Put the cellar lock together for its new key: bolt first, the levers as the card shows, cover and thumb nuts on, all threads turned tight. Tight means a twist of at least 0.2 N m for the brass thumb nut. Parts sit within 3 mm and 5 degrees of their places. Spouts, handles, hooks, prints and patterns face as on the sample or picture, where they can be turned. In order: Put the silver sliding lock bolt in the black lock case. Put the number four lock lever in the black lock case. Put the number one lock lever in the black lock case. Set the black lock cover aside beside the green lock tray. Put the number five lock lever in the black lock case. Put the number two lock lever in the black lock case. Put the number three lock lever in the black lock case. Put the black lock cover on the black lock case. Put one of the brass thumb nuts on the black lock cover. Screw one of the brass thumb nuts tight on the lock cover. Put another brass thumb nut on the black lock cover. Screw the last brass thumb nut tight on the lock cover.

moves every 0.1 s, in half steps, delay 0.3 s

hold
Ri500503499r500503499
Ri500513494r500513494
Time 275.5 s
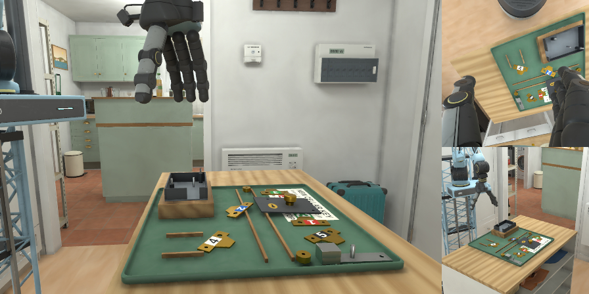C509 R477495387500600500530500595153t500408676i530590678m500590678r470590678e388357409

Ri500520490r500520490
Ri500527483r500527483
Ri500521485r500521485
Ri500513489r500513489
Ri500507494r500507494
hold
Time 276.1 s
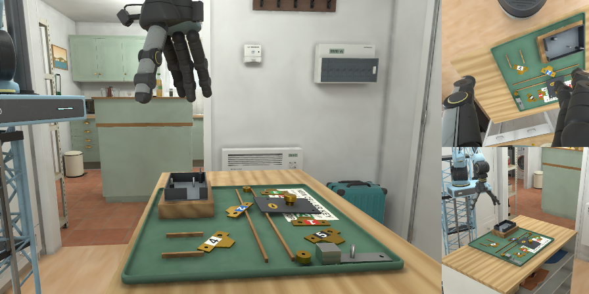C509 R477495387500600500530500595153t500407676i530615665m500590678r470615665e388357409

hold
R503500500500504500500t500504500m500497500
R506500500500508500500t500507500m500493500
R517504496500526500500t500510500m500490500
R532510494500550500500t500510499m500490499
R545516491500574500500t500509499m500490499
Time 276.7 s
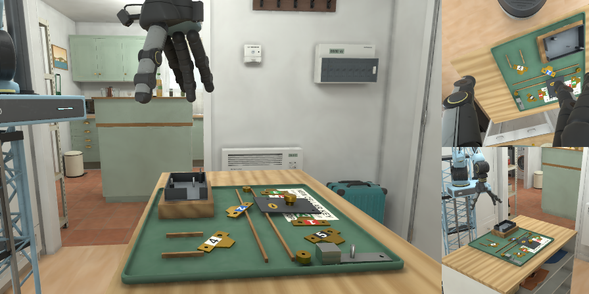C509 R477495387500600500531500595153t500408676i530625657m500589678r470625657e388357409

R553522491500586500500t500508500m500490500
R556526491500592500500t500507500m500490500
R557532489500592500500t500506500m500490500
R560538489498594499500t500507500m500489500
R560546489498596499500t500507500m500489500
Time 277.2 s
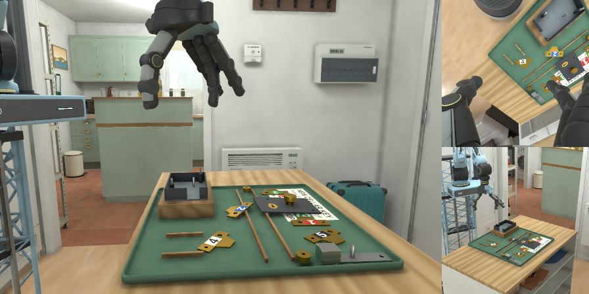C509 R486498386500600500571500571127t500423676i530625657m500573678r470625657e396361409

R559554490498598499500t500508499m500489500
R560562489498598499500t500509499m500489500
R560570489498598499500t500509500m500495500
R560574489498598499500t500509500m500495500
R562578487498600499500t500509500m500496500
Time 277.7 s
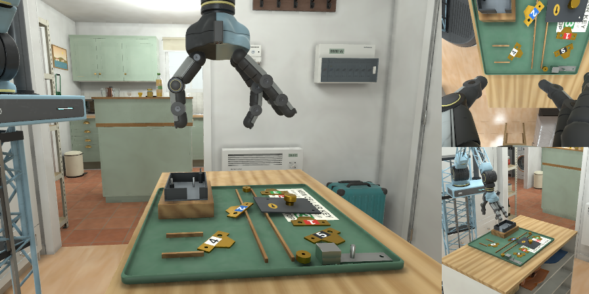C509 R501508383499600500600501495100t500433676i530625657m500556678r470625657e414370412

R563580489498602499500t500509500
R563582489498602499500t500503500m500499500
R565580490498602499500t500505500i500497502m500488499r500497502
R564578487497602497500t500501500i500500501m500499500r500500501
R562572487497602497500t500504500
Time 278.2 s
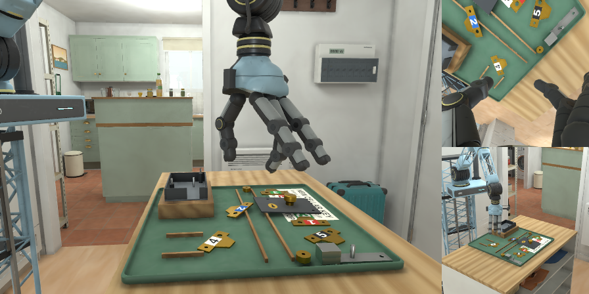C509 R516527380499600500560501420080t500445676i530625657m500548678r470625657e434387417

R560564489498600496500
R559554490500596497500t500503500
R557548489498592499500
R556542488498590499500e541584526
R556534491498590499500e536582523
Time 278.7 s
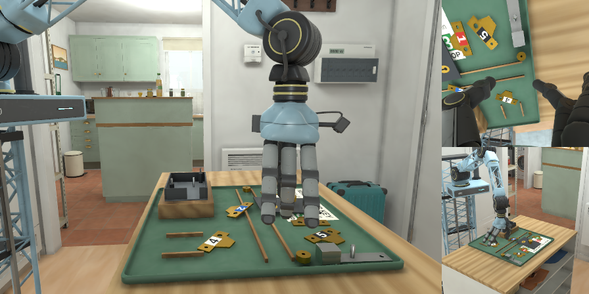C509 R532545378499600500475500403073t500449676i530624657m500546678r470624657e452409424

R555526489498590499500e533586526
R552522489498586499500e530586524
R549518492498578499500e522576514
R538512493500560497500
R521506494500536497500
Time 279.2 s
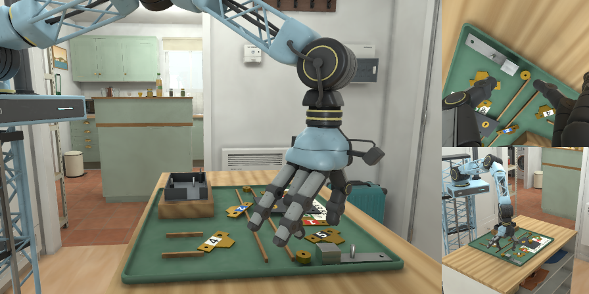C509 R547554375499600500413499451072t500451676i530624657m500546678r470624657e462431429

R508502497498516499500
hold
hold
hold
hold
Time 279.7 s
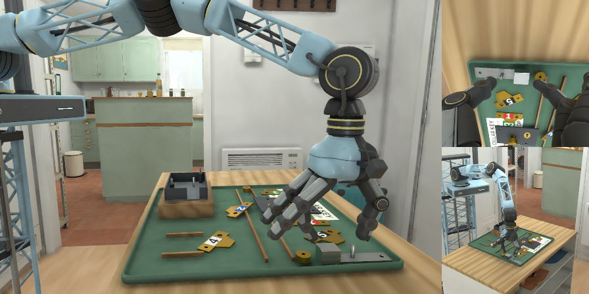C509 R555557374500600500400500493072t500451676i530624657m500546678r470624657e465444430

R500500500
R502506501
R502514501
R502524501
R502528501501500498500
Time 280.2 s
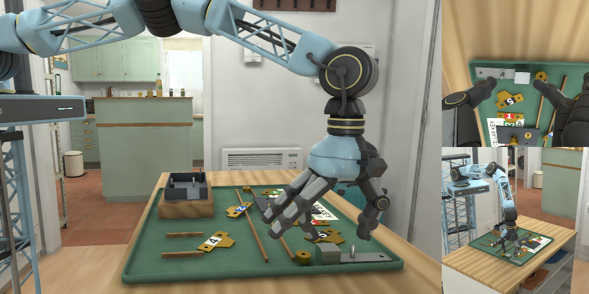C509 R555557374500600499400500493072t500451676i530624657m500546678r470624657e465443431

R500528500
R498522499t500502500m500498500
R500514500t500505500m500495500
Rt500508500
Rt500505500m500501500
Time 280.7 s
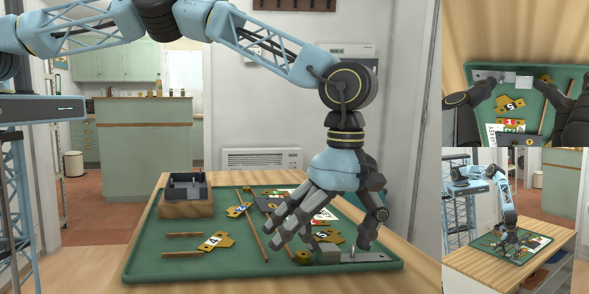C509 R555563374500600500400500493072t500451676i530624657m500546678r470624657e466447430

Rm500495500
R497502500t500510498i500495505m500482497r500495505
Rt500517497i500493506m500471494r500493506
Rt500520496i500493506m500469492r500493506
Rt500521495i500492506m500468492r500492506
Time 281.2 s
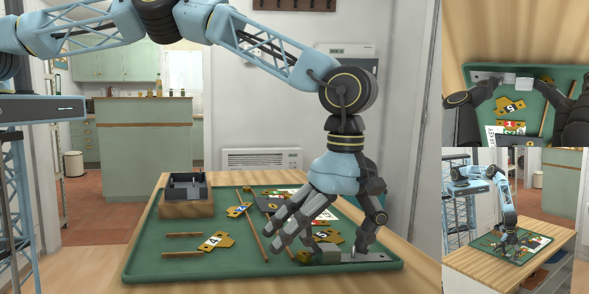C509 R556564374500600500400500493066t500455676i530624657m500544678r470624657e466448429

Ri500492506m500469492r500492506
R500500500i500492506r500492506
R500496500i500492505r500492505
R500492500i500492505r500492505
R500484500
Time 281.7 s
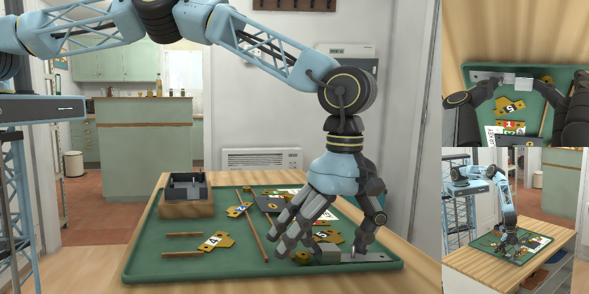C509 R555564374500600500400500493063t500456676i530613667m500542678r470613667e466448430

R500474500i500494504r500494503
R500470500
R500470500i500497501r500496502
Ri500500499r500495502
R501490498i500500499
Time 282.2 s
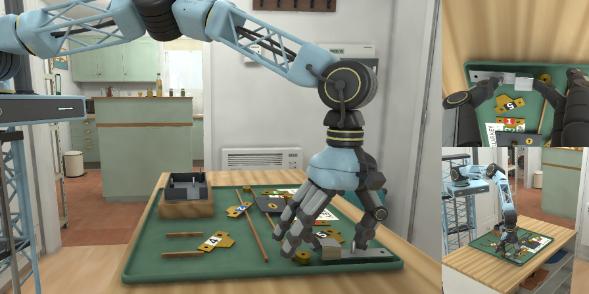C509 R555561374500600500400500493063t500456676i530603673m500542678r470602673e466446430

Ri500497501r500496502
Ri500494503
hold
R497494503500498500500
R491488508500494500500
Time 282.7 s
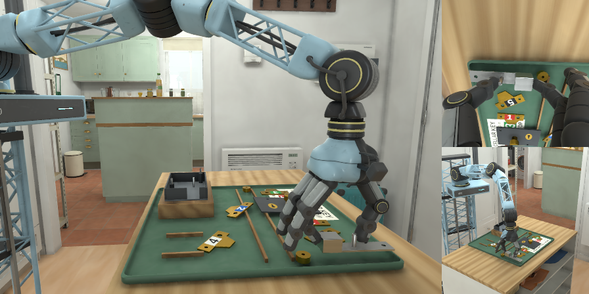C509 R555559374500600500400500493063t500456676i530599674m500542678r470596676e466444430

R473468522500482500500
R449444540500466500500
R425432559500452500500
R410434570500444503500
R403444574500440503500e447380557
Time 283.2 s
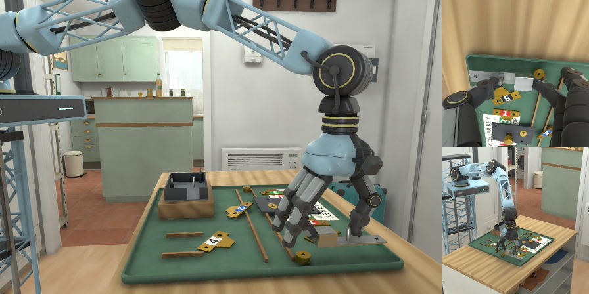C509 R552555377501600500401501485063t500456676i530595676m500542678r470595676e465440432

R395458581500434503500
R383472589500426503500
R373484596500420503500
R366492601500416503500
R365498605500414503500
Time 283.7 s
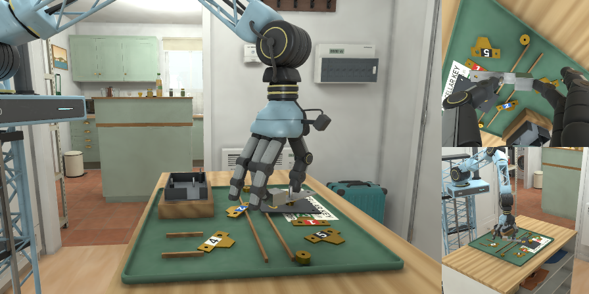C509 R528542395501600500421501438063t500456676i530595676m500542678r470595676e453409446

R367500604500416503500
R381504593502424504500
R402510576502438504500
R434512551500458503500
R462510528500476503500
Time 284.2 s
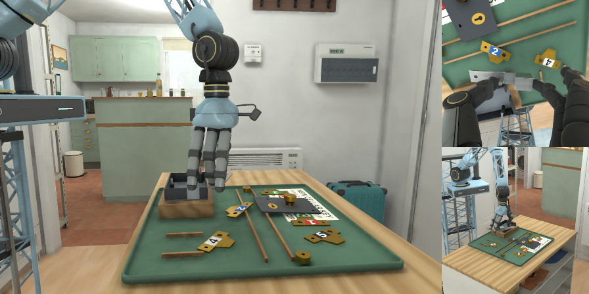C509 R495542419501600500483500402063t500456676i530595676m500542678r470595676e433384451

R485504511500490503500
R495502503
hold
hold
hold
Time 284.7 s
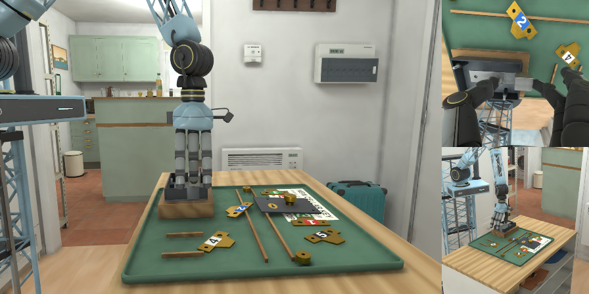C509 R483544429499600499510499401063t500456676i530595677m500542678r470595676e427377452

R500498497
R497500497
R494504498
R496508499
R498510499
R500510500
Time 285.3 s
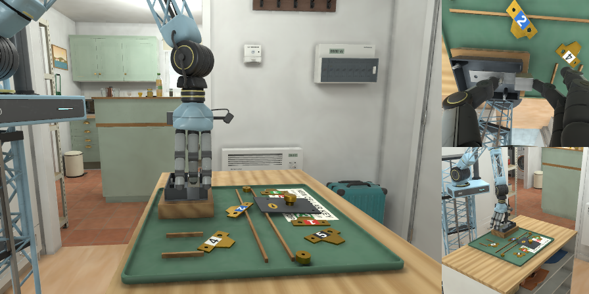C509 R483545429499600500510500401063t500456676i530595677m500542678r470595676e427378451

R500510500
R499510502
R500510500
R498510499
R498510499
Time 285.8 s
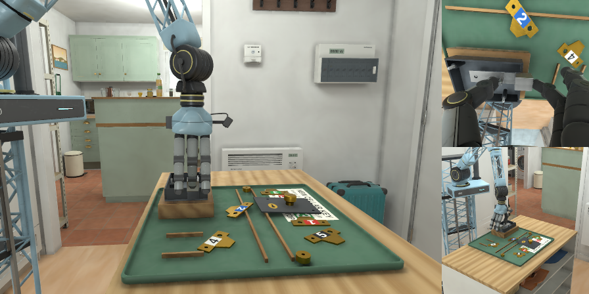C509 R482547429499600500510500401063t500456676i530595677m500542678r470595676e429379451

R498510499
R500510500
R500510500
R500510500
R500510500
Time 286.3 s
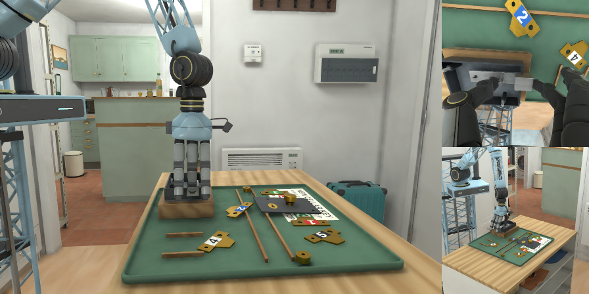C509 R482551429499600500510500400063t500456676i530595677m500542678r470595676e431381450

R500510500
R500508500
hold
R500498500
hold
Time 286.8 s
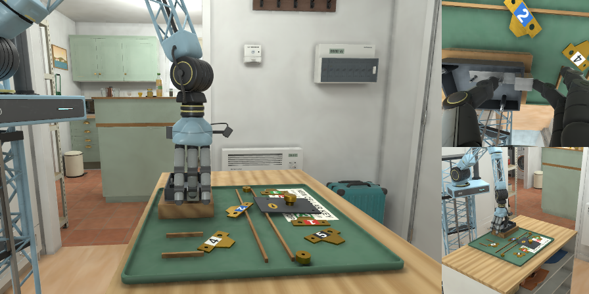C509 R482554429499600500510500401063t500456676i530595677m500542678r470595676e433383450

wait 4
R498500499t500515497m500476495
Rt500505499m500492499
Rt500499500m500500501
Rm500501500
hold
Rt500499500m500500499
Rt500497500m500502500
Rt500496500m500504500
Rm500503500
Ri500512493r500512493
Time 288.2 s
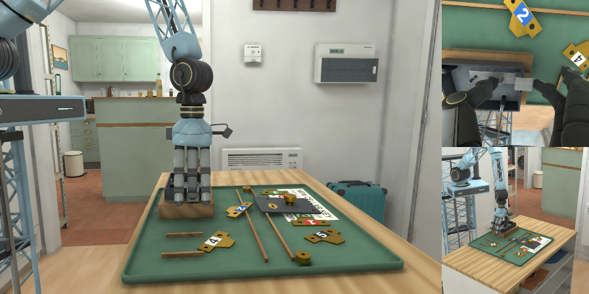C509 R482554428499600500510500401068t500454676i530595676m500545678r470595676e433383450

R500498500i500518490r500517491
R500490500i500520488r500522486
R501480498500498500500t500484500i500520486m500498500r500520486
R505462491500492500500t500489500m500495500
R511452475500482500500t500496500m500491500
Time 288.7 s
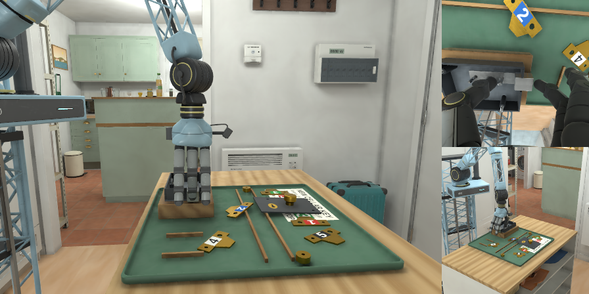C509 R482554428499600500510500401074t500451675i530605671m500548678r470605671e433383450

R527460441503460500500t500505500m500490500
R541480411503438500500t500509500m500489500
R550510392502426501500t500511500m500489500
R550528392500422500500t500512500m500495500
R547544395501424498500t500512500m500496500
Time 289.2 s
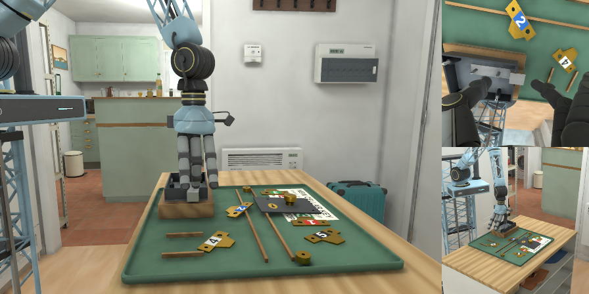C509 R484545424499600500524500403075t500442676i530624658m500540678r470624657e429379446

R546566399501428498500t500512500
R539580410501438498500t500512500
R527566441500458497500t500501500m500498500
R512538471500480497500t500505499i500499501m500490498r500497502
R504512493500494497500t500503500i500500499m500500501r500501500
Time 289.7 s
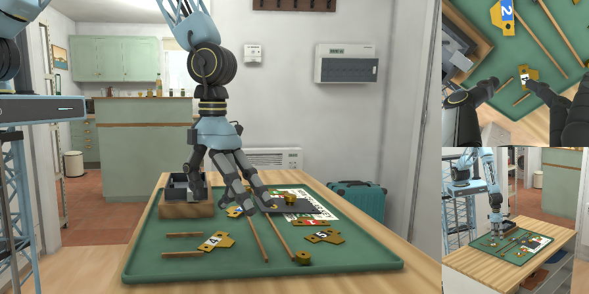C509 R497553397499600500578501437049t500458676i530624657m500530678r470624657e437389420

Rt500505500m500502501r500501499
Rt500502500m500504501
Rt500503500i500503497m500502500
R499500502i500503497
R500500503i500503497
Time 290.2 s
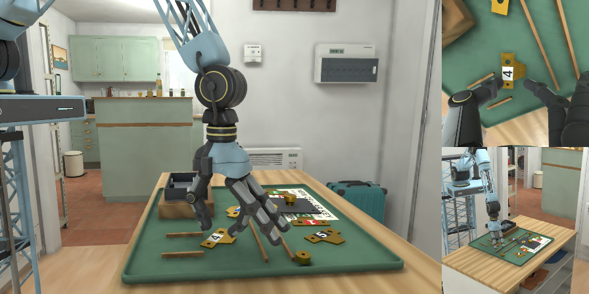C509 R501562389499600501589501454039t500465676i530621660m500527678r470624657e441398410

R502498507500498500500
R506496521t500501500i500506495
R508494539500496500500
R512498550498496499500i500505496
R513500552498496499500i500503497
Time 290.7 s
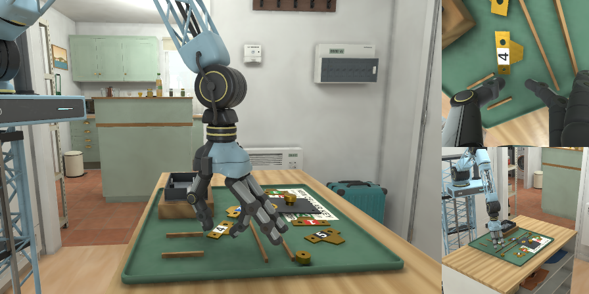C509 R501562390500600500589500454038t500468676i530618663m500529678r470624657e441398411

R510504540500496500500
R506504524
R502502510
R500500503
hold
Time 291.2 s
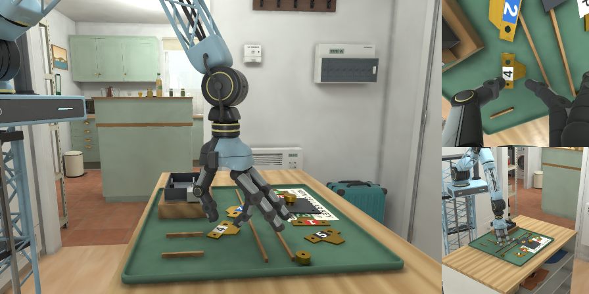C509 R504562400500600500591500457038t500468676i530624658m500529678r470624657e443397418

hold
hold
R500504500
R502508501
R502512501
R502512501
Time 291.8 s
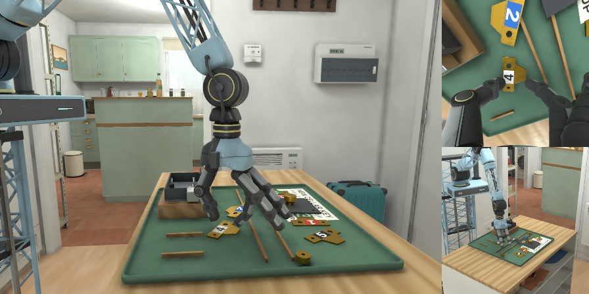C509 R504562402500600500591500458038t500468676i530625657m500529678r470624657e443397418

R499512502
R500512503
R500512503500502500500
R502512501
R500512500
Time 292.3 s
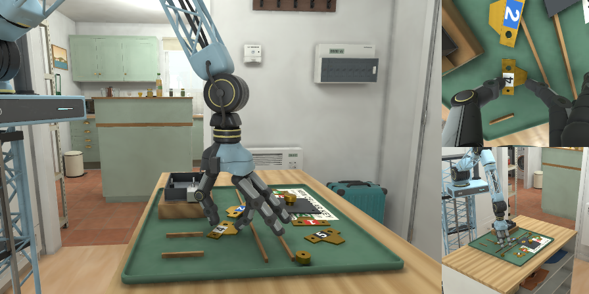C509 R504565402500600500591500458038t500468676i530625657m500529678r470624657e444399418

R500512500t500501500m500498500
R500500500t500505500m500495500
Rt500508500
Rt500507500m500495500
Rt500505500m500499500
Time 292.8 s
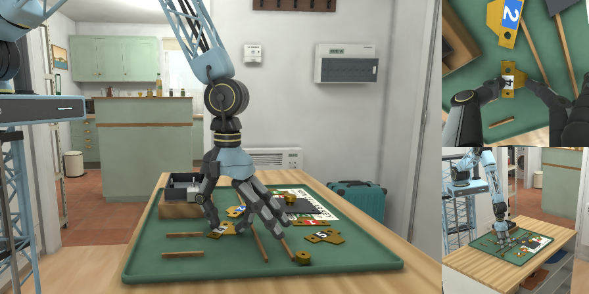C509 R504567402500600500590500457037t500468676i530625657m500529678r470624657e445401418

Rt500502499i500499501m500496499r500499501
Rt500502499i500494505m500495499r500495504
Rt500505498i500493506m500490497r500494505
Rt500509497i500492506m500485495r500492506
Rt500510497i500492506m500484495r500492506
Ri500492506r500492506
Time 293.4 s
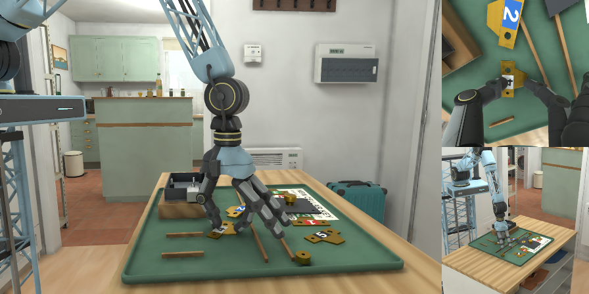C509 R504567402500600500590500457030t500473676i530623658m500526678r470623658e445401418

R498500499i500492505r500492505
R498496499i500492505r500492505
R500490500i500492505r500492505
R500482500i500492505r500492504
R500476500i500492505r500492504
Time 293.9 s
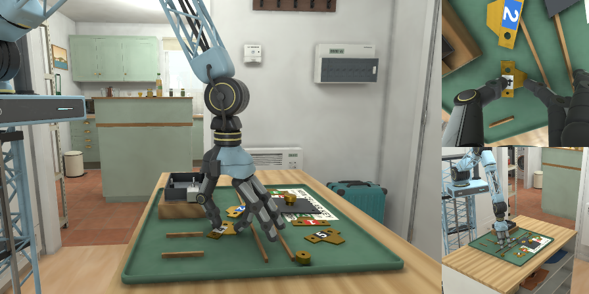C509 R504567402500600500590500457030t500473676i530611668m500526678r470611667e445400418

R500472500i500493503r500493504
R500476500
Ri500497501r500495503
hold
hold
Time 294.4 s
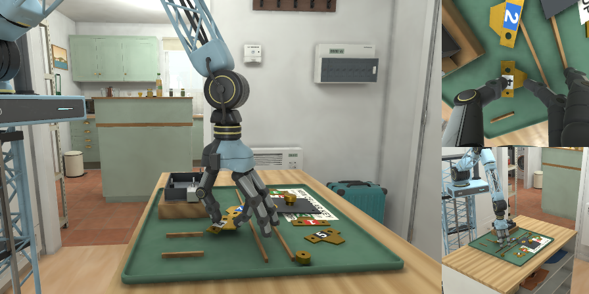C509 R504563402500600500590500457030t500473676i530598675m500526678r470599674e443398419

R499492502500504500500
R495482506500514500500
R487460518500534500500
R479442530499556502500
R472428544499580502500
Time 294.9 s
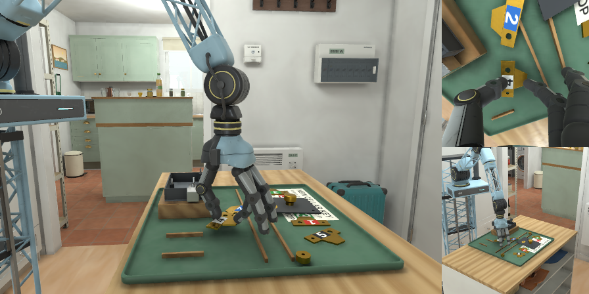C509 R504561402500600500590500456030t500473676i530596676m500526678r470594676e442396419

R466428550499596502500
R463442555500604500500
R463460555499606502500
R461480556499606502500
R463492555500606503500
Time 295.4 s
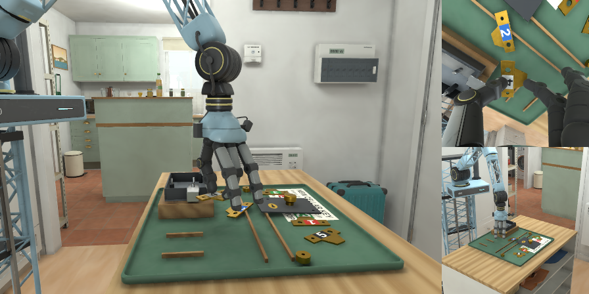C509 R498547410500600500555500416030t500473676i530596676m500526678r470594676e435385434

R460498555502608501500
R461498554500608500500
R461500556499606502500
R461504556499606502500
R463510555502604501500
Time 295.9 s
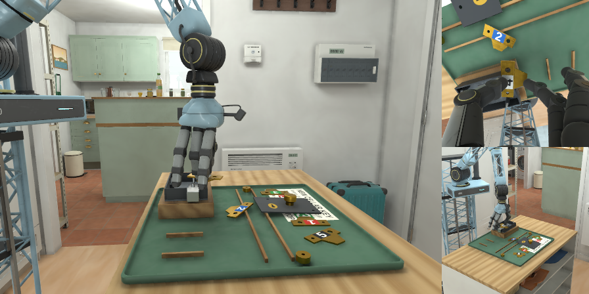C509 R489542424499600501465501406030t500473676i530596676m500526678r470594677e429380455

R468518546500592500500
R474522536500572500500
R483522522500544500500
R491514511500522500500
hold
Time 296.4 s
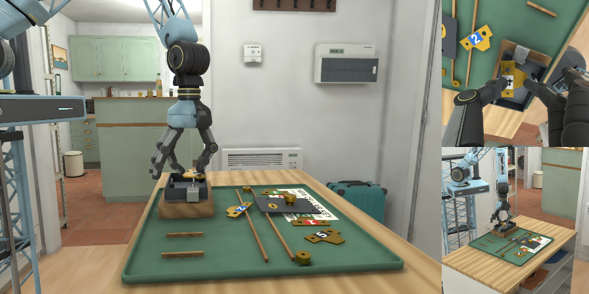C509 R479544437500600502405501469030t500473676i530596676m500526678r470594677e425381474

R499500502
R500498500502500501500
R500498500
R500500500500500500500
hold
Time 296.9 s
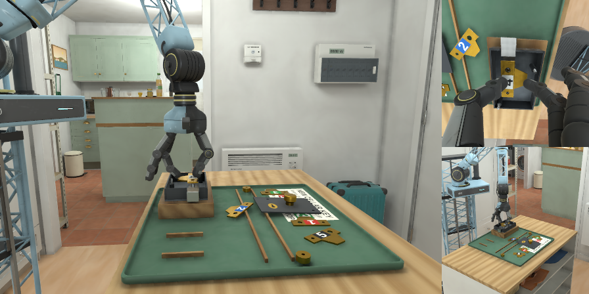C509 R477547441500600501400500491030t500473676i530596676m500526678r470594677e425383478

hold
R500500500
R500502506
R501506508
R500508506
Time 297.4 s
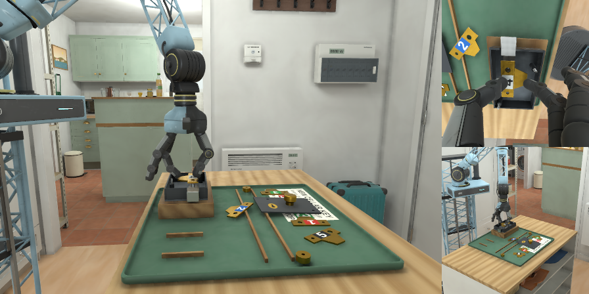C509 R477547441500600502400500491030t500473676i530596676m500526678r470594677e425383478

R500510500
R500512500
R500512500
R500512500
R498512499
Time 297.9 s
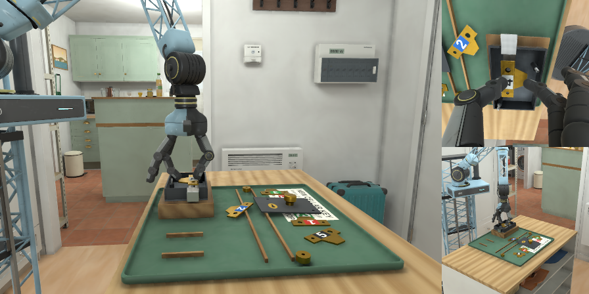C509 R477549442500600502400500491030t500473676i530596676m500526678r470594677e426384479

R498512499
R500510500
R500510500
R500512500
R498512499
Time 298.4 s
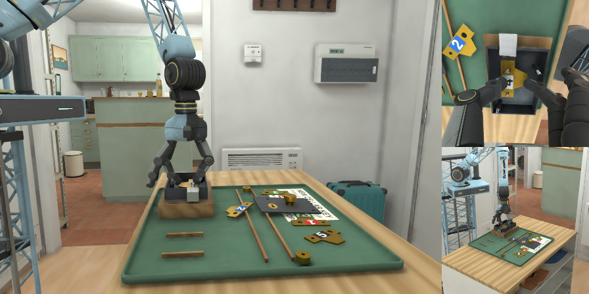C509 R477552442500600502400500491030t500473676i530596676m500526678r470594677e428386478

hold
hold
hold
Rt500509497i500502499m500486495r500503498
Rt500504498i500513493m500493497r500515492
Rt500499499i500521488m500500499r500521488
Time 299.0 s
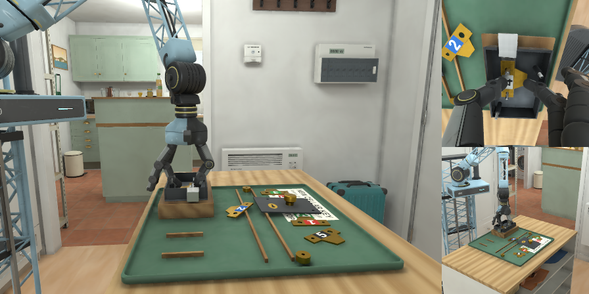C509 R477555442500600502400500491030t500472676i530596676m500526678r470594677e430387477

R500500500t500497500i500518489m500503500r500519488
Ri500516489m500504500r500516489
Rt500498500i500511491r500511491
R500496500m500505501
R500490500
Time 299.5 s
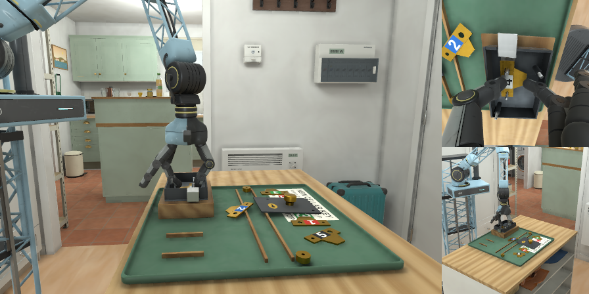C509 R477555442500600502400500491032t500471676i530615665m500525678r470615664e430387478

R505476497500496500500t500501500i500501499m500500501
R517456493500490500500t500505499i500498502m500492498r500498502
R546450484500476500500t500508498i500493506m500486496r500494505
R583460472500456500500t500501500i500500499m500499500r500501500
R619480455500436500500i500502498
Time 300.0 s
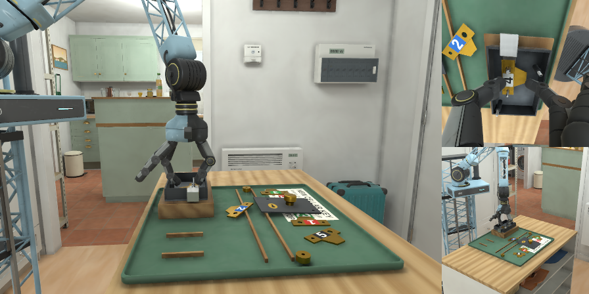C509 R478551442500600502401500489036t500470676i530624657m500528678r470624657e429386478

R648494446500420500500m500506502
R659502443500412500500
R662506442500410497500
R656518443500414497500
R647534445501418496500
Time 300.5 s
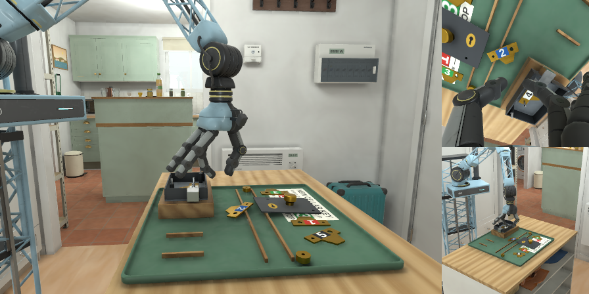C509 R504544433499600501418499443030t500472676i530624657m500525678r470625657e434390471

R636554451503424497500
R622570458503434497500
R603576465501444496500
R568562477501462496500
R536538489501480496500
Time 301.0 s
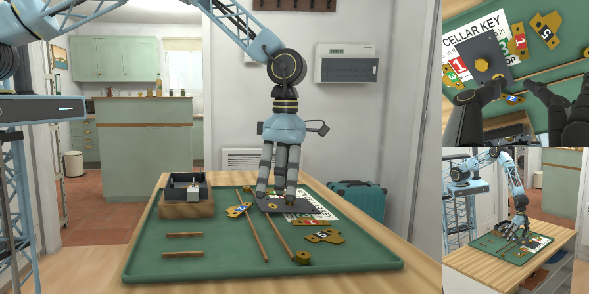C509 R541552420498600500476500403031t500472676i530624657m500526678r470625657e453412453

R513514498
R504504501500498497500
hold
hold
hold
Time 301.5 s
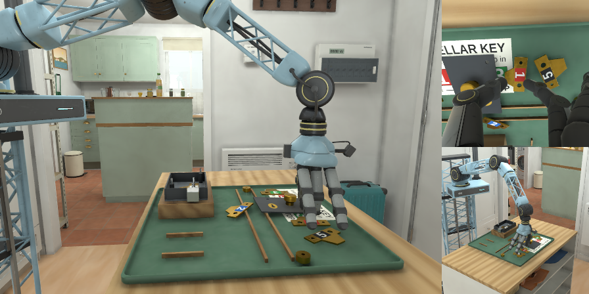C509 R554563415499600500500500400031t500472676i530624657m500526678r470625657e462430443

R500502500
R498506499
R498510499
R498512499
R498512499
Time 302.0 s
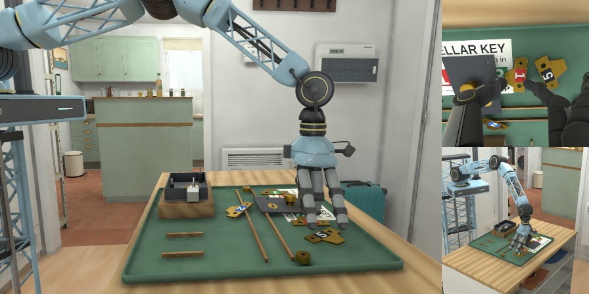C509 R554563415500600500500500400031t500472676i530624657m500526678r470625657e462430443

R498512499
R498512499
R498512499
R498512499
R500500500t500502500m500498500
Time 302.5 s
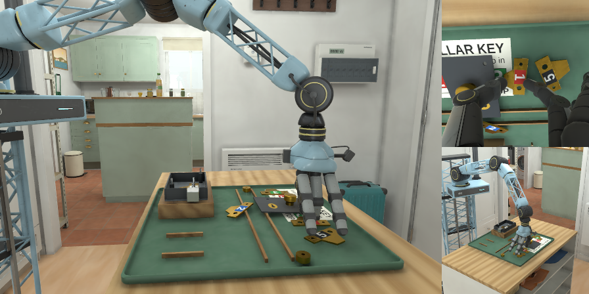C509 R554566415500600500500500400031t500472676i530624657m500526678r470625657e463432443

Rt500505500m500495500
Rt500509500m500492500
Rt500501500m500499500
Rt500500499i500495504m500498498r500496503
Ri500493506r500494505
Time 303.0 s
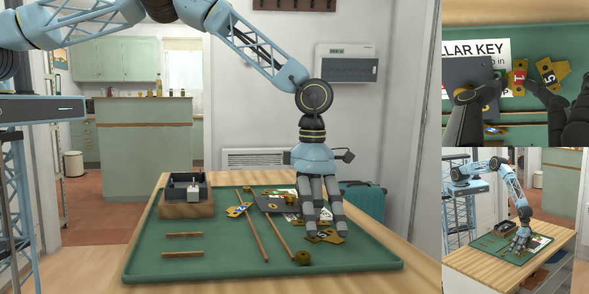C509 R554567415500600500500500400027t500474676i530624657m500524678r470625657e463433442

Rt500501499i500492506m500496498r500493506
Rt500505498i500492506m500490497r500492506
Rt500507498i500492506m500487496r500492506
Ri500492505r500492506
Ri500492505r500492505
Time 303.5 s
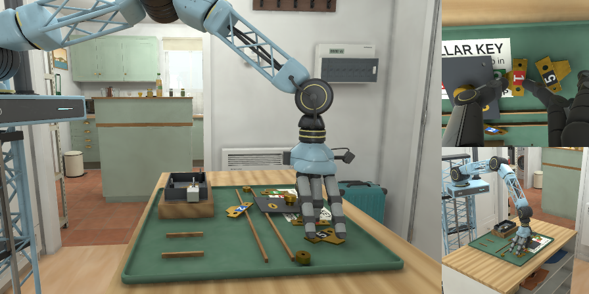C509 R554567415500600500500500400026t500475675i530617663m500523677r470618662e463433442

R500496500i500492505r500492505
R500492500i500492505r500492505
R500484500i500492505r500492504
R500478500i500493504
R500474500
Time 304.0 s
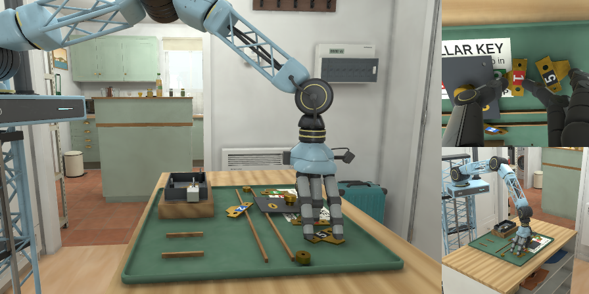C509 R554566415500600500500500400025t500474675i530605671m500523677r470606671e463433442

R500474500r500495502
R500480500
hold
hold
hold
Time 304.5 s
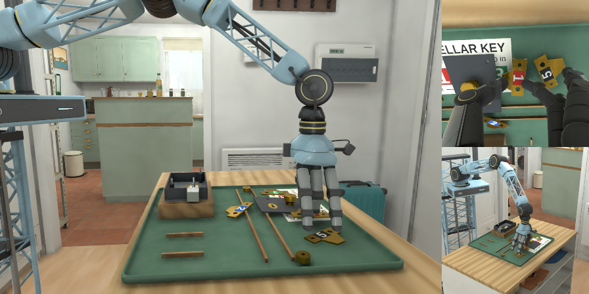C509 R554561415500600500500500400025t500474675i530597676m500522677r470596675e462429443

hold
R493490502500496500500
R481478507500488500500
R453454517500470500500e473432519
R425434528500452500500e455398521
R402430536500436500500
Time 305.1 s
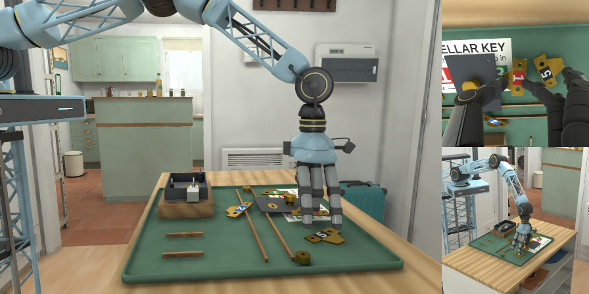C509 R553560415500600500501500400025t500474675i530597676m500522677r470595676e461428443

R387442542499428502500
R375458542500420503500
R362474552500410503500
R346486557500402503500
R337496562499396504500
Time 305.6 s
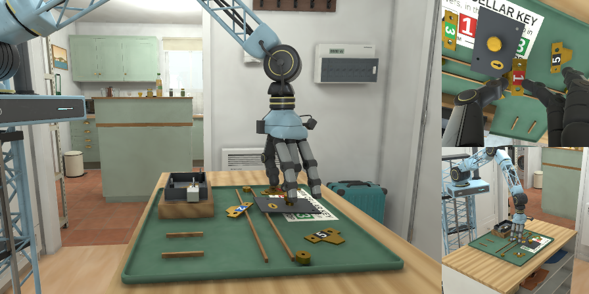C509 R534547422501600500542499409025t500474675i530597676m500522677r470595676e450404446

R341498560499398504500
R360506550500410503500
R388512540500428503500
R429516526500454503500
R464512514500476503500
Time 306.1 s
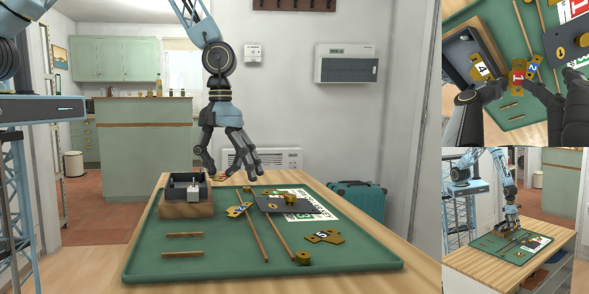C509 R496544435501600498596499472025t500474675i530597676m500522677r470595676e431381443

R488506505
hold
R500500500
hold
R501500498502500501500
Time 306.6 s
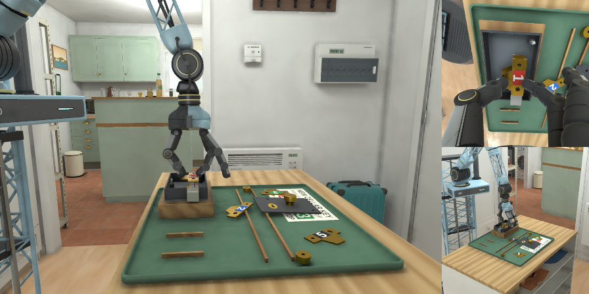C509 R479547441501600498600500509025t500474675i530597676m500522677r470595676e426376441

hold
hold
hold
hold
R498504499498500499500
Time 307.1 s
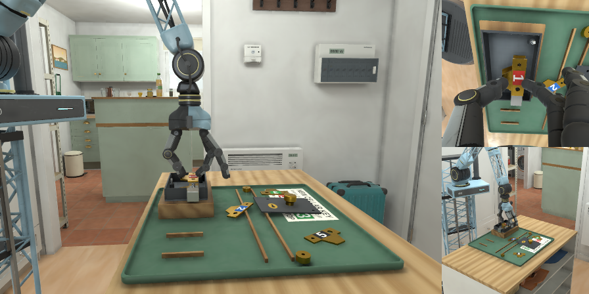C509 R480547441500600499600500509025t500474675i530597676m500522677r470595676e426376440

R498508499
R500510500
R501510498
R501512498
R498512499
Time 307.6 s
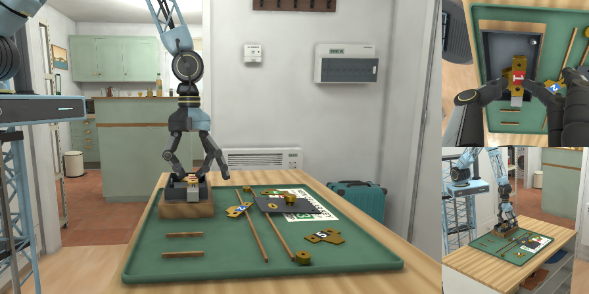C509 R479548441500600498600500509025t500474675i530597676m500522677r470595676e427377441

R498512499
R498510499
R500508500
hold
hold
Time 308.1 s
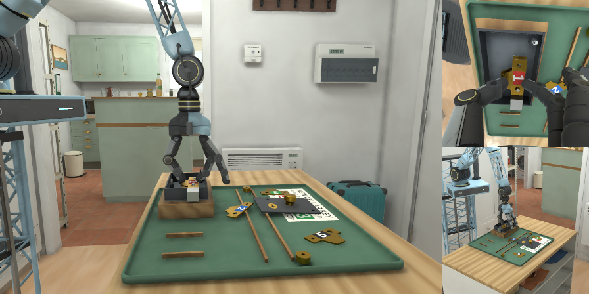C509 R479551441500600498600500509025t500474675i530597676m500522677r470595676e429378441

hold
Ri500500499r500501500
Rt500504499i500509495m500494498r500510495
Rt500499500i500521487m500501500r500520489
Rt500496500i500521486m500505501r500519489
Rt500495500i500516489m500506501r500516489
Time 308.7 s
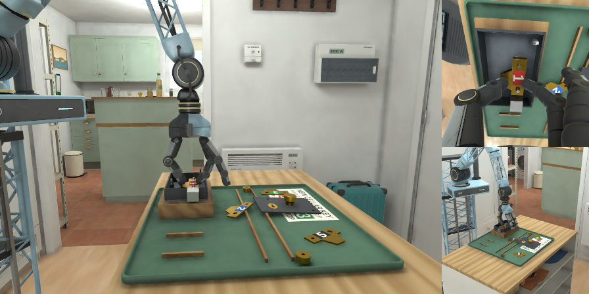C509 R480552441500600498600500509025t500474675i530597676m500522677r470596676e429379441

Ri500511491r500512490
Rt500498500r500509492
Ri500502498
R503498500i500505496m500504500r500502498
R511490499i500505496
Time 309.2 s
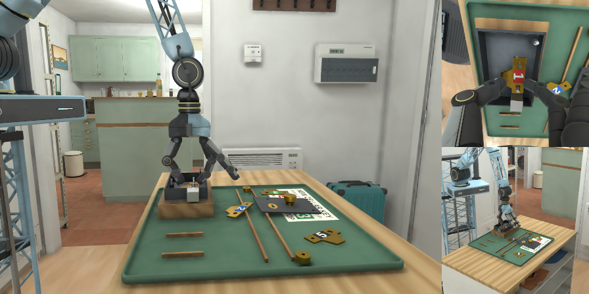C509 R479552441500600498600500509033t500470676i530623659m500526678r470621660e429379441

R534478498t500498500i500503497m500507501
R575466496502500501500t500496500m500510501
R616462495502500504500m500511501
R648476494500500506500i500503497m500504500
R663492493500500506500m500499500
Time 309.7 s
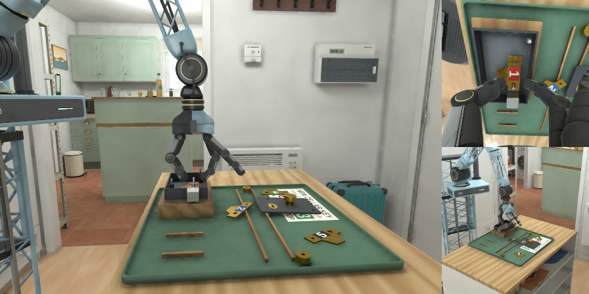C509 R483549441500600498600500509036t500469676i530624658m500528677r470624657e429379441

R661504492502500504500m500497500
R651510491
R638520491502498501500
R624540495
R610558496500500500500
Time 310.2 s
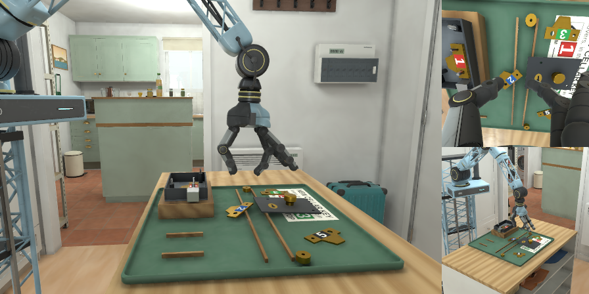C509 R521545440495600500599505509045t500466676i530622659m500534678r470624657e441392439

R581558496500500500500
R549542498
R523524499
hold
hold
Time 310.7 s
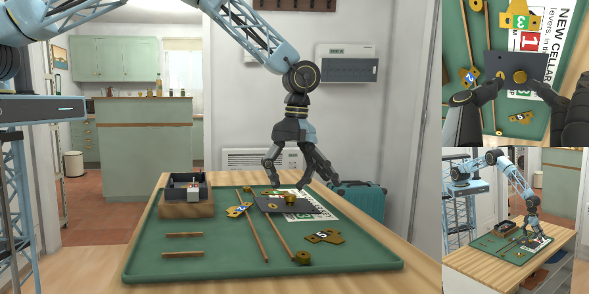C509 R548555439492600500599508510044t500466676i530622659m500533678r470624657e458419437

hold
R499500502500500500500
hold
R500506500
R498512499
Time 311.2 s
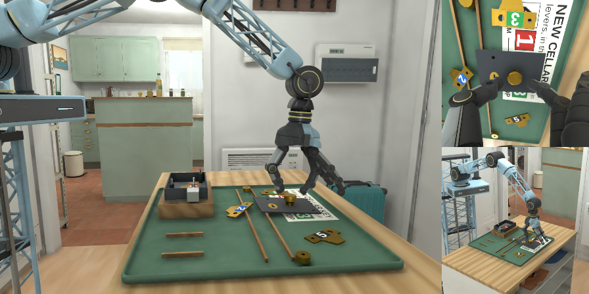C509 R549557439493600500599507510044t500466676i530622659m500533678r470624657e459423437

R496520499
R497526500
R497528500
R498526499i500502498
R498518499t500504500m500496500
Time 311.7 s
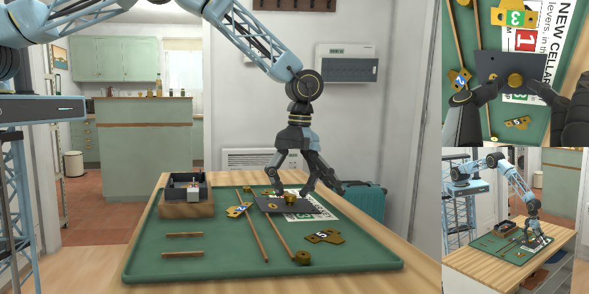C509 R549560439493600500599507510044t500466676i530622659m500533678r470624657e460424437

Rm500495500
Rt500504500i500503497m500495500
R499500502t500504500m500495500
Rt500504500m500495500
R500500500t500504500m500495500
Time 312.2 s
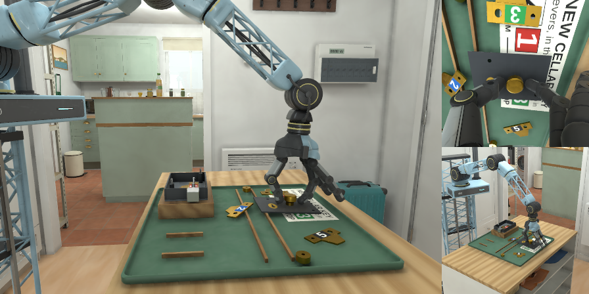C509 R549565439493600500599507510038t500469676i530621660m500529678r470624657e461427437

R500500500498500499500t500501500m500497499
Rt500510497i500501499m500483494r500497503
Rt500520493i500498502m500470487r500494505
Rt500525490i500494505m500463482r500493506
R500496497t500524490i500493506r500492506
R501492498t500525490i500492506m500463482r500492506
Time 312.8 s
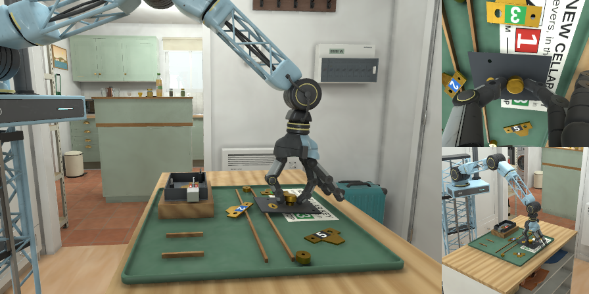C509 R549565439494600499599506510030t500472676i530620661m500525678r470624657e461427438

R500484500i500494504r500492505
R500474500i500495503r500492505
R500468500i500496503r500492505
R500466500i500494503r500492505
R498476499i500496502r500492505
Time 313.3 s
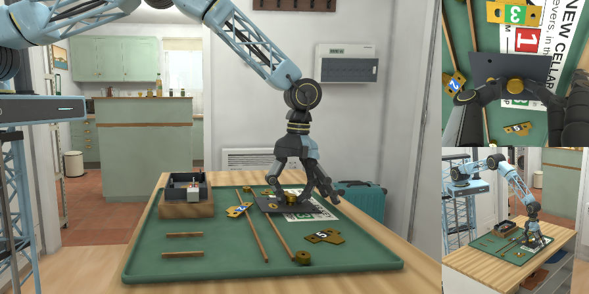C509 R549564439494600499599506510027t500474675i530611668m500524677r470612666e461427438

Ri500500499r500492504
R498494499i500506496r500492504
hold
hold
R494490495
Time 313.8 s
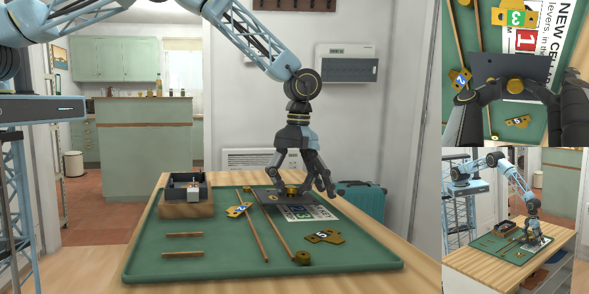C509 R549559439494600499599506510027t500474675i530600675m500524677r470600674e459423438

R486486482
R463476454501500498500
R438470422
R413472387500500497500
R396484367500500497500
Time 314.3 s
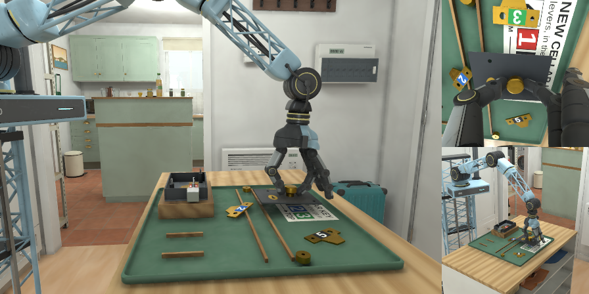C509 R548558437494600499599506510027t500474675i530603673m500524677r470595676e459421437

R386500357500502497500
R387512359501502498500
R401528376501500498500
R421538402
R451534438500500500500
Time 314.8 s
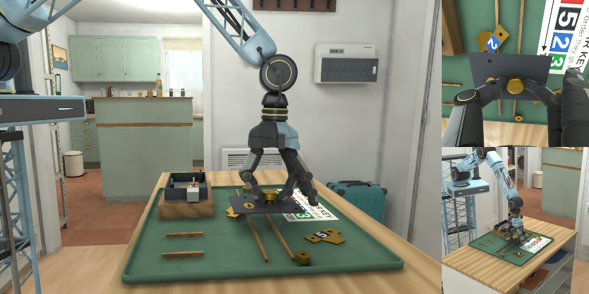C509 R527555410497600499599503510027t500474675i530603673m500524677r470595676e448404421

R474520469
R491510489
R497508497
hold
hold
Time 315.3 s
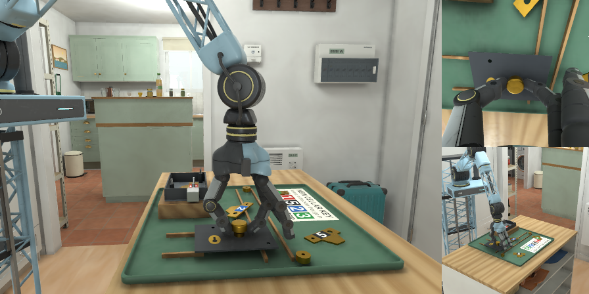C509 R510563388499600500600501510027t500474675i530603673m500524677r470595676e443403406

hold
hold
R499502502t500518493i500504498m500471488
Rt500506498i500501499m500490497
Rt500499500i500499500m500500501
R500502500500500500500m500501500
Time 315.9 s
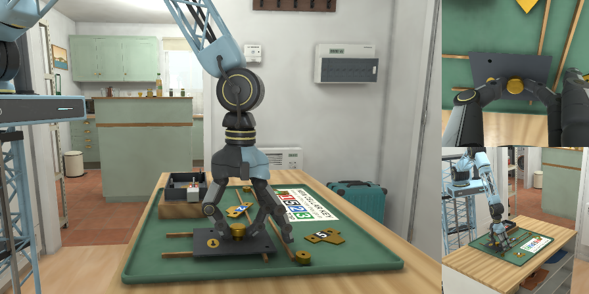C509 R510564388499600500600501510027t500474675i530603673m500524677r470595676e443403405

Ri500500501
Rt500500499i500501500m500501500
Rt500497500i500503498m500504500r500504498
Rt500496500m500505500
Rt500496500m500505500
Rt500499500m500505501
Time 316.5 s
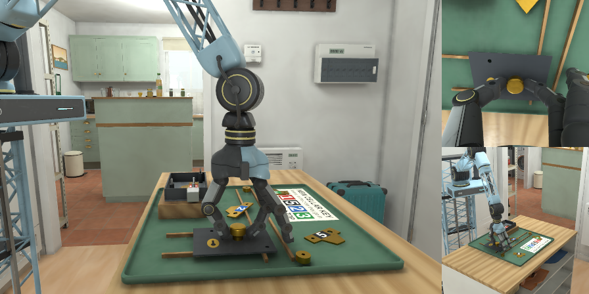C509 R510564388499600500600501510031t500471675i530603673m500526677r470595676e443403406

R500500500
R500492500m500504501
R503482500500502500500t500499501i500522484r500526482
R514462502500510500500t500502500i500524482m500496499r500524484
R534446503500522500500t500505499i500518487m500490498r500513492
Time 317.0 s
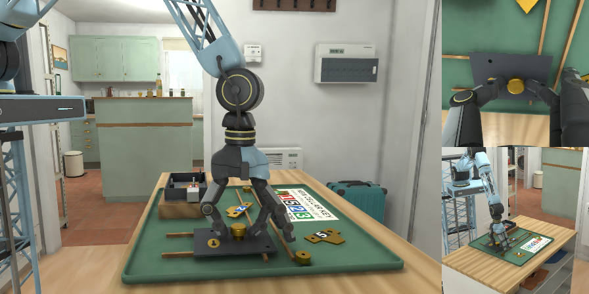C509 R510564388499600500600501510039t500468675i530599675m500530677r470598674e443403406

R576450508500546500500t500501500i500513489m500500501r500508494
R614468509500570500500t500498500i500505496m500503501
R638492515498584499500t500497501i500505496
R643506513498588499500i500505496
R634518514498584499500i500505496
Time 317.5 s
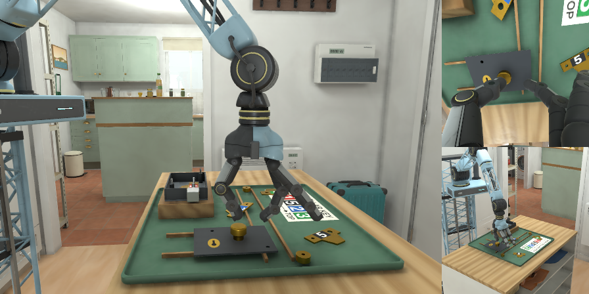C509 R520554389499600500599501487035t500470675i530619662m500528678r470622659e443401409

R620534509498574499500
R600546510498562496500
R566542507498542496500
R536526502498524496500i500502498
R513512498
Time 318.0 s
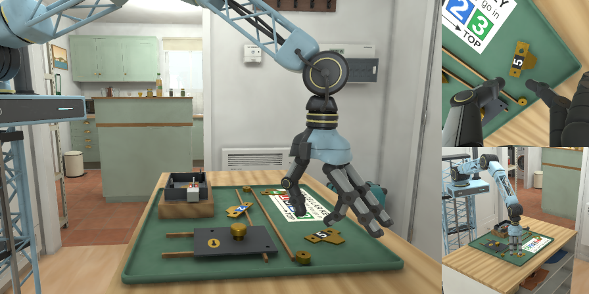C509 R552558392498600501567502426040t500467676i530623658m500530678r470625657e459425421

hold
hold
Ri500503497
hold
hold
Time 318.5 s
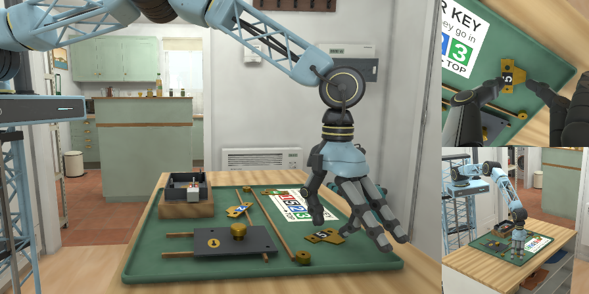C509 R560563393500600500554500416040t500467676i530623659m500530678r470625657e463438423

hold
R500504500
R500510500
R499514502
R500512500500502500500
R500512500
R500512500
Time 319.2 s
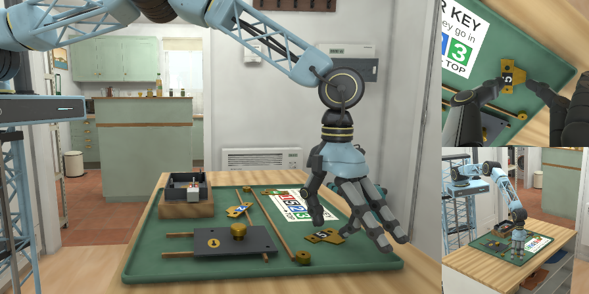C509 R559563393500600500555500416040t500467676i530622659m500530678r470625657e463438423

R499514502
R499512502
R499510502t500503500i500502498m500498500
R500498500t500506500m500494500
R501498498t500504500m500491500
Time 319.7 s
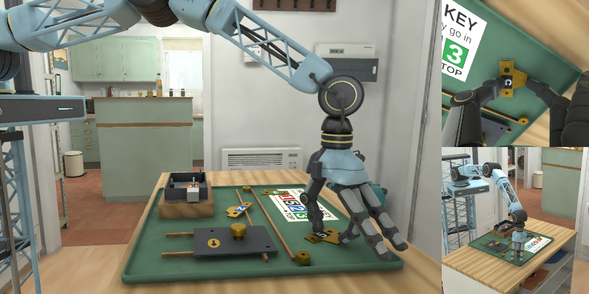C509 R559567393500600500554500416040t500467676i530622659m500530678r470625657e464440423

Rt500505500m500495500
Rt500501500m500499500
Rt500503499i500501499m500496498r500497502
Ri500499501r500495504
Rt500507498i500498502m500490497r500493506
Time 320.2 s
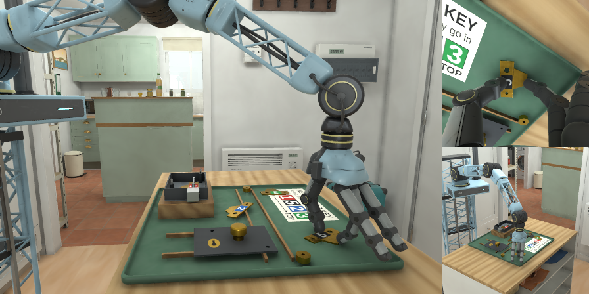C509 R560566393500600500554500416032t500471676i530621660m500526679r470625657e464440423

Rt500510497i500495504m500484495r500492506
Ri500493506r500492506
Ri500492506r500492506
R500498500i500493505r500492505
R500494500r500492505
R500488500i500499501r500492505
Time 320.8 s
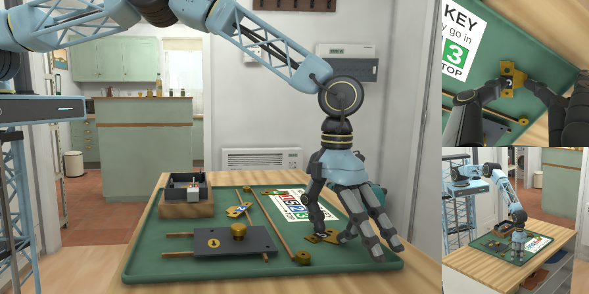C509 R560566393500600500554500416032t500471676i530616664m500526678r470614665e464440423

R500480500r500492505
R498474499r500492504
R498472499
R500478500
R500488500r500497501
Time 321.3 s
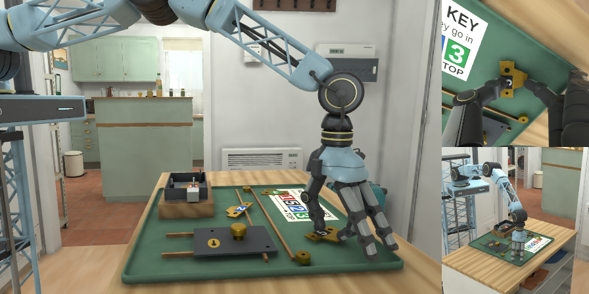C509 R560565393500600500554500416032t500471676i530607671m500526678r470603673e464439423

hold
hold
R492494503500504500500
R482486511500512500500
R455466527500532500500
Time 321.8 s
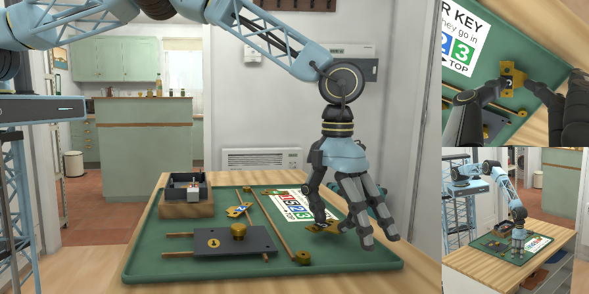C509 R560561393500600500554500416032t500471676i530608670m500526678r470595676e463436423

R429448542500552500500
R405434557500568500500
R392432565500576503500
R383436570500584503500
R372444574500590503500
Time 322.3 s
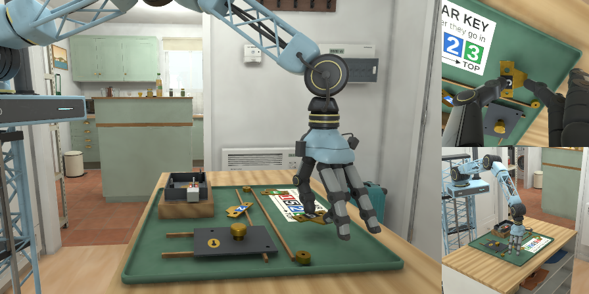C509 R551555398501600500536500407032t500471676i530608670m500526678r470595676e459424429

R362456579500596503500
R354472585500604503500
R350490589500608503500
R349504591500608503500
R354514585500604503500
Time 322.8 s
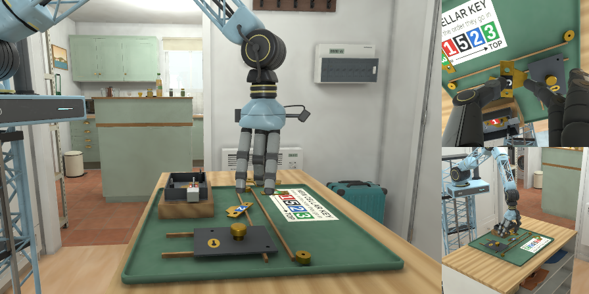C509 R521541415501600500464500407032t500471676i530608670m500526678r470595676e443395450

R373526572500590503500
R400530556502570501500
R438526534502544501500
R469516518500522503500
R489506506500508503500
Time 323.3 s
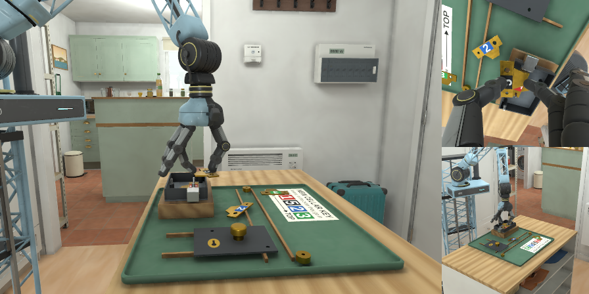C509 R485543436501600501405501470032t500471676i530608670m500526678r470595676e426382472

hold
hold
hold
hold
R500502503
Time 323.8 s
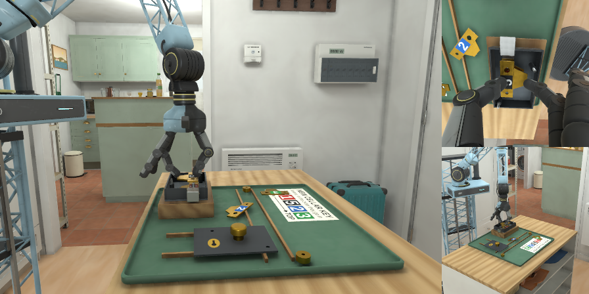C509 R476546441500600501400500491032t500471676i530608670m500526678r470595676e424381476

R500504506502500501500
R500508506
R500510503
R500510500
R500510500
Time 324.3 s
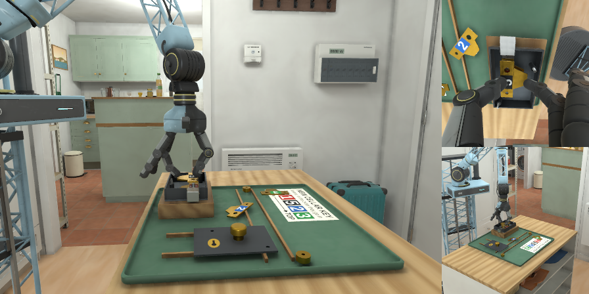C509 R476547441500600501400500491032t500471676i530608670m500526678r470595676e425382476

R500510500
R500512500
R498512499
R498512499
R498512499
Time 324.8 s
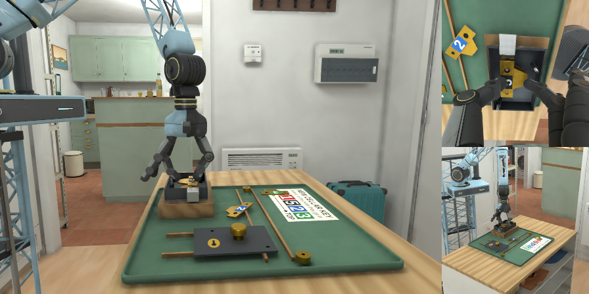C509 R477550442499600502400499491032t500471676i530608670m500526678r470595676e427384476

R500512500
R500510500
hold
R500498500
hold
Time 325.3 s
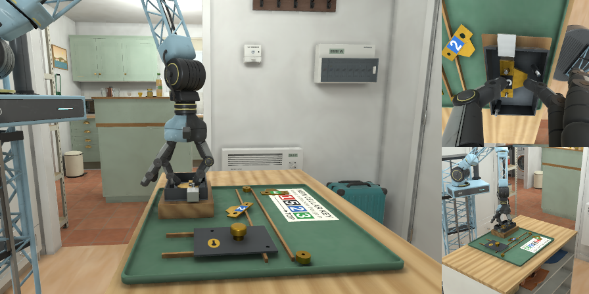C509 R477553441499600502400500491032t500471676i530608670m500526678r470595676e429385475

hold
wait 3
R500500500t500509497i500501499m500486495r500503499
Rt500504499i500508494m500493498r500514493
Rt500498500i500509493m500501500r500517491
Rt500497500i500511492m500503500r500520487
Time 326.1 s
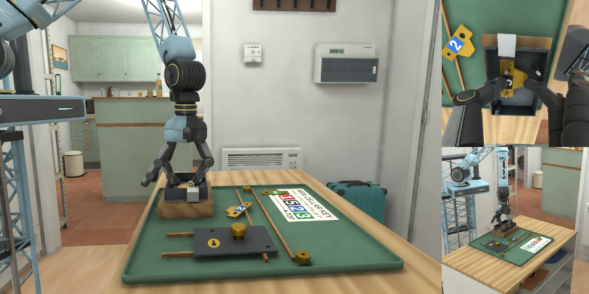C509 R477553442499600502400500491032t500471676i530608670m500527678r470595676e429385475

Rt500496500i500511491m500504500r500515489
Rt500496500m500503500r500512490
hold
Rt500498500
R501494498500496500500
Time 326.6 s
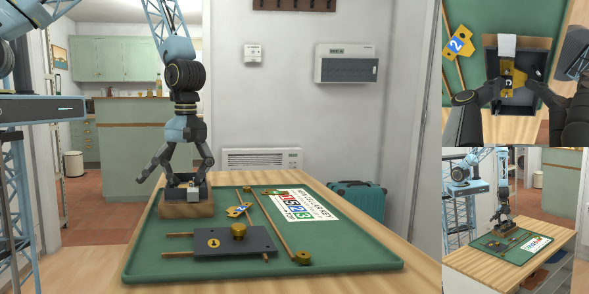C509 R477553442499600502400500491038t500469676i530622659m500529678r470619662e429385475

R504482498500490500500
R512466495499474502500t500503500m500497500
R525454493497448503500t500502500m500496499r500500501
R540460487495420503500t500501500m500499500r500501500
R551476484493396502500m500499500
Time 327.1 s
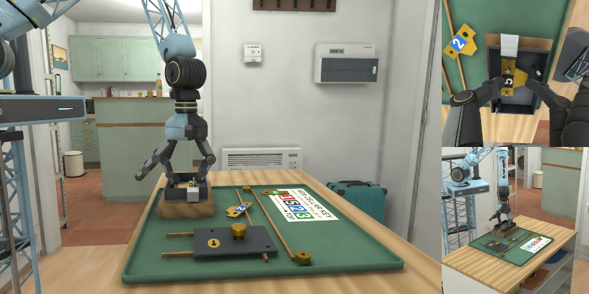C509 R477551441499600502401500486040t500467676i530625657m500530678r470624657e428385475

R557494481492382501500t500504499i500499501m500494499r500498502
R558500482491378498500t500501500i500500499m500499500r500499500
R556500482493380496500t500502500i500499500m500498500
R553500482494384495500i500502498m500503501r500503497
R551502481495388493500
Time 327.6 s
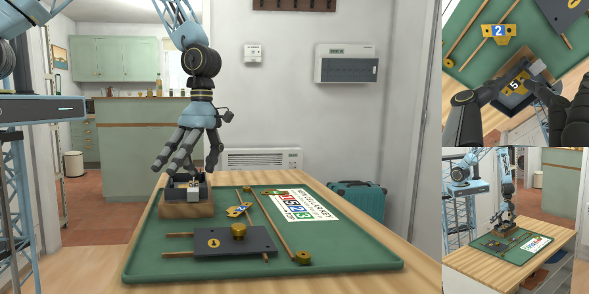C509 R488544438499600495442495419032t500470675i530624657m500525677r470623658e427382470

R547508483497398492500i500505496m500502500r500505496
R543514484497408492500i500504496r500505496
R540530485499416492500i500502498r500502498
R536560486501422493500
R529580485502434494500r500501499
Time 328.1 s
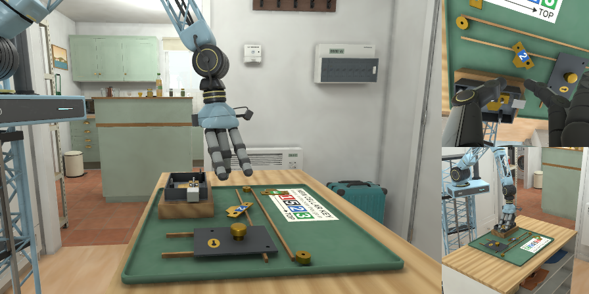C509 R502545433510599494534491406033t500471675i530624658m500527678r470624658e431382454

R519572490503456497500
R508546497503476497500
R503520500
hold
hold
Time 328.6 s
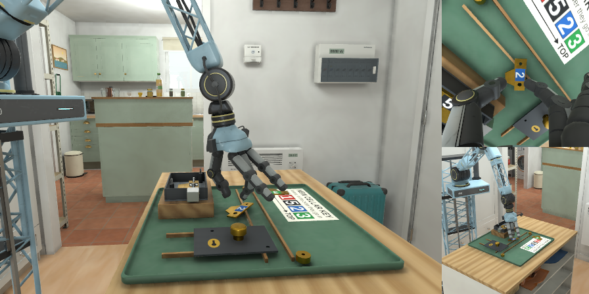C509 R510559431516599501578488439033t500471675i530625656m500527678r470623659e440391433

R497500500
hold
R500504500
R503508500
R503512500
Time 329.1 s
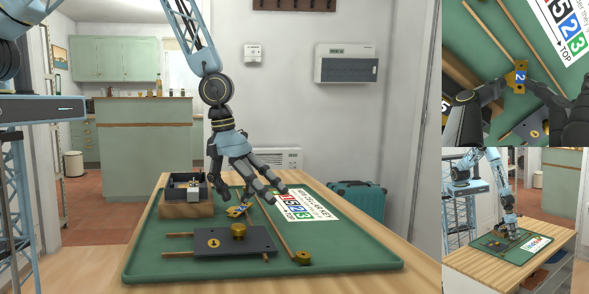C509 R510561431517599502579488440033t500471675i530625656m500527678r470623658e441393430

R501512498
R500512497
R501512498
R501512498498502499500
R501512498
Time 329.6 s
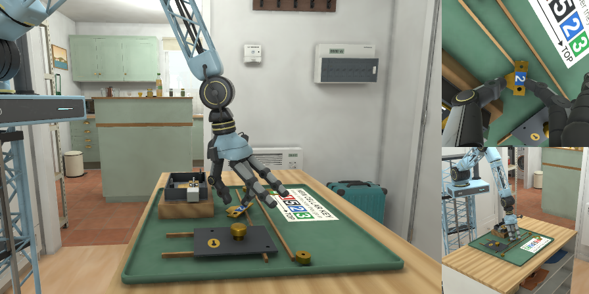C509 R510563430517599502579488440033t500471675i530625656m500527678r470623658e443394430

R501512498
R503510497501500498500t500501500m500498500r500501499
R499498502500500500500t500505501m500496501
R497498500t500508500m500492501
R499500502t500501500i500499501m500499500
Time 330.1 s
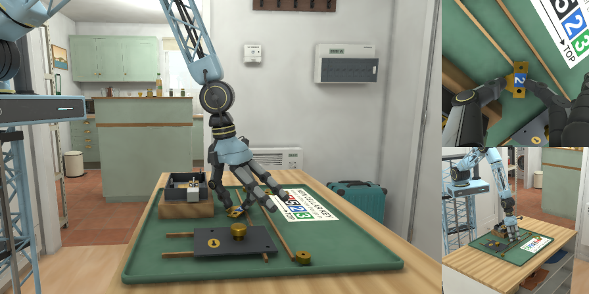C509 R511566430517598502578487439033t500471676i530625656m500526677r470623658e444396431

Rt500502499i500495504m500496498r500499500
Ri500493506m500496498r500498502
Ri500493506r500497502
Rt500506498i500492506m500491497r500499501
Rt500509497i500492506m500486495r500497502
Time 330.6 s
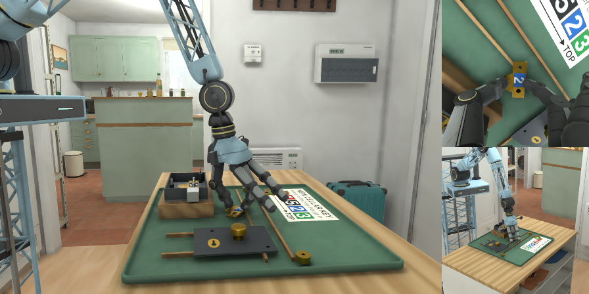C509 R510565430517598502578487439027t500474676i530622659m500524678r470620661e444396431

Ri500492506r500496503
Ri500492505r500495504
R500498500i500492505r500493505
R500496500i500493504r500496503
R500488500i500493504
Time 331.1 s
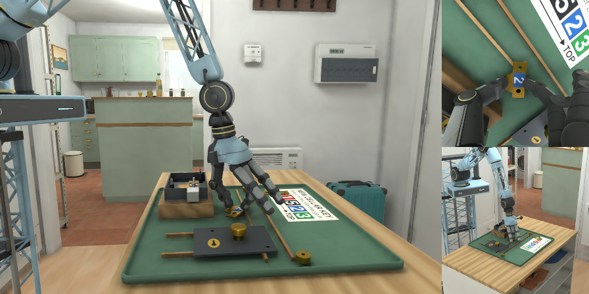C509 R510565430517598502579487439027t500474676i530611668m500524678r470614666e444396431

R500480500
R500474500i500495502r500500499
R500474500
R500478500i500497501r500499501
Ri500497501r500493504
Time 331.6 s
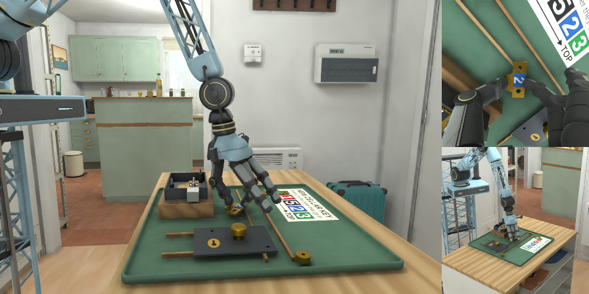C509 R510563430517598502578487439027t500474676i530600674m500524678r470608670e443395431

hold
Rr500497502
Rr500498501
R498498499
R498490499r500499500
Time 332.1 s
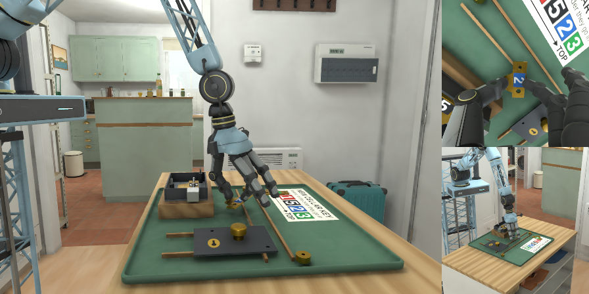C509 R510560430517598502578487439027t500474676i530595676m500524678r470601674e441392431

R500478500r500499500
R500452500r500498501
R497428500500498500500
R482420505499488504500r500497501
R460432515499472507500
R424460532497448513500
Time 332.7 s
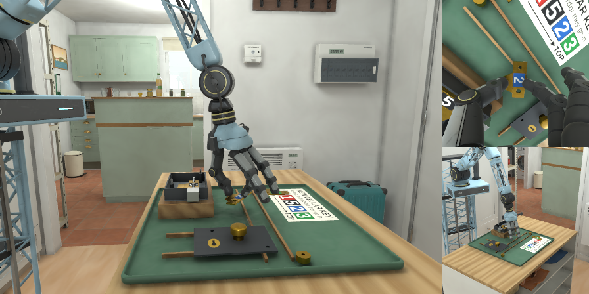C509 R510555430517598502578487439027t500474676i530595676m500524678r470599674e438389432

R395484544493428517500r500498501
R381508550491422519500
R391522548490428518500
R420526534494448513500
R453520520496468507500
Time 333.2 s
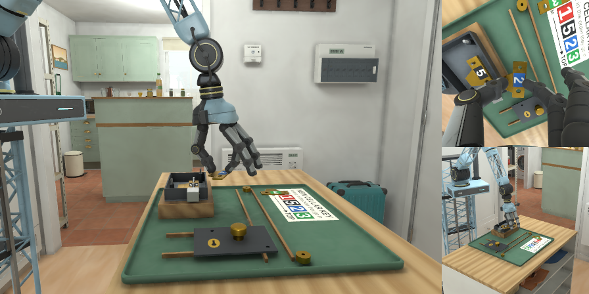C509 R496542435509600503594492468027t500474676i530595676m500524678r470596676e427377431

R481510507
R496504502499496502500
hold
hold
hold
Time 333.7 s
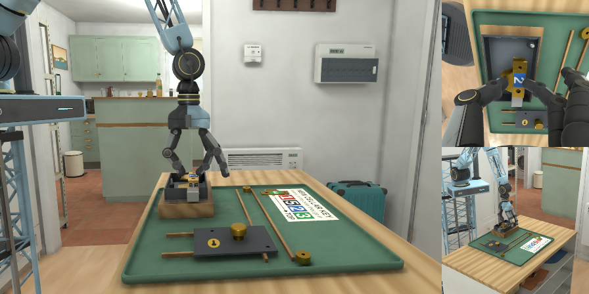C509 R479547442500600499600500508027t500474676i530595676m500524678r470595677e425376434

R498500499
R500502497499502502500
R500506497
R501510498
R498512499
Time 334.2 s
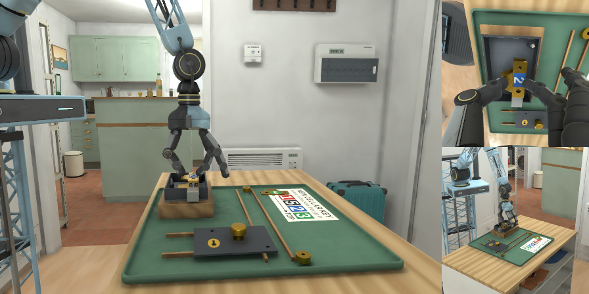C509 R479547442500600499600500508027t500474676i530595676m500524678r470595677e426376434

R498512499
R500512500
R500512500
R500512500
R498510499
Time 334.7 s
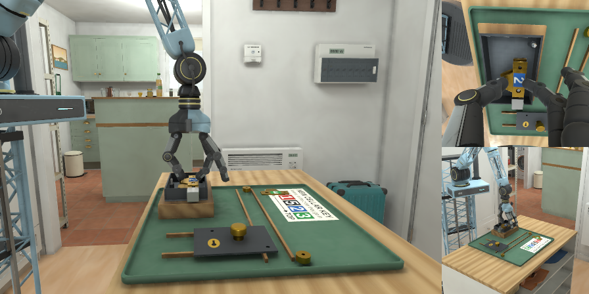C509 R479549442499600498600501507027t500474676i530595676m500524678r470595677e428378435

R500510500
hold
R500498500
hold
hold
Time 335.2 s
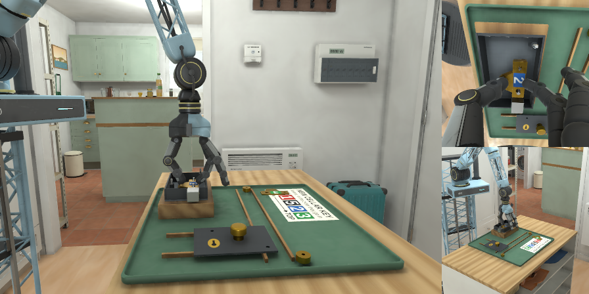C509 R479552442499600498600501507027t500474676i530595676m500524678r470595677e430380435

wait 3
R500500500
Rt500508497i500504498m500488496r500504498
Rt500502499i500517491m500496499r500516491
Rt500497500i500520489m500503500r500523486
Rt500496500i500521486m500505500r500521486
Rt500496500i500515488r500515489
Rr500509493
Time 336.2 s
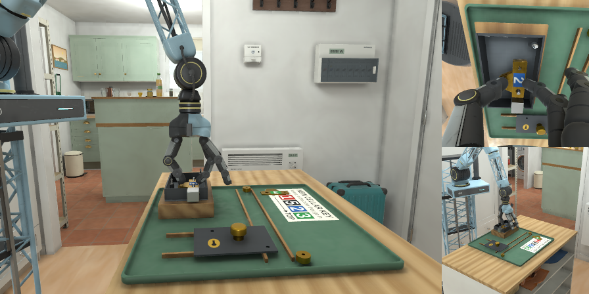C509 R479552442499600498600501507027t500473676i530606671m500524678r470604672e430380435

R503494503500502500500t500499500i500505496m500502501
R509486505500506500500m500502501
R531472514500522500500m500502501
R558460524500542500500
R596464539500568500500
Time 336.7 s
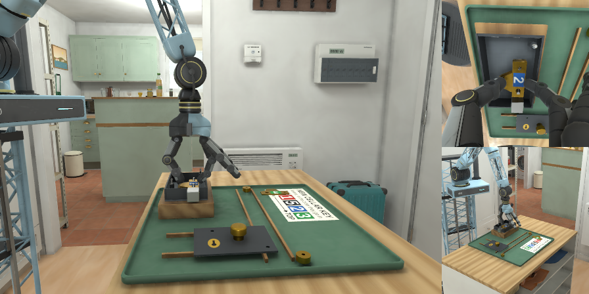C509 R480551442499600498600501506035t500470676i530625657m500527678r470625657e429379435

R624480553500588500500m500499500
R639496560501598498500
R640502562500600497500
R637512559500600497500
R633528558500598497500
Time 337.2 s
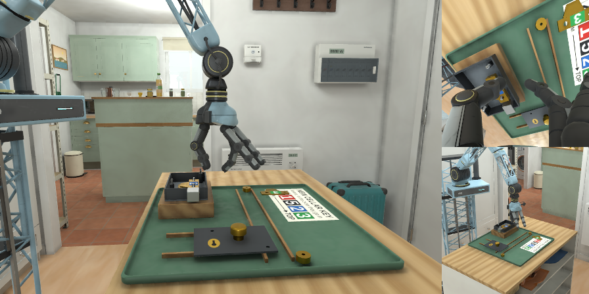C509 R500544451498600499589501455035t500470676i530625657m500528678r470625657e432381444

R624552553500590497500
R605576544498576496500
R577582533498556496500
R545566518500534497500
R522536506500516497500m500501500
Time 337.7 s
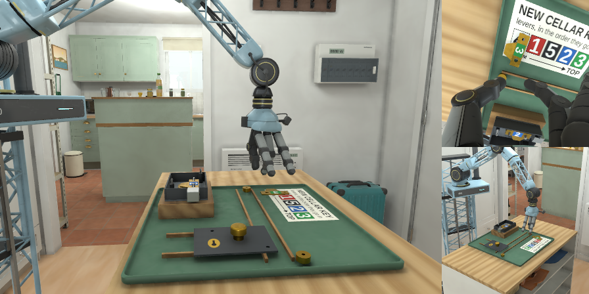C509 R533551466498600500527501404035t500470676i530625657m500528678r470625657e446403464

R507514498
hold
hold
hold
hold
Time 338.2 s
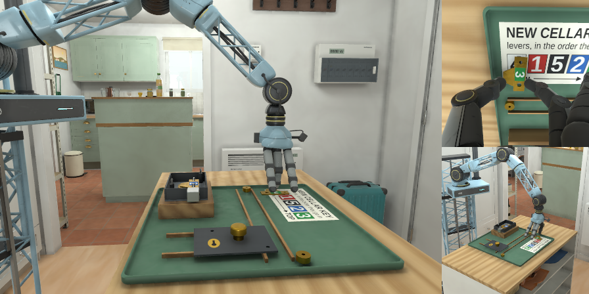C509 R542562470499600500505500400035t500470676i530625657m500528678r470625657e454420471

hold
R498502499
R498506499
R500510500
R500512500
R500512500
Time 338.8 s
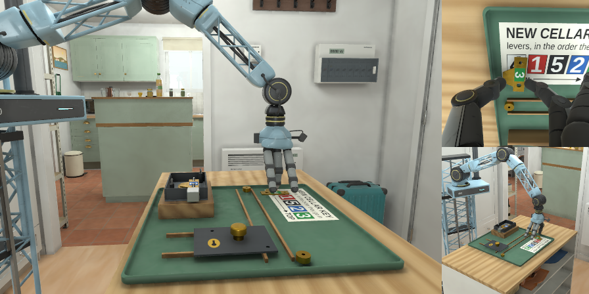C509 R542562470500600500505500400036t500470676i530625657m500528678r470625657e454420471

R497512500
R499512502
R500512500
R500512500501500498500m500499500
R500508500t500504500m500495500
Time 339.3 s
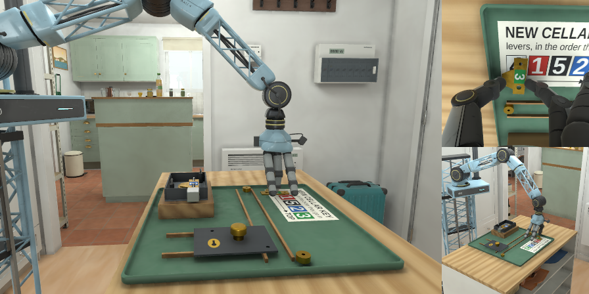C509 R542565470500600500505500400036t500470676i530625657m500528678r470625657e455421471

R500498500500500500500t500507501
R500500500t500510500m500494499
Rt500505500m500493499
Rt500502499m500497499
Rt500503498i500497502m500493498r500498502
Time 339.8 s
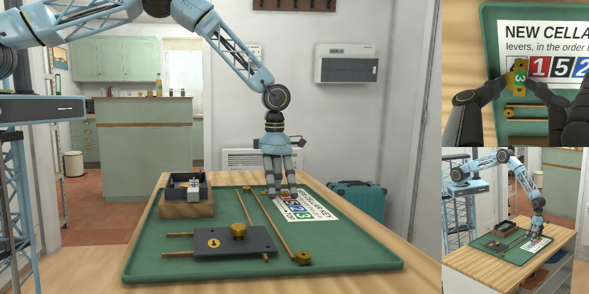C509 R542567470500600500505500400032t500472676i530625657m500527679r470625657e455422471

Ri500495504m500494498r500495504
Rt500506498i500493505m500491497r500495504
Rt500510497i500492506m500486495r500494505
Rt500511497i500492506m500483495r500492506
Ri500492505r500492506
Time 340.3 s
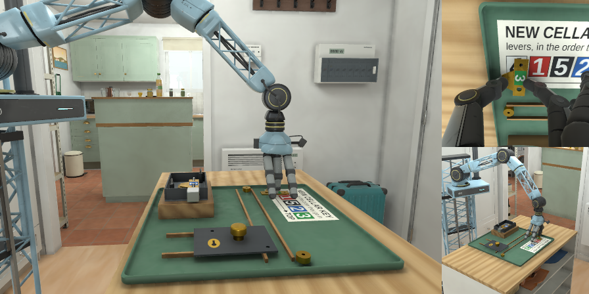C509 R542567470500600500505500400029t500474676i530621660m500525678r470621660e455422471

Ri500492505r500492506
R500498500i500492505r500492505
R500494500i500493504r500492505
R500484500i500493504
R500476500i500493504r500494503
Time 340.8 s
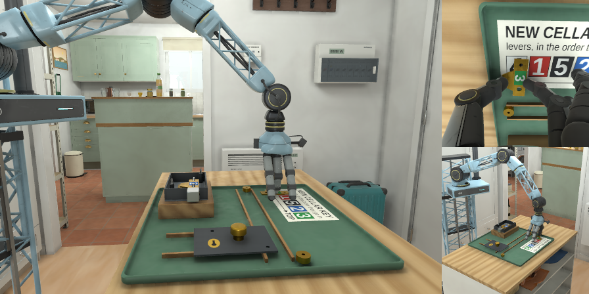C509 R542566470500600500505500400028t500474676i530609668m500525678r470611668e455422471

R500472500
R498476499i500494503r500495502
R498482499i500495503r500495502
Rr500495502
R500498500
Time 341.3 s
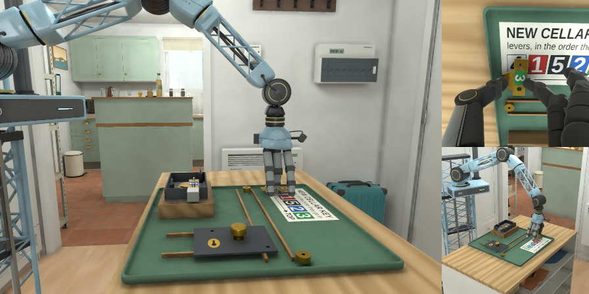C509 R542562470500600500505500400028t500474676i530599674m500525679r470600674e454420471

hold
hold
R495492496500496500500
R485482492500488500500
R460456481500470500500
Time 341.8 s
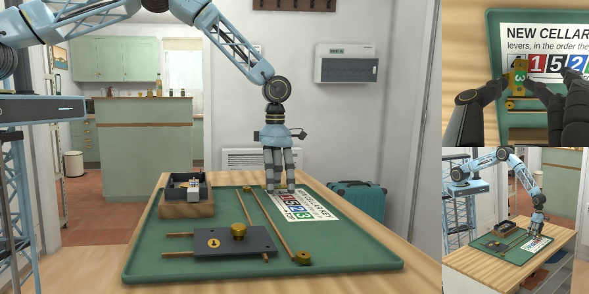C509 R542561470500600500505500400028t500474676i530595677m500525679r470595676e453418471

R433432470499452502500
R408420459499434502500
R392424450500424503500
R380440446500414503500
R371458441500406503500
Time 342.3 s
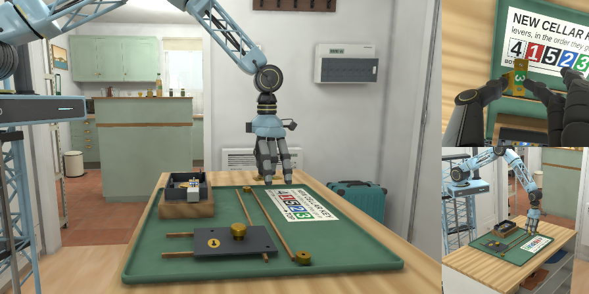C509 R533551466500600499529499404028t500474676i530595677m500525679r470595676e449408467

R361476440499400502500
R357492436499398502500
R364508440499402504500
R388524449499418504500
R420530464500440503500
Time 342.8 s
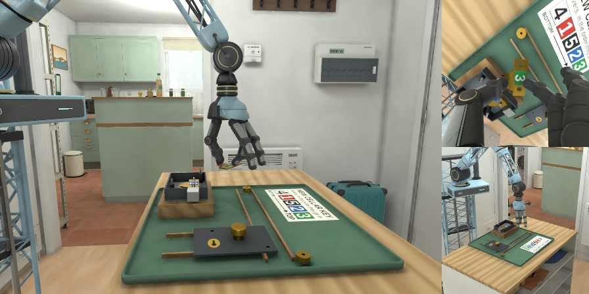C509 R501540452501600498589498454028t500474676i530595677m500525679r470595676e432382450

R452524479500466503500
R477514490499484502500
hold
R500502500
hold
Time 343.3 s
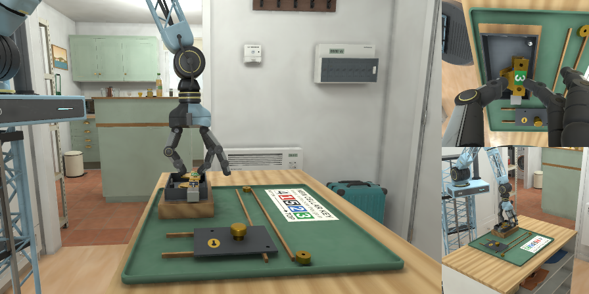C509 R479546441501600498600499508028t500474676i530595677m500525679r470595676e425375436

hold
hold
R500502497
R498504496502500501500
R498508496
R500510497
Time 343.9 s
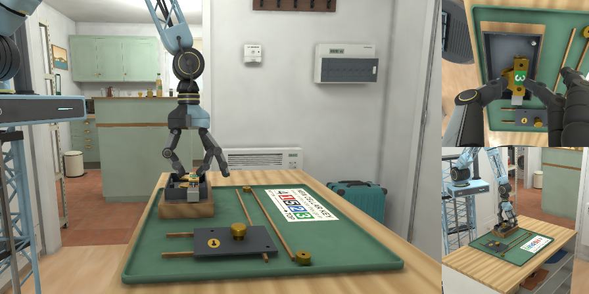C509 R479546441501600498600500509028t500474676i530595677m500525679r470595676e425375436

R498512499
R500512500
R498512499
R498512499
R498512499
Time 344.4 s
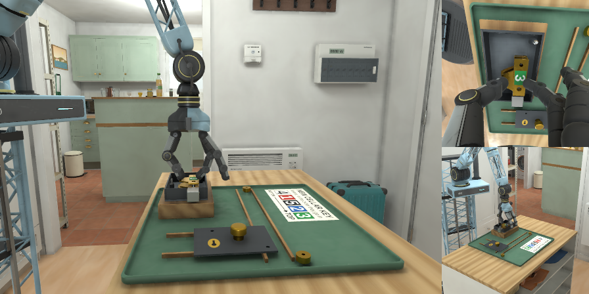C509 R479548441500600498600500509028t500474676i530595677m500525679r470595676e427377435

hold
R500498500
hold
hold
hold
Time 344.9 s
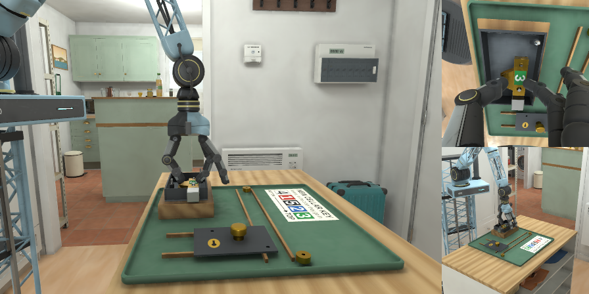C509 R479551441500600498600500509028t500474676i530595677m500525679r470595676e429378436

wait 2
R500500500m500484494
Rt500508497i500507496m500487495r500506497
Rt500502499i500517491m500495498r500517491
Rt500498499i500521488m500501499r500522487
Rt500497500i500519487m500502500r500519487
Rt500497500i500512491r500514489
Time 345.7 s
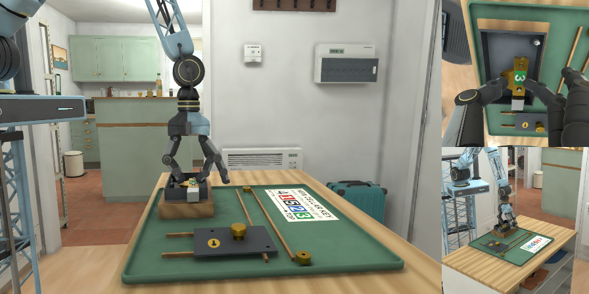C509 R479551441500600498600500509028t500474676i530598675m500525679r470598674e428378436

Rt500498500i500505496r500509493
R504494493i500505496
R509488484t500499500i500505495m500501500
R524478454t500496500m500505500
R543470423t500495500i500504496m500506500
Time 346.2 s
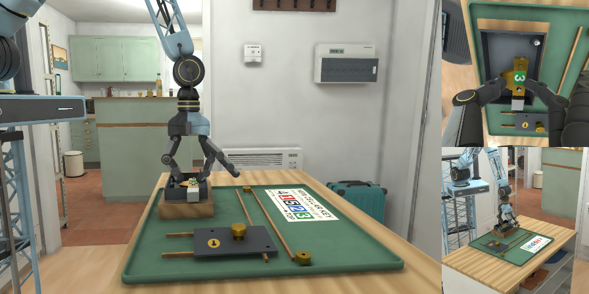C509 R479551441500600498600500509033t500471676i530620661m500527678r470624657e428378436

R566474385503500500500i500503497
R580486360i500503497
R586508344
R586524347501498498500i500503497
R575542366i500503497
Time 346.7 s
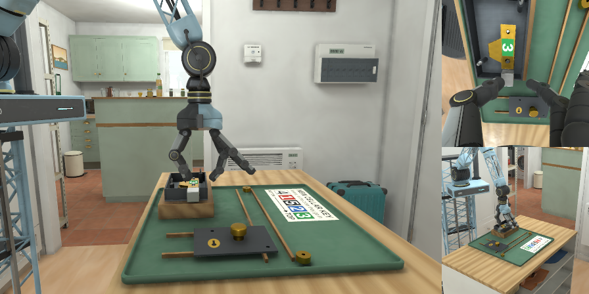C509 R489545423500600499600500509043t500466676i530620661m500532678r470625657e427378426

R559554390i500503497
R538548429i500506494
R522532463
R508512488
R501504498
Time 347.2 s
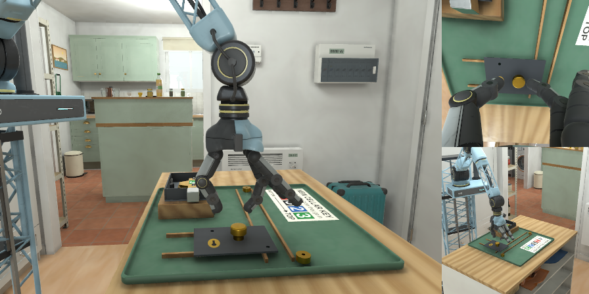C509 R508553390499600500600501510044t500466676i530618663m500533678r470625657e435394403

hold
R499500502500500500500
hold
R500500500
R500504500
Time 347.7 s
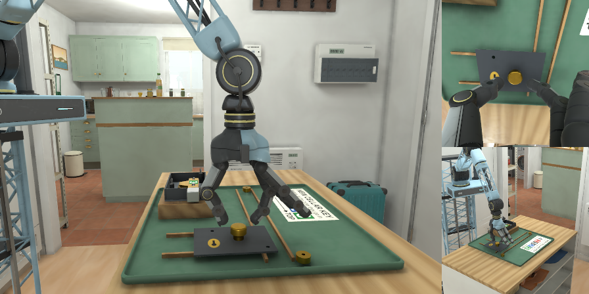C509 R510556387500600500600500510044t500466676i530619662m500533678r470625657e438398400

R502512501
R499522502500498500500
R500528500
R500530500
R500526500
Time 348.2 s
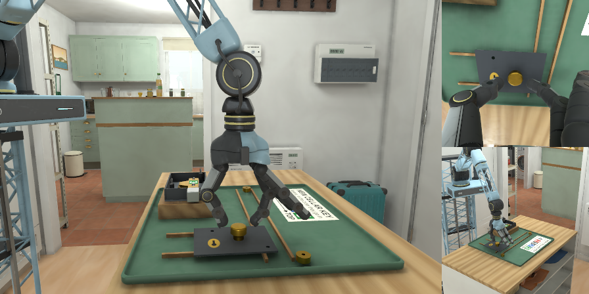C509 R510558387500600500600500510044t500466676i530619662m500533678r470625657e438399400

R500520500t500503500m500496500
R499510502t500505500m500494500
R499504502t500505500
Rt500505500m500494500
Rt500505500m500494500
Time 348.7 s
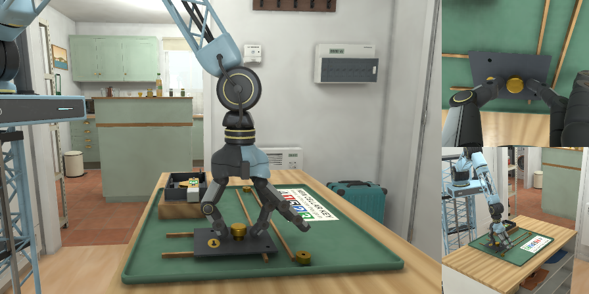C509 R510564387500600500599500511041t500467676i530619662m500531678r470625657e441403399

Rt500505500m500494500
Rt500504499m500494498
Rt500513495i500503498m500479492r500497503
Rt500522491i500499501m500466484r500493506
R500502500t500523491i500494504m500464483r500491507
R500500500t500520492i500491507m500469486r500492506
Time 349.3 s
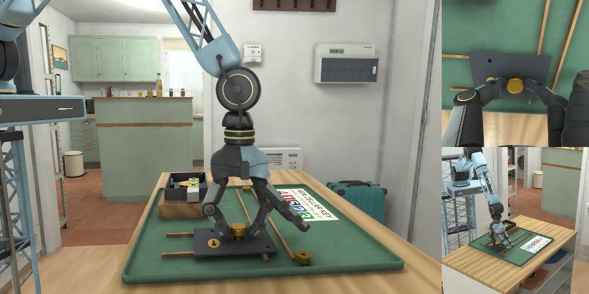C509 R510564387500600500599500511030t500472676i530619662m500525678r470625657e441403399

R500496500t500514495i500492506m500477491r500492506
R500490500t500510497i500492505m500483494r500492505
R500480500t500511496i500495503m500481493r500492505
R500472500t500514495i500496502m500477491r500492505
R500468500t500517494i500494503m500474489r500492505
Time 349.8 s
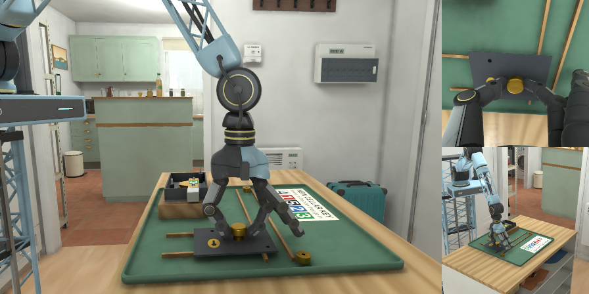C509 R510564387500600500599500511028t500473675i530611668m500524678r470613666e441404399

R500470500t500520493i500494503m500470487r500492505
Rt500522491i500494503m500467485r500494503
Rt500524490i500494503m500464483
Ri500495502r500498501
Rt500524490i500496502r500497501
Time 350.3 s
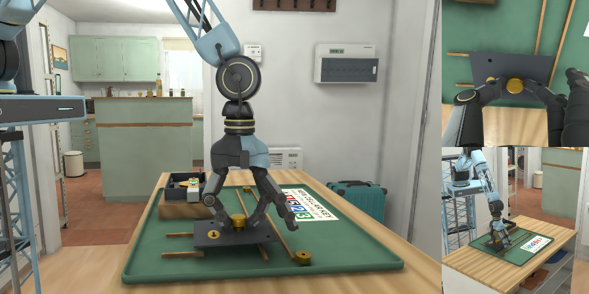C509 R510558388500600500599500511027t500473676i530602673m500523678r470600674e439400400

R500494500i500497501
R496486507500494500500
R490476518500486500500
R471450552499462502500
R451428590500436503500
R431418631500406503500
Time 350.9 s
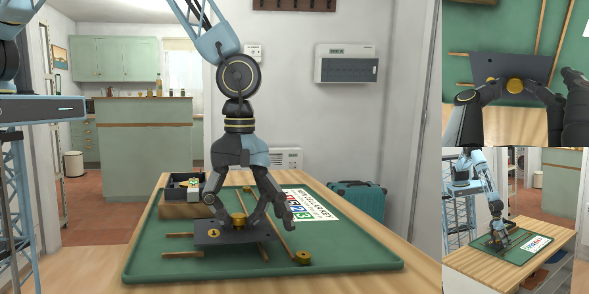C509 R510558388500600500599500512027t500473675i530594676m500523678r470595676e438399400

R415424654500386503500
R409450668499374502500
R408474669499374502500
R418496651500388503500
R432504626500408503500
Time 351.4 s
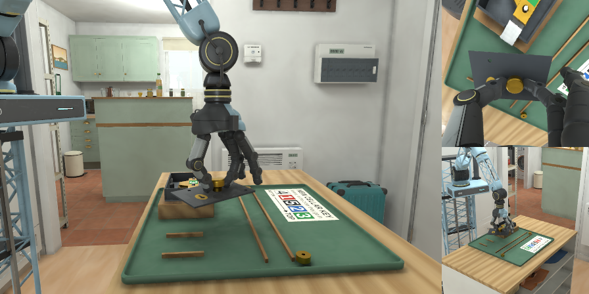C509 R496543411500600499574501567027t500473675i530594676m500523678r470595676e426383407

R454506582500438503500
R473506546500466503500
R490502515502488501500
hold
R500496500500500500500
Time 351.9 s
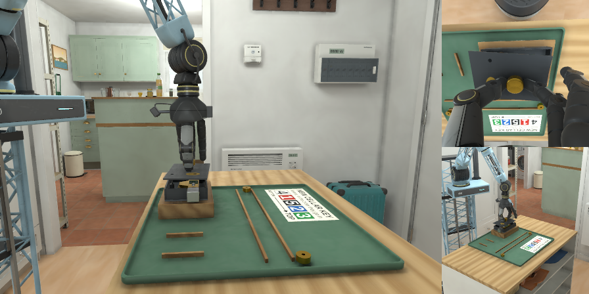C509 R478542445500600498495502600027t500473675i530594676m500523678r470595676e422376417

hold
hold
hold
R499500502
R499504502
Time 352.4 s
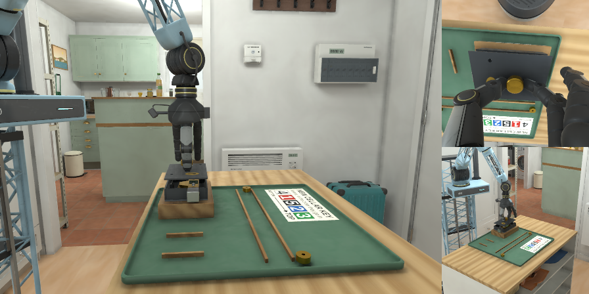C509 R476542447500600498490502599027t500473675i530594676m500523678r470595676e422376417

R499508502498500499500
R498508499
R498508499
R500508500
R500508500
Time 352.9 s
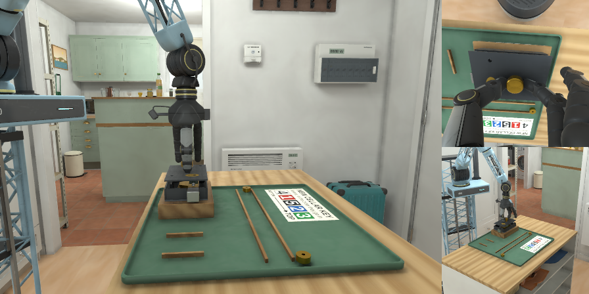C509 R476544447500600498490502599027t500473675i530594676m500523678r470595676e423377418

R500508500
R500508500
R500508500
R500508500
hold
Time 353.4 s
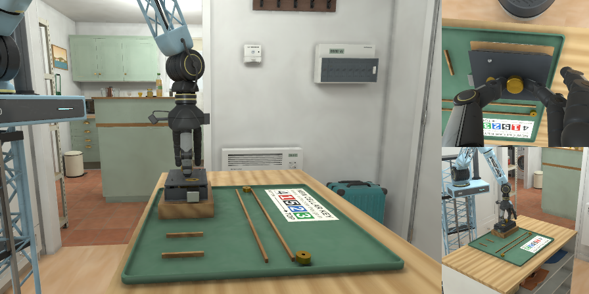C509 R476547447501600497490503599027t500473675i530594676m500523678r470595676e426378419

R498496499
hold
hold
hold
hold
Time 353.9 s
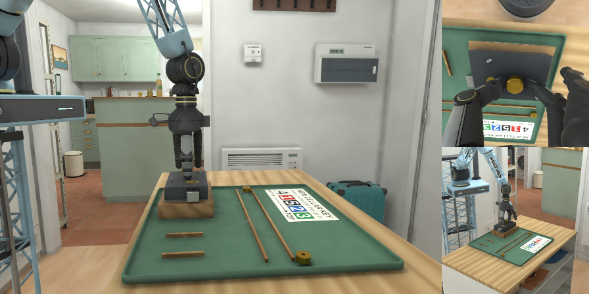C509 R476548447501600497490503599027t500473675i530594676m500523677r470595676e427379419

hold
R500500500t500516494m500476490
Rt500504499m500494498
Rt500499500m500500501
Rm500501500
Rt500499500
Rm500501500
Rt500497500m500503500
Rt500496500m500504500
Rm500504500
Rt500499500m500504500
R500498500t500501499
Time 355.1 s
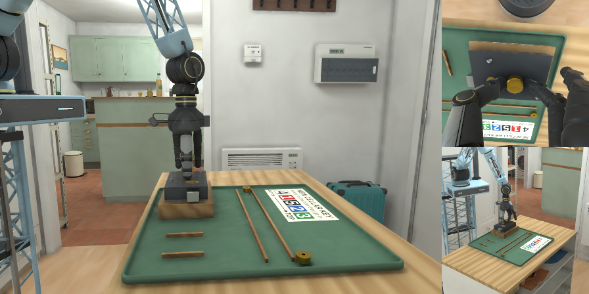C509 R476548447501600497490503599033t500470676i530594676m500526678r470595676e427379419

R500490500
R503480503t500502500i500531480m500500501r500530481
R515466508500506500500t500502500i500529482m500496500r500528482
R537464519502512501500t500499501i500523484m500501501r500522484
R576476540502524501500t500501500m500498499
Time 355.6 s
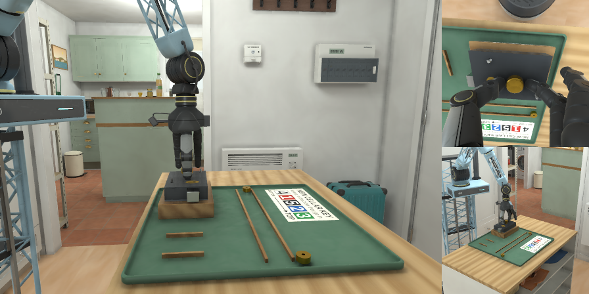C509 R476547447501600497490503599039t500468675i530594676m500530677r470595676e426379419

R610500559502536501500t500500501m500500501
R640532577502546501500m500499500
R646560582503550500500
R632586573501546498500
R607594559500538497500
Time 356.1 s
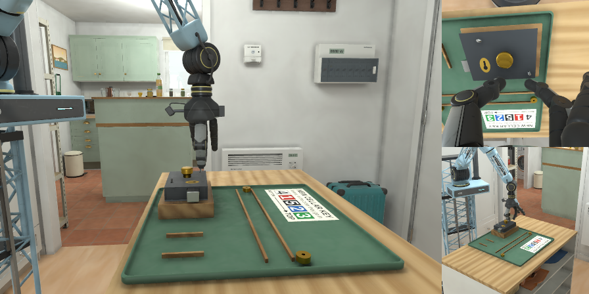C509 R490542454500600498505502600036t500469676i530624657m500528678r470624657e429381422

R568576538501524496500
R537544519501512496500
R511516502
hold
hold
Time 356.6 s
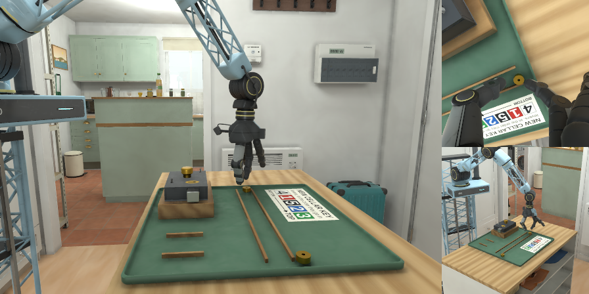C509 R519560471498600499539501592036t500469676i530625657m500528678r470624657e451406436

hold
R498500499
hold
hold
R500504500
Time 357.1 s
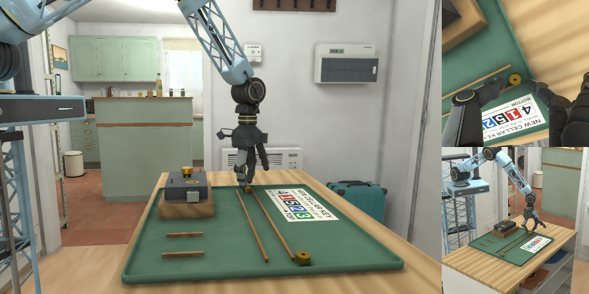C509 R521562472500600500541500591036t500469676i530625657m500528678r470624657e452408436

R500510500
R502514501
R503512500
R501510498
R501512498
R500512500501502498500
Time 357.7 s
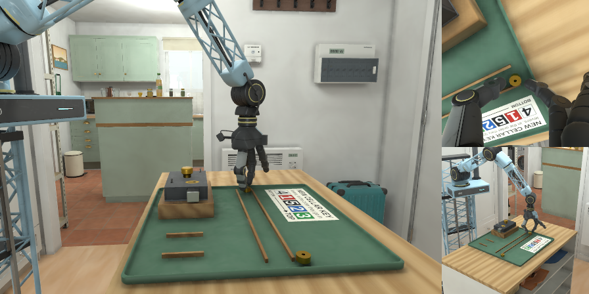C509 R521564472500600500541500591036t500469676i530625657m500528678r470624657e453409437

R502512501
R500512500
R501512498t500502500m500499500
R500500500t500505500m500497501
Rt500508500m500493500
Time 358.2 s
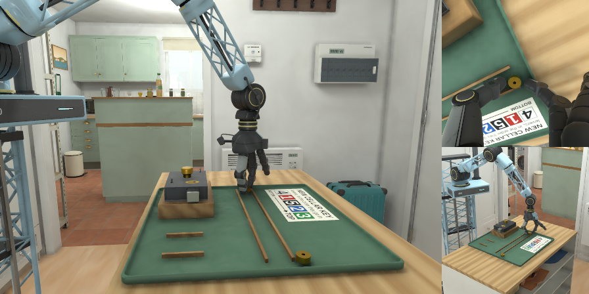C509 R521567472500600500542500591036t500469676i530625657m500528678r470624657e454411437

Rt500511500m500490500
Rt500506500m500494500
Rt500501499m500499499
Rt500503498i500497503m500495497r500497503
Ri500494505m500493497r500495504
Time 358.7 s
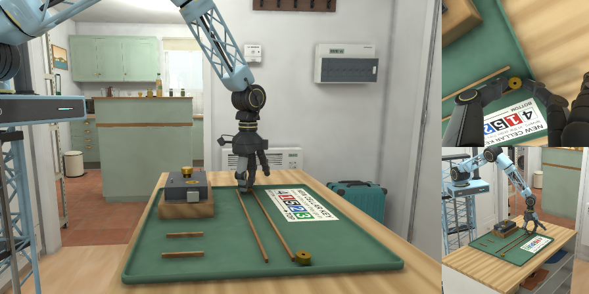C509 R521567472500600500542500591023t500476676i530625657m500522678r470624657e454411437

Rt500508497i500493506m500488496r500493506
Rt500510497i500492506m500485495r500492506
Ri500492506r500492506
Ri500492506r500492506
R500496500i500492505r500492505
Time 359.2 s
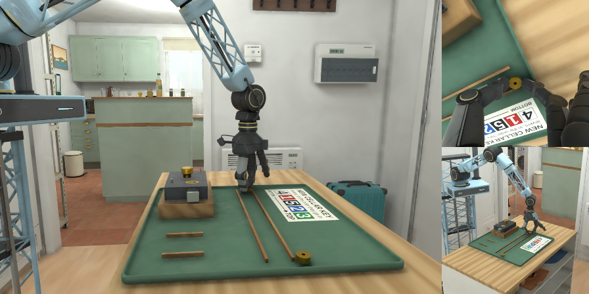C509 R521567472500600500542500591021t500477676i530619661m500521678r470620661e454411437

R500492500i500492505r500492505
R500486500i500492505r500492505
R500480500i500492505r500492505
R500476500i500494503r500492504
R498474499r500493503
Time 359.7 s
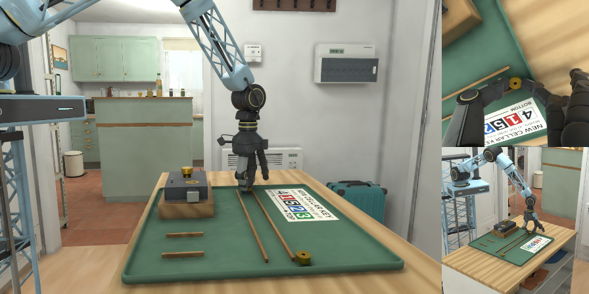C509 R521567472500600500542500591020t500477676i530607670m500520678r470608669e454411437

R500480500
Ri500497501r500497502
R500498500
Ri500496501
hold
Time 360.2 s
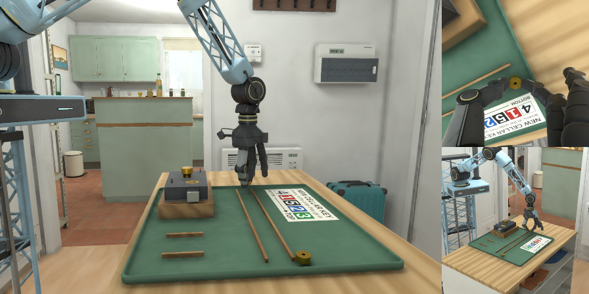C509 R521561472500600500542500591020t500477676i530599675m500520678r470597675e452407436

R498498499500498500500
R496492499500494500500
R490480496500484500500
R473456492500460500500
R457436486500436500500
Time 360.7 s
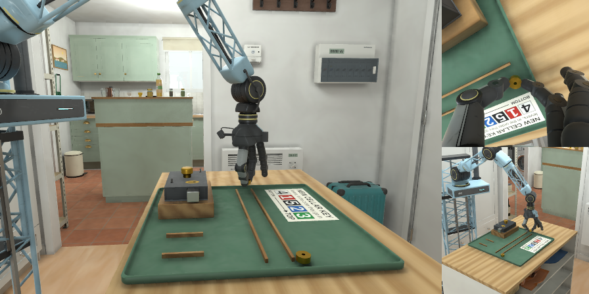C509 R521561472500600500541500591020t500477676i530594676m500520678r470595677e452407436

R439422481500412500500
R431424479500398500500
R428440479500392500500
R426460478500392503500
R425480477500390503500
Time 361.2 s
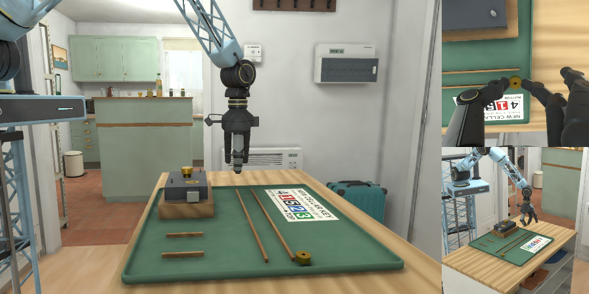C509 R511548469501600500492500600020t500477676i530594676m500520678r470595677e445397428

R425494477500388500500
R429504481500396500500
R439510484500412500500
R460512489500438503500
R475510492500466503500
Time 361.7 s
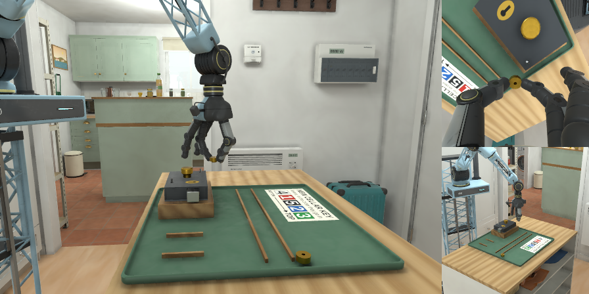C509 R493541463501600500414501551020t500477676i530594676m500520678r470595677e434389411

R491506498500486500500
R496502499500496500500
hold
hold
R500500500
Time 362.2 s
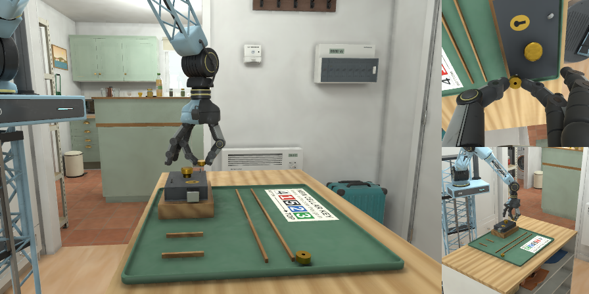C509 R485543461500600500401500513020t500477676i530594676m500520678r470595677e431389403

hold
R497504500
R496506499
R496510499
R497510500
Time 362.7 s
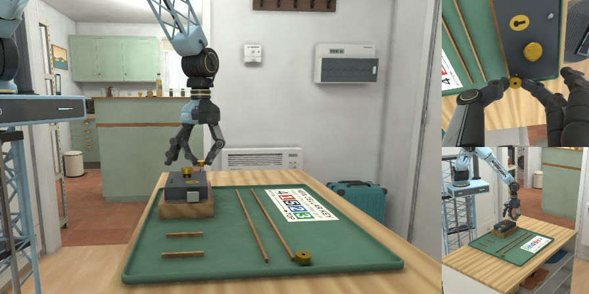C509 R485543461500600500401500514020t500477676i530594676m500520678r470595677e432389403

R499512502
R500512500
R500512500
R500510500
R500506500
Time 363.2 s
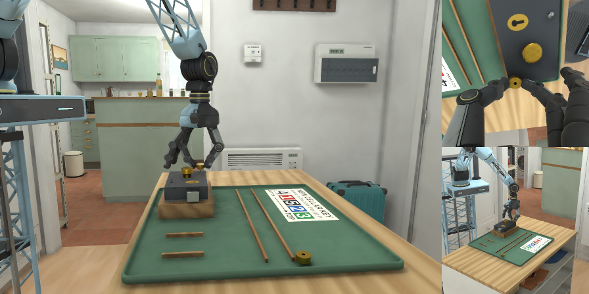C509 R484546461500600500401500514020t500477676i530594676m500520678r470595677e433390404

R500500500
hold
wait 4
R498500499500508500500
R500500497500520500500
R498500499500552500500
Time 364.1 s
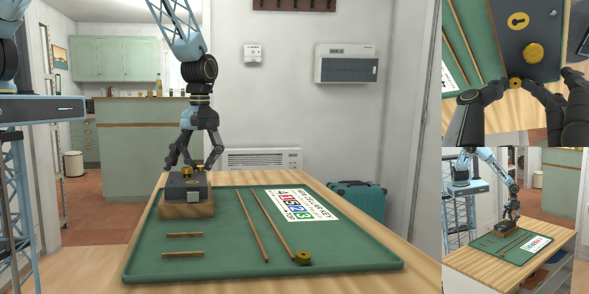C509 R485547461500600500401500514020t500477676i530594676m500520678r470595677e434391404

R498500499500582500500
R498500499499602502500
R498500499499608502500
R498500499499610502500
R498500499500612500500
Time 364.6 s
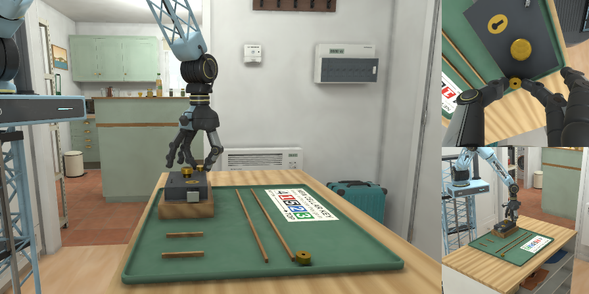C509 R485547461500600500415500552020t500477676i530594676m500520678r470595677e433389409

R498500499500614500500
R498502499499618502500
R497502500499620502500
R497500500499620502500
R497500500500618500500
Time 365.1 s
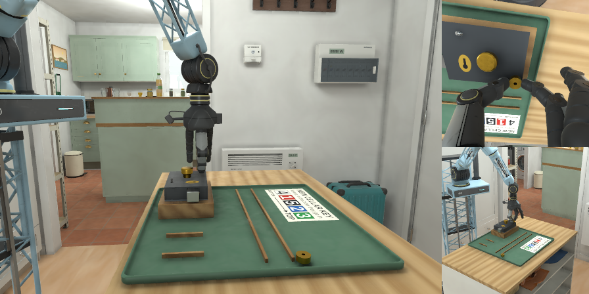C509 R485547461500600500495500600020t500477676i530594676m500520678r470595677e431383423

R497502500500620500500
R497502500500620500500
R497500500499620502500
R497500500499620502500
R497502500499620502500
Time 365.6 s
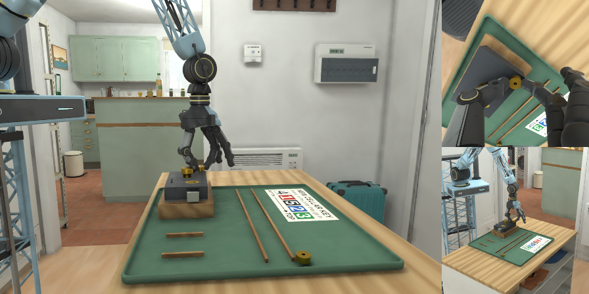C509 R485547460500600501583499555020t500477676i530594676m500520678r470595677e430379438

R499500502500620500500
R499500502500618500500
R499502502498618499500t500505498m500492497
R500502500497618500500t500501500m500499500
R500502500500594500500t500499500m500501500
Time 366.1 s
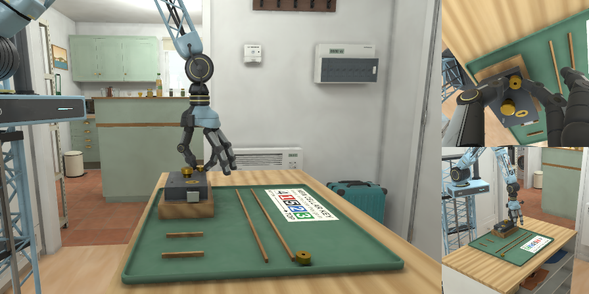C509 R485547460500600501590500456020t500477676i530594676m500520678r470595677e428378453

R500502500500544500500
R501502498500484500500t500499500m500501500
R500502500500428500500t500499500
R500502500500394500500t500497500i500504498m500503500r500504498
R500500497500382500500
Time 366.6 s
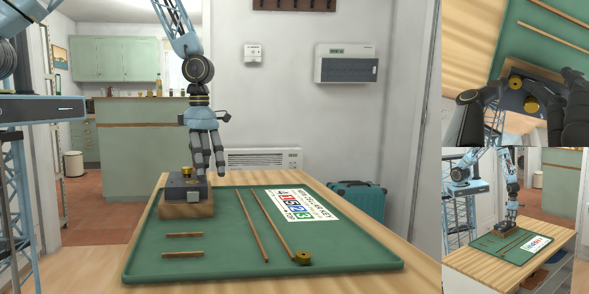C509 R484547461500600500539500408024t500475676i530594676m500522678r470595677e426379465

R500498500500380500500
R502498501500380500500i500510495r500510495
R500500500502382501500i500517490r500516490
R500500500502382501500i500516491r500519487
R500500500502382501500i500512492r500514490
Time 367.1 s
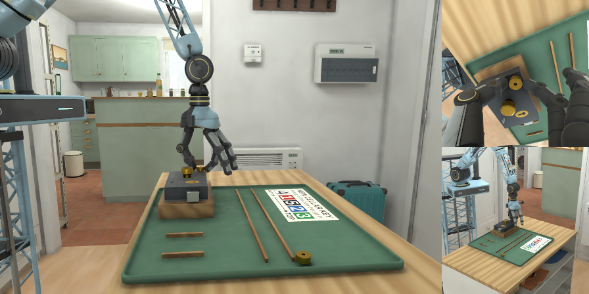C509 R484547461500600500597500476029t500473676i530598674m500525678r470599675e428379454

R500500500501382498500i500510493r500511492
R498500499501382498500i500509493r500506495
R498500499500382500500r500503497
R500500500500384500500r500502498
R502500501500386500500r500505496
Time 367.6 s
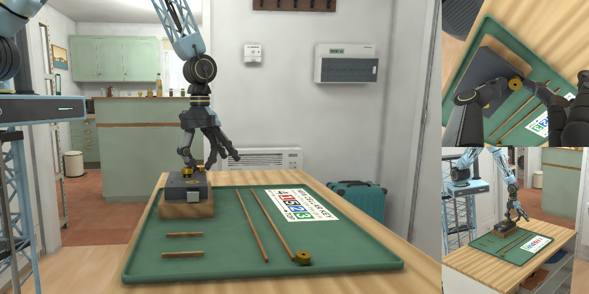C509 R485547461500600500570500572030t500472676i530620661m500525678r470623659e430380439

R500500500502388501500i500501499
R500500500502388501500r500503497
R500500500500388500500
R500500500501390498500
R499500502501392498500t500502500m500499500
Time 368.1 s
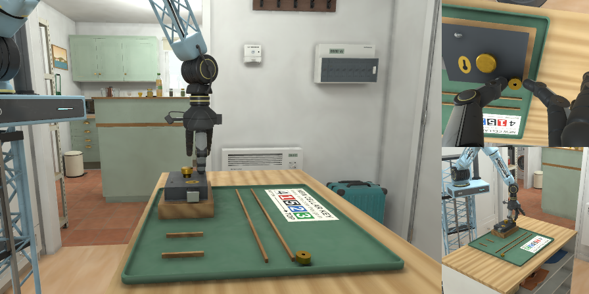C509 R484548461499600500476500597030t500472676i530624657m500525678r470625657e432383424

R498500499500396500500t500506500m500495500
R498500499500400500500
R500498500500456500500t500501500m500499500
R500500500500532500500t500503498i500498502m500496498r500498502
R500500503500588500500t500506497i500493506m500491496r500493506e497480540
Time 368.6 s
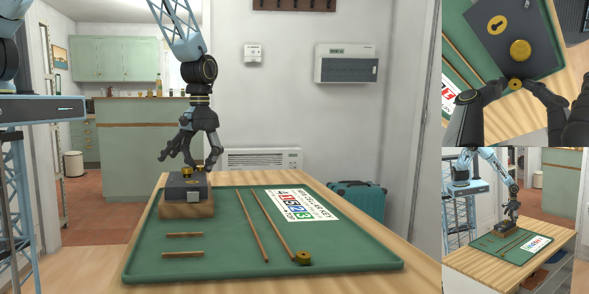C509 R484548460500600499407500537025t500475676i530624657m500523678r470625656e433389410

R500500503500606500500t500509496i500493506m500487495r500493506
R500500500500610500500t500509497i500492506r500492506
R500498500500610500500t500509497i500492506m500488496r500492506
R500498500500612500500i500492506r500492506
R498498499500612500500i500492505r500492505
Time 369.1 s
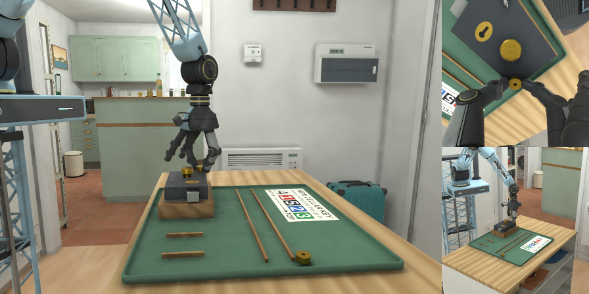C509 R485548460500600500431500572021t500477675i530618662m500521677r470619662e433387412

R498498499500614500500i500492505r500492505
R500498500499616502500i500492505r500492505
R500500500499616502500i500492505r500492505
R498500499500618500500i500493504r500492504
R498498499500618500500
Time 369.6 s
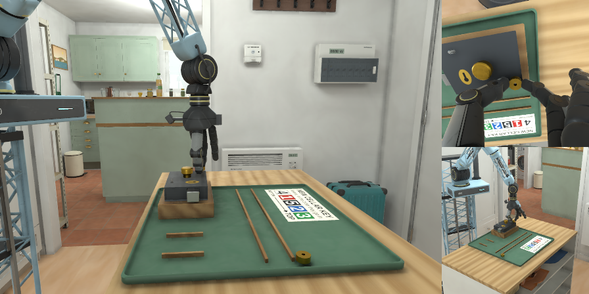C509 R485548461500600500522500598021t500477675i530606671m500521677r470607670e431382427

R498498499500618500500r500496502
R500500500499618502500r500496502
R498500499499618502500
R498498499500618500500
R498498499498618499500
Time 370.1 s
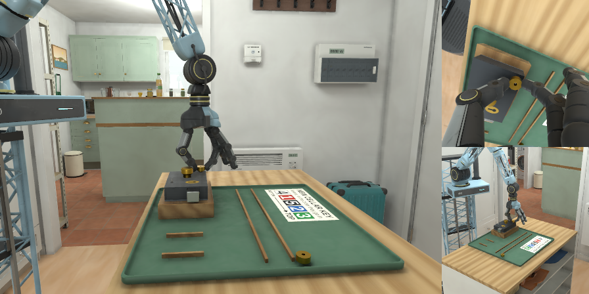C509 R485548461500600501595500531021t500477675i530599675m500521677r470597675e429379442

R498500499498618499500t500506498i500499500m500490497
R498500499499618502500t500502499m500497499
R498498499500610500500t500499500i500501500m500501500
R500498500500572500500i500501500
Rm500501500
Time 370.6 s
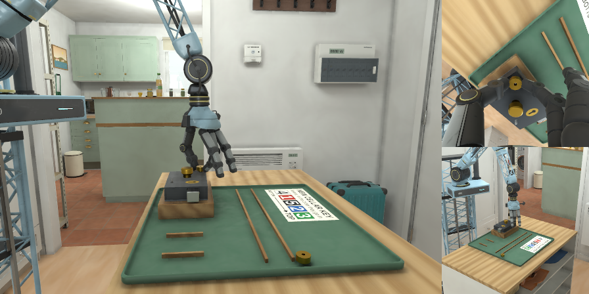C509 R485548461501600500575500434021t500477675i530597675m500521677r470595677e427379457

R501500498500504500500t500499500
Rm500501500
hold
R498500499500474500500
R498500499500430500500
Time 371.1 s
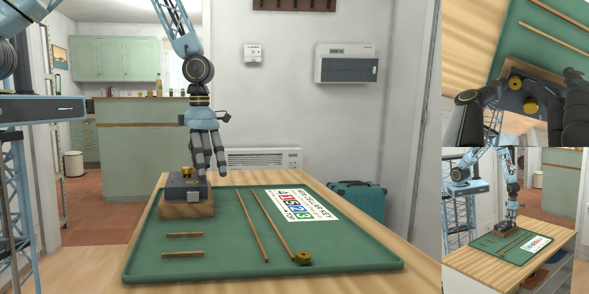C509 R485547461500600501541500409025t500474676i530599675m500523677r470595677e426379464

R498500499500396500500t500499500i500503498r500504498
R500500500500382500500i500513492r500515492
R502500501500382500500i500519488m500501500r500519489
R502498501500382500500t500499500r500516490
R500498500500382500500i500510492r500513491
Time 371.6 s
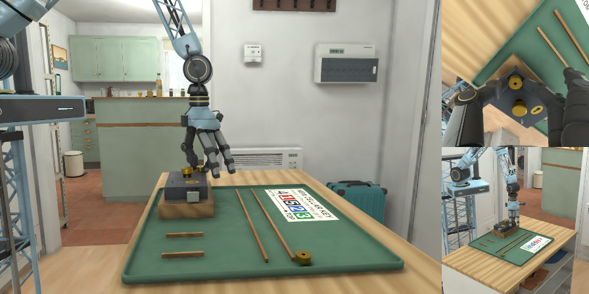C509 R484548460500600500580500440027t500474676i530600674m500524678r470597676e427379459

R500498500502382501500i500506494m500501500r500510492
R500500500502382501500i500505496r500508494
R500500500502382501500i500503497r500505496
R498500499500382500500i500503497r500503497
R500500500501382498500i500505496
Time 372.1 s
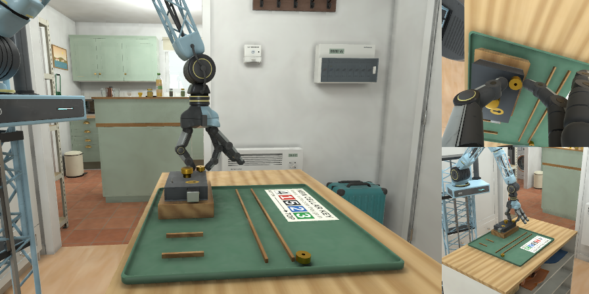C509 R485547461500600500592500539029t500473676i530617664m500525678r470620661e429379445

R500500500501384498500i500504496r500501499
R500500500500386500500r500503497
R500500500500388500500i500505496r500503497
R500500500500388500500i500504497r500504496
R500500500502388501500r500503497
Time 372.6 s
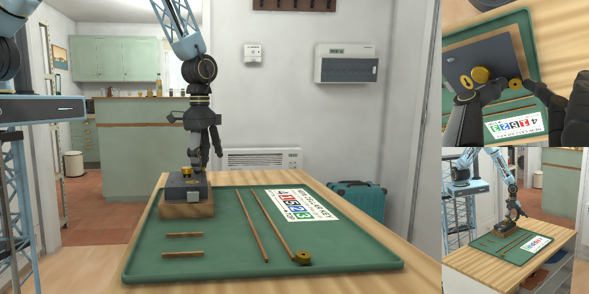C509 R485547461500600500514500599030t500473676i530618663m500525678r470621660e431381429

R498500499500390500500i500505496
R500500500501392498500t500502500i500504496m500499500r500504496
R500500500501394498500t500504500m500496500
R500500500500402500500t500504500i500503497
R500500500500462500500t500499500m500496500
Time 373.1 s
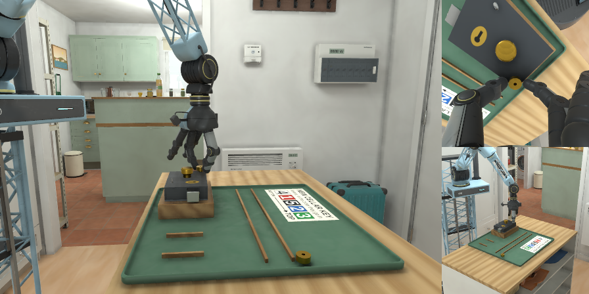C509 R485547460500600499425500567030t500473676i530622660m500525678r470620661e433386414

R499500502500540500500t500501500m500498500
R499500502500592500500t500505499i500502498m500493498r500503498
R500500500500606500500t500509497i500497502m500488495r500499501
R501500498500610500500t500510496i500494505m500487495r500494504
R498500499500612500500t500510497i500493505m500487496r500491507
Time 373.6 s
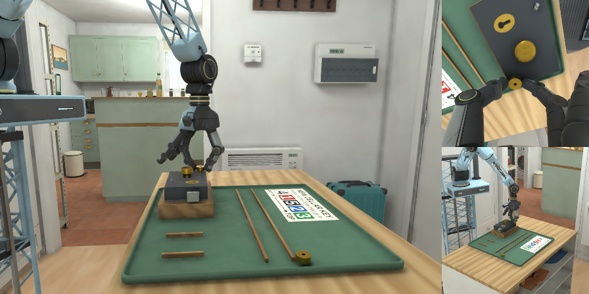C509 R484547461500600500410500543025t500475676i530621661m500522678r470620662e433390407

R498500499500612503500i500495503r500492506
R498500499500612503500i500496503m500486495r500492505
R498500499499614502500i500493504r500493504
R497500500498616499500r500494504
R497500500500618500500i500497502r500493504
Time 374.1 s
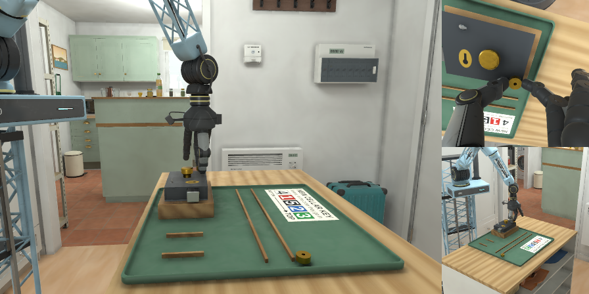C509 R485548461500600500484500599022t500476675i530610668m500521678r470612668e432384422

R497500500500618500500i500495502
R497500500499618502500
R497500500499618502500i500497502r500497501
R497500500500618500500i500495502r500497501
R497500500500618500500e493496550
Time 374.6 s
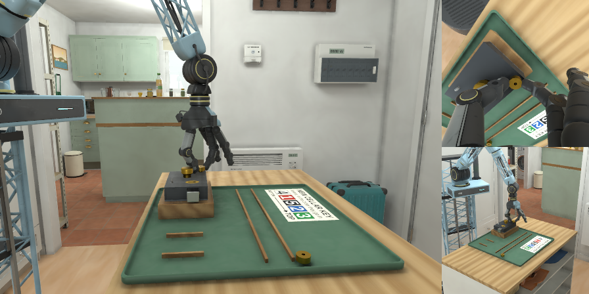C509 R485547460500600500576500565022t500476676i530602673m500521677r470601674e430380437

R499500502500618500500i500498501r500496501
R500500500500618500500i500498501r500497501
R500500500500618500500t500506498m500490497r500499501
R500500500499618502500t500502499i500499500m500497499r500502500
R500500500499598502500t500499500m500501500r500502499
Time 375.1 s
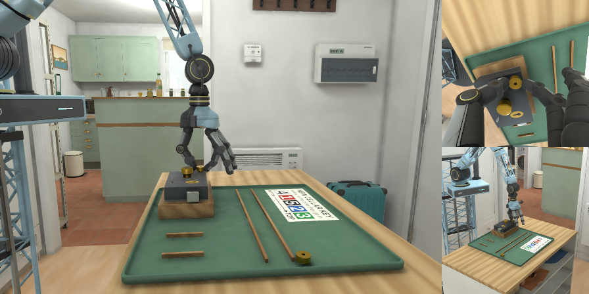C509 R484548460500600501595500468022t500477676i530597675m500521677r470595676e428379450

R500500500498518499500
R500500500500434500500m500501500
R500500497500388500500t500499500m500501500
R501500498500380500500t500498500m500501500
R499500502500380500500
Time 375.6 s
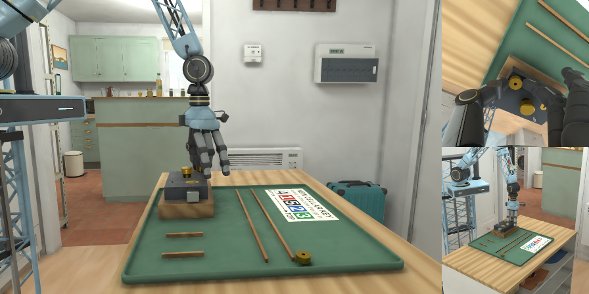C509 R484547461500600500559500420025t500475676i530596676m500523678r470597675e427379462

R500498500502380501500
R500498500502380501500t500499500i500510495r500509495
R500500500502382501500i500514493r500513493
R499500502500382500500i500516490m500501500r500518489
R500500500501382498500i500516489r500516489
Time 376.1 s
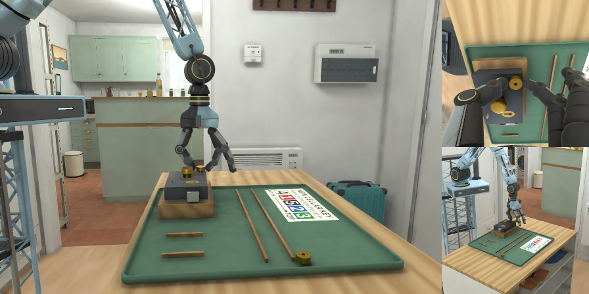C509 R485547461500600500599500511028t500473676i530596675m500524678r470598675e429379448

R500500500501382498500i500514490r500512491
R498500499502384501500i500510492r500508494
R500500500500384500500r500505496
R500500500500386500500i500503497
R500500500500388500500r500501499
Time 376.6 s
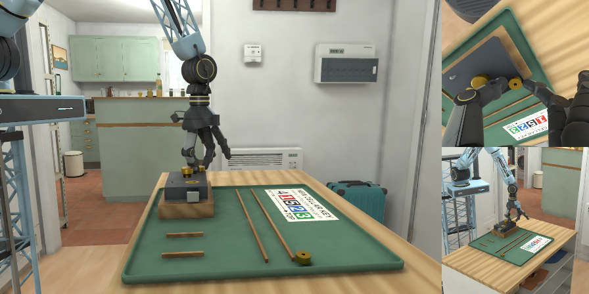C509 R484547461500600500541500591029t500473676i530621661m500525678r470620660e430380433

R500500500500390500500
R500500500500390500500
R500500500502392501500t500501500
R500498500503394500500t500504500m500496500
R501500498501396498500t500505500m500495500
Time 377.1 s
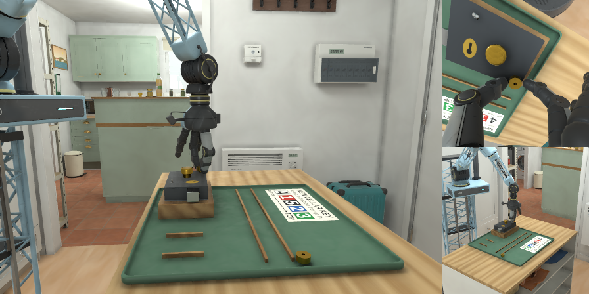C509 R484547461500600499446501584029t500473676i530624657m500525678r470624657e432385418

R500500500501414498500
R499500502500454500500t500502499i500499501m500497499
R500500500500486500500t500505498i500495504m500492497r500495504
Rt500509497i500493506m500486495r500493506
Rt500509497i500492506m500486495r500492506
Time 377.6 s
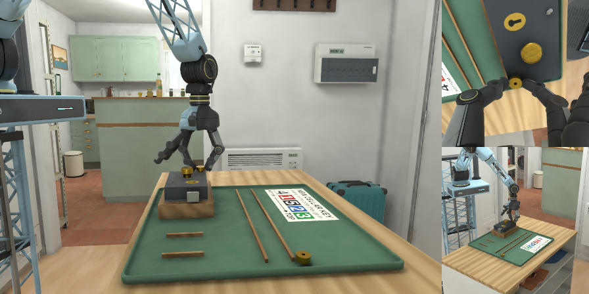C509 R485547461500600500401500515024t500476676i530625657m500523678r470624657e434391404

R500500500500506500500t500510497i500492506m500486495r500492506
R500500500500536500500i500492506r500492506
R500500500500574500500i500492505m500486495r500492505
R497500500500600500500i500492505r500492505
R497500500499606502500i500492505r500492505
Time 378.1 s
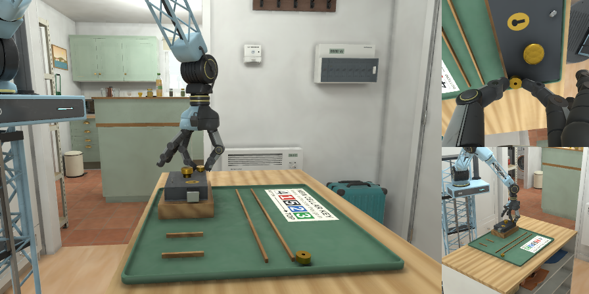C509 R485547461500600500401500516022t500477676i530615665m500521678r470614665e434392404

R499500502499608502500i500492505r500492505
R500500500499610502500i500492504r500492505
R498500499500612500500i500492504r500494503
R497500500500614500500
R497500500500614500500
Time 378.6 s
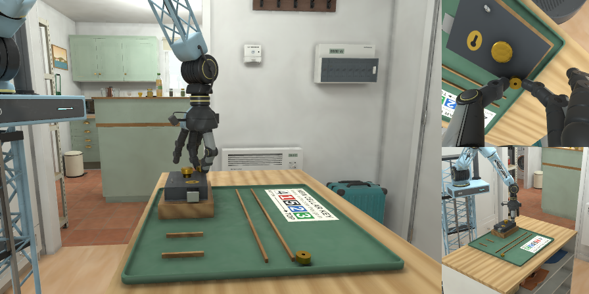C509 R485548461500600500449500586021t500477676i530602673m500521677r470602673e433386416

R500500500500616500500i500498501r500498501
R500500500500618500500
R500500500500618500500
R500500500499618502500
R500500500500618500500
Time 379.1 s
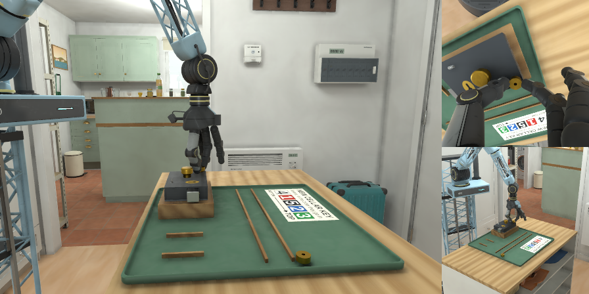C509 R485547461500600500545500589021t500477676i530596676m500521677r470596676e431381431

R498500499500618500500
R498500499500618500500
R500500500500618500500
R500500500500618500500e494500553
R498500499499618502500t500506498m500491497
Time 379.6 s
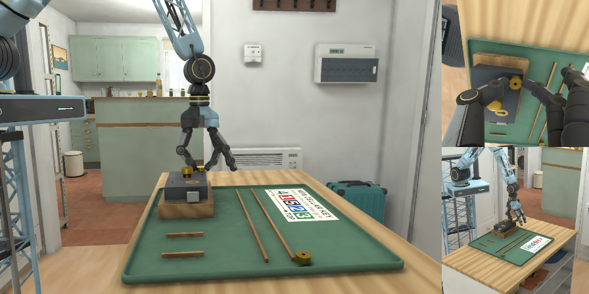C509 R484547461500600501600500507021t500477676i530595676m500521677r470595676e429379445

R498500499499618502500t500501500m500498500
R500500500498590499500t500499500m500501500
R500500500498508499500
R500500497500428500500t500499500m500501500
R500500497500386500500t500499500m500501500
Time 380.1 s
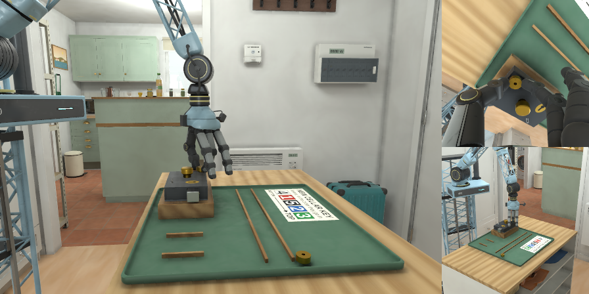C509 R484547461500600501557501418022t500476676i530595676m500522678r470595676e427379459

R500500500500380500500t500498500m500502500
R500500503500380500500
R502500501502380501500t500498500i500504498r500504498
R501500498502380501500i500515492r500516491
R500498497500382500500i500517491r500517490
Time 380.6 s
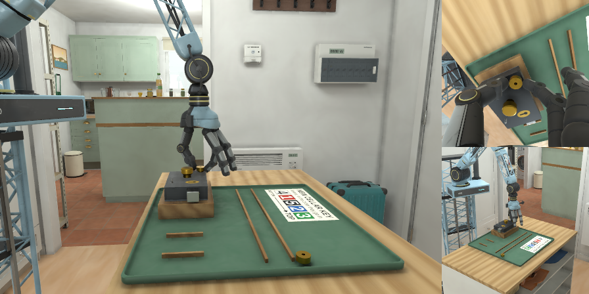C509 R484548461500600500596500471027t500474676i530595676m500524678r470595676e428378454

R498498499500382500500i500516490r500516490
R499500502502382501500i500515489m500501500r500514489
R500500500502382501500i500512491r500511491
R500500500501384498500r500508494
R500500500501386498500i500503497
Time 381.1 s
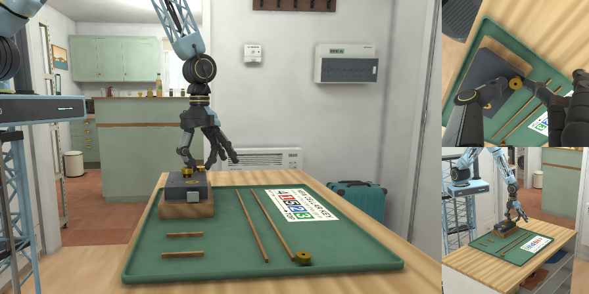C509 R484547461500600500573500569029t500473676i530614666m500525678r470615665e430379439

R500500500500386500500r500501499
R501500498500388500500i500503497
R500500500500388500500r500502498
R497500500500390500500r500504496
R500500500500392500500t500502500i500503497m500499500r500503497
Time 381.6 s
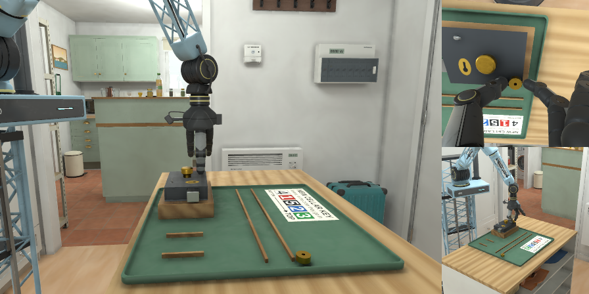C509 R485547460500600499480500598030t500473676i530621660m500526678r470622659e432383424

R500500500503394500500t500505500m500496500
R500500500502396501500t500505500m500495500
R500500500500440500500t500504500m500495500
R500500503500518500500t500502499m500498499
R499500502500580500500t500505498i500501499m500493497r500501499e495480536
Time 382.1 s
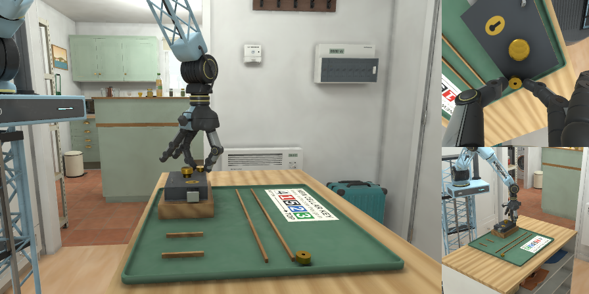C509 R484547461500600500408500540026t500475676i530621660m500524678r470621660e433389409

R499500502500604500500t500508496i500497502m500488495r500497502
R498500499500608500500t500510496i500494505m500488495r500494505
R498498499500608500500t500510497i500493505m500488496r500494505
R498498499499608502500i500495503r500495503
R498498499499610502500i500496503r500496503
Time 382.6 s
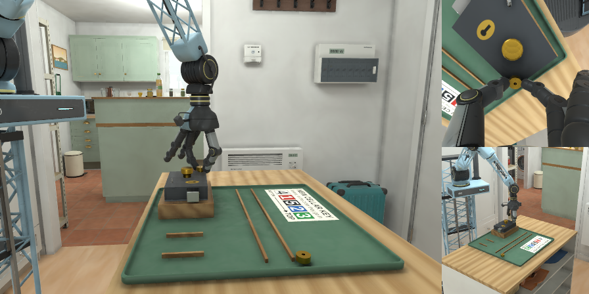C509 R485548461500600500428500569021t500477676i530616664m500520677r470616664e433388411

R497500500500612500500i500493504m500487496r500496503
R497500500500614500500r500495503
R497500500500616500500i500497502r500498501
R497500500499618502500i500495502
R497500500499620502500i500496502r500497501
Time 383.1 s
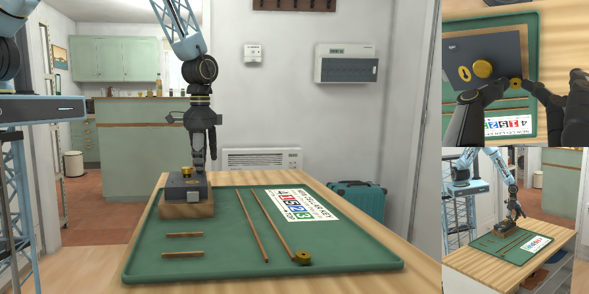C509 R485548460500600500515500599020t500477676i530606671m500521677r470609670e431383425

R499500502500620500500
R499500502500618500500i500496502r500495503
R499500502500618500500r500494503
R499500502499618502500
R500500500499620502500i500497501
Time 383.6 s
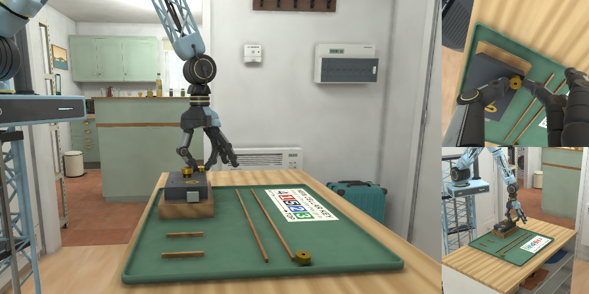C509 R485548460500600501593500537020t500478676i530601674m500521677r470603672e430379440

R500500500500620500500t500508497m500488496r500497501
R500500500498618499500t500504499i500499500m500495499r500499500
R500500500498616499500t500499500i500502499m500501500r500502499
R500500500500586500500
R500500500500542500500m500501500
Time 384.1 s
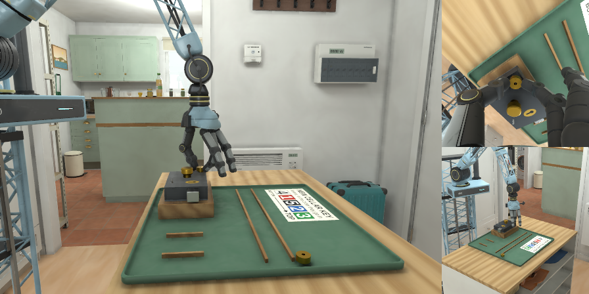C509 R484548461500600501579500439020t500477676i530595676m500521677r470597676e428379455

Rt500499500
Rt500498500m500502500
hold
R500500497500484500500m500502500
R500500497500444500500t500498500i500511495m500501500r500510495
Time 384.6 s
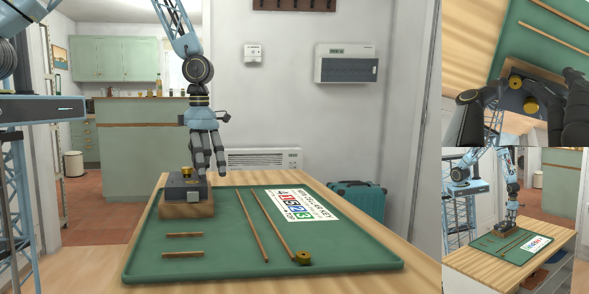C509 R484547461500600500540500409025t500475676i530597675m500523678r470599675e426379464

R500500500500404500500i500519489r500516490
R500500500500384500500r500516490
R500498500500382500500i500510493r500513490
R500498500502382501500i500509492r500510492
R500498500502382501500i500508493
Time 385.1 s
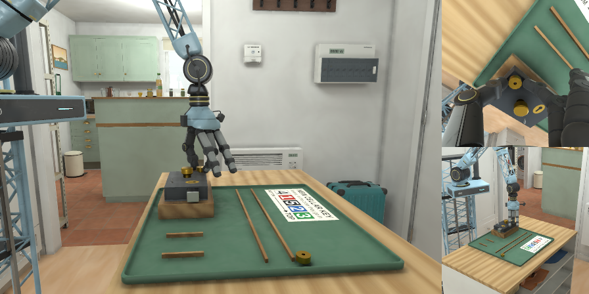C509 R484548461500600500576500435029t500473676i530611668m500525678r470610668e427379459

R500500500502382501500i500506494m500501500
R499500502500382500500i500504497r500505496
R500500500500382500500r500505496
R500500500500382500500
R500500500502382501500
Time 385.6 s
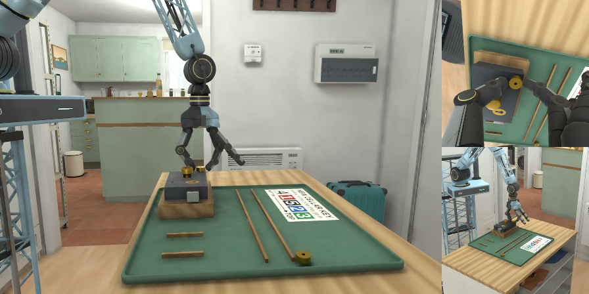C509 R484547461500600500594500533030t500472676i530623658m500525678r470620661e429379444

R500500500502384501500r500502498
R500500500503386500500e508518427
R500500500501386498500
R498500499501388498500
R500500500500388500500
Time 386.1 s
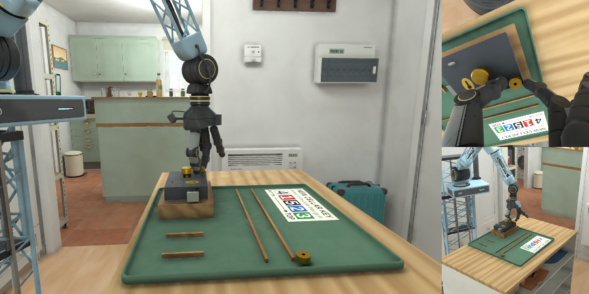C509 R485547461499600500520500598030t500472676i530625657m500526678r470623659e431381430

R500500500500390500500
R500500500500392500500t500502499r500502498
R500500500501394498500t500505499m500496500
R499500502500396500500t500505500
R500500500500440500500m500496500
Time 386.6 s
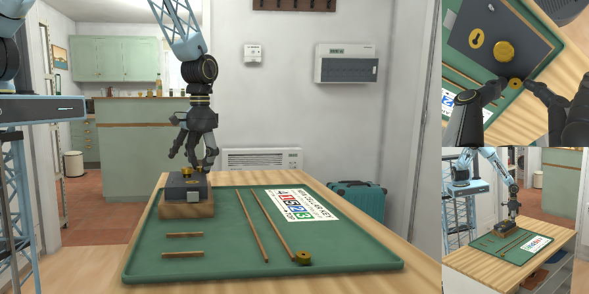C509 R485547461500600500429500571030t500472676i530624657m500526678r470623659e433387414

R500500500500518500500t500501500m500499500
R500500500500580500500t500503498i500499501m500495498r500501499
R499500502500604500500t500506497i500495505m500489496r500497502
R500500500500608500500t500509496i500491508m500487495r500493505
R500498500500608500500t500508497i500492507m500488496r500492506
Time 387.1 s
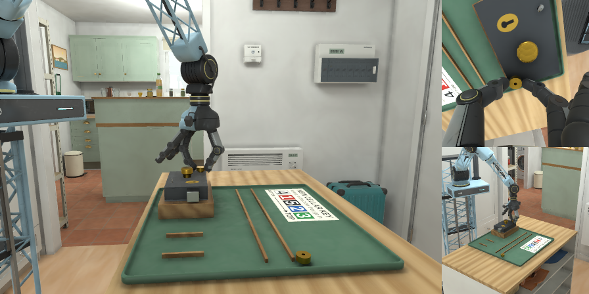C509 R484547460500600500408500538024t500476676i530624657m500523678r470622659e434391406

R500498500500608500500t500509497i500492506m500488496r500495504
R500498500500610500500i500492506r500498501
R498498499500612500500
R498498499499614502500
R498500499499616502500
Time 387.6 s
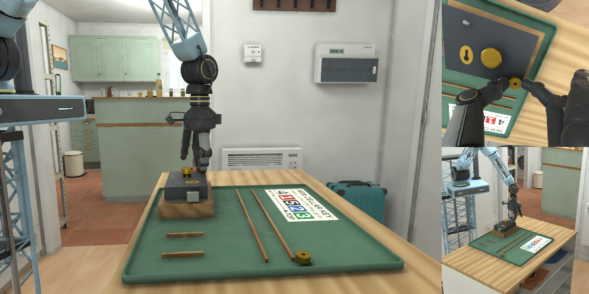C509 R485548461500600500476500597021t500477675i530612668m500521677r470608670e432384420

R500500500500618500500i500499501r500504497
R500498500500618500500e493490550
R498498499500618500500
R498500499500618500500
R497500500500618500500
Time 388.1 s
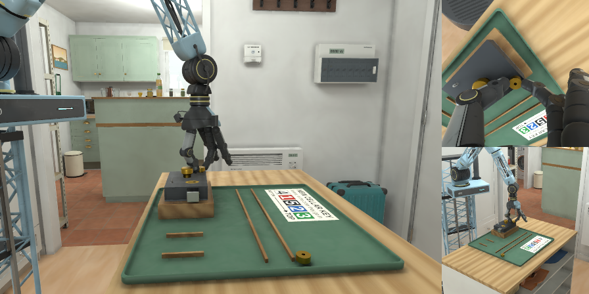C509 R485548460500600500570500571021t500477675i530608670m500521677r470603674e430380435

R500500500499618502500
R500498500499618502500
R500498500500618500500t500507498r500506497
R498500499498618499500t500503499m500495498r500503499
R498500499498616499500t500500499m500501500r500499500
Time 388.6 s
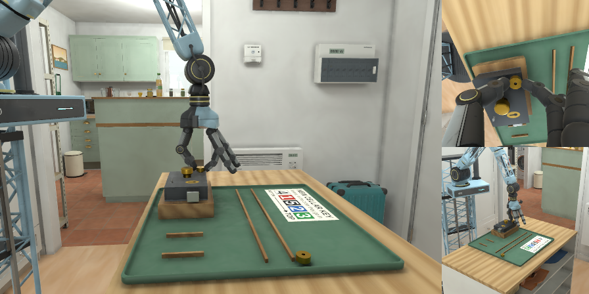C509 R485548461500600500597500476021t500477675i530608670m500521677r470602674e429379448

R500498500500552500500t500500499r500497502
R500500500500462500500t500499500m500501500
R501500496500400500500
R498500499500382500500t500498500i500503498m500501500r500506497
R500498500500380500500
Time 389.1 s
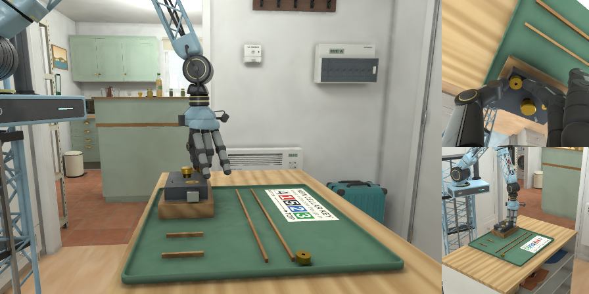C509 R484547461500600500554500416024t500476675i530608670m500523677r470600675e427379461

R500498500500380500500t500499500
R500500500500380500500
R500500500502382501500i500507495m500501500r500508494
R500500500502382501500t500499501r500515489
R501500498500382500500r500513490
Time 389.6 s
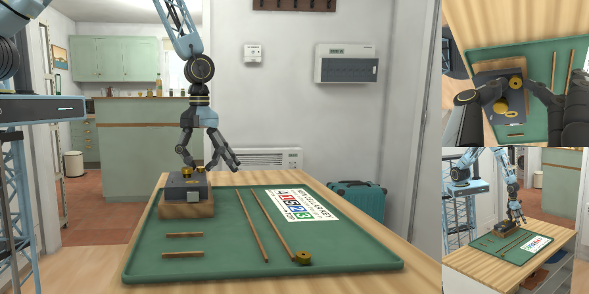C509 R484547461500600500600500503027t500474675i530610669m500524677r470604673e428379448

R499500502500382500500i500505496r500510493
R499500502500382500500t500499500i500505496
R500500500502384501500i500505496r500512490
R501500498503386500500i500505496r500509492
R500500500501390498500i500505495r500505496
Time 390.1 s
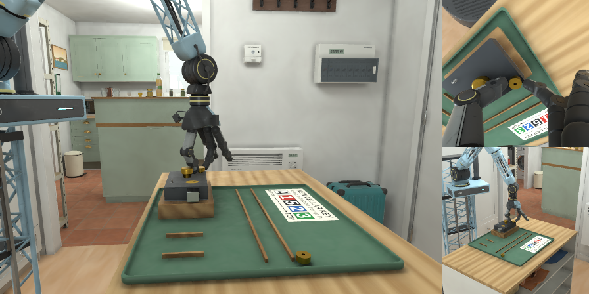C509 R484547461500600500548501588029t500473676i530617664m500525678r470614666e431380434

R500500500501392498500r500504496
R497500500500392500500i500504496
R500500500500392500500r500503497
R500498500500394500500t500502500i500505496m500499500r500501499
R500500500500396500500t500505500m500496500
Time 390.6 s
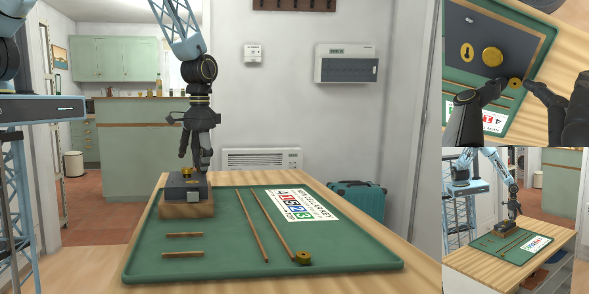C509 R484547461500600500454500589030t500472676i530620661m500525678r470623659e432385418

R501500498501402498500
R500500500501434498500t500504500m500496500
R500500500500472500500t500501499m500498499
R499500502500494500500t500504498i500497502m500493497r500495504
Rt500508497i500493506m500488496r500493506
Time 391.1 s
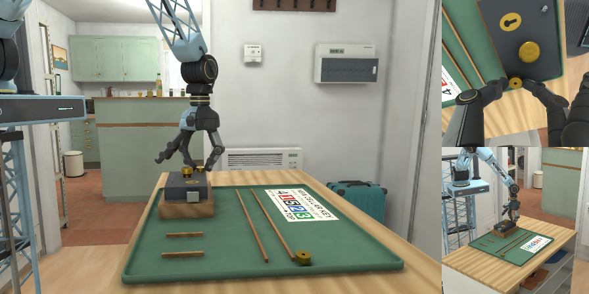C509 R485547461500600500402500519024t500476676i530624657m500523678r470625657e434391404

Ri500493506m500488496r500492506
R500500500500520500500t500508497i500492506m500487496r500492506
R500500500500558500500t500509497i500492506r500492506e499488523
R500498500500590500500i500492506r500492505
R500498500499604502500i500492505r500492505
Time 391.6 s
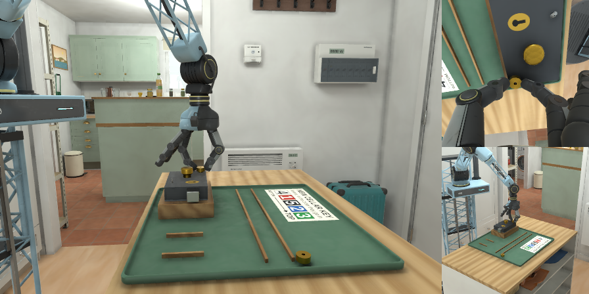C509 R484548460500600500401500514020t500477675i530618663m500521677r470617663e434392403

R500500500499606502500i500492505r500492505
R500500500500608500500i500493504r500492505
R498500499500608500500i500492504r500492505
R500500500500608500500r500492504
R500500500499610502500i500494503
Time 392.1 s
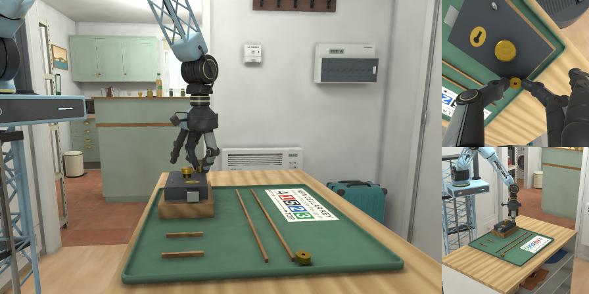C509 R485548460500600500441500581020t500477675i530606671m500520677r470605671e433387412

R497500500500614500500i500495502r500496502
R500500500500616500500
R498500499500618500500
R500500500499618502500
R500500500500618500500
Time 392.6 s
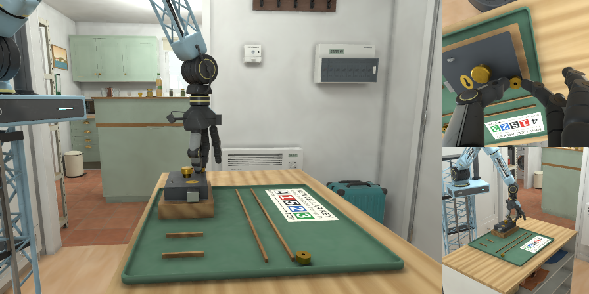C509 R485548460500600500533500594020t500477675i530596676m500521677r470596676e431382427

R500500500500618500500
R498500499500618500500
R498500499499618502500
R498500499500618500500
R498500499500620500500t500507498
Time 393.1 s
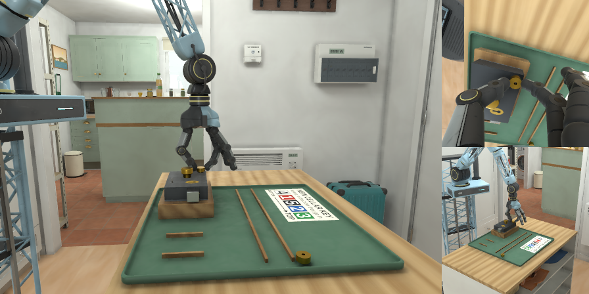C509 R485547461500600501598500519020t500478675i530595676m500521677r470595676e429379442

R498500499500620500500t500504499m500494498
R500500500497618500500t500500499m500500501
R500500500497560500500t500499500m500501500
R503500503498472499500
R501502498500406500500m500500499
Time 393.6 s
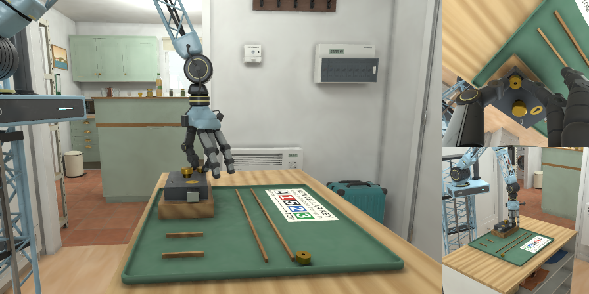C509 R484547460500600501567501425022t500477675i530595676m500522678r470595676e427379456

R500500497502382501500t500499500m500501500
R500500500500378500500t500499500m500501500
R502500501501380498500
R500500500503382500500
R500498500502382501500
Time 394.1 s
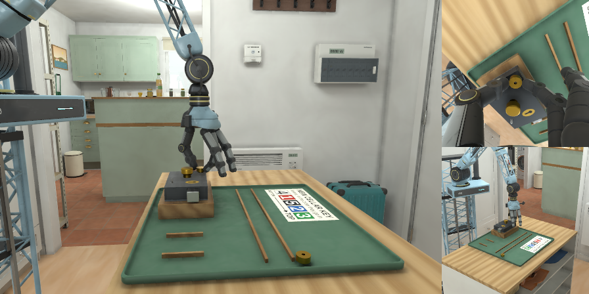C509 R484547460500600500592500460025t500475675i530595676m500523678r470595677e428379454

R500498500500382500500t500499500i500508496r500508496
R499500502500382500500i500519490m500501500r500517491
R498500499500382500500t500499500i500520488r500517490
R501500498500382500500t500499500i500514491r500514491
R500500500500384500500i500510492m500501500r500511492
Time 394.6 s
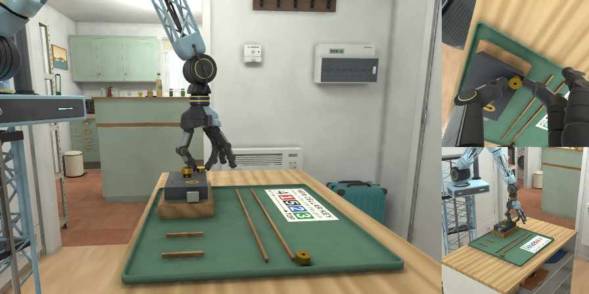C509 R485547461500600500581500559027t500474675i530599674m500524678r470599674e430379440

R500500500502386501500t500499500i500508494r500510492
R498500499502388501500i500506495
R501500498501390498500i500504497r500504496
R499500502501392498500r500504496e506524436
R499500502500394500500i500503497r500504496
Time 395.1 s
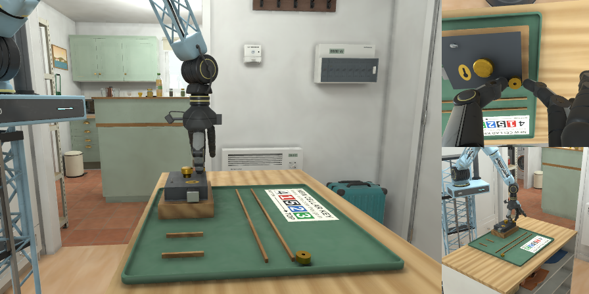C509 R484547461499600500492500600029t500473676i530622659m500525678r470621661e432383425

R501500498500394500500t500501500i500502498m500498500r500504496
R500500500500396500500t500504500m500495500
R499500502501402498500
R500500500501462498500t500504500m500496500
R501500498500538500500t500501500m500497499
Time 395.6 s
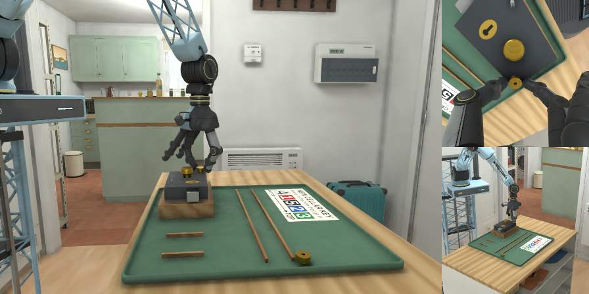C509 R485547460500600499414500552029t500473676i530622659m500525678r470620661e433389409

R499500502499592502500t500504499i500500499m500491497r500502498
R499500502500606500500t500507497i500496503m500486495r500498502
R498500499500608500500t500508497i500493506m500487495r500494504
R501500498500608500500t500510497i500494505m500487496r500493505
R501500498502610501500t500507498i500498502m500490497r500497503
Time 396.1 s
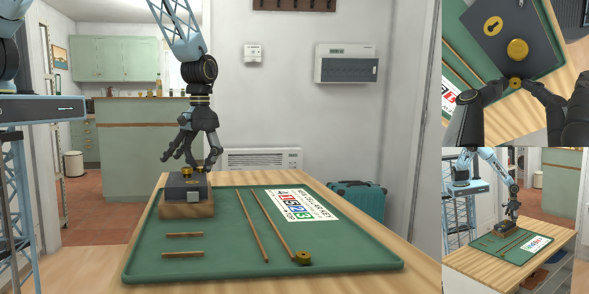C509 R484548461500600499419500559021t500476676i530620662m500520678r470619662e433389408

R503500500500612500500t500501500i500502499m500497499r500502499
R498500499499606502500t500498500i500504497m500501500r500504497
R500500500499568502500
R503500500500528500500t500499500m500500499
Rt500499500
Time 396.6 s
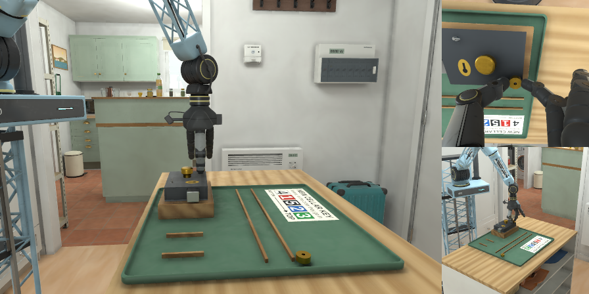C509 R484548460500600500502500600023t500476675i530614666m500522678r470615666e432383422

Rt500498500m500501500
Rm500501500
Rt500499500r500503498
R498502499i500503498m500502500r500505496
R497506500i500506495r500507494
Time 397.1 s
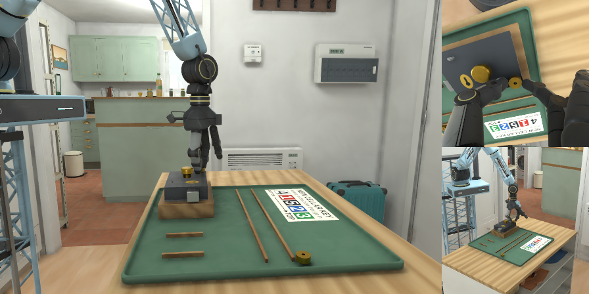C509 R485547461500600500523500597027t500473676i530616664m500523677r470615665e431382427

R499510502i500506495r500506495
R500510500i500505495r500505496
R500500500i500504497
Rt500499501
hold
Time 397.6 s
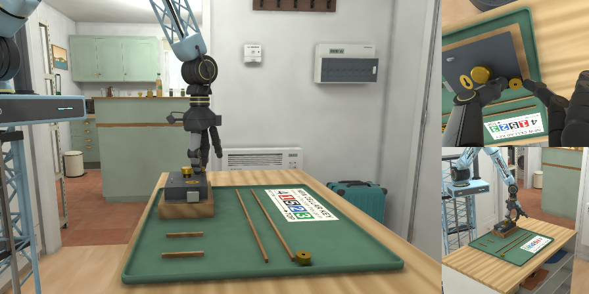C509 R484548460500600500522500597029t500473675i530621660m500525678r470622659e432382428

hold
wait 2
R500498500500502500500t500503500i500501499m500498500r500502498
Rt500505500m500496500
R500498500500504500500t500505500
Rt500501500m500496501
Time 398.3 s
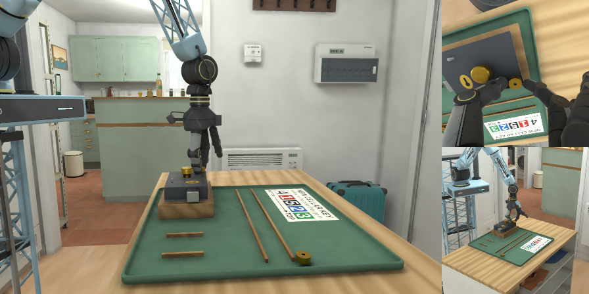C509 R485548461500600500522500597029t500473676i530624658m500525678r470622659e432382428

R500498500500504500500t500505498i500499501m500494498
R500500500500504500500t500514495i500494505m500479492r500499500
R500500500500508500500t500523490i500493506m500467483r500496503
R500500500500512500500t500525489i500492506m500464482r500493505
R500498500500520500500t500525489i500492506m500464482r500494504
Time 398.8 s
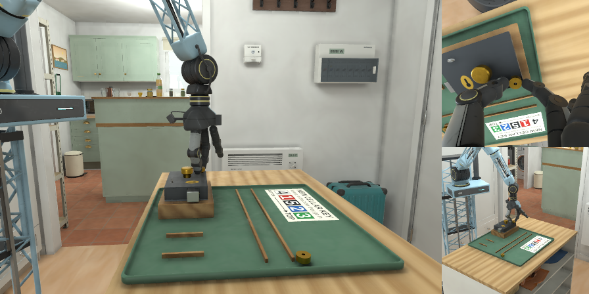C509 R485548461500600500525500597024t500475676i530624657m500522678r470622660e431382428

R500498500500526500500i500492506r500497502
R500498500500530500500i500492505r500499500
R500498500500530500500i500492505
R500498500500530500500i500492505
R500498500500530500500i500492505
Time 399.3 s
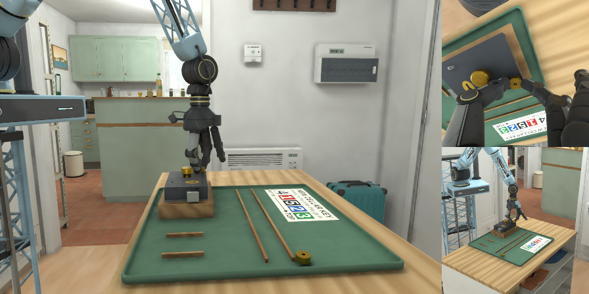C509 R485548461500600500538500593019t500478675i530613666m500520677r470607671e431381430

R500498500500530500500i500492504r500505497
R500500500500530500500
R500500500500524500500i500496502
R500500500500516500500i500496502
R500500500500512500500
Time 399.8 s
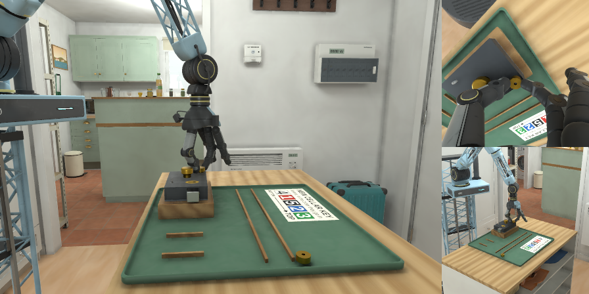C509 R485548461499600500560500580018t500478675i530600674m500520677r470603673e431381434

R500500500501512498500
R500500500501512498500
R500500500500512500500
R500500500500512500500
R500500500500510500500
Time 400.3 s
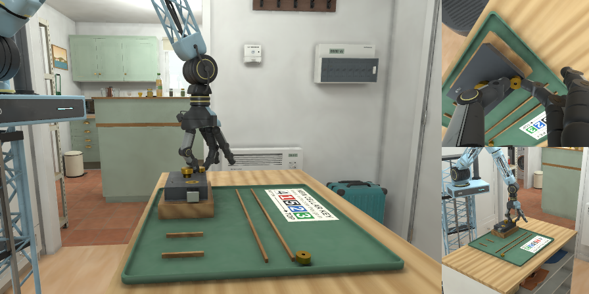C509 R485548461500600500571500570018t500478675i530595676m500520677r470607671e430380436

R500500500500512500500
R500500500500512500500
R500500500500496500500
hold
hold
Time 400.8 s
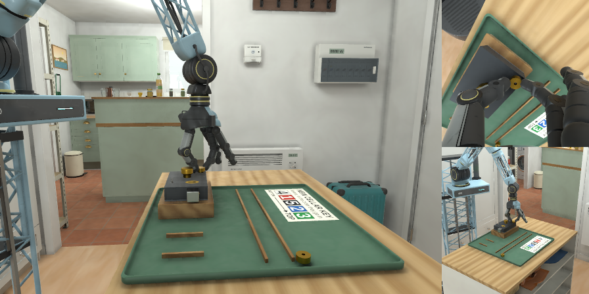C509 R485548461500600500577500564018t500478675i530595677m500520677r470608671e430380437

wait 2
Rt500512496m500481493
Rt500499500m500499500
Rm500501500
hold
Rt500500499
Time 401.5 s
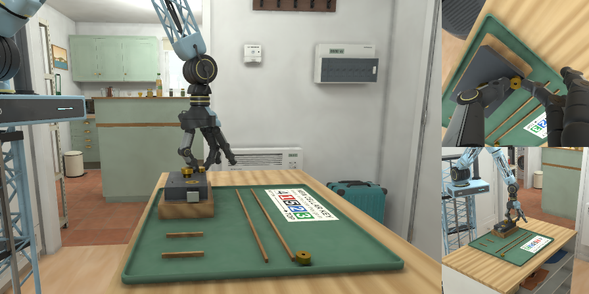C509 R485548461500600500575500566019t500478675i530595677m500520677r470608671e430380436

Rt500499500m500500499
Rt500497500m500503500
Rt500497500m500503500
Rt500497500
Ri500512493r500507495
R501492496i500519490m500501500
R506480487t500499501i500520488r500513490
R522464463t500497501i500516489m500503501r500510492
R543454429i500510492r500509493
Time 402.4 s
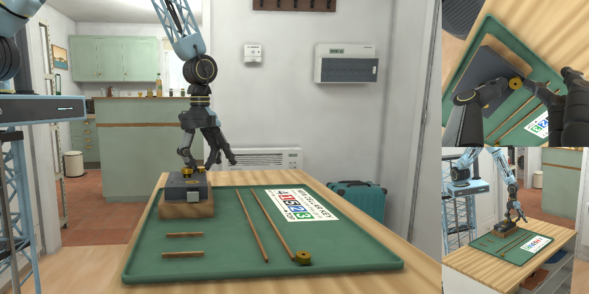C509 R485548461500600500575500566029t500473675i530597675m500525677r470609670e430380436

R566460391i500510492r500506495
R584478361i500505496m500501500
R593496345t500499500i500503497
R596502339
R596500339i500502498
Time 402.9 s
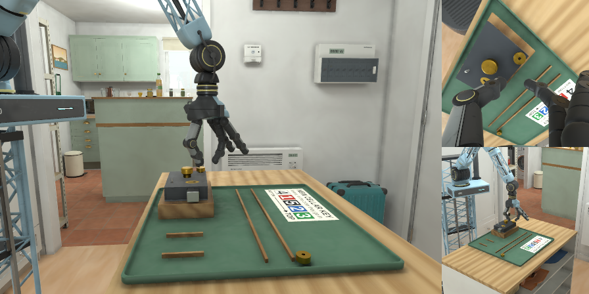C509 R492539448500600500575500566034t500470676i530622660m500528678r470622659e427378427

R596500339500500497500i500504496
R596512339i500504496
R596532339
R587564353e553606448
R573596378i500504496e567614487
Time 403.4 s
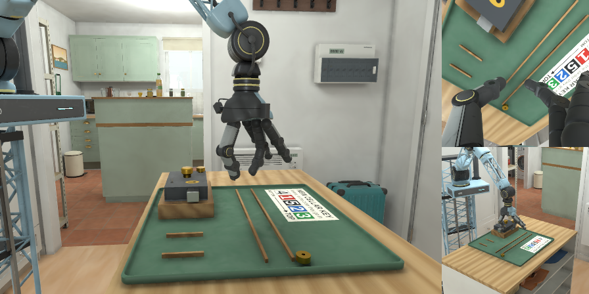C509 R517539409499600501575500566036t500470676i530622659m500528678r470624657e433391404

R555606410497500497500e568606514
R535584448
R518550473
R507520492
hold
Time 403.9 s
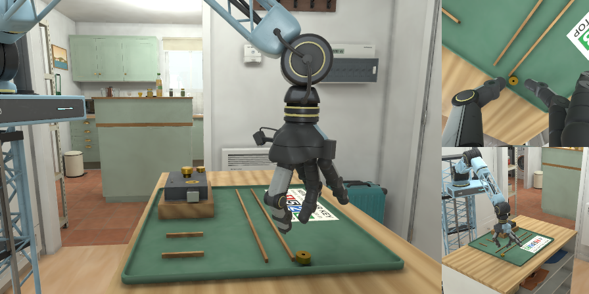C509 R537555375499600502575500566036t500470676i530622659m500528678r470624657e447418394

hold
R499500502
hold
R500504500
R500508500
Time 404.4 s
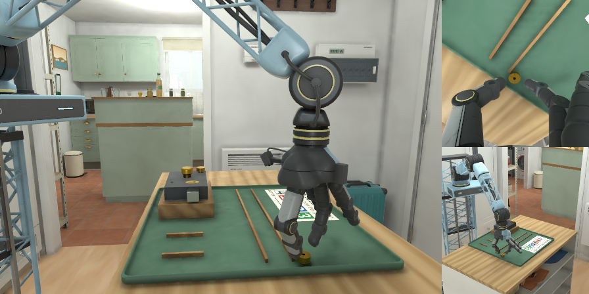C509 R539562372500600501575500566036t500470676i530622659m500528678r470624657e450424394

R500512500
R500512500
R500512500500502500500
R498512499
R500514500
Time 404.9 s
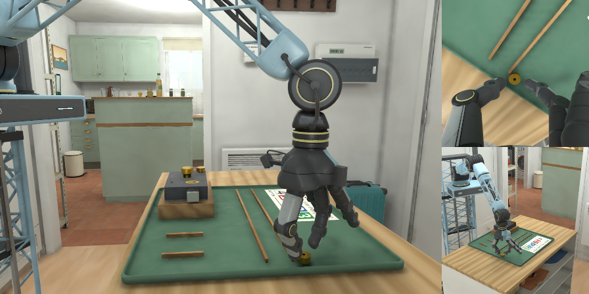C509 R540563372500600500575500566036t500470676i530622659m500528678r470624657e450424394

R501512498
R501512498
R500500500t500499500
R498496499
Rt500498500
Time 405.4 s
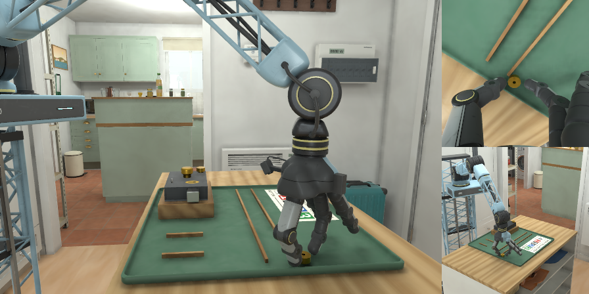C509 R540566372500600500576500565035t500470676i530622659m500528678r470624657e451427394

hold
hold
Rt500498501
Rt500499501i500503497m500499500
R500500497t500503501m500495500
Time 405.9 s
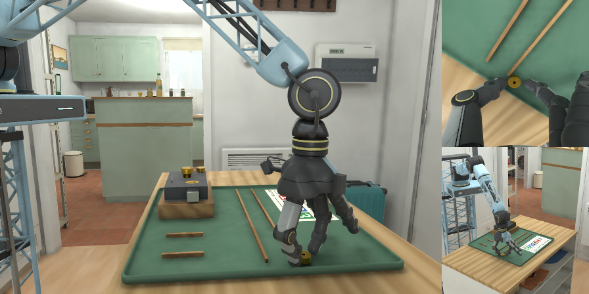C509 R540566372500600500576500565035t500470675i530622659m500528678r470624657e451426394

R500500497500498500500t500507500m500492500
Rt500510500m500490500
Rt500506500m500495500
Rt500501500m500499500
Rt500503498i500503498m500494497r500499501
R500498500t500507497i500499501m500487495r500496504
R500494500t500510496i500494505m500484494r500492507
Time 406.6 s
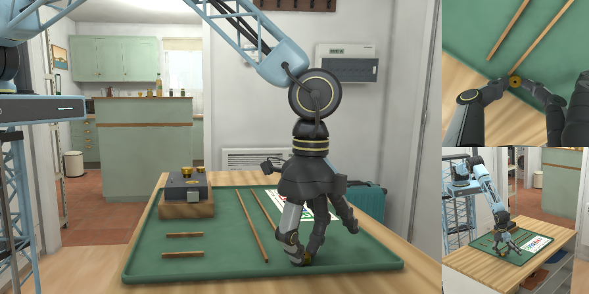C509 R540566372500600500575500566022t500476676i530621660m500521679r470624657e451426394

R500486500i500492506r500492507
R500478500i500491507r500492506
R500474500i500492506r500492506
R500474500i500492505r500493505
R500482500i500495503r500493505
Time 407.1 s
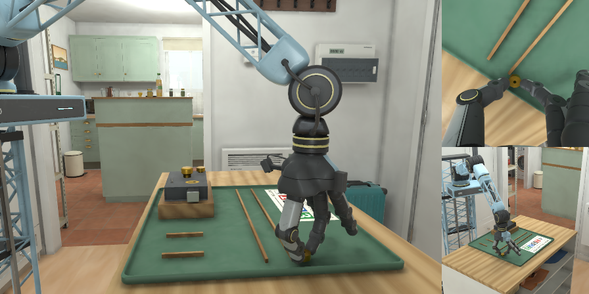C509 R540564372500600500575500566019t500477676i530615665m500519678r470617664e451426394

hold
Ri500495503r500498501
hold
hold
R493496505i500497502m500486495r500498501
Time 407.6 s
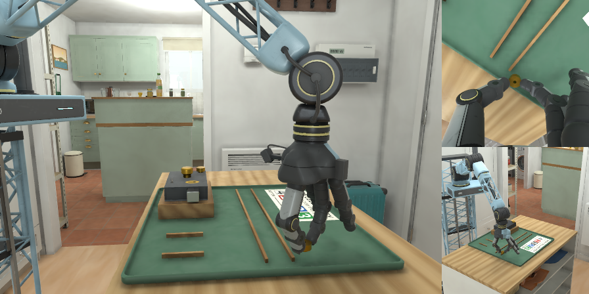C509 R540560372500600500575500566019t500477676i530607670m500519678r470607671e450423394

R484490512500502500500r500496502
R461472535498508499500
R437456557500512500500i500501499r500496502
R409440580500516500500r500496502e444390518
R391436594499520502500e425388498
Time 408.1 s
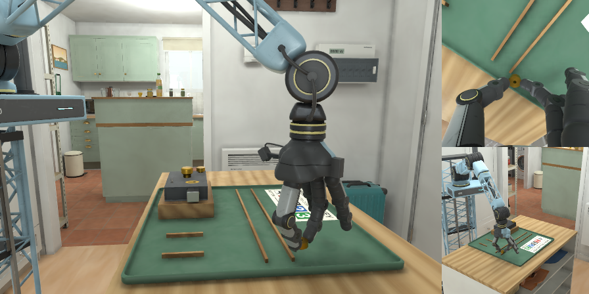C509 R538559373500600500576499565019t500477676i530601674m500519678r470604672e449421394

R379438604500522503500i500498501r500497501e422388514
R373446612502524501500e431394546
R370464618502524501500i500497501r500497501e441404568
R368480618500526503500i500498501r500496501
R367494612502526504500i500498501r500497501
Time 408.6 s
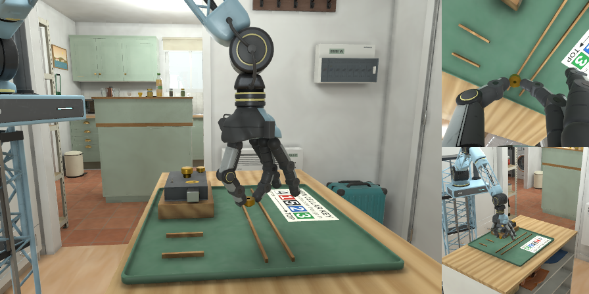C509 R512545394501600499586500552019t500477676i530601674m500519678r470598675e435395399

R373502612502524504500i500497501
R387506598500520503500
R409508580500516503500
R440508551502512501500i500498501
R466506526
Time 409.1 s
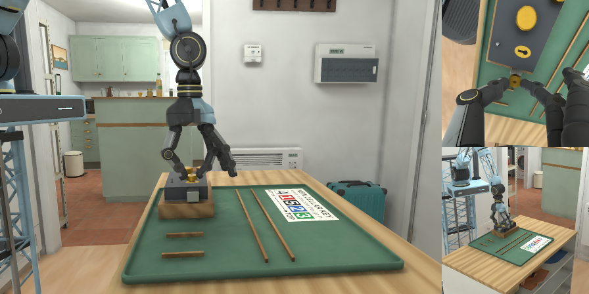C509 R480542422501600499595500532019t500477676i530597676m500519678r470594676e422375418

R486504509
hold
R500500503500500503500
hold
hold
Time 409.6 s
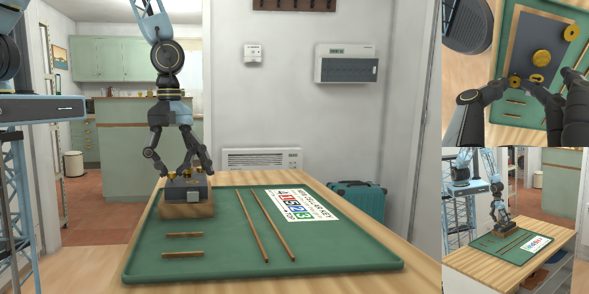C509 R468544432501600499597500526019t500477676i530594677m500519678r470594676e418371427

hold
R500504500
R500508500
R500510500
R500510500
R500498500
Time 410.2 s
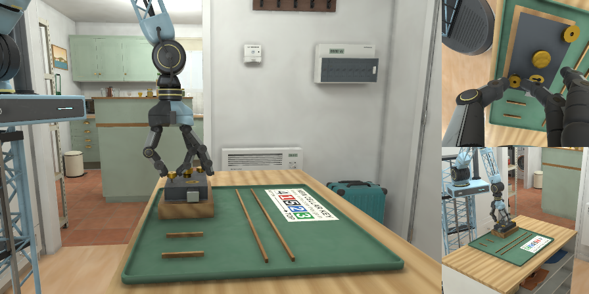C509 R468544432499600499597501526019t500477676i530594677m500519678r470594676e419371427

hold
hold
hold
R500500500
hold
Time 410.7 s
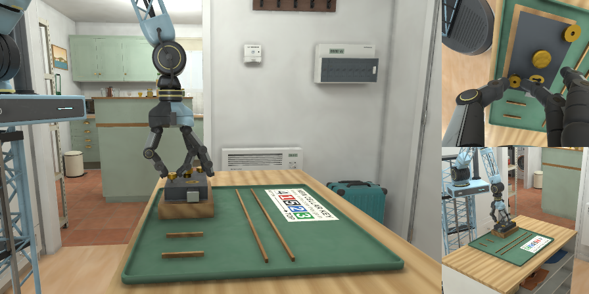C509 R468544432499600499597501526019t500477675i530594677m500519678r470594676e419371427

hold
R499498502
R499496504
hold
R499500504
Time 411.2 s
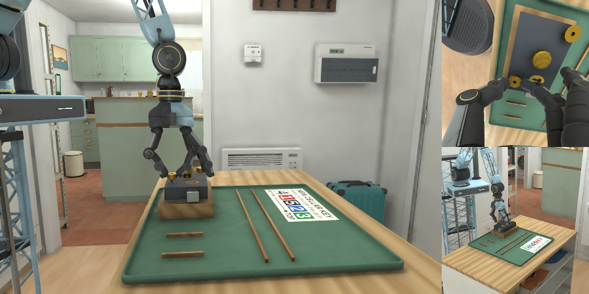C509 R468544432499600499597501526019t500477675i530594677m500519678r470594676e419371427

R497506503
R499510502
R499512502
R500510500
R500506500
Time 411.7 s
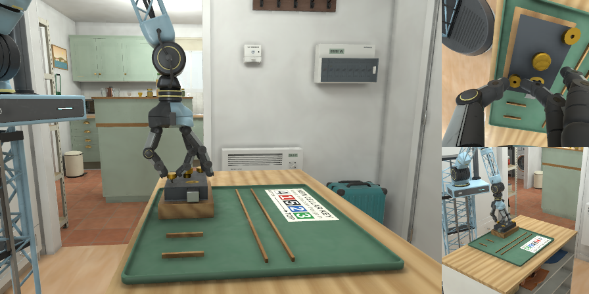C509 R468545433499600499597501526019t500477675i530594677m500519678r470594676e419371428

R499498502
hold
hold
hold
hold
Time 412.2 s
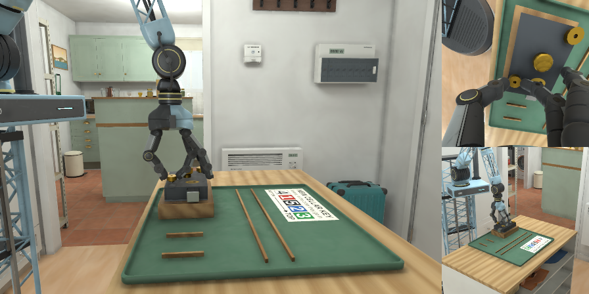C509 R468546433499600499597501526019t500477675i530594677m500519678r470594676e421372428

hold
R499498502500508500500
R499498502500522500500
R499500502500558500500
R499500502500594500500
R499500502500616500500
R499500502500622500500
R499498502500622500500
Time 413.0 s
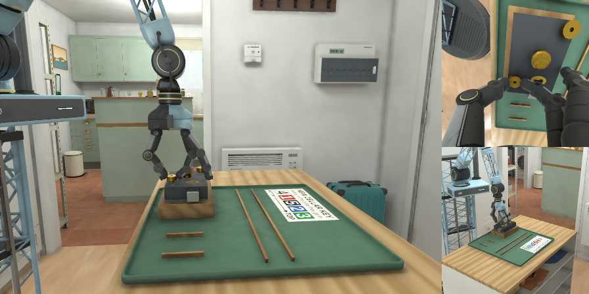C509 R468546433499600499600501508019t500477675i530594677m500519678r470594676e421372430

R500498503499622502500
R502500501499622502500
R502500501498622499500
R503498500498620499500
R503498500498620499500
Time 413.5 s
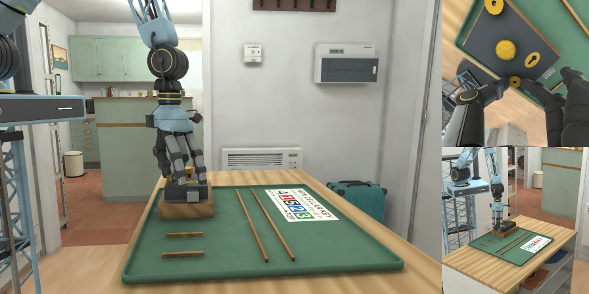C509 R467546433499600501559501419019t500477675i530594677m500519678r470594676e422372442

R503500500498622499500
R503500497498622499500m500487495
R503498497498620499500
R503500497498616499500t500507498m500490497
R503500497498614499500t500503499m500496499
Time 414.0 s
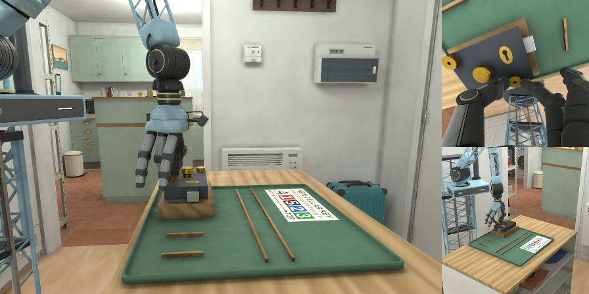C509 R467546433499600501460501408019t500477675i530594677m500519678r470594676e422374456

R501500496498610499500t500499500m500500499
R502500494500578500500m500501500
R501502496t500499500
R501506496500502500500t500499500m500500499
R500508500500490500500t500497500m500501499
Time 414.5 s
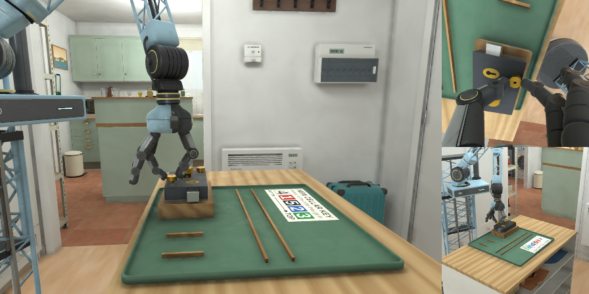C509 R467546433501600501401501484021t500477675i530594677m500521678r470594676e423378470

R500508500500462500500t500496500m500502500
R500504500500424500500m500502500
R500500500500396500500t500499500i500506497m500502500r500506498
R500498500500384500500i500517491m500502500r500517491
R499498502500382500500i500523486r500520489
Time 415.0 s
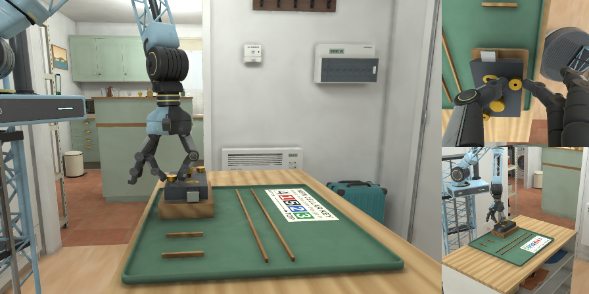C509 R468547433501600501401501489026t500474676i530594677m500523678r470594676e424379470

R500500500500382500500r500516489
R500500500502382501500i500513490r500513490
R500500500502380501500i500509493r500505496
R500500500502380501500r500505496
R500500500500382500500r500505496
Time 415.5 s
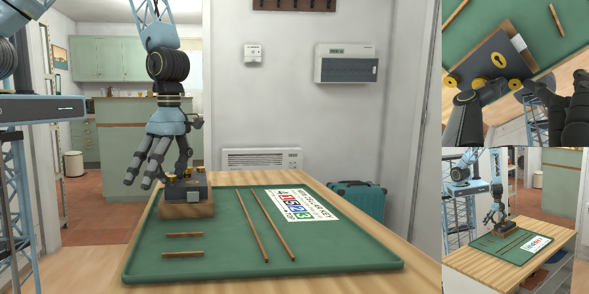C509 R467547433500600501454500411030t500472676i530615665m500525678r470616665e423375457

R502498501501382498500i500501499r500505496
R500498500502382501500r500504496
R498500499502382501500
R500500500502382501500r500502498
R500500503501382498500t500503500m500497500
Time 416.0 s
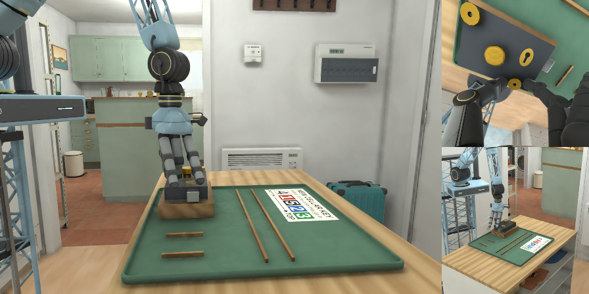C509 R468547433499600500554500416030t500472676i530624657m500525678r470622660e423373444

R500498500501382498500t500504500m500496500
Rt500504500m500496500
R500500497500520500500t500501500m500499500
R500500500500592500500t500502499i500501499m500496498r500498502
R500500500500620500500t500506498i500497502m500490496r500493506
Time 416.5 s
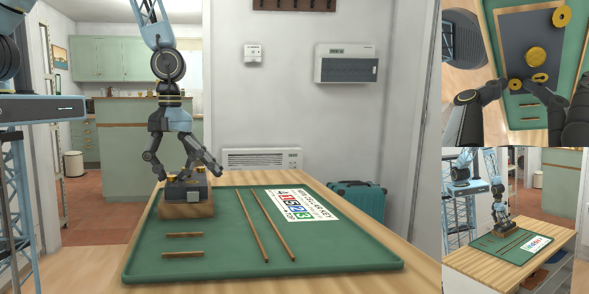C509 R468547433500600499600500504026t500474676i530623659m500523678r470625657e422373432

R500500500500622500500t500509497i500493506m500486495r500493506
R500500500500620500500i500492507r500492506
R500500500500620500500t500509497i500493505r500492506
R500500500500620500500i500494504r500492506
R500498500500620500500i500494504r500492505e502504547
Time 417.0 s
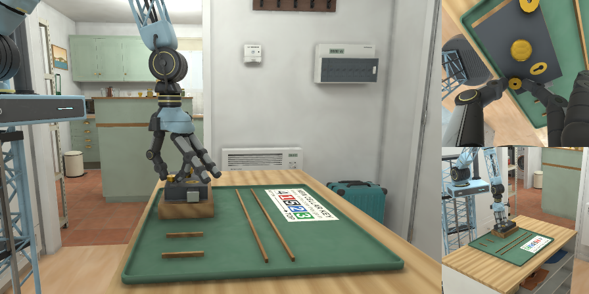C509 R468547433499600500585501447023t500475675i530617663m500521677r470620661e422373438

R501498498499618502500i500494504r500492505
R501500498499618502500i500494503r500492505
R501500498498618499500r500492505
R501498498498620499500i500497502m500488496r500492504
R500498497498620499500i500494503r500495502
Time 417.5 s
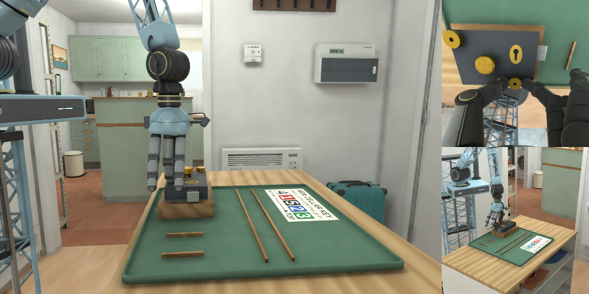C509 R467547433499600501496501400022t500475675i530607670m500521677r470607670e423374450

R501500498497618500500t500505499i500497501m500494498r500500499
R500500497497614500500t500499500i500501499m500499500r500505498
R501498496500574500500i500504498m500501500
R500500497500494500500t500499500
R500500497500422500500t500499500m500500499
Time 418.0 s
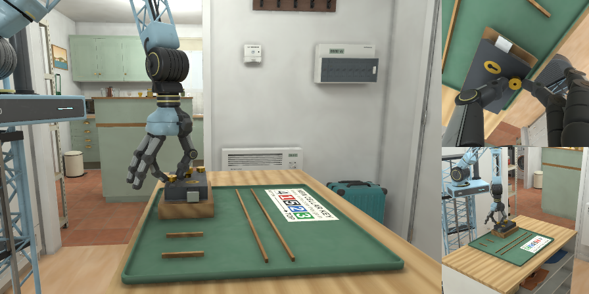C509 R467547433500600501412501453023t500475675i530599675m500521677r470598675e424377465

R500500500500388500500t500499500m500500499
R500500500500380500500t500499500
R499500502502380501500
R499500502502380501500i500509494m500502501r500508494
R500498500500382500500t500499500i500512492r500512492
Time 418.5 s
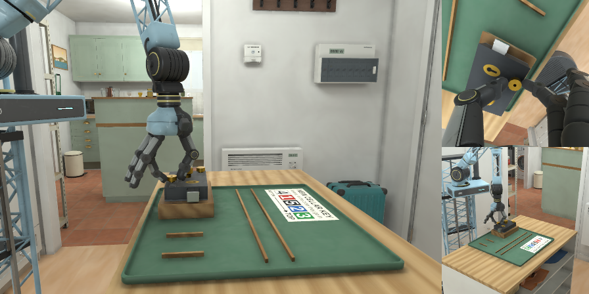C509 R468547433500600501418501443026t500474676i530603673m500522677r470603673e424377464

R500498500500382500500
R500500500502380501500i500508494r500509494
R500500500502380501500i500508494m500501500r500508494
R501500498502382501500i500508494r500507494
R499498502501382498500i500506495r500505495
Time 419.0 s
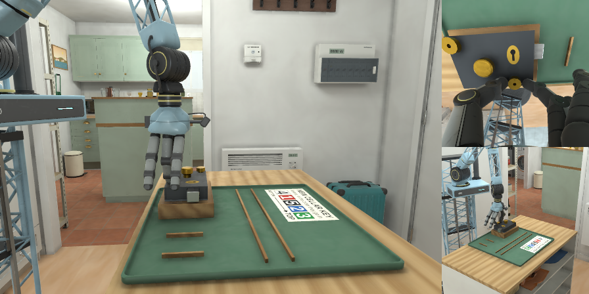C509 R468547433499600500508500400028t500473676i530613666m500524678r470613666e423374450

R500500500501382498500i500503497r500504496
R500500500500382500500t500502500i500502498m500498500
R500500500502382501500t500505500m500496500
R499500502502396501500m500496500
R498500499500438500500t500500501m500499500
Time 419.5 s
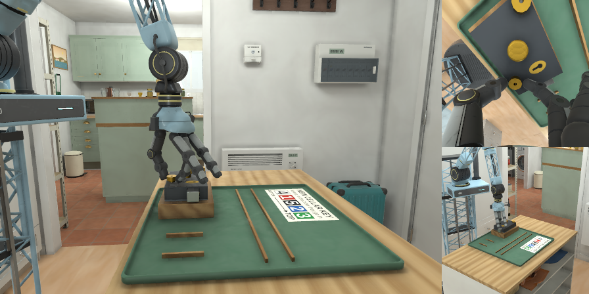C509 R468547433499600499591500458029t500473676i530623658m500525678r470623658e422373437

R500500500500478500500t500502499i500498502m500496499r500499501
R502500501t500506498i500493506m500490497r500495504
Rt500506498i500493506m500491497r500493506
Rt500506498i500492506m500493498r500492506
Ri500492506m500494498r500492506
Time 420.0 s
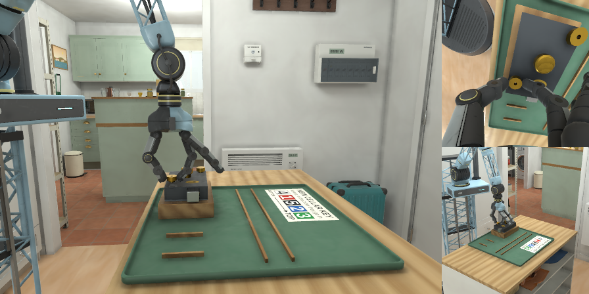C509 R468547433500600499597501526024t500475676i530624657m500522678r470624657e422373429

R500500500500514500500t500505499i500492506r500492506
R498500499500554500500i500492505r500492505
R500498500500596500500i500493504r500492505
R500498500500618500500t500506498i500494504m500492498r500492505
R500500500500620500500i500492504m500491497r500493504
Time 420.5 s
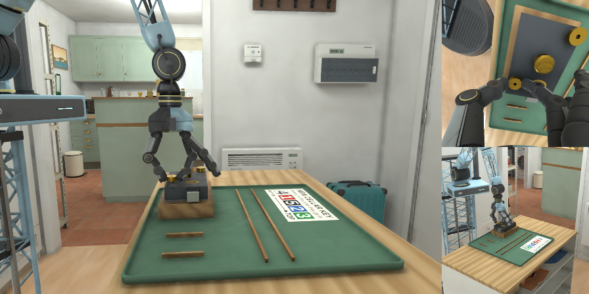C509 R468547433499600499597501523022t500476676i530612667m500521678r470613666e422373429

R498500499500618500500t500507497i500493504m500490496r500492504
R500500500499618502500t500508497i500495503m500488496r500493504
R500498500497620500500t500509497i500495502m500487496r500494503
R500498500497620500500
R500498497498618499500m500487495
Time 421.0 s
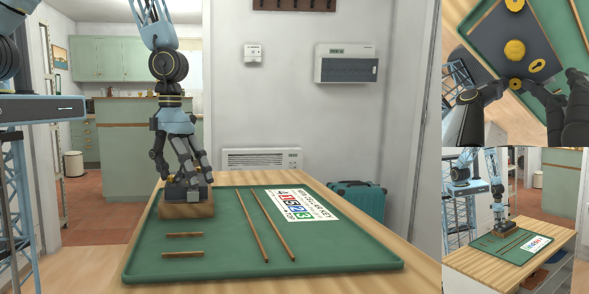C509 R468547433499600501576501435021t500476676i530601673m500520678r470601673e423373440

R500500497500618500500i500498501
R500500497500618500500e502508547
R501498498498620499500
R501498498498620499500
R500498497498618499500t500506498m500492497
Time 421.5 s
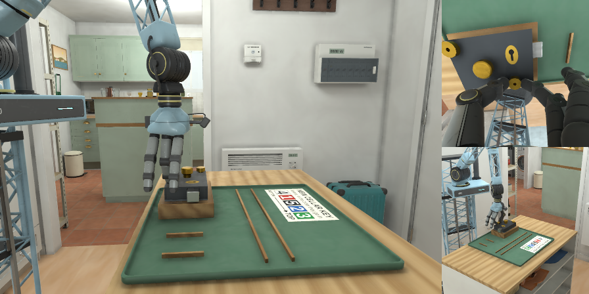C509 R468547433499600501482501402020t500476676i530595676m500520677r470595676e423375453

R500500497500612500500t500501499m500498499
R500498497499596502500t500499500m500499500
R498498499499524502500t500499500m500500499
R500500500500446500500t500499500m500500499
R498500499500396500500t500498500m500501500
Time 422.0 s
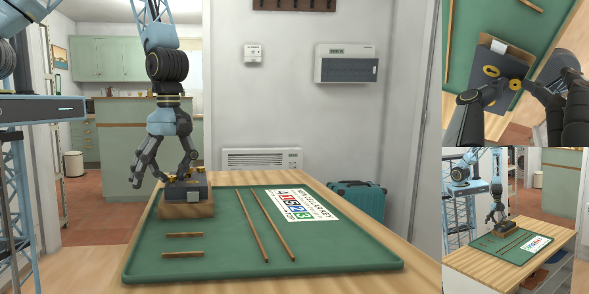C509 R468547433501600502406501465021t500476676i530594676m500521678r470595676e424378467

R500500497500382500500t500497500m500502500
R500500503500380500500t500497500
R499500502502380501500
R500500500502380501500i500510495m500501500r500510495
R500498500500380500500t500501500i500517491m500501500r500519489
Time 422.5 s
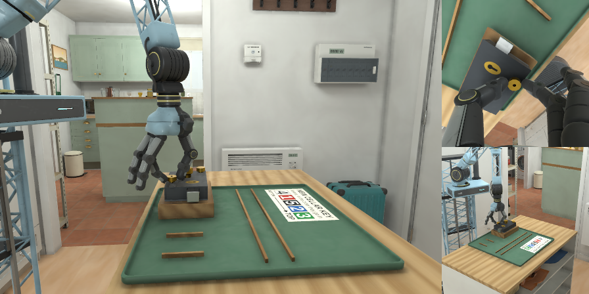C509 R468547433500600501426501433026t500473676i530594676m500523678r470595676e424376462

R500500503500382500500t500501500i500517490r500520488
R500500500502382501500i500516489m500501501r500517488
R500500500502382501500i500514489r500511492
R500498500502380501500i500511492r500508494
R499498502503380500500
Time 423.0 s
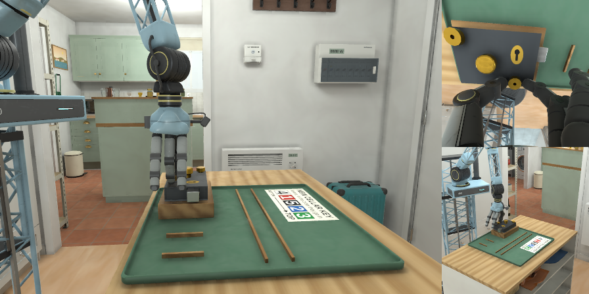C509 R468547433499600500521500402029t500472676i530609669m500524677r470612667e423374449

R500500500503382500500t500501500i500503498m500498500r500502498
R500500497500382500500t500504500m500495500
R500500500500388500500t500505500m500495500
R499500502500456500500t500505500
R498500499500546500500t500502499m500495498r500502498
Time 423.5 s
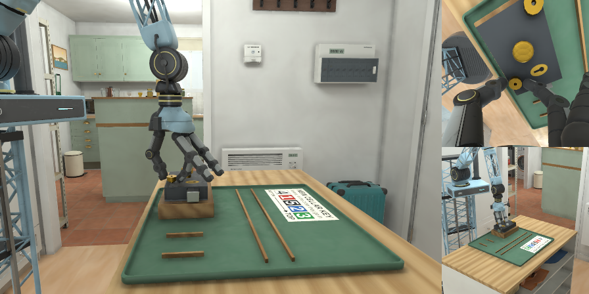C509 R468547433499600500595501469029t500473676i530624657m500525678r470624657e422373436

R501500498500606500500t500505498i500497503m500489496r500499501
R502500501500622500500t500507497i500492507m500485494r500495504
R498500499500622500500t500508497i500490508r500492506
R498498499500620500500t500509497i500491507m500485495r500491507
R500498500500618500500i500492506r500492506
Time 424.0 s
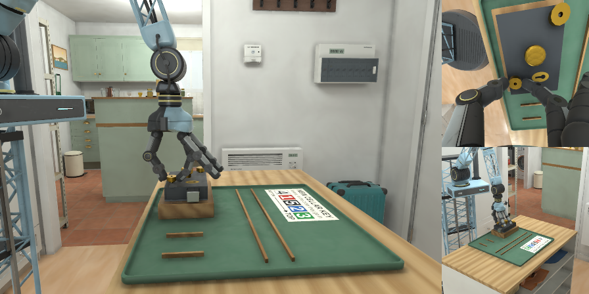C509 R468547433499600499598501480022t500476676i530623658m500521678r470621660e422373435

R500498500498618499500i500492505r500492505
R500498500498620499500i500495504r500497502
R500498500498620499500i500497502r500498501
R500498497500618500500i500496502r500496502
R500498497500618500500i500498501r500496502
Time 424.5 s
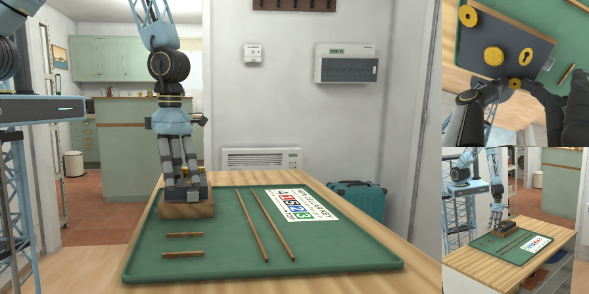C509 R468547433499600501531501405021t500476675i530610669m500520678r470609670e423374447

R501498498499618502500i500498501r500496502
R501498498497618500500t500508497i500497501m500488495r500496502e504514559
R501498498498616499500t500503499i500499501m500495498r500499500
R500498497498612499500t500499500i500501500m500499500r500502499
R500498497500556500500m500499500
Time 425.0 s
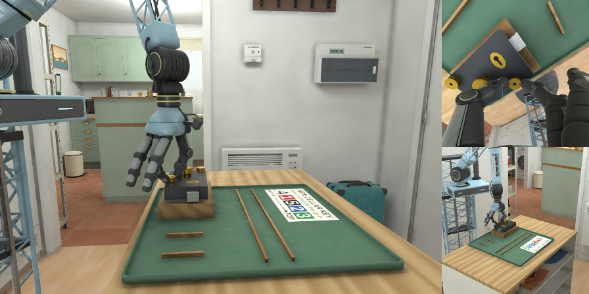C509 R467547433500600502433501425021t500476676i530605672m500520678r470603672e424376461

R500500497500474500500t500499500m500500499
R500500497500412500500t500499500m500500499
R498500499500388500500t500497500m500501499
R500500503500384500500t500496500m500503500
R499500502500382500500m500502500
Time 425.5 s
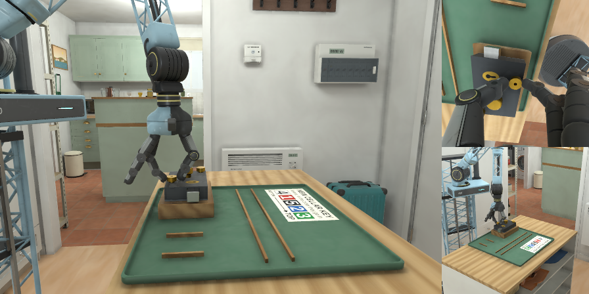C509 R468547433501600501403501475024t500475676i530605672m500522679r470604672e424378468

R500500500502382501500t500499500i500502498m500502500r500502499
R500498500502380501500t500501500i500511492m500502500r500511493
R500500500502380501500i500514490r500514490
R500500500500382500500i500513490r500512491
R500500500500382500500i500510492r500510492
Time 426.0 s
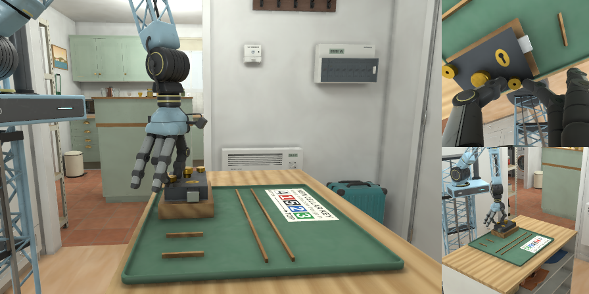C509 R468547433500600501469501405030t500471676i530605672m500524678r470605672e423374454

R500500500500382500500i500507494r500507494
R500500500502382501500
R500500500502382501500r500502498
R500498500502382501500t500502500i500501499m500497500
R499498502501382498500t500505500m500495500
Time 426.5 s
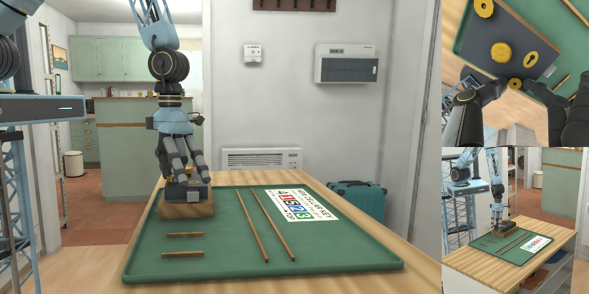C509 R468547433499600499567500426030t500472676i530622659m500526678r470622659e423373442

R500498500501398498500m500495500
R500500500500442500500t500501500m500499500
R500500500500480500500t500502499i500499501m500495498r500499501
Rt500505498i500493506m500490496r500493506
Rt500509497m500486495
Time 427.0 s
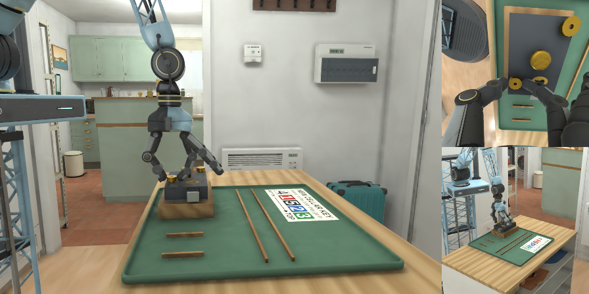C509 R468547433500600499598500517024t500475676i530624657m500523678r470624657e422373430

R498500499502506501500i500492506m500488496r500492506
R500500500500540500500t500509497i500492506m500487495r500492506
R500500500500582500500i500492506r500492506
R500500500500612500500i500492505r500492505
R500500500500620500500i500492505m500487496r500492505
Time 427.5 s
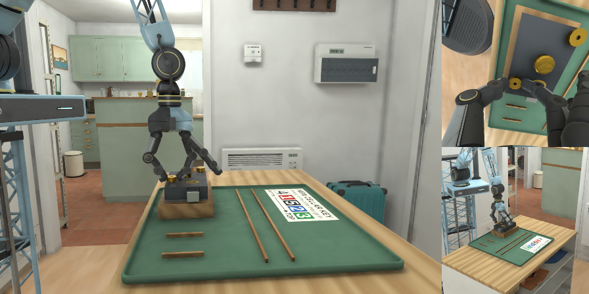C509 R468547433500600499597501525021t500477675i530617663m500520677r470617663e422373429

R498498499500620500500i500492505r500492505
R500498500499620502500i500492505r500492505
R500500500499620502500i500493504r500493504
R500500500500618500500
R498500499498618499500
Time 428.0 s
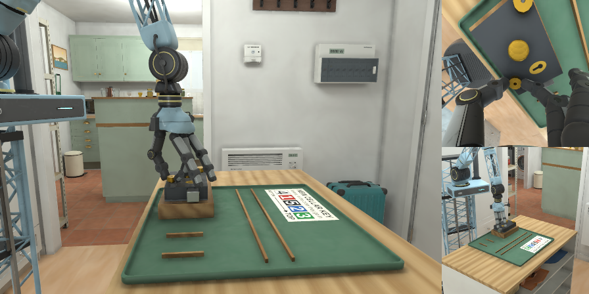C509 R468547433499600500581501441020t500477675i530605671m500520677r470605671e423373439

R500500497498618499500
R501500498498618499500
R501500498500618500500
R500500497500620500500
R501500498499620502500t500508497i500499500m500489496r500499500
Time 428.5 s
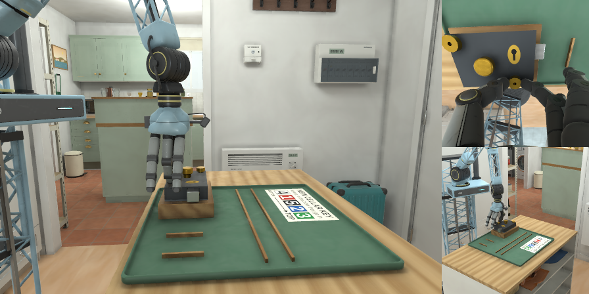C509 R468547433499600501490501401020t500476675i530599675m500520677r470599675e423374452

R500498497497616500500t500503499m500495499
R500500497498610499500t500499500i500501500m500501500r500501500
R500500497498556499500i500501500r500501500
R500500497500474500500t500499500
R500500497500412500500t500499500m500500499
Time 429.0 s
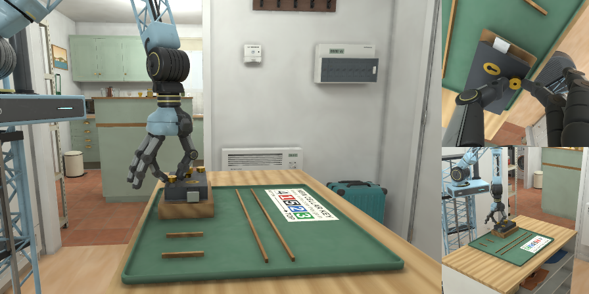C509 R468547433500600501409501458021t500476675i530597675m500520678r470597675e424378467

R500500497500388500500t500497500m500501500
R499500502502384501500m500502500
R500500503502382501500
R500500500500382500500m500501500
R500498500500380500500i500512492m500502500r500513492
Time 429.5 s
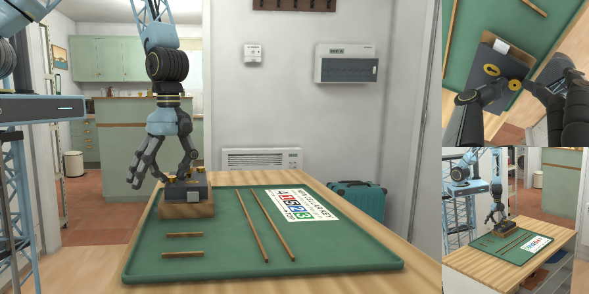C509 R468547433501600501420501441025t500474676i530599675m500522678r470599675e424377463

R499498502500380500500i500515491r500519488
R500500500502382501500i500516490r500519487
R500500500502382501500i500515489r500512491
R500500500502382501500r500508493
R500500503500382500500r500505495
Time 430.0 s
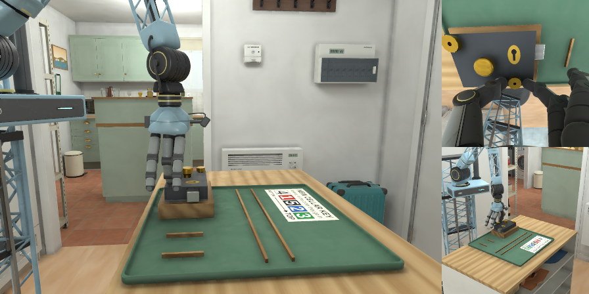C509 R468547433499600500511500401030t500472675i530608669m500525678r470610669e423374450

R500500500500382500500i500504496
R500500500502382501500t500502500m500498500r500502498
R500498500503382500500t500504500m500496500r500502499
R500498500501416498500m500496500
R498500499500500500500t500504500m500496500
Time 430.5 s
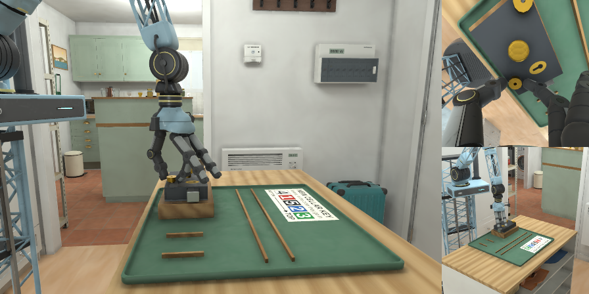C509 R468547433499600499591500459030t500472675i530621660m500525678r470623658e423373438

R500500500500578500500t500501500m500497499r500498501
R500500500500616500500t500504499i500501499m500491497r500496504
R500500500500622500500t500508497i500497503m500486495r500493506
R500500500500622500500i500494505r500492506
R500500500500620500500t500510497i500493505m500486495r500492506
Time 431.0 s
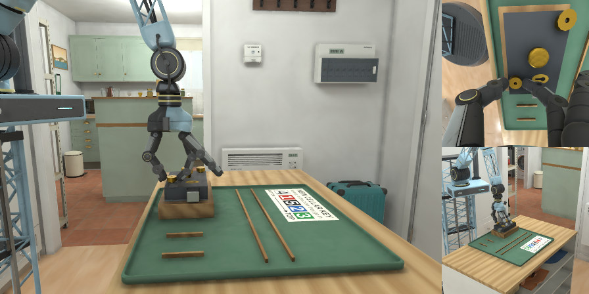C509 R468547433499600499600501491024t500475676i530620661m500522678r470624657e422373434

R500500500500620500500i500493505r500492506
R500500500500620500500r500492505
R501500498499618502500t500509497i500494504r500492505
R500500497497618500500r500492505
R501500498497618500500r500492505
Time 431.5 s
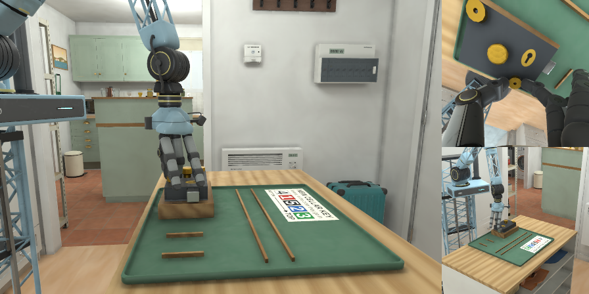C509 R467547433499600501541501409022t500476675i530611668m500521677r470614666e423373446

R500498497498620499500i500497501r500492505
R500498497498618499500
R500500497498618499500t500506498i500501500m500492497r500498501
R500500497498614499500t500501500m500499500r500503498
R500498497500590500500t500499500m500501500
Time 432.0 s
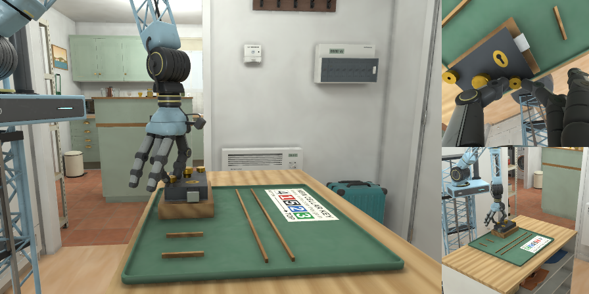C509 R468547433500600501441501419022t500476676i530605672m500521677r470601674e424376460

R500500497499516502500
R500500497499440502500t500499500i500501499r500502499
R500500500500396500500t500498500m500500499
R498500499500386500500t500498500i500503498m500501500
R499500502502382501500i500503498
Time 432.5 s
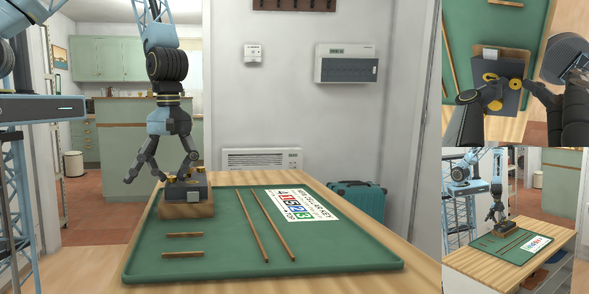C509 R468547433501600501402501482025t500475676i530605672m500523678r470602673e424379471

R500500500502380501500i500513491m500502500r500509494
R500500500502380501500r500512493
R501500498500382500500i500509493r500515490
R502498501500382500500i500512491r500511491
R499498502502382501500m500501501r500508493
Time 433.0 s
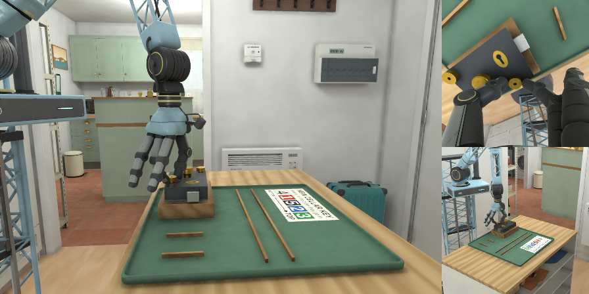C509 R468547433499600501460501408028t500473676i530605672m500524678r470605671e424375457

R500500500502382501500i500510492
R500500500503382500500i500508493
R500500500503380500500i500505496
R498498499500380500500t500501500i500503497m500498500r500505495
R500500500500382500500t500504500m500495500
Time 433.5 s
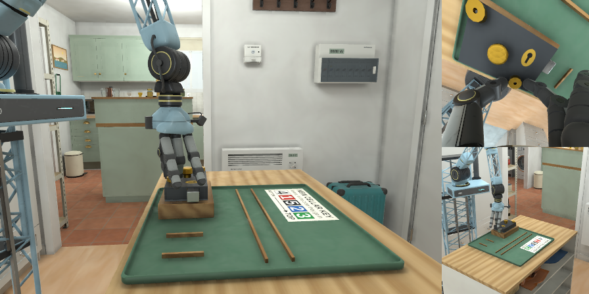C509 R468547433499600500559500419030t500473676i530619662m500526678r470619662e423373445

R500500503500386500500t500505500m500494500r500505495
R500500500502420501500t500502500m500499500
R498500499500464500500t500503499i500499501m500495498r500505496
R500500500t500506498i500493506m500489496r500501499
R500500500500500500500t500509497m500484494r500497503
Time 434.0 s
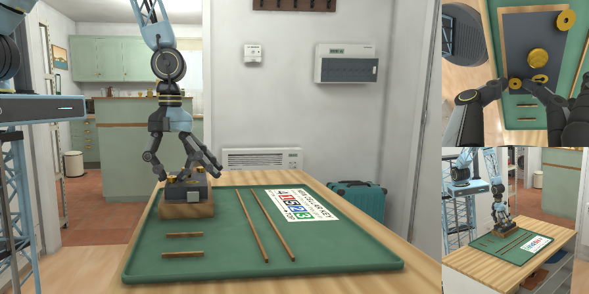C509 R468547433499600499600501510024t500475676i530624657m500522679r470619662e422373433

Ri500492506r500493506
Rt500510497i500492506r500493505
R500498500500518500500t500508497i500492506m500487495r500493505
R500500500500562500500t500505498i500492505m500492497r500496503
R500500500500600500500i500492505m500491497
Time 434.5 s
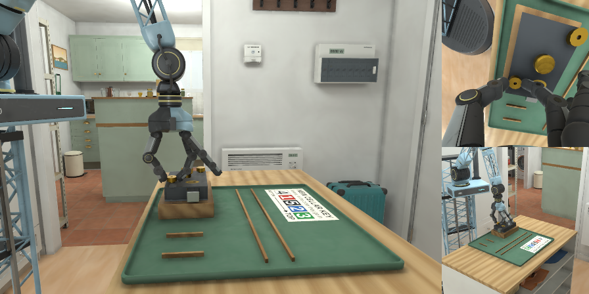C509 R468547433499600499596501526022t500476676i530617663m500521678r470616664e422373430

R500498500500618500500t500506498i500492505m500490497
R500498500500620500500t500508498i500492505m500488496
R500500500500620500500i500493504m500487496
R500500500498618499500t500510497i500496502m500486495r500499500
R500500500498618499500
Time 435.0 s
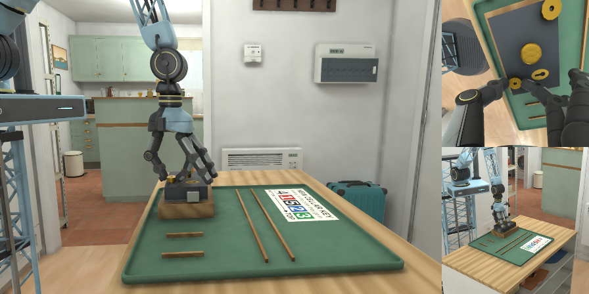C509 R468547433499600500595501469021t500476675i530605671m500520678r470608670e423373437

R498500499498618499500i500498500
R498500499500618500500i500498501r500495503
R501498498500620500500i500497501r500493504
R501498498500620500500
R501500498497618500500
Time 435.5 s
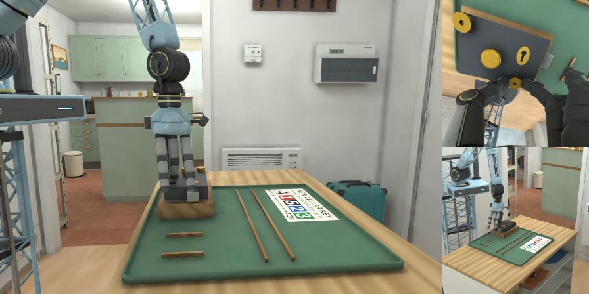C509 R468547433499600501521501402020t500476676i530598675m500520678r470607670e423374449

R500500497497616500500i500499500r500497501
R500498497498614499500t500506498m500491497r500499500e501514554
R500498497500610500500t500501499m500498499r500501500
R500498497500594500500t500499500i500501500m500500499r500502499
R500500500499524502500t500499500m500501500
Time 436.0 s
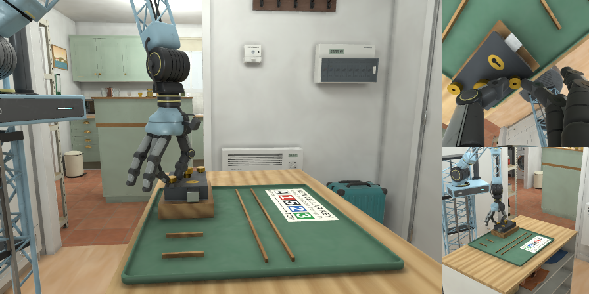C509 R468547433500600501426501432020t500476676i530595676m500520678r470600674e424377463

R499500502499446502500t500499500
R498500499500398500500t500498500m500501500
R500500497500386500500t500497500m500502500
R500500500500384500500t500497500
R500500503502382501500t500498500
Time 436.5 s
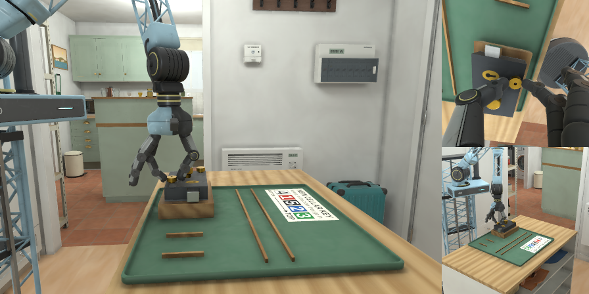C509 R468547433500600501405500468024t500475676i530595676m500522678r470600674e424378469

R500500500502380501500t500499500i500508496m500502500r500507496
R501500498502380501500t500501500i500517491r500515491
R500500500501380498500t500501500i500520488r500516489
R499500502503382500500i500516489r500514490
R500498500502382501500i500512491r500510492
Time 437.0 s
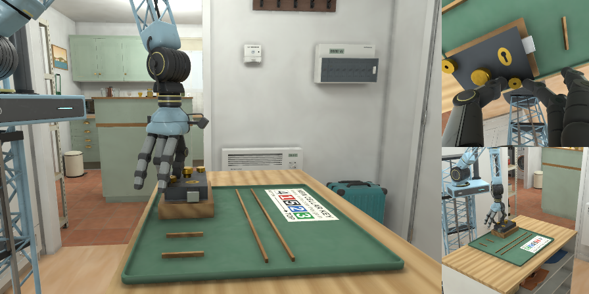C509 R468547433499600501477500403030t500472676i530597675m500524678r470602673e424375455

R500498500500382500500i500509493r500507494
R500500500500382500500
R497500500500382500500i500502498m500499500
R500500500502382501500t500504500m500496500
R502500501502384501500t500505500i500502498m500495500
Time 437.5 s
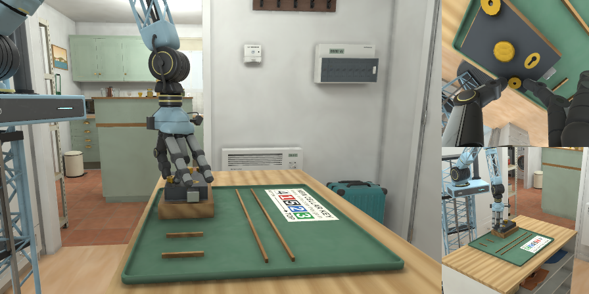C509 R468547433499600500573501432030t500473676i530622659m500525678r470622659e423373442

R500500500500448500500t500505500m500495500
R498500499500538500500t500502499i500502498m500496498
R500500500500602500500t500504498i500499500m500491497r500500499
R500500500500620500500t500508497i500495504m500486494r500496504
R501498498500620500500i500493506r500493506
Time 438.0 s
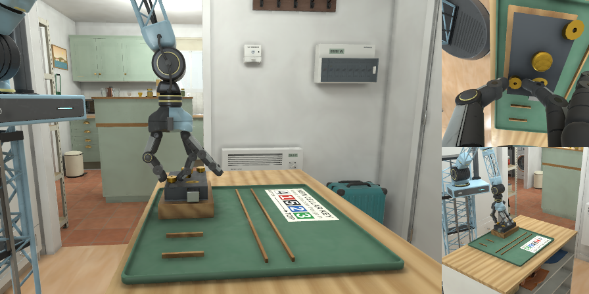C509 R468547433499600499599501515023t500476676i530622660m500522678r470621660e422373432

R500498500500620500500t500509497i500494504m500486495r500493505
R500498500498620499500i500495503r500493505
R498498499498620499500i500496503r500493505
R500498500498618499500i500492505r500493504
R501498498500618500500i500494504r500495503
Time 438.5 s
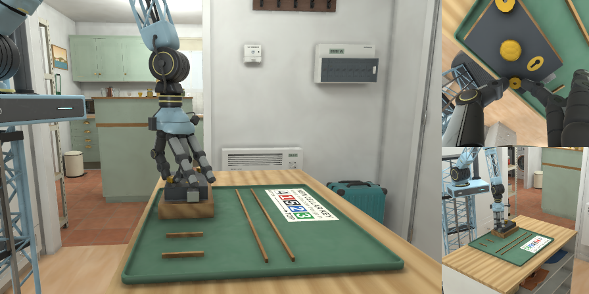C509 R468548433498600500569501427021t500476675i530613667m500520677r470614666e423373442

R501498498500618500500i500498501
R500498497498620499500i500498501r500496502
R500498497497618500500
R501498498497616500500i500497501m500488496r500496502
R501498498500612500500t500504499i500499500m500494498r500501500
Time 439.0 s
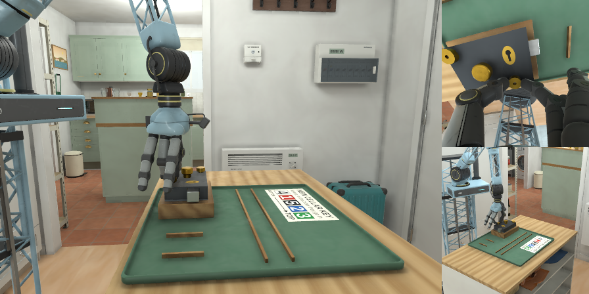C509 R468548433499600502472501404021t500476675i530605672m500520678r470605672e424375455

R500498497498610499500t500499500i500502499m500499500r500503499
R500498497498570499500m500500499
R498500499499490502500t500499500m500500499
R498500499500422503500t500499500m500500499
R500500497502390501500t500498500m500501500
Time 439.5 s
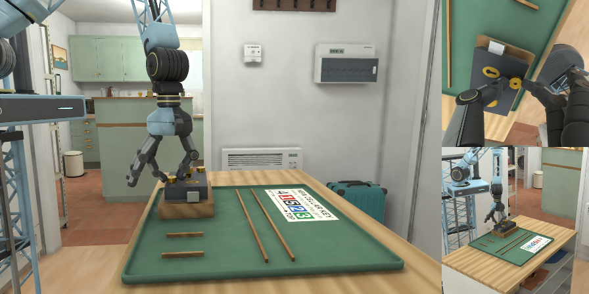C509 R468547433501600502404501473022t500476676i530603673m500521678r470604673e424378470

R500500500500384500500t500497500
R499500502500382500500
R499500502500382500500
R500500500502382501500i500506496m500502500r500506496
R501498498502382501500i500513491r500508494
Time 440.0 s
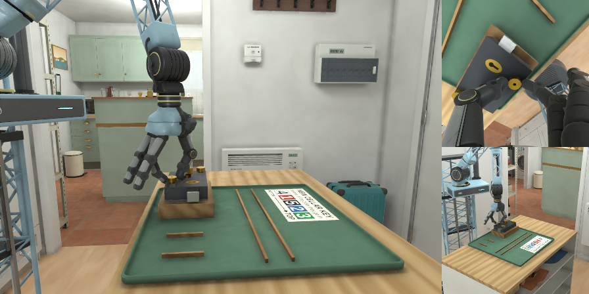C509 R468547433500600501431501428027t500473676i530605672m500523678r470605672e424376462

R500498500502380501500i500513491r500509494
R499500502503380500500i500512491r500510492
R500500500503382500500i500508493m500501500r500511491
R500500500500382500500i500505495r500505496
R500500500500382500500i500504497
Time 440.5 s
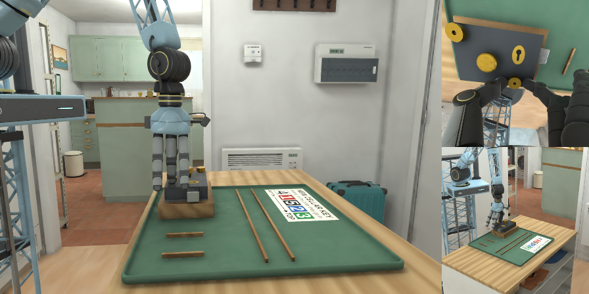C509 R468547433499600500527500404030t500472676i530616665m500525678r470612667e423374449

R500500503500382500500t500502500m500498500r500507494
R500498500502382501500t500505500m500496500
R500498500502392501500m500496500
R500500500500432500500t500504500m500496500
Rt500501499m500497499
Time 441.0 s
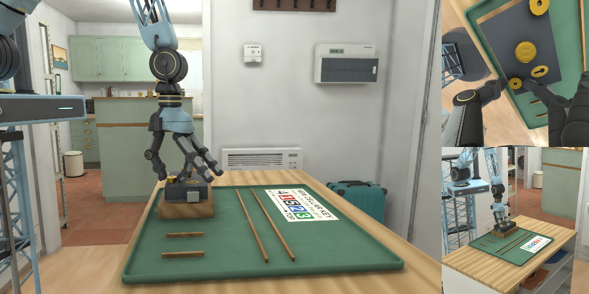C509 R468547433499600499597501475030t500472676i530623659m500525678r470621660e423373437

R500500500500498500500t500505498i500494505m500492497r500497503
Rt500508497i500493506m500487495r500493506
Ri500492506r500491508
R498500499500530500500t500509498i500492506m500487496r500492506
R498500499500574500500i500492506r500491506
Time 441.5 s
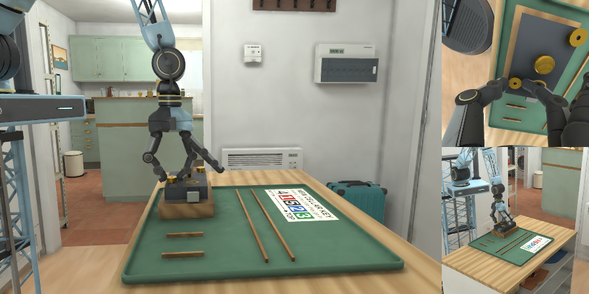C509 R468547433499600498597501526023t500476675i530623658m500521678r470624658e422373431

R500500500500608500500i500492505r500494504
R500500500500620500500t500508497i500492505
R501500498500620500500i500492505r500502499
R498500499498620499500i500492505
R498500499498620499500i500492505
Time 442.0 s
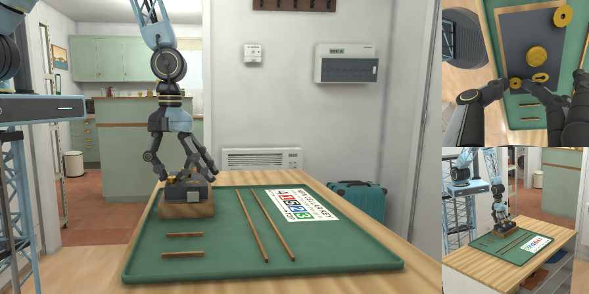C509 R468547433499600499599501484021t500477676i530611668m500521677r470606671e422373435

R498500499498618499500i500493504
R500500497500618500500
R500500497500618500500
R500500500500620500500
R500500500497620500500
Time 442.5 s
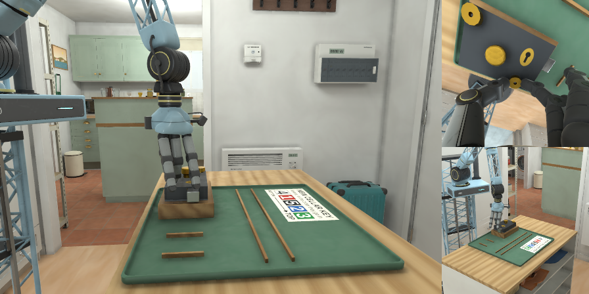C509 R468547433499600501535501406021t500477675i530599675m500520678r470607671e423373447

R500500500497618500500
R500500500498614499500
R500500497500612500500t500504499m500494498
R500498497500610500500t500499500m500499500
R500500497497578500500m500500499
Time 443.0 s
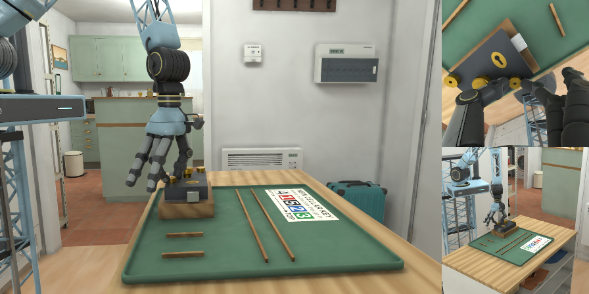C509 R468547433500600501436501423021t500477675i530597676m500520678r470607671e424376462

R499500502499500502500t500499500m500500499
R499500502500428500500t500499500
R501500498500392500500t500498500m500501500
R498500499500384500500t500497500m500501500
R500500503502382501500
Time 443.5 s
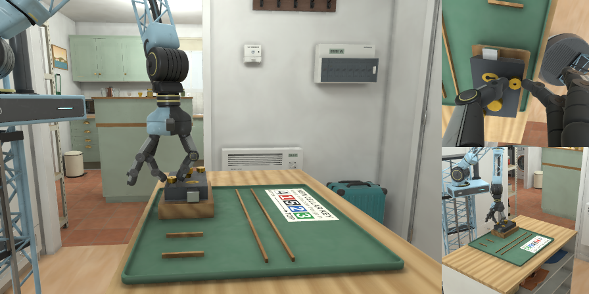C509 R468547433500600501402500479024t500475676i530597676m500522678r470607671e424379472

R500500500502382501500t500499500i500507497m500502500r500504497
R500500497502382501500i500516491r500508494
R500500500500382500500i500514491r500511492
R500498503500380500500i500510493m500501500r500509493
R499500502502380501500i500510492r500505496
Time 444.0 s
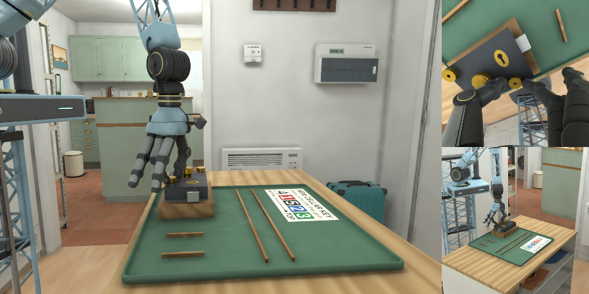C509 R468547433499600501463500407029t500472676i530599675m500524678r470608670e424375457

R500500500502382501500i500512491r500505496
R500500500502382501500r500506495
R500498500503382500500i500506495
R500498500503382500500t500501500m500499500r500508493
R500500500500382500500t500505500m500496500
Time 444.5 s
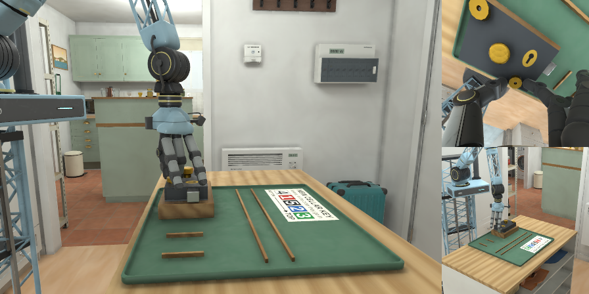C509 R468547433499600500562500422030t500472676i530619662m500525678r470614666e423373445

R500500500500396500500
R499500502500474500500t500504500m500496500
R500500497500560500500m500497499r500502498
R500500500500612500500t500505498i500497502m500492497r500499501
R502500501500622500500t500508497i500493506m500487495r500495504
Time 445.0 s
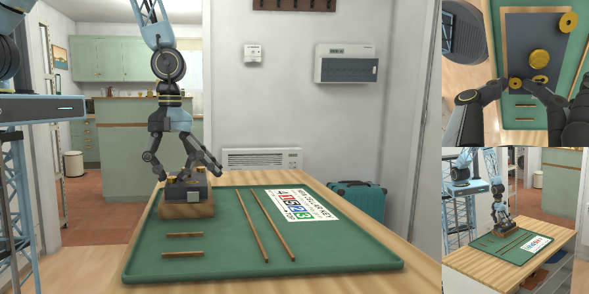C509 R468547433499600499599501512024t500475676i530624657m500523678r470622659e422373433

R500500500500622500500i500493506m500487495r500492507
R498500499500620500500t500506498i500495504m500490497r500494505
R500500500500618500500t500502500i500501499m500498500r500501499
R500500500498612499500t500499501i500505496m500502501r500506495
R500502500498574499500t500499500i500505496m500502500r500505496
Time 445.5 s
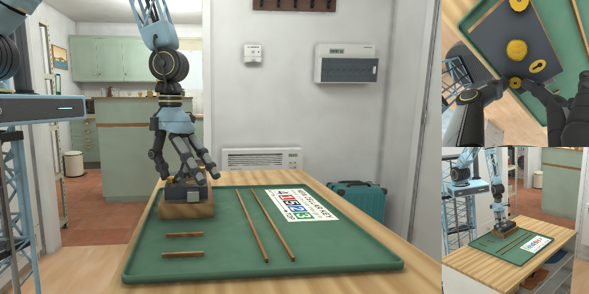C509 R467547433499600500578501438021t500477675i530619662m500520677r470618663e423373441

Rt500499500
Rt500499500m500501500
R500500497t500498500m500502500
Rm500501500
Rt500498499
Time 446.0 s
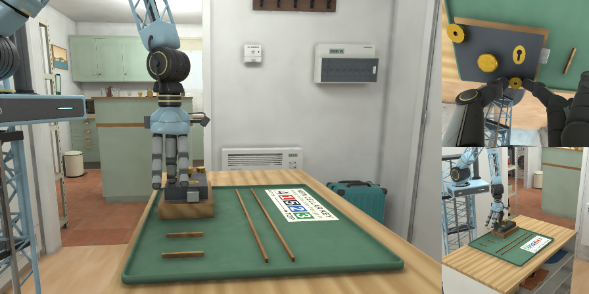C509 R468547433499600501515501401025t500475676i530622660m500523677r470620661e423374450

R500502500t500499500
R500506500r500501499
R500510500i500501499m500501500r500502498
R498510499i500502498r500503497
R500500500t500499500
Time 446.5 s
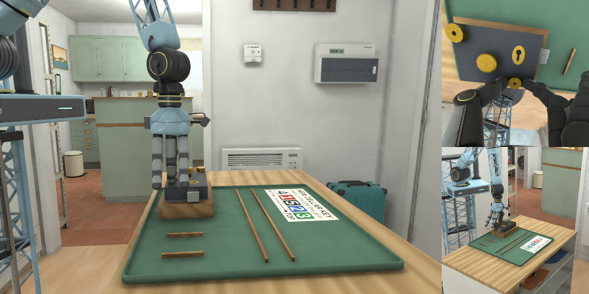C509 R468548433499600501516501401028t500473676i530622659m500524677r470621660e423374450

hold
R500500500
Rr500505496
hold
Rr500503497
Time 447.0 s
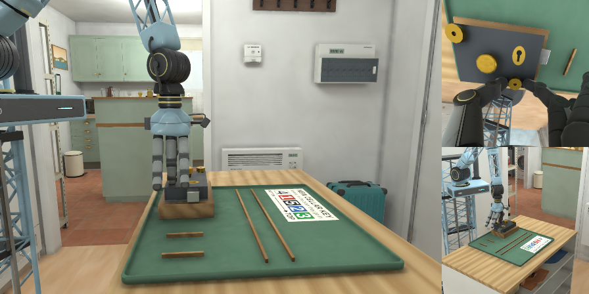C509 R468548433499600501516501401029t500473675i530624658m500525677r470620661e424374450

Rt500502501i500501499m500499501r500501499
R498498499500502500500t500504501m500497501r500501499
R498498499500504500500t500505500m500496500
R500500500500504500500t500506500m500495500
R500500500500504500500t500501500m500495500
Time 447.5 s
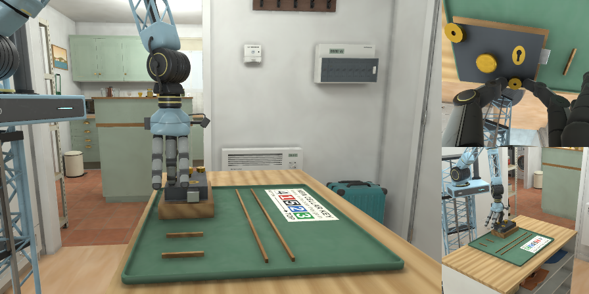C509 R468548433499600501516501401029t500473676i530624657m500525678r470624657e424374450

Rt500503499m500497499
R500500500500504500500t500512495i500495504m500482493r500495504
R500500500500508500500t500522490i500493506m500470485r500493506
R500500500500516500500t500526488i500492506m500463481r500493506
R500498500500522500500i500492506r500492506
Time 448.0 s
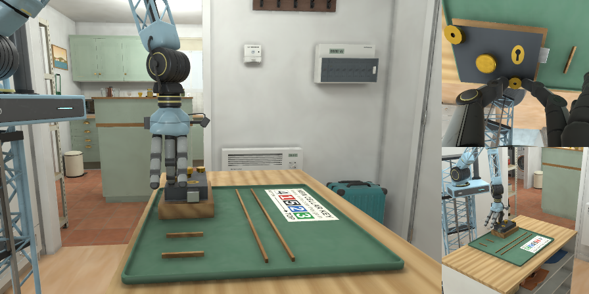C509 R468548433499600501513501401022t500475676i530625657m500521678r470625657e424374450

R500498500500526500500t500525489i500492506r500492506
R500498500500530500500i500492505r500492506
R501498498500532500500i500492505r500492505
R498498499500530500500i500492505r500492505
R498498499500530500500i500492505r500492505
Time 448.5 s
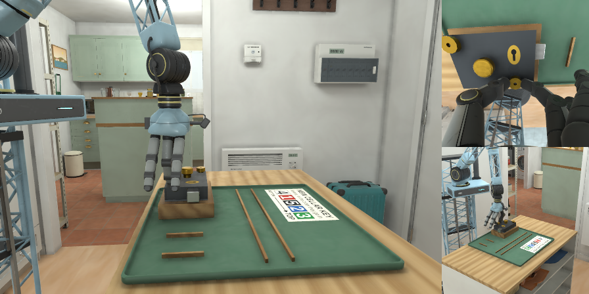C509 R468548433499600501496501400019t500478675i530613666m500519677r470613666e424375452

R498498499500530500500i500492504r500492504
R500498500500528500500i500492504r500495503
R498498499500522500500i500493503r500496502
R500498497500516500500r500497501
R498498499500512500500
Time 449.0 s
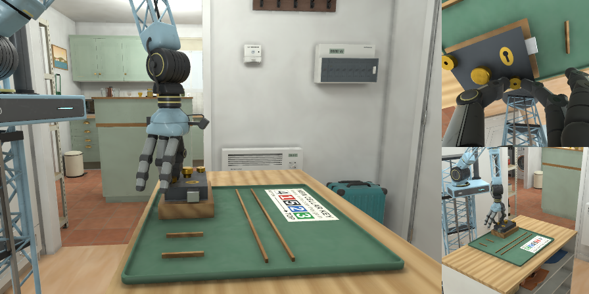C509 R468548433500600501471501404018t500478675i530600673m500519677r470600674e424375456

R500498500500512500500
R500498500500512500500r500498501
R500498497500512500500
R500498497500510500500
R498498499500512500500
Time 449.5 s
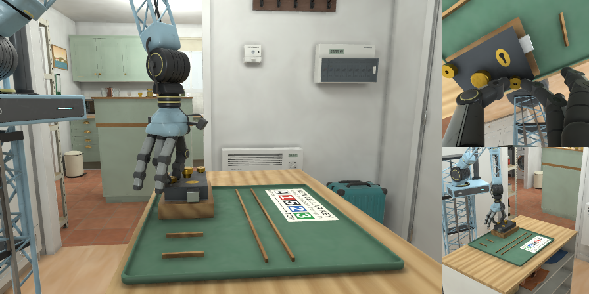C509 R468548433500600501459501409018t500478675i530595676m500519677r470597675e424375457

R498498499500512500500
R498498499500512500500
R498498499500512500500
R500500500500498500500
hold
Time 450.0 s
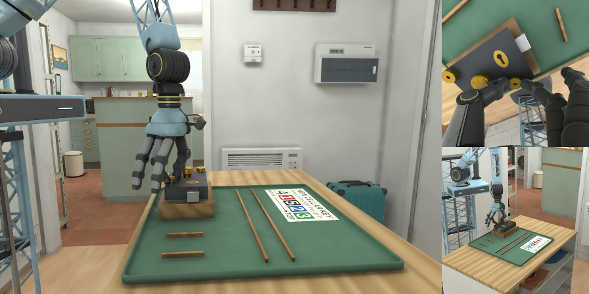C509 R468548433500600501452501412019t500478675i530595676m500519677r470595676e424376459

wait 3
Rt500518493m500474488
Rt500505498m500492497
Rt500499500m500500501
Rm500501500
Rt500499500
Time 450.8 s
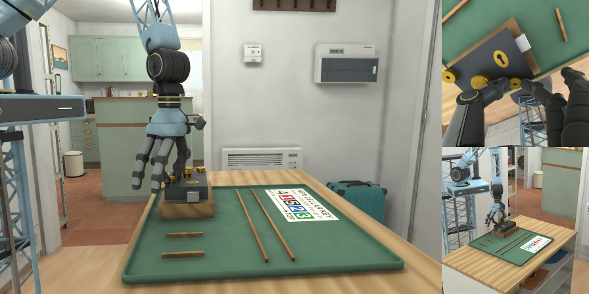C509 R468548433500600501452501412019t500478675i530595676m500519677r470595676e424376459

Rm500500499
Rt500497500i500502499m500503500r500502499
Rt500496500m500504500
hold
Rt500499500i500512494r500512493
R498498499t500499500i500516491r500517490
R498490499i500520488m500501500r500516490
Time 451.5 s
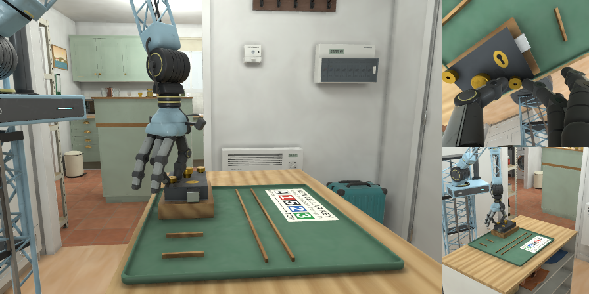C509 R468548433500600501452501412028t500473676i530596675m500524678r470596676e424376459

R500474500t500498500i500517489m500503500r500514490
R500442500t500494500i500512491m500506500r500511492
R500414500t500491500m500509500r500508494
R500398500t500489500i500503497m500510500r500506495
R500404500t500490500m500509500
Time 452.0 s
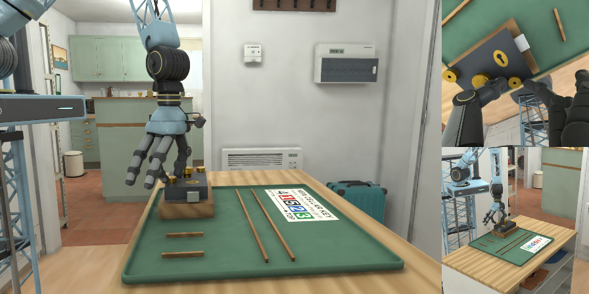C509 R468546433500600501452501412032t500471676i530618663m500527678r470614665e422375459

R501432498
R500462500i500501499
hold
hold
hold
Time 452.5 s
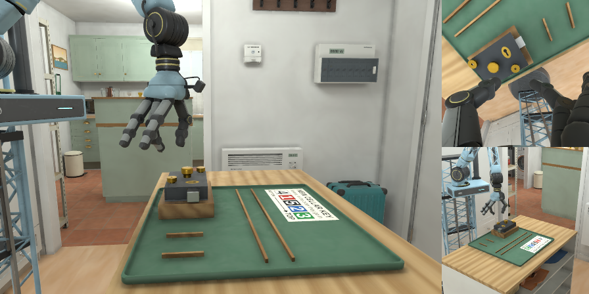C509 R467524433500600501452501412057t500459676i530624657m500539678r470624657e405363462

hold
hold
hold
hold
hold
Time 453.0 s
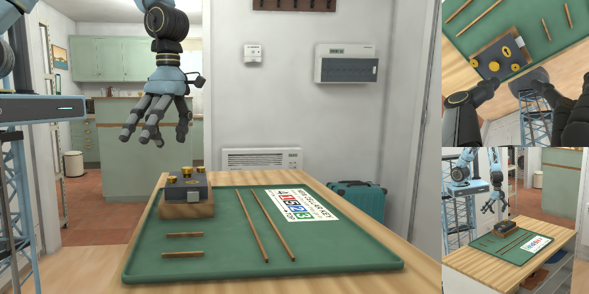C509 R467523433500600501452501412060t500457676i530625657m500540678r470624657e404363462

hold
hold
hold
hold
hold
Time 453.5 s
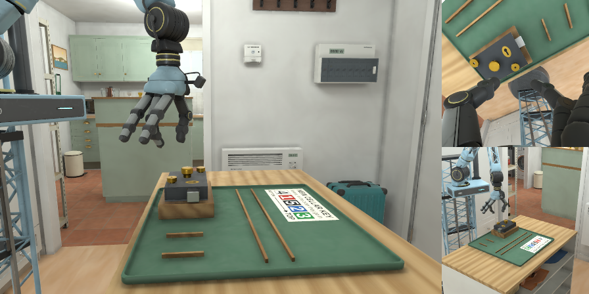C509 R468523433500600501452501412060t500457676i530625657m500540678r470624657e404363462

done
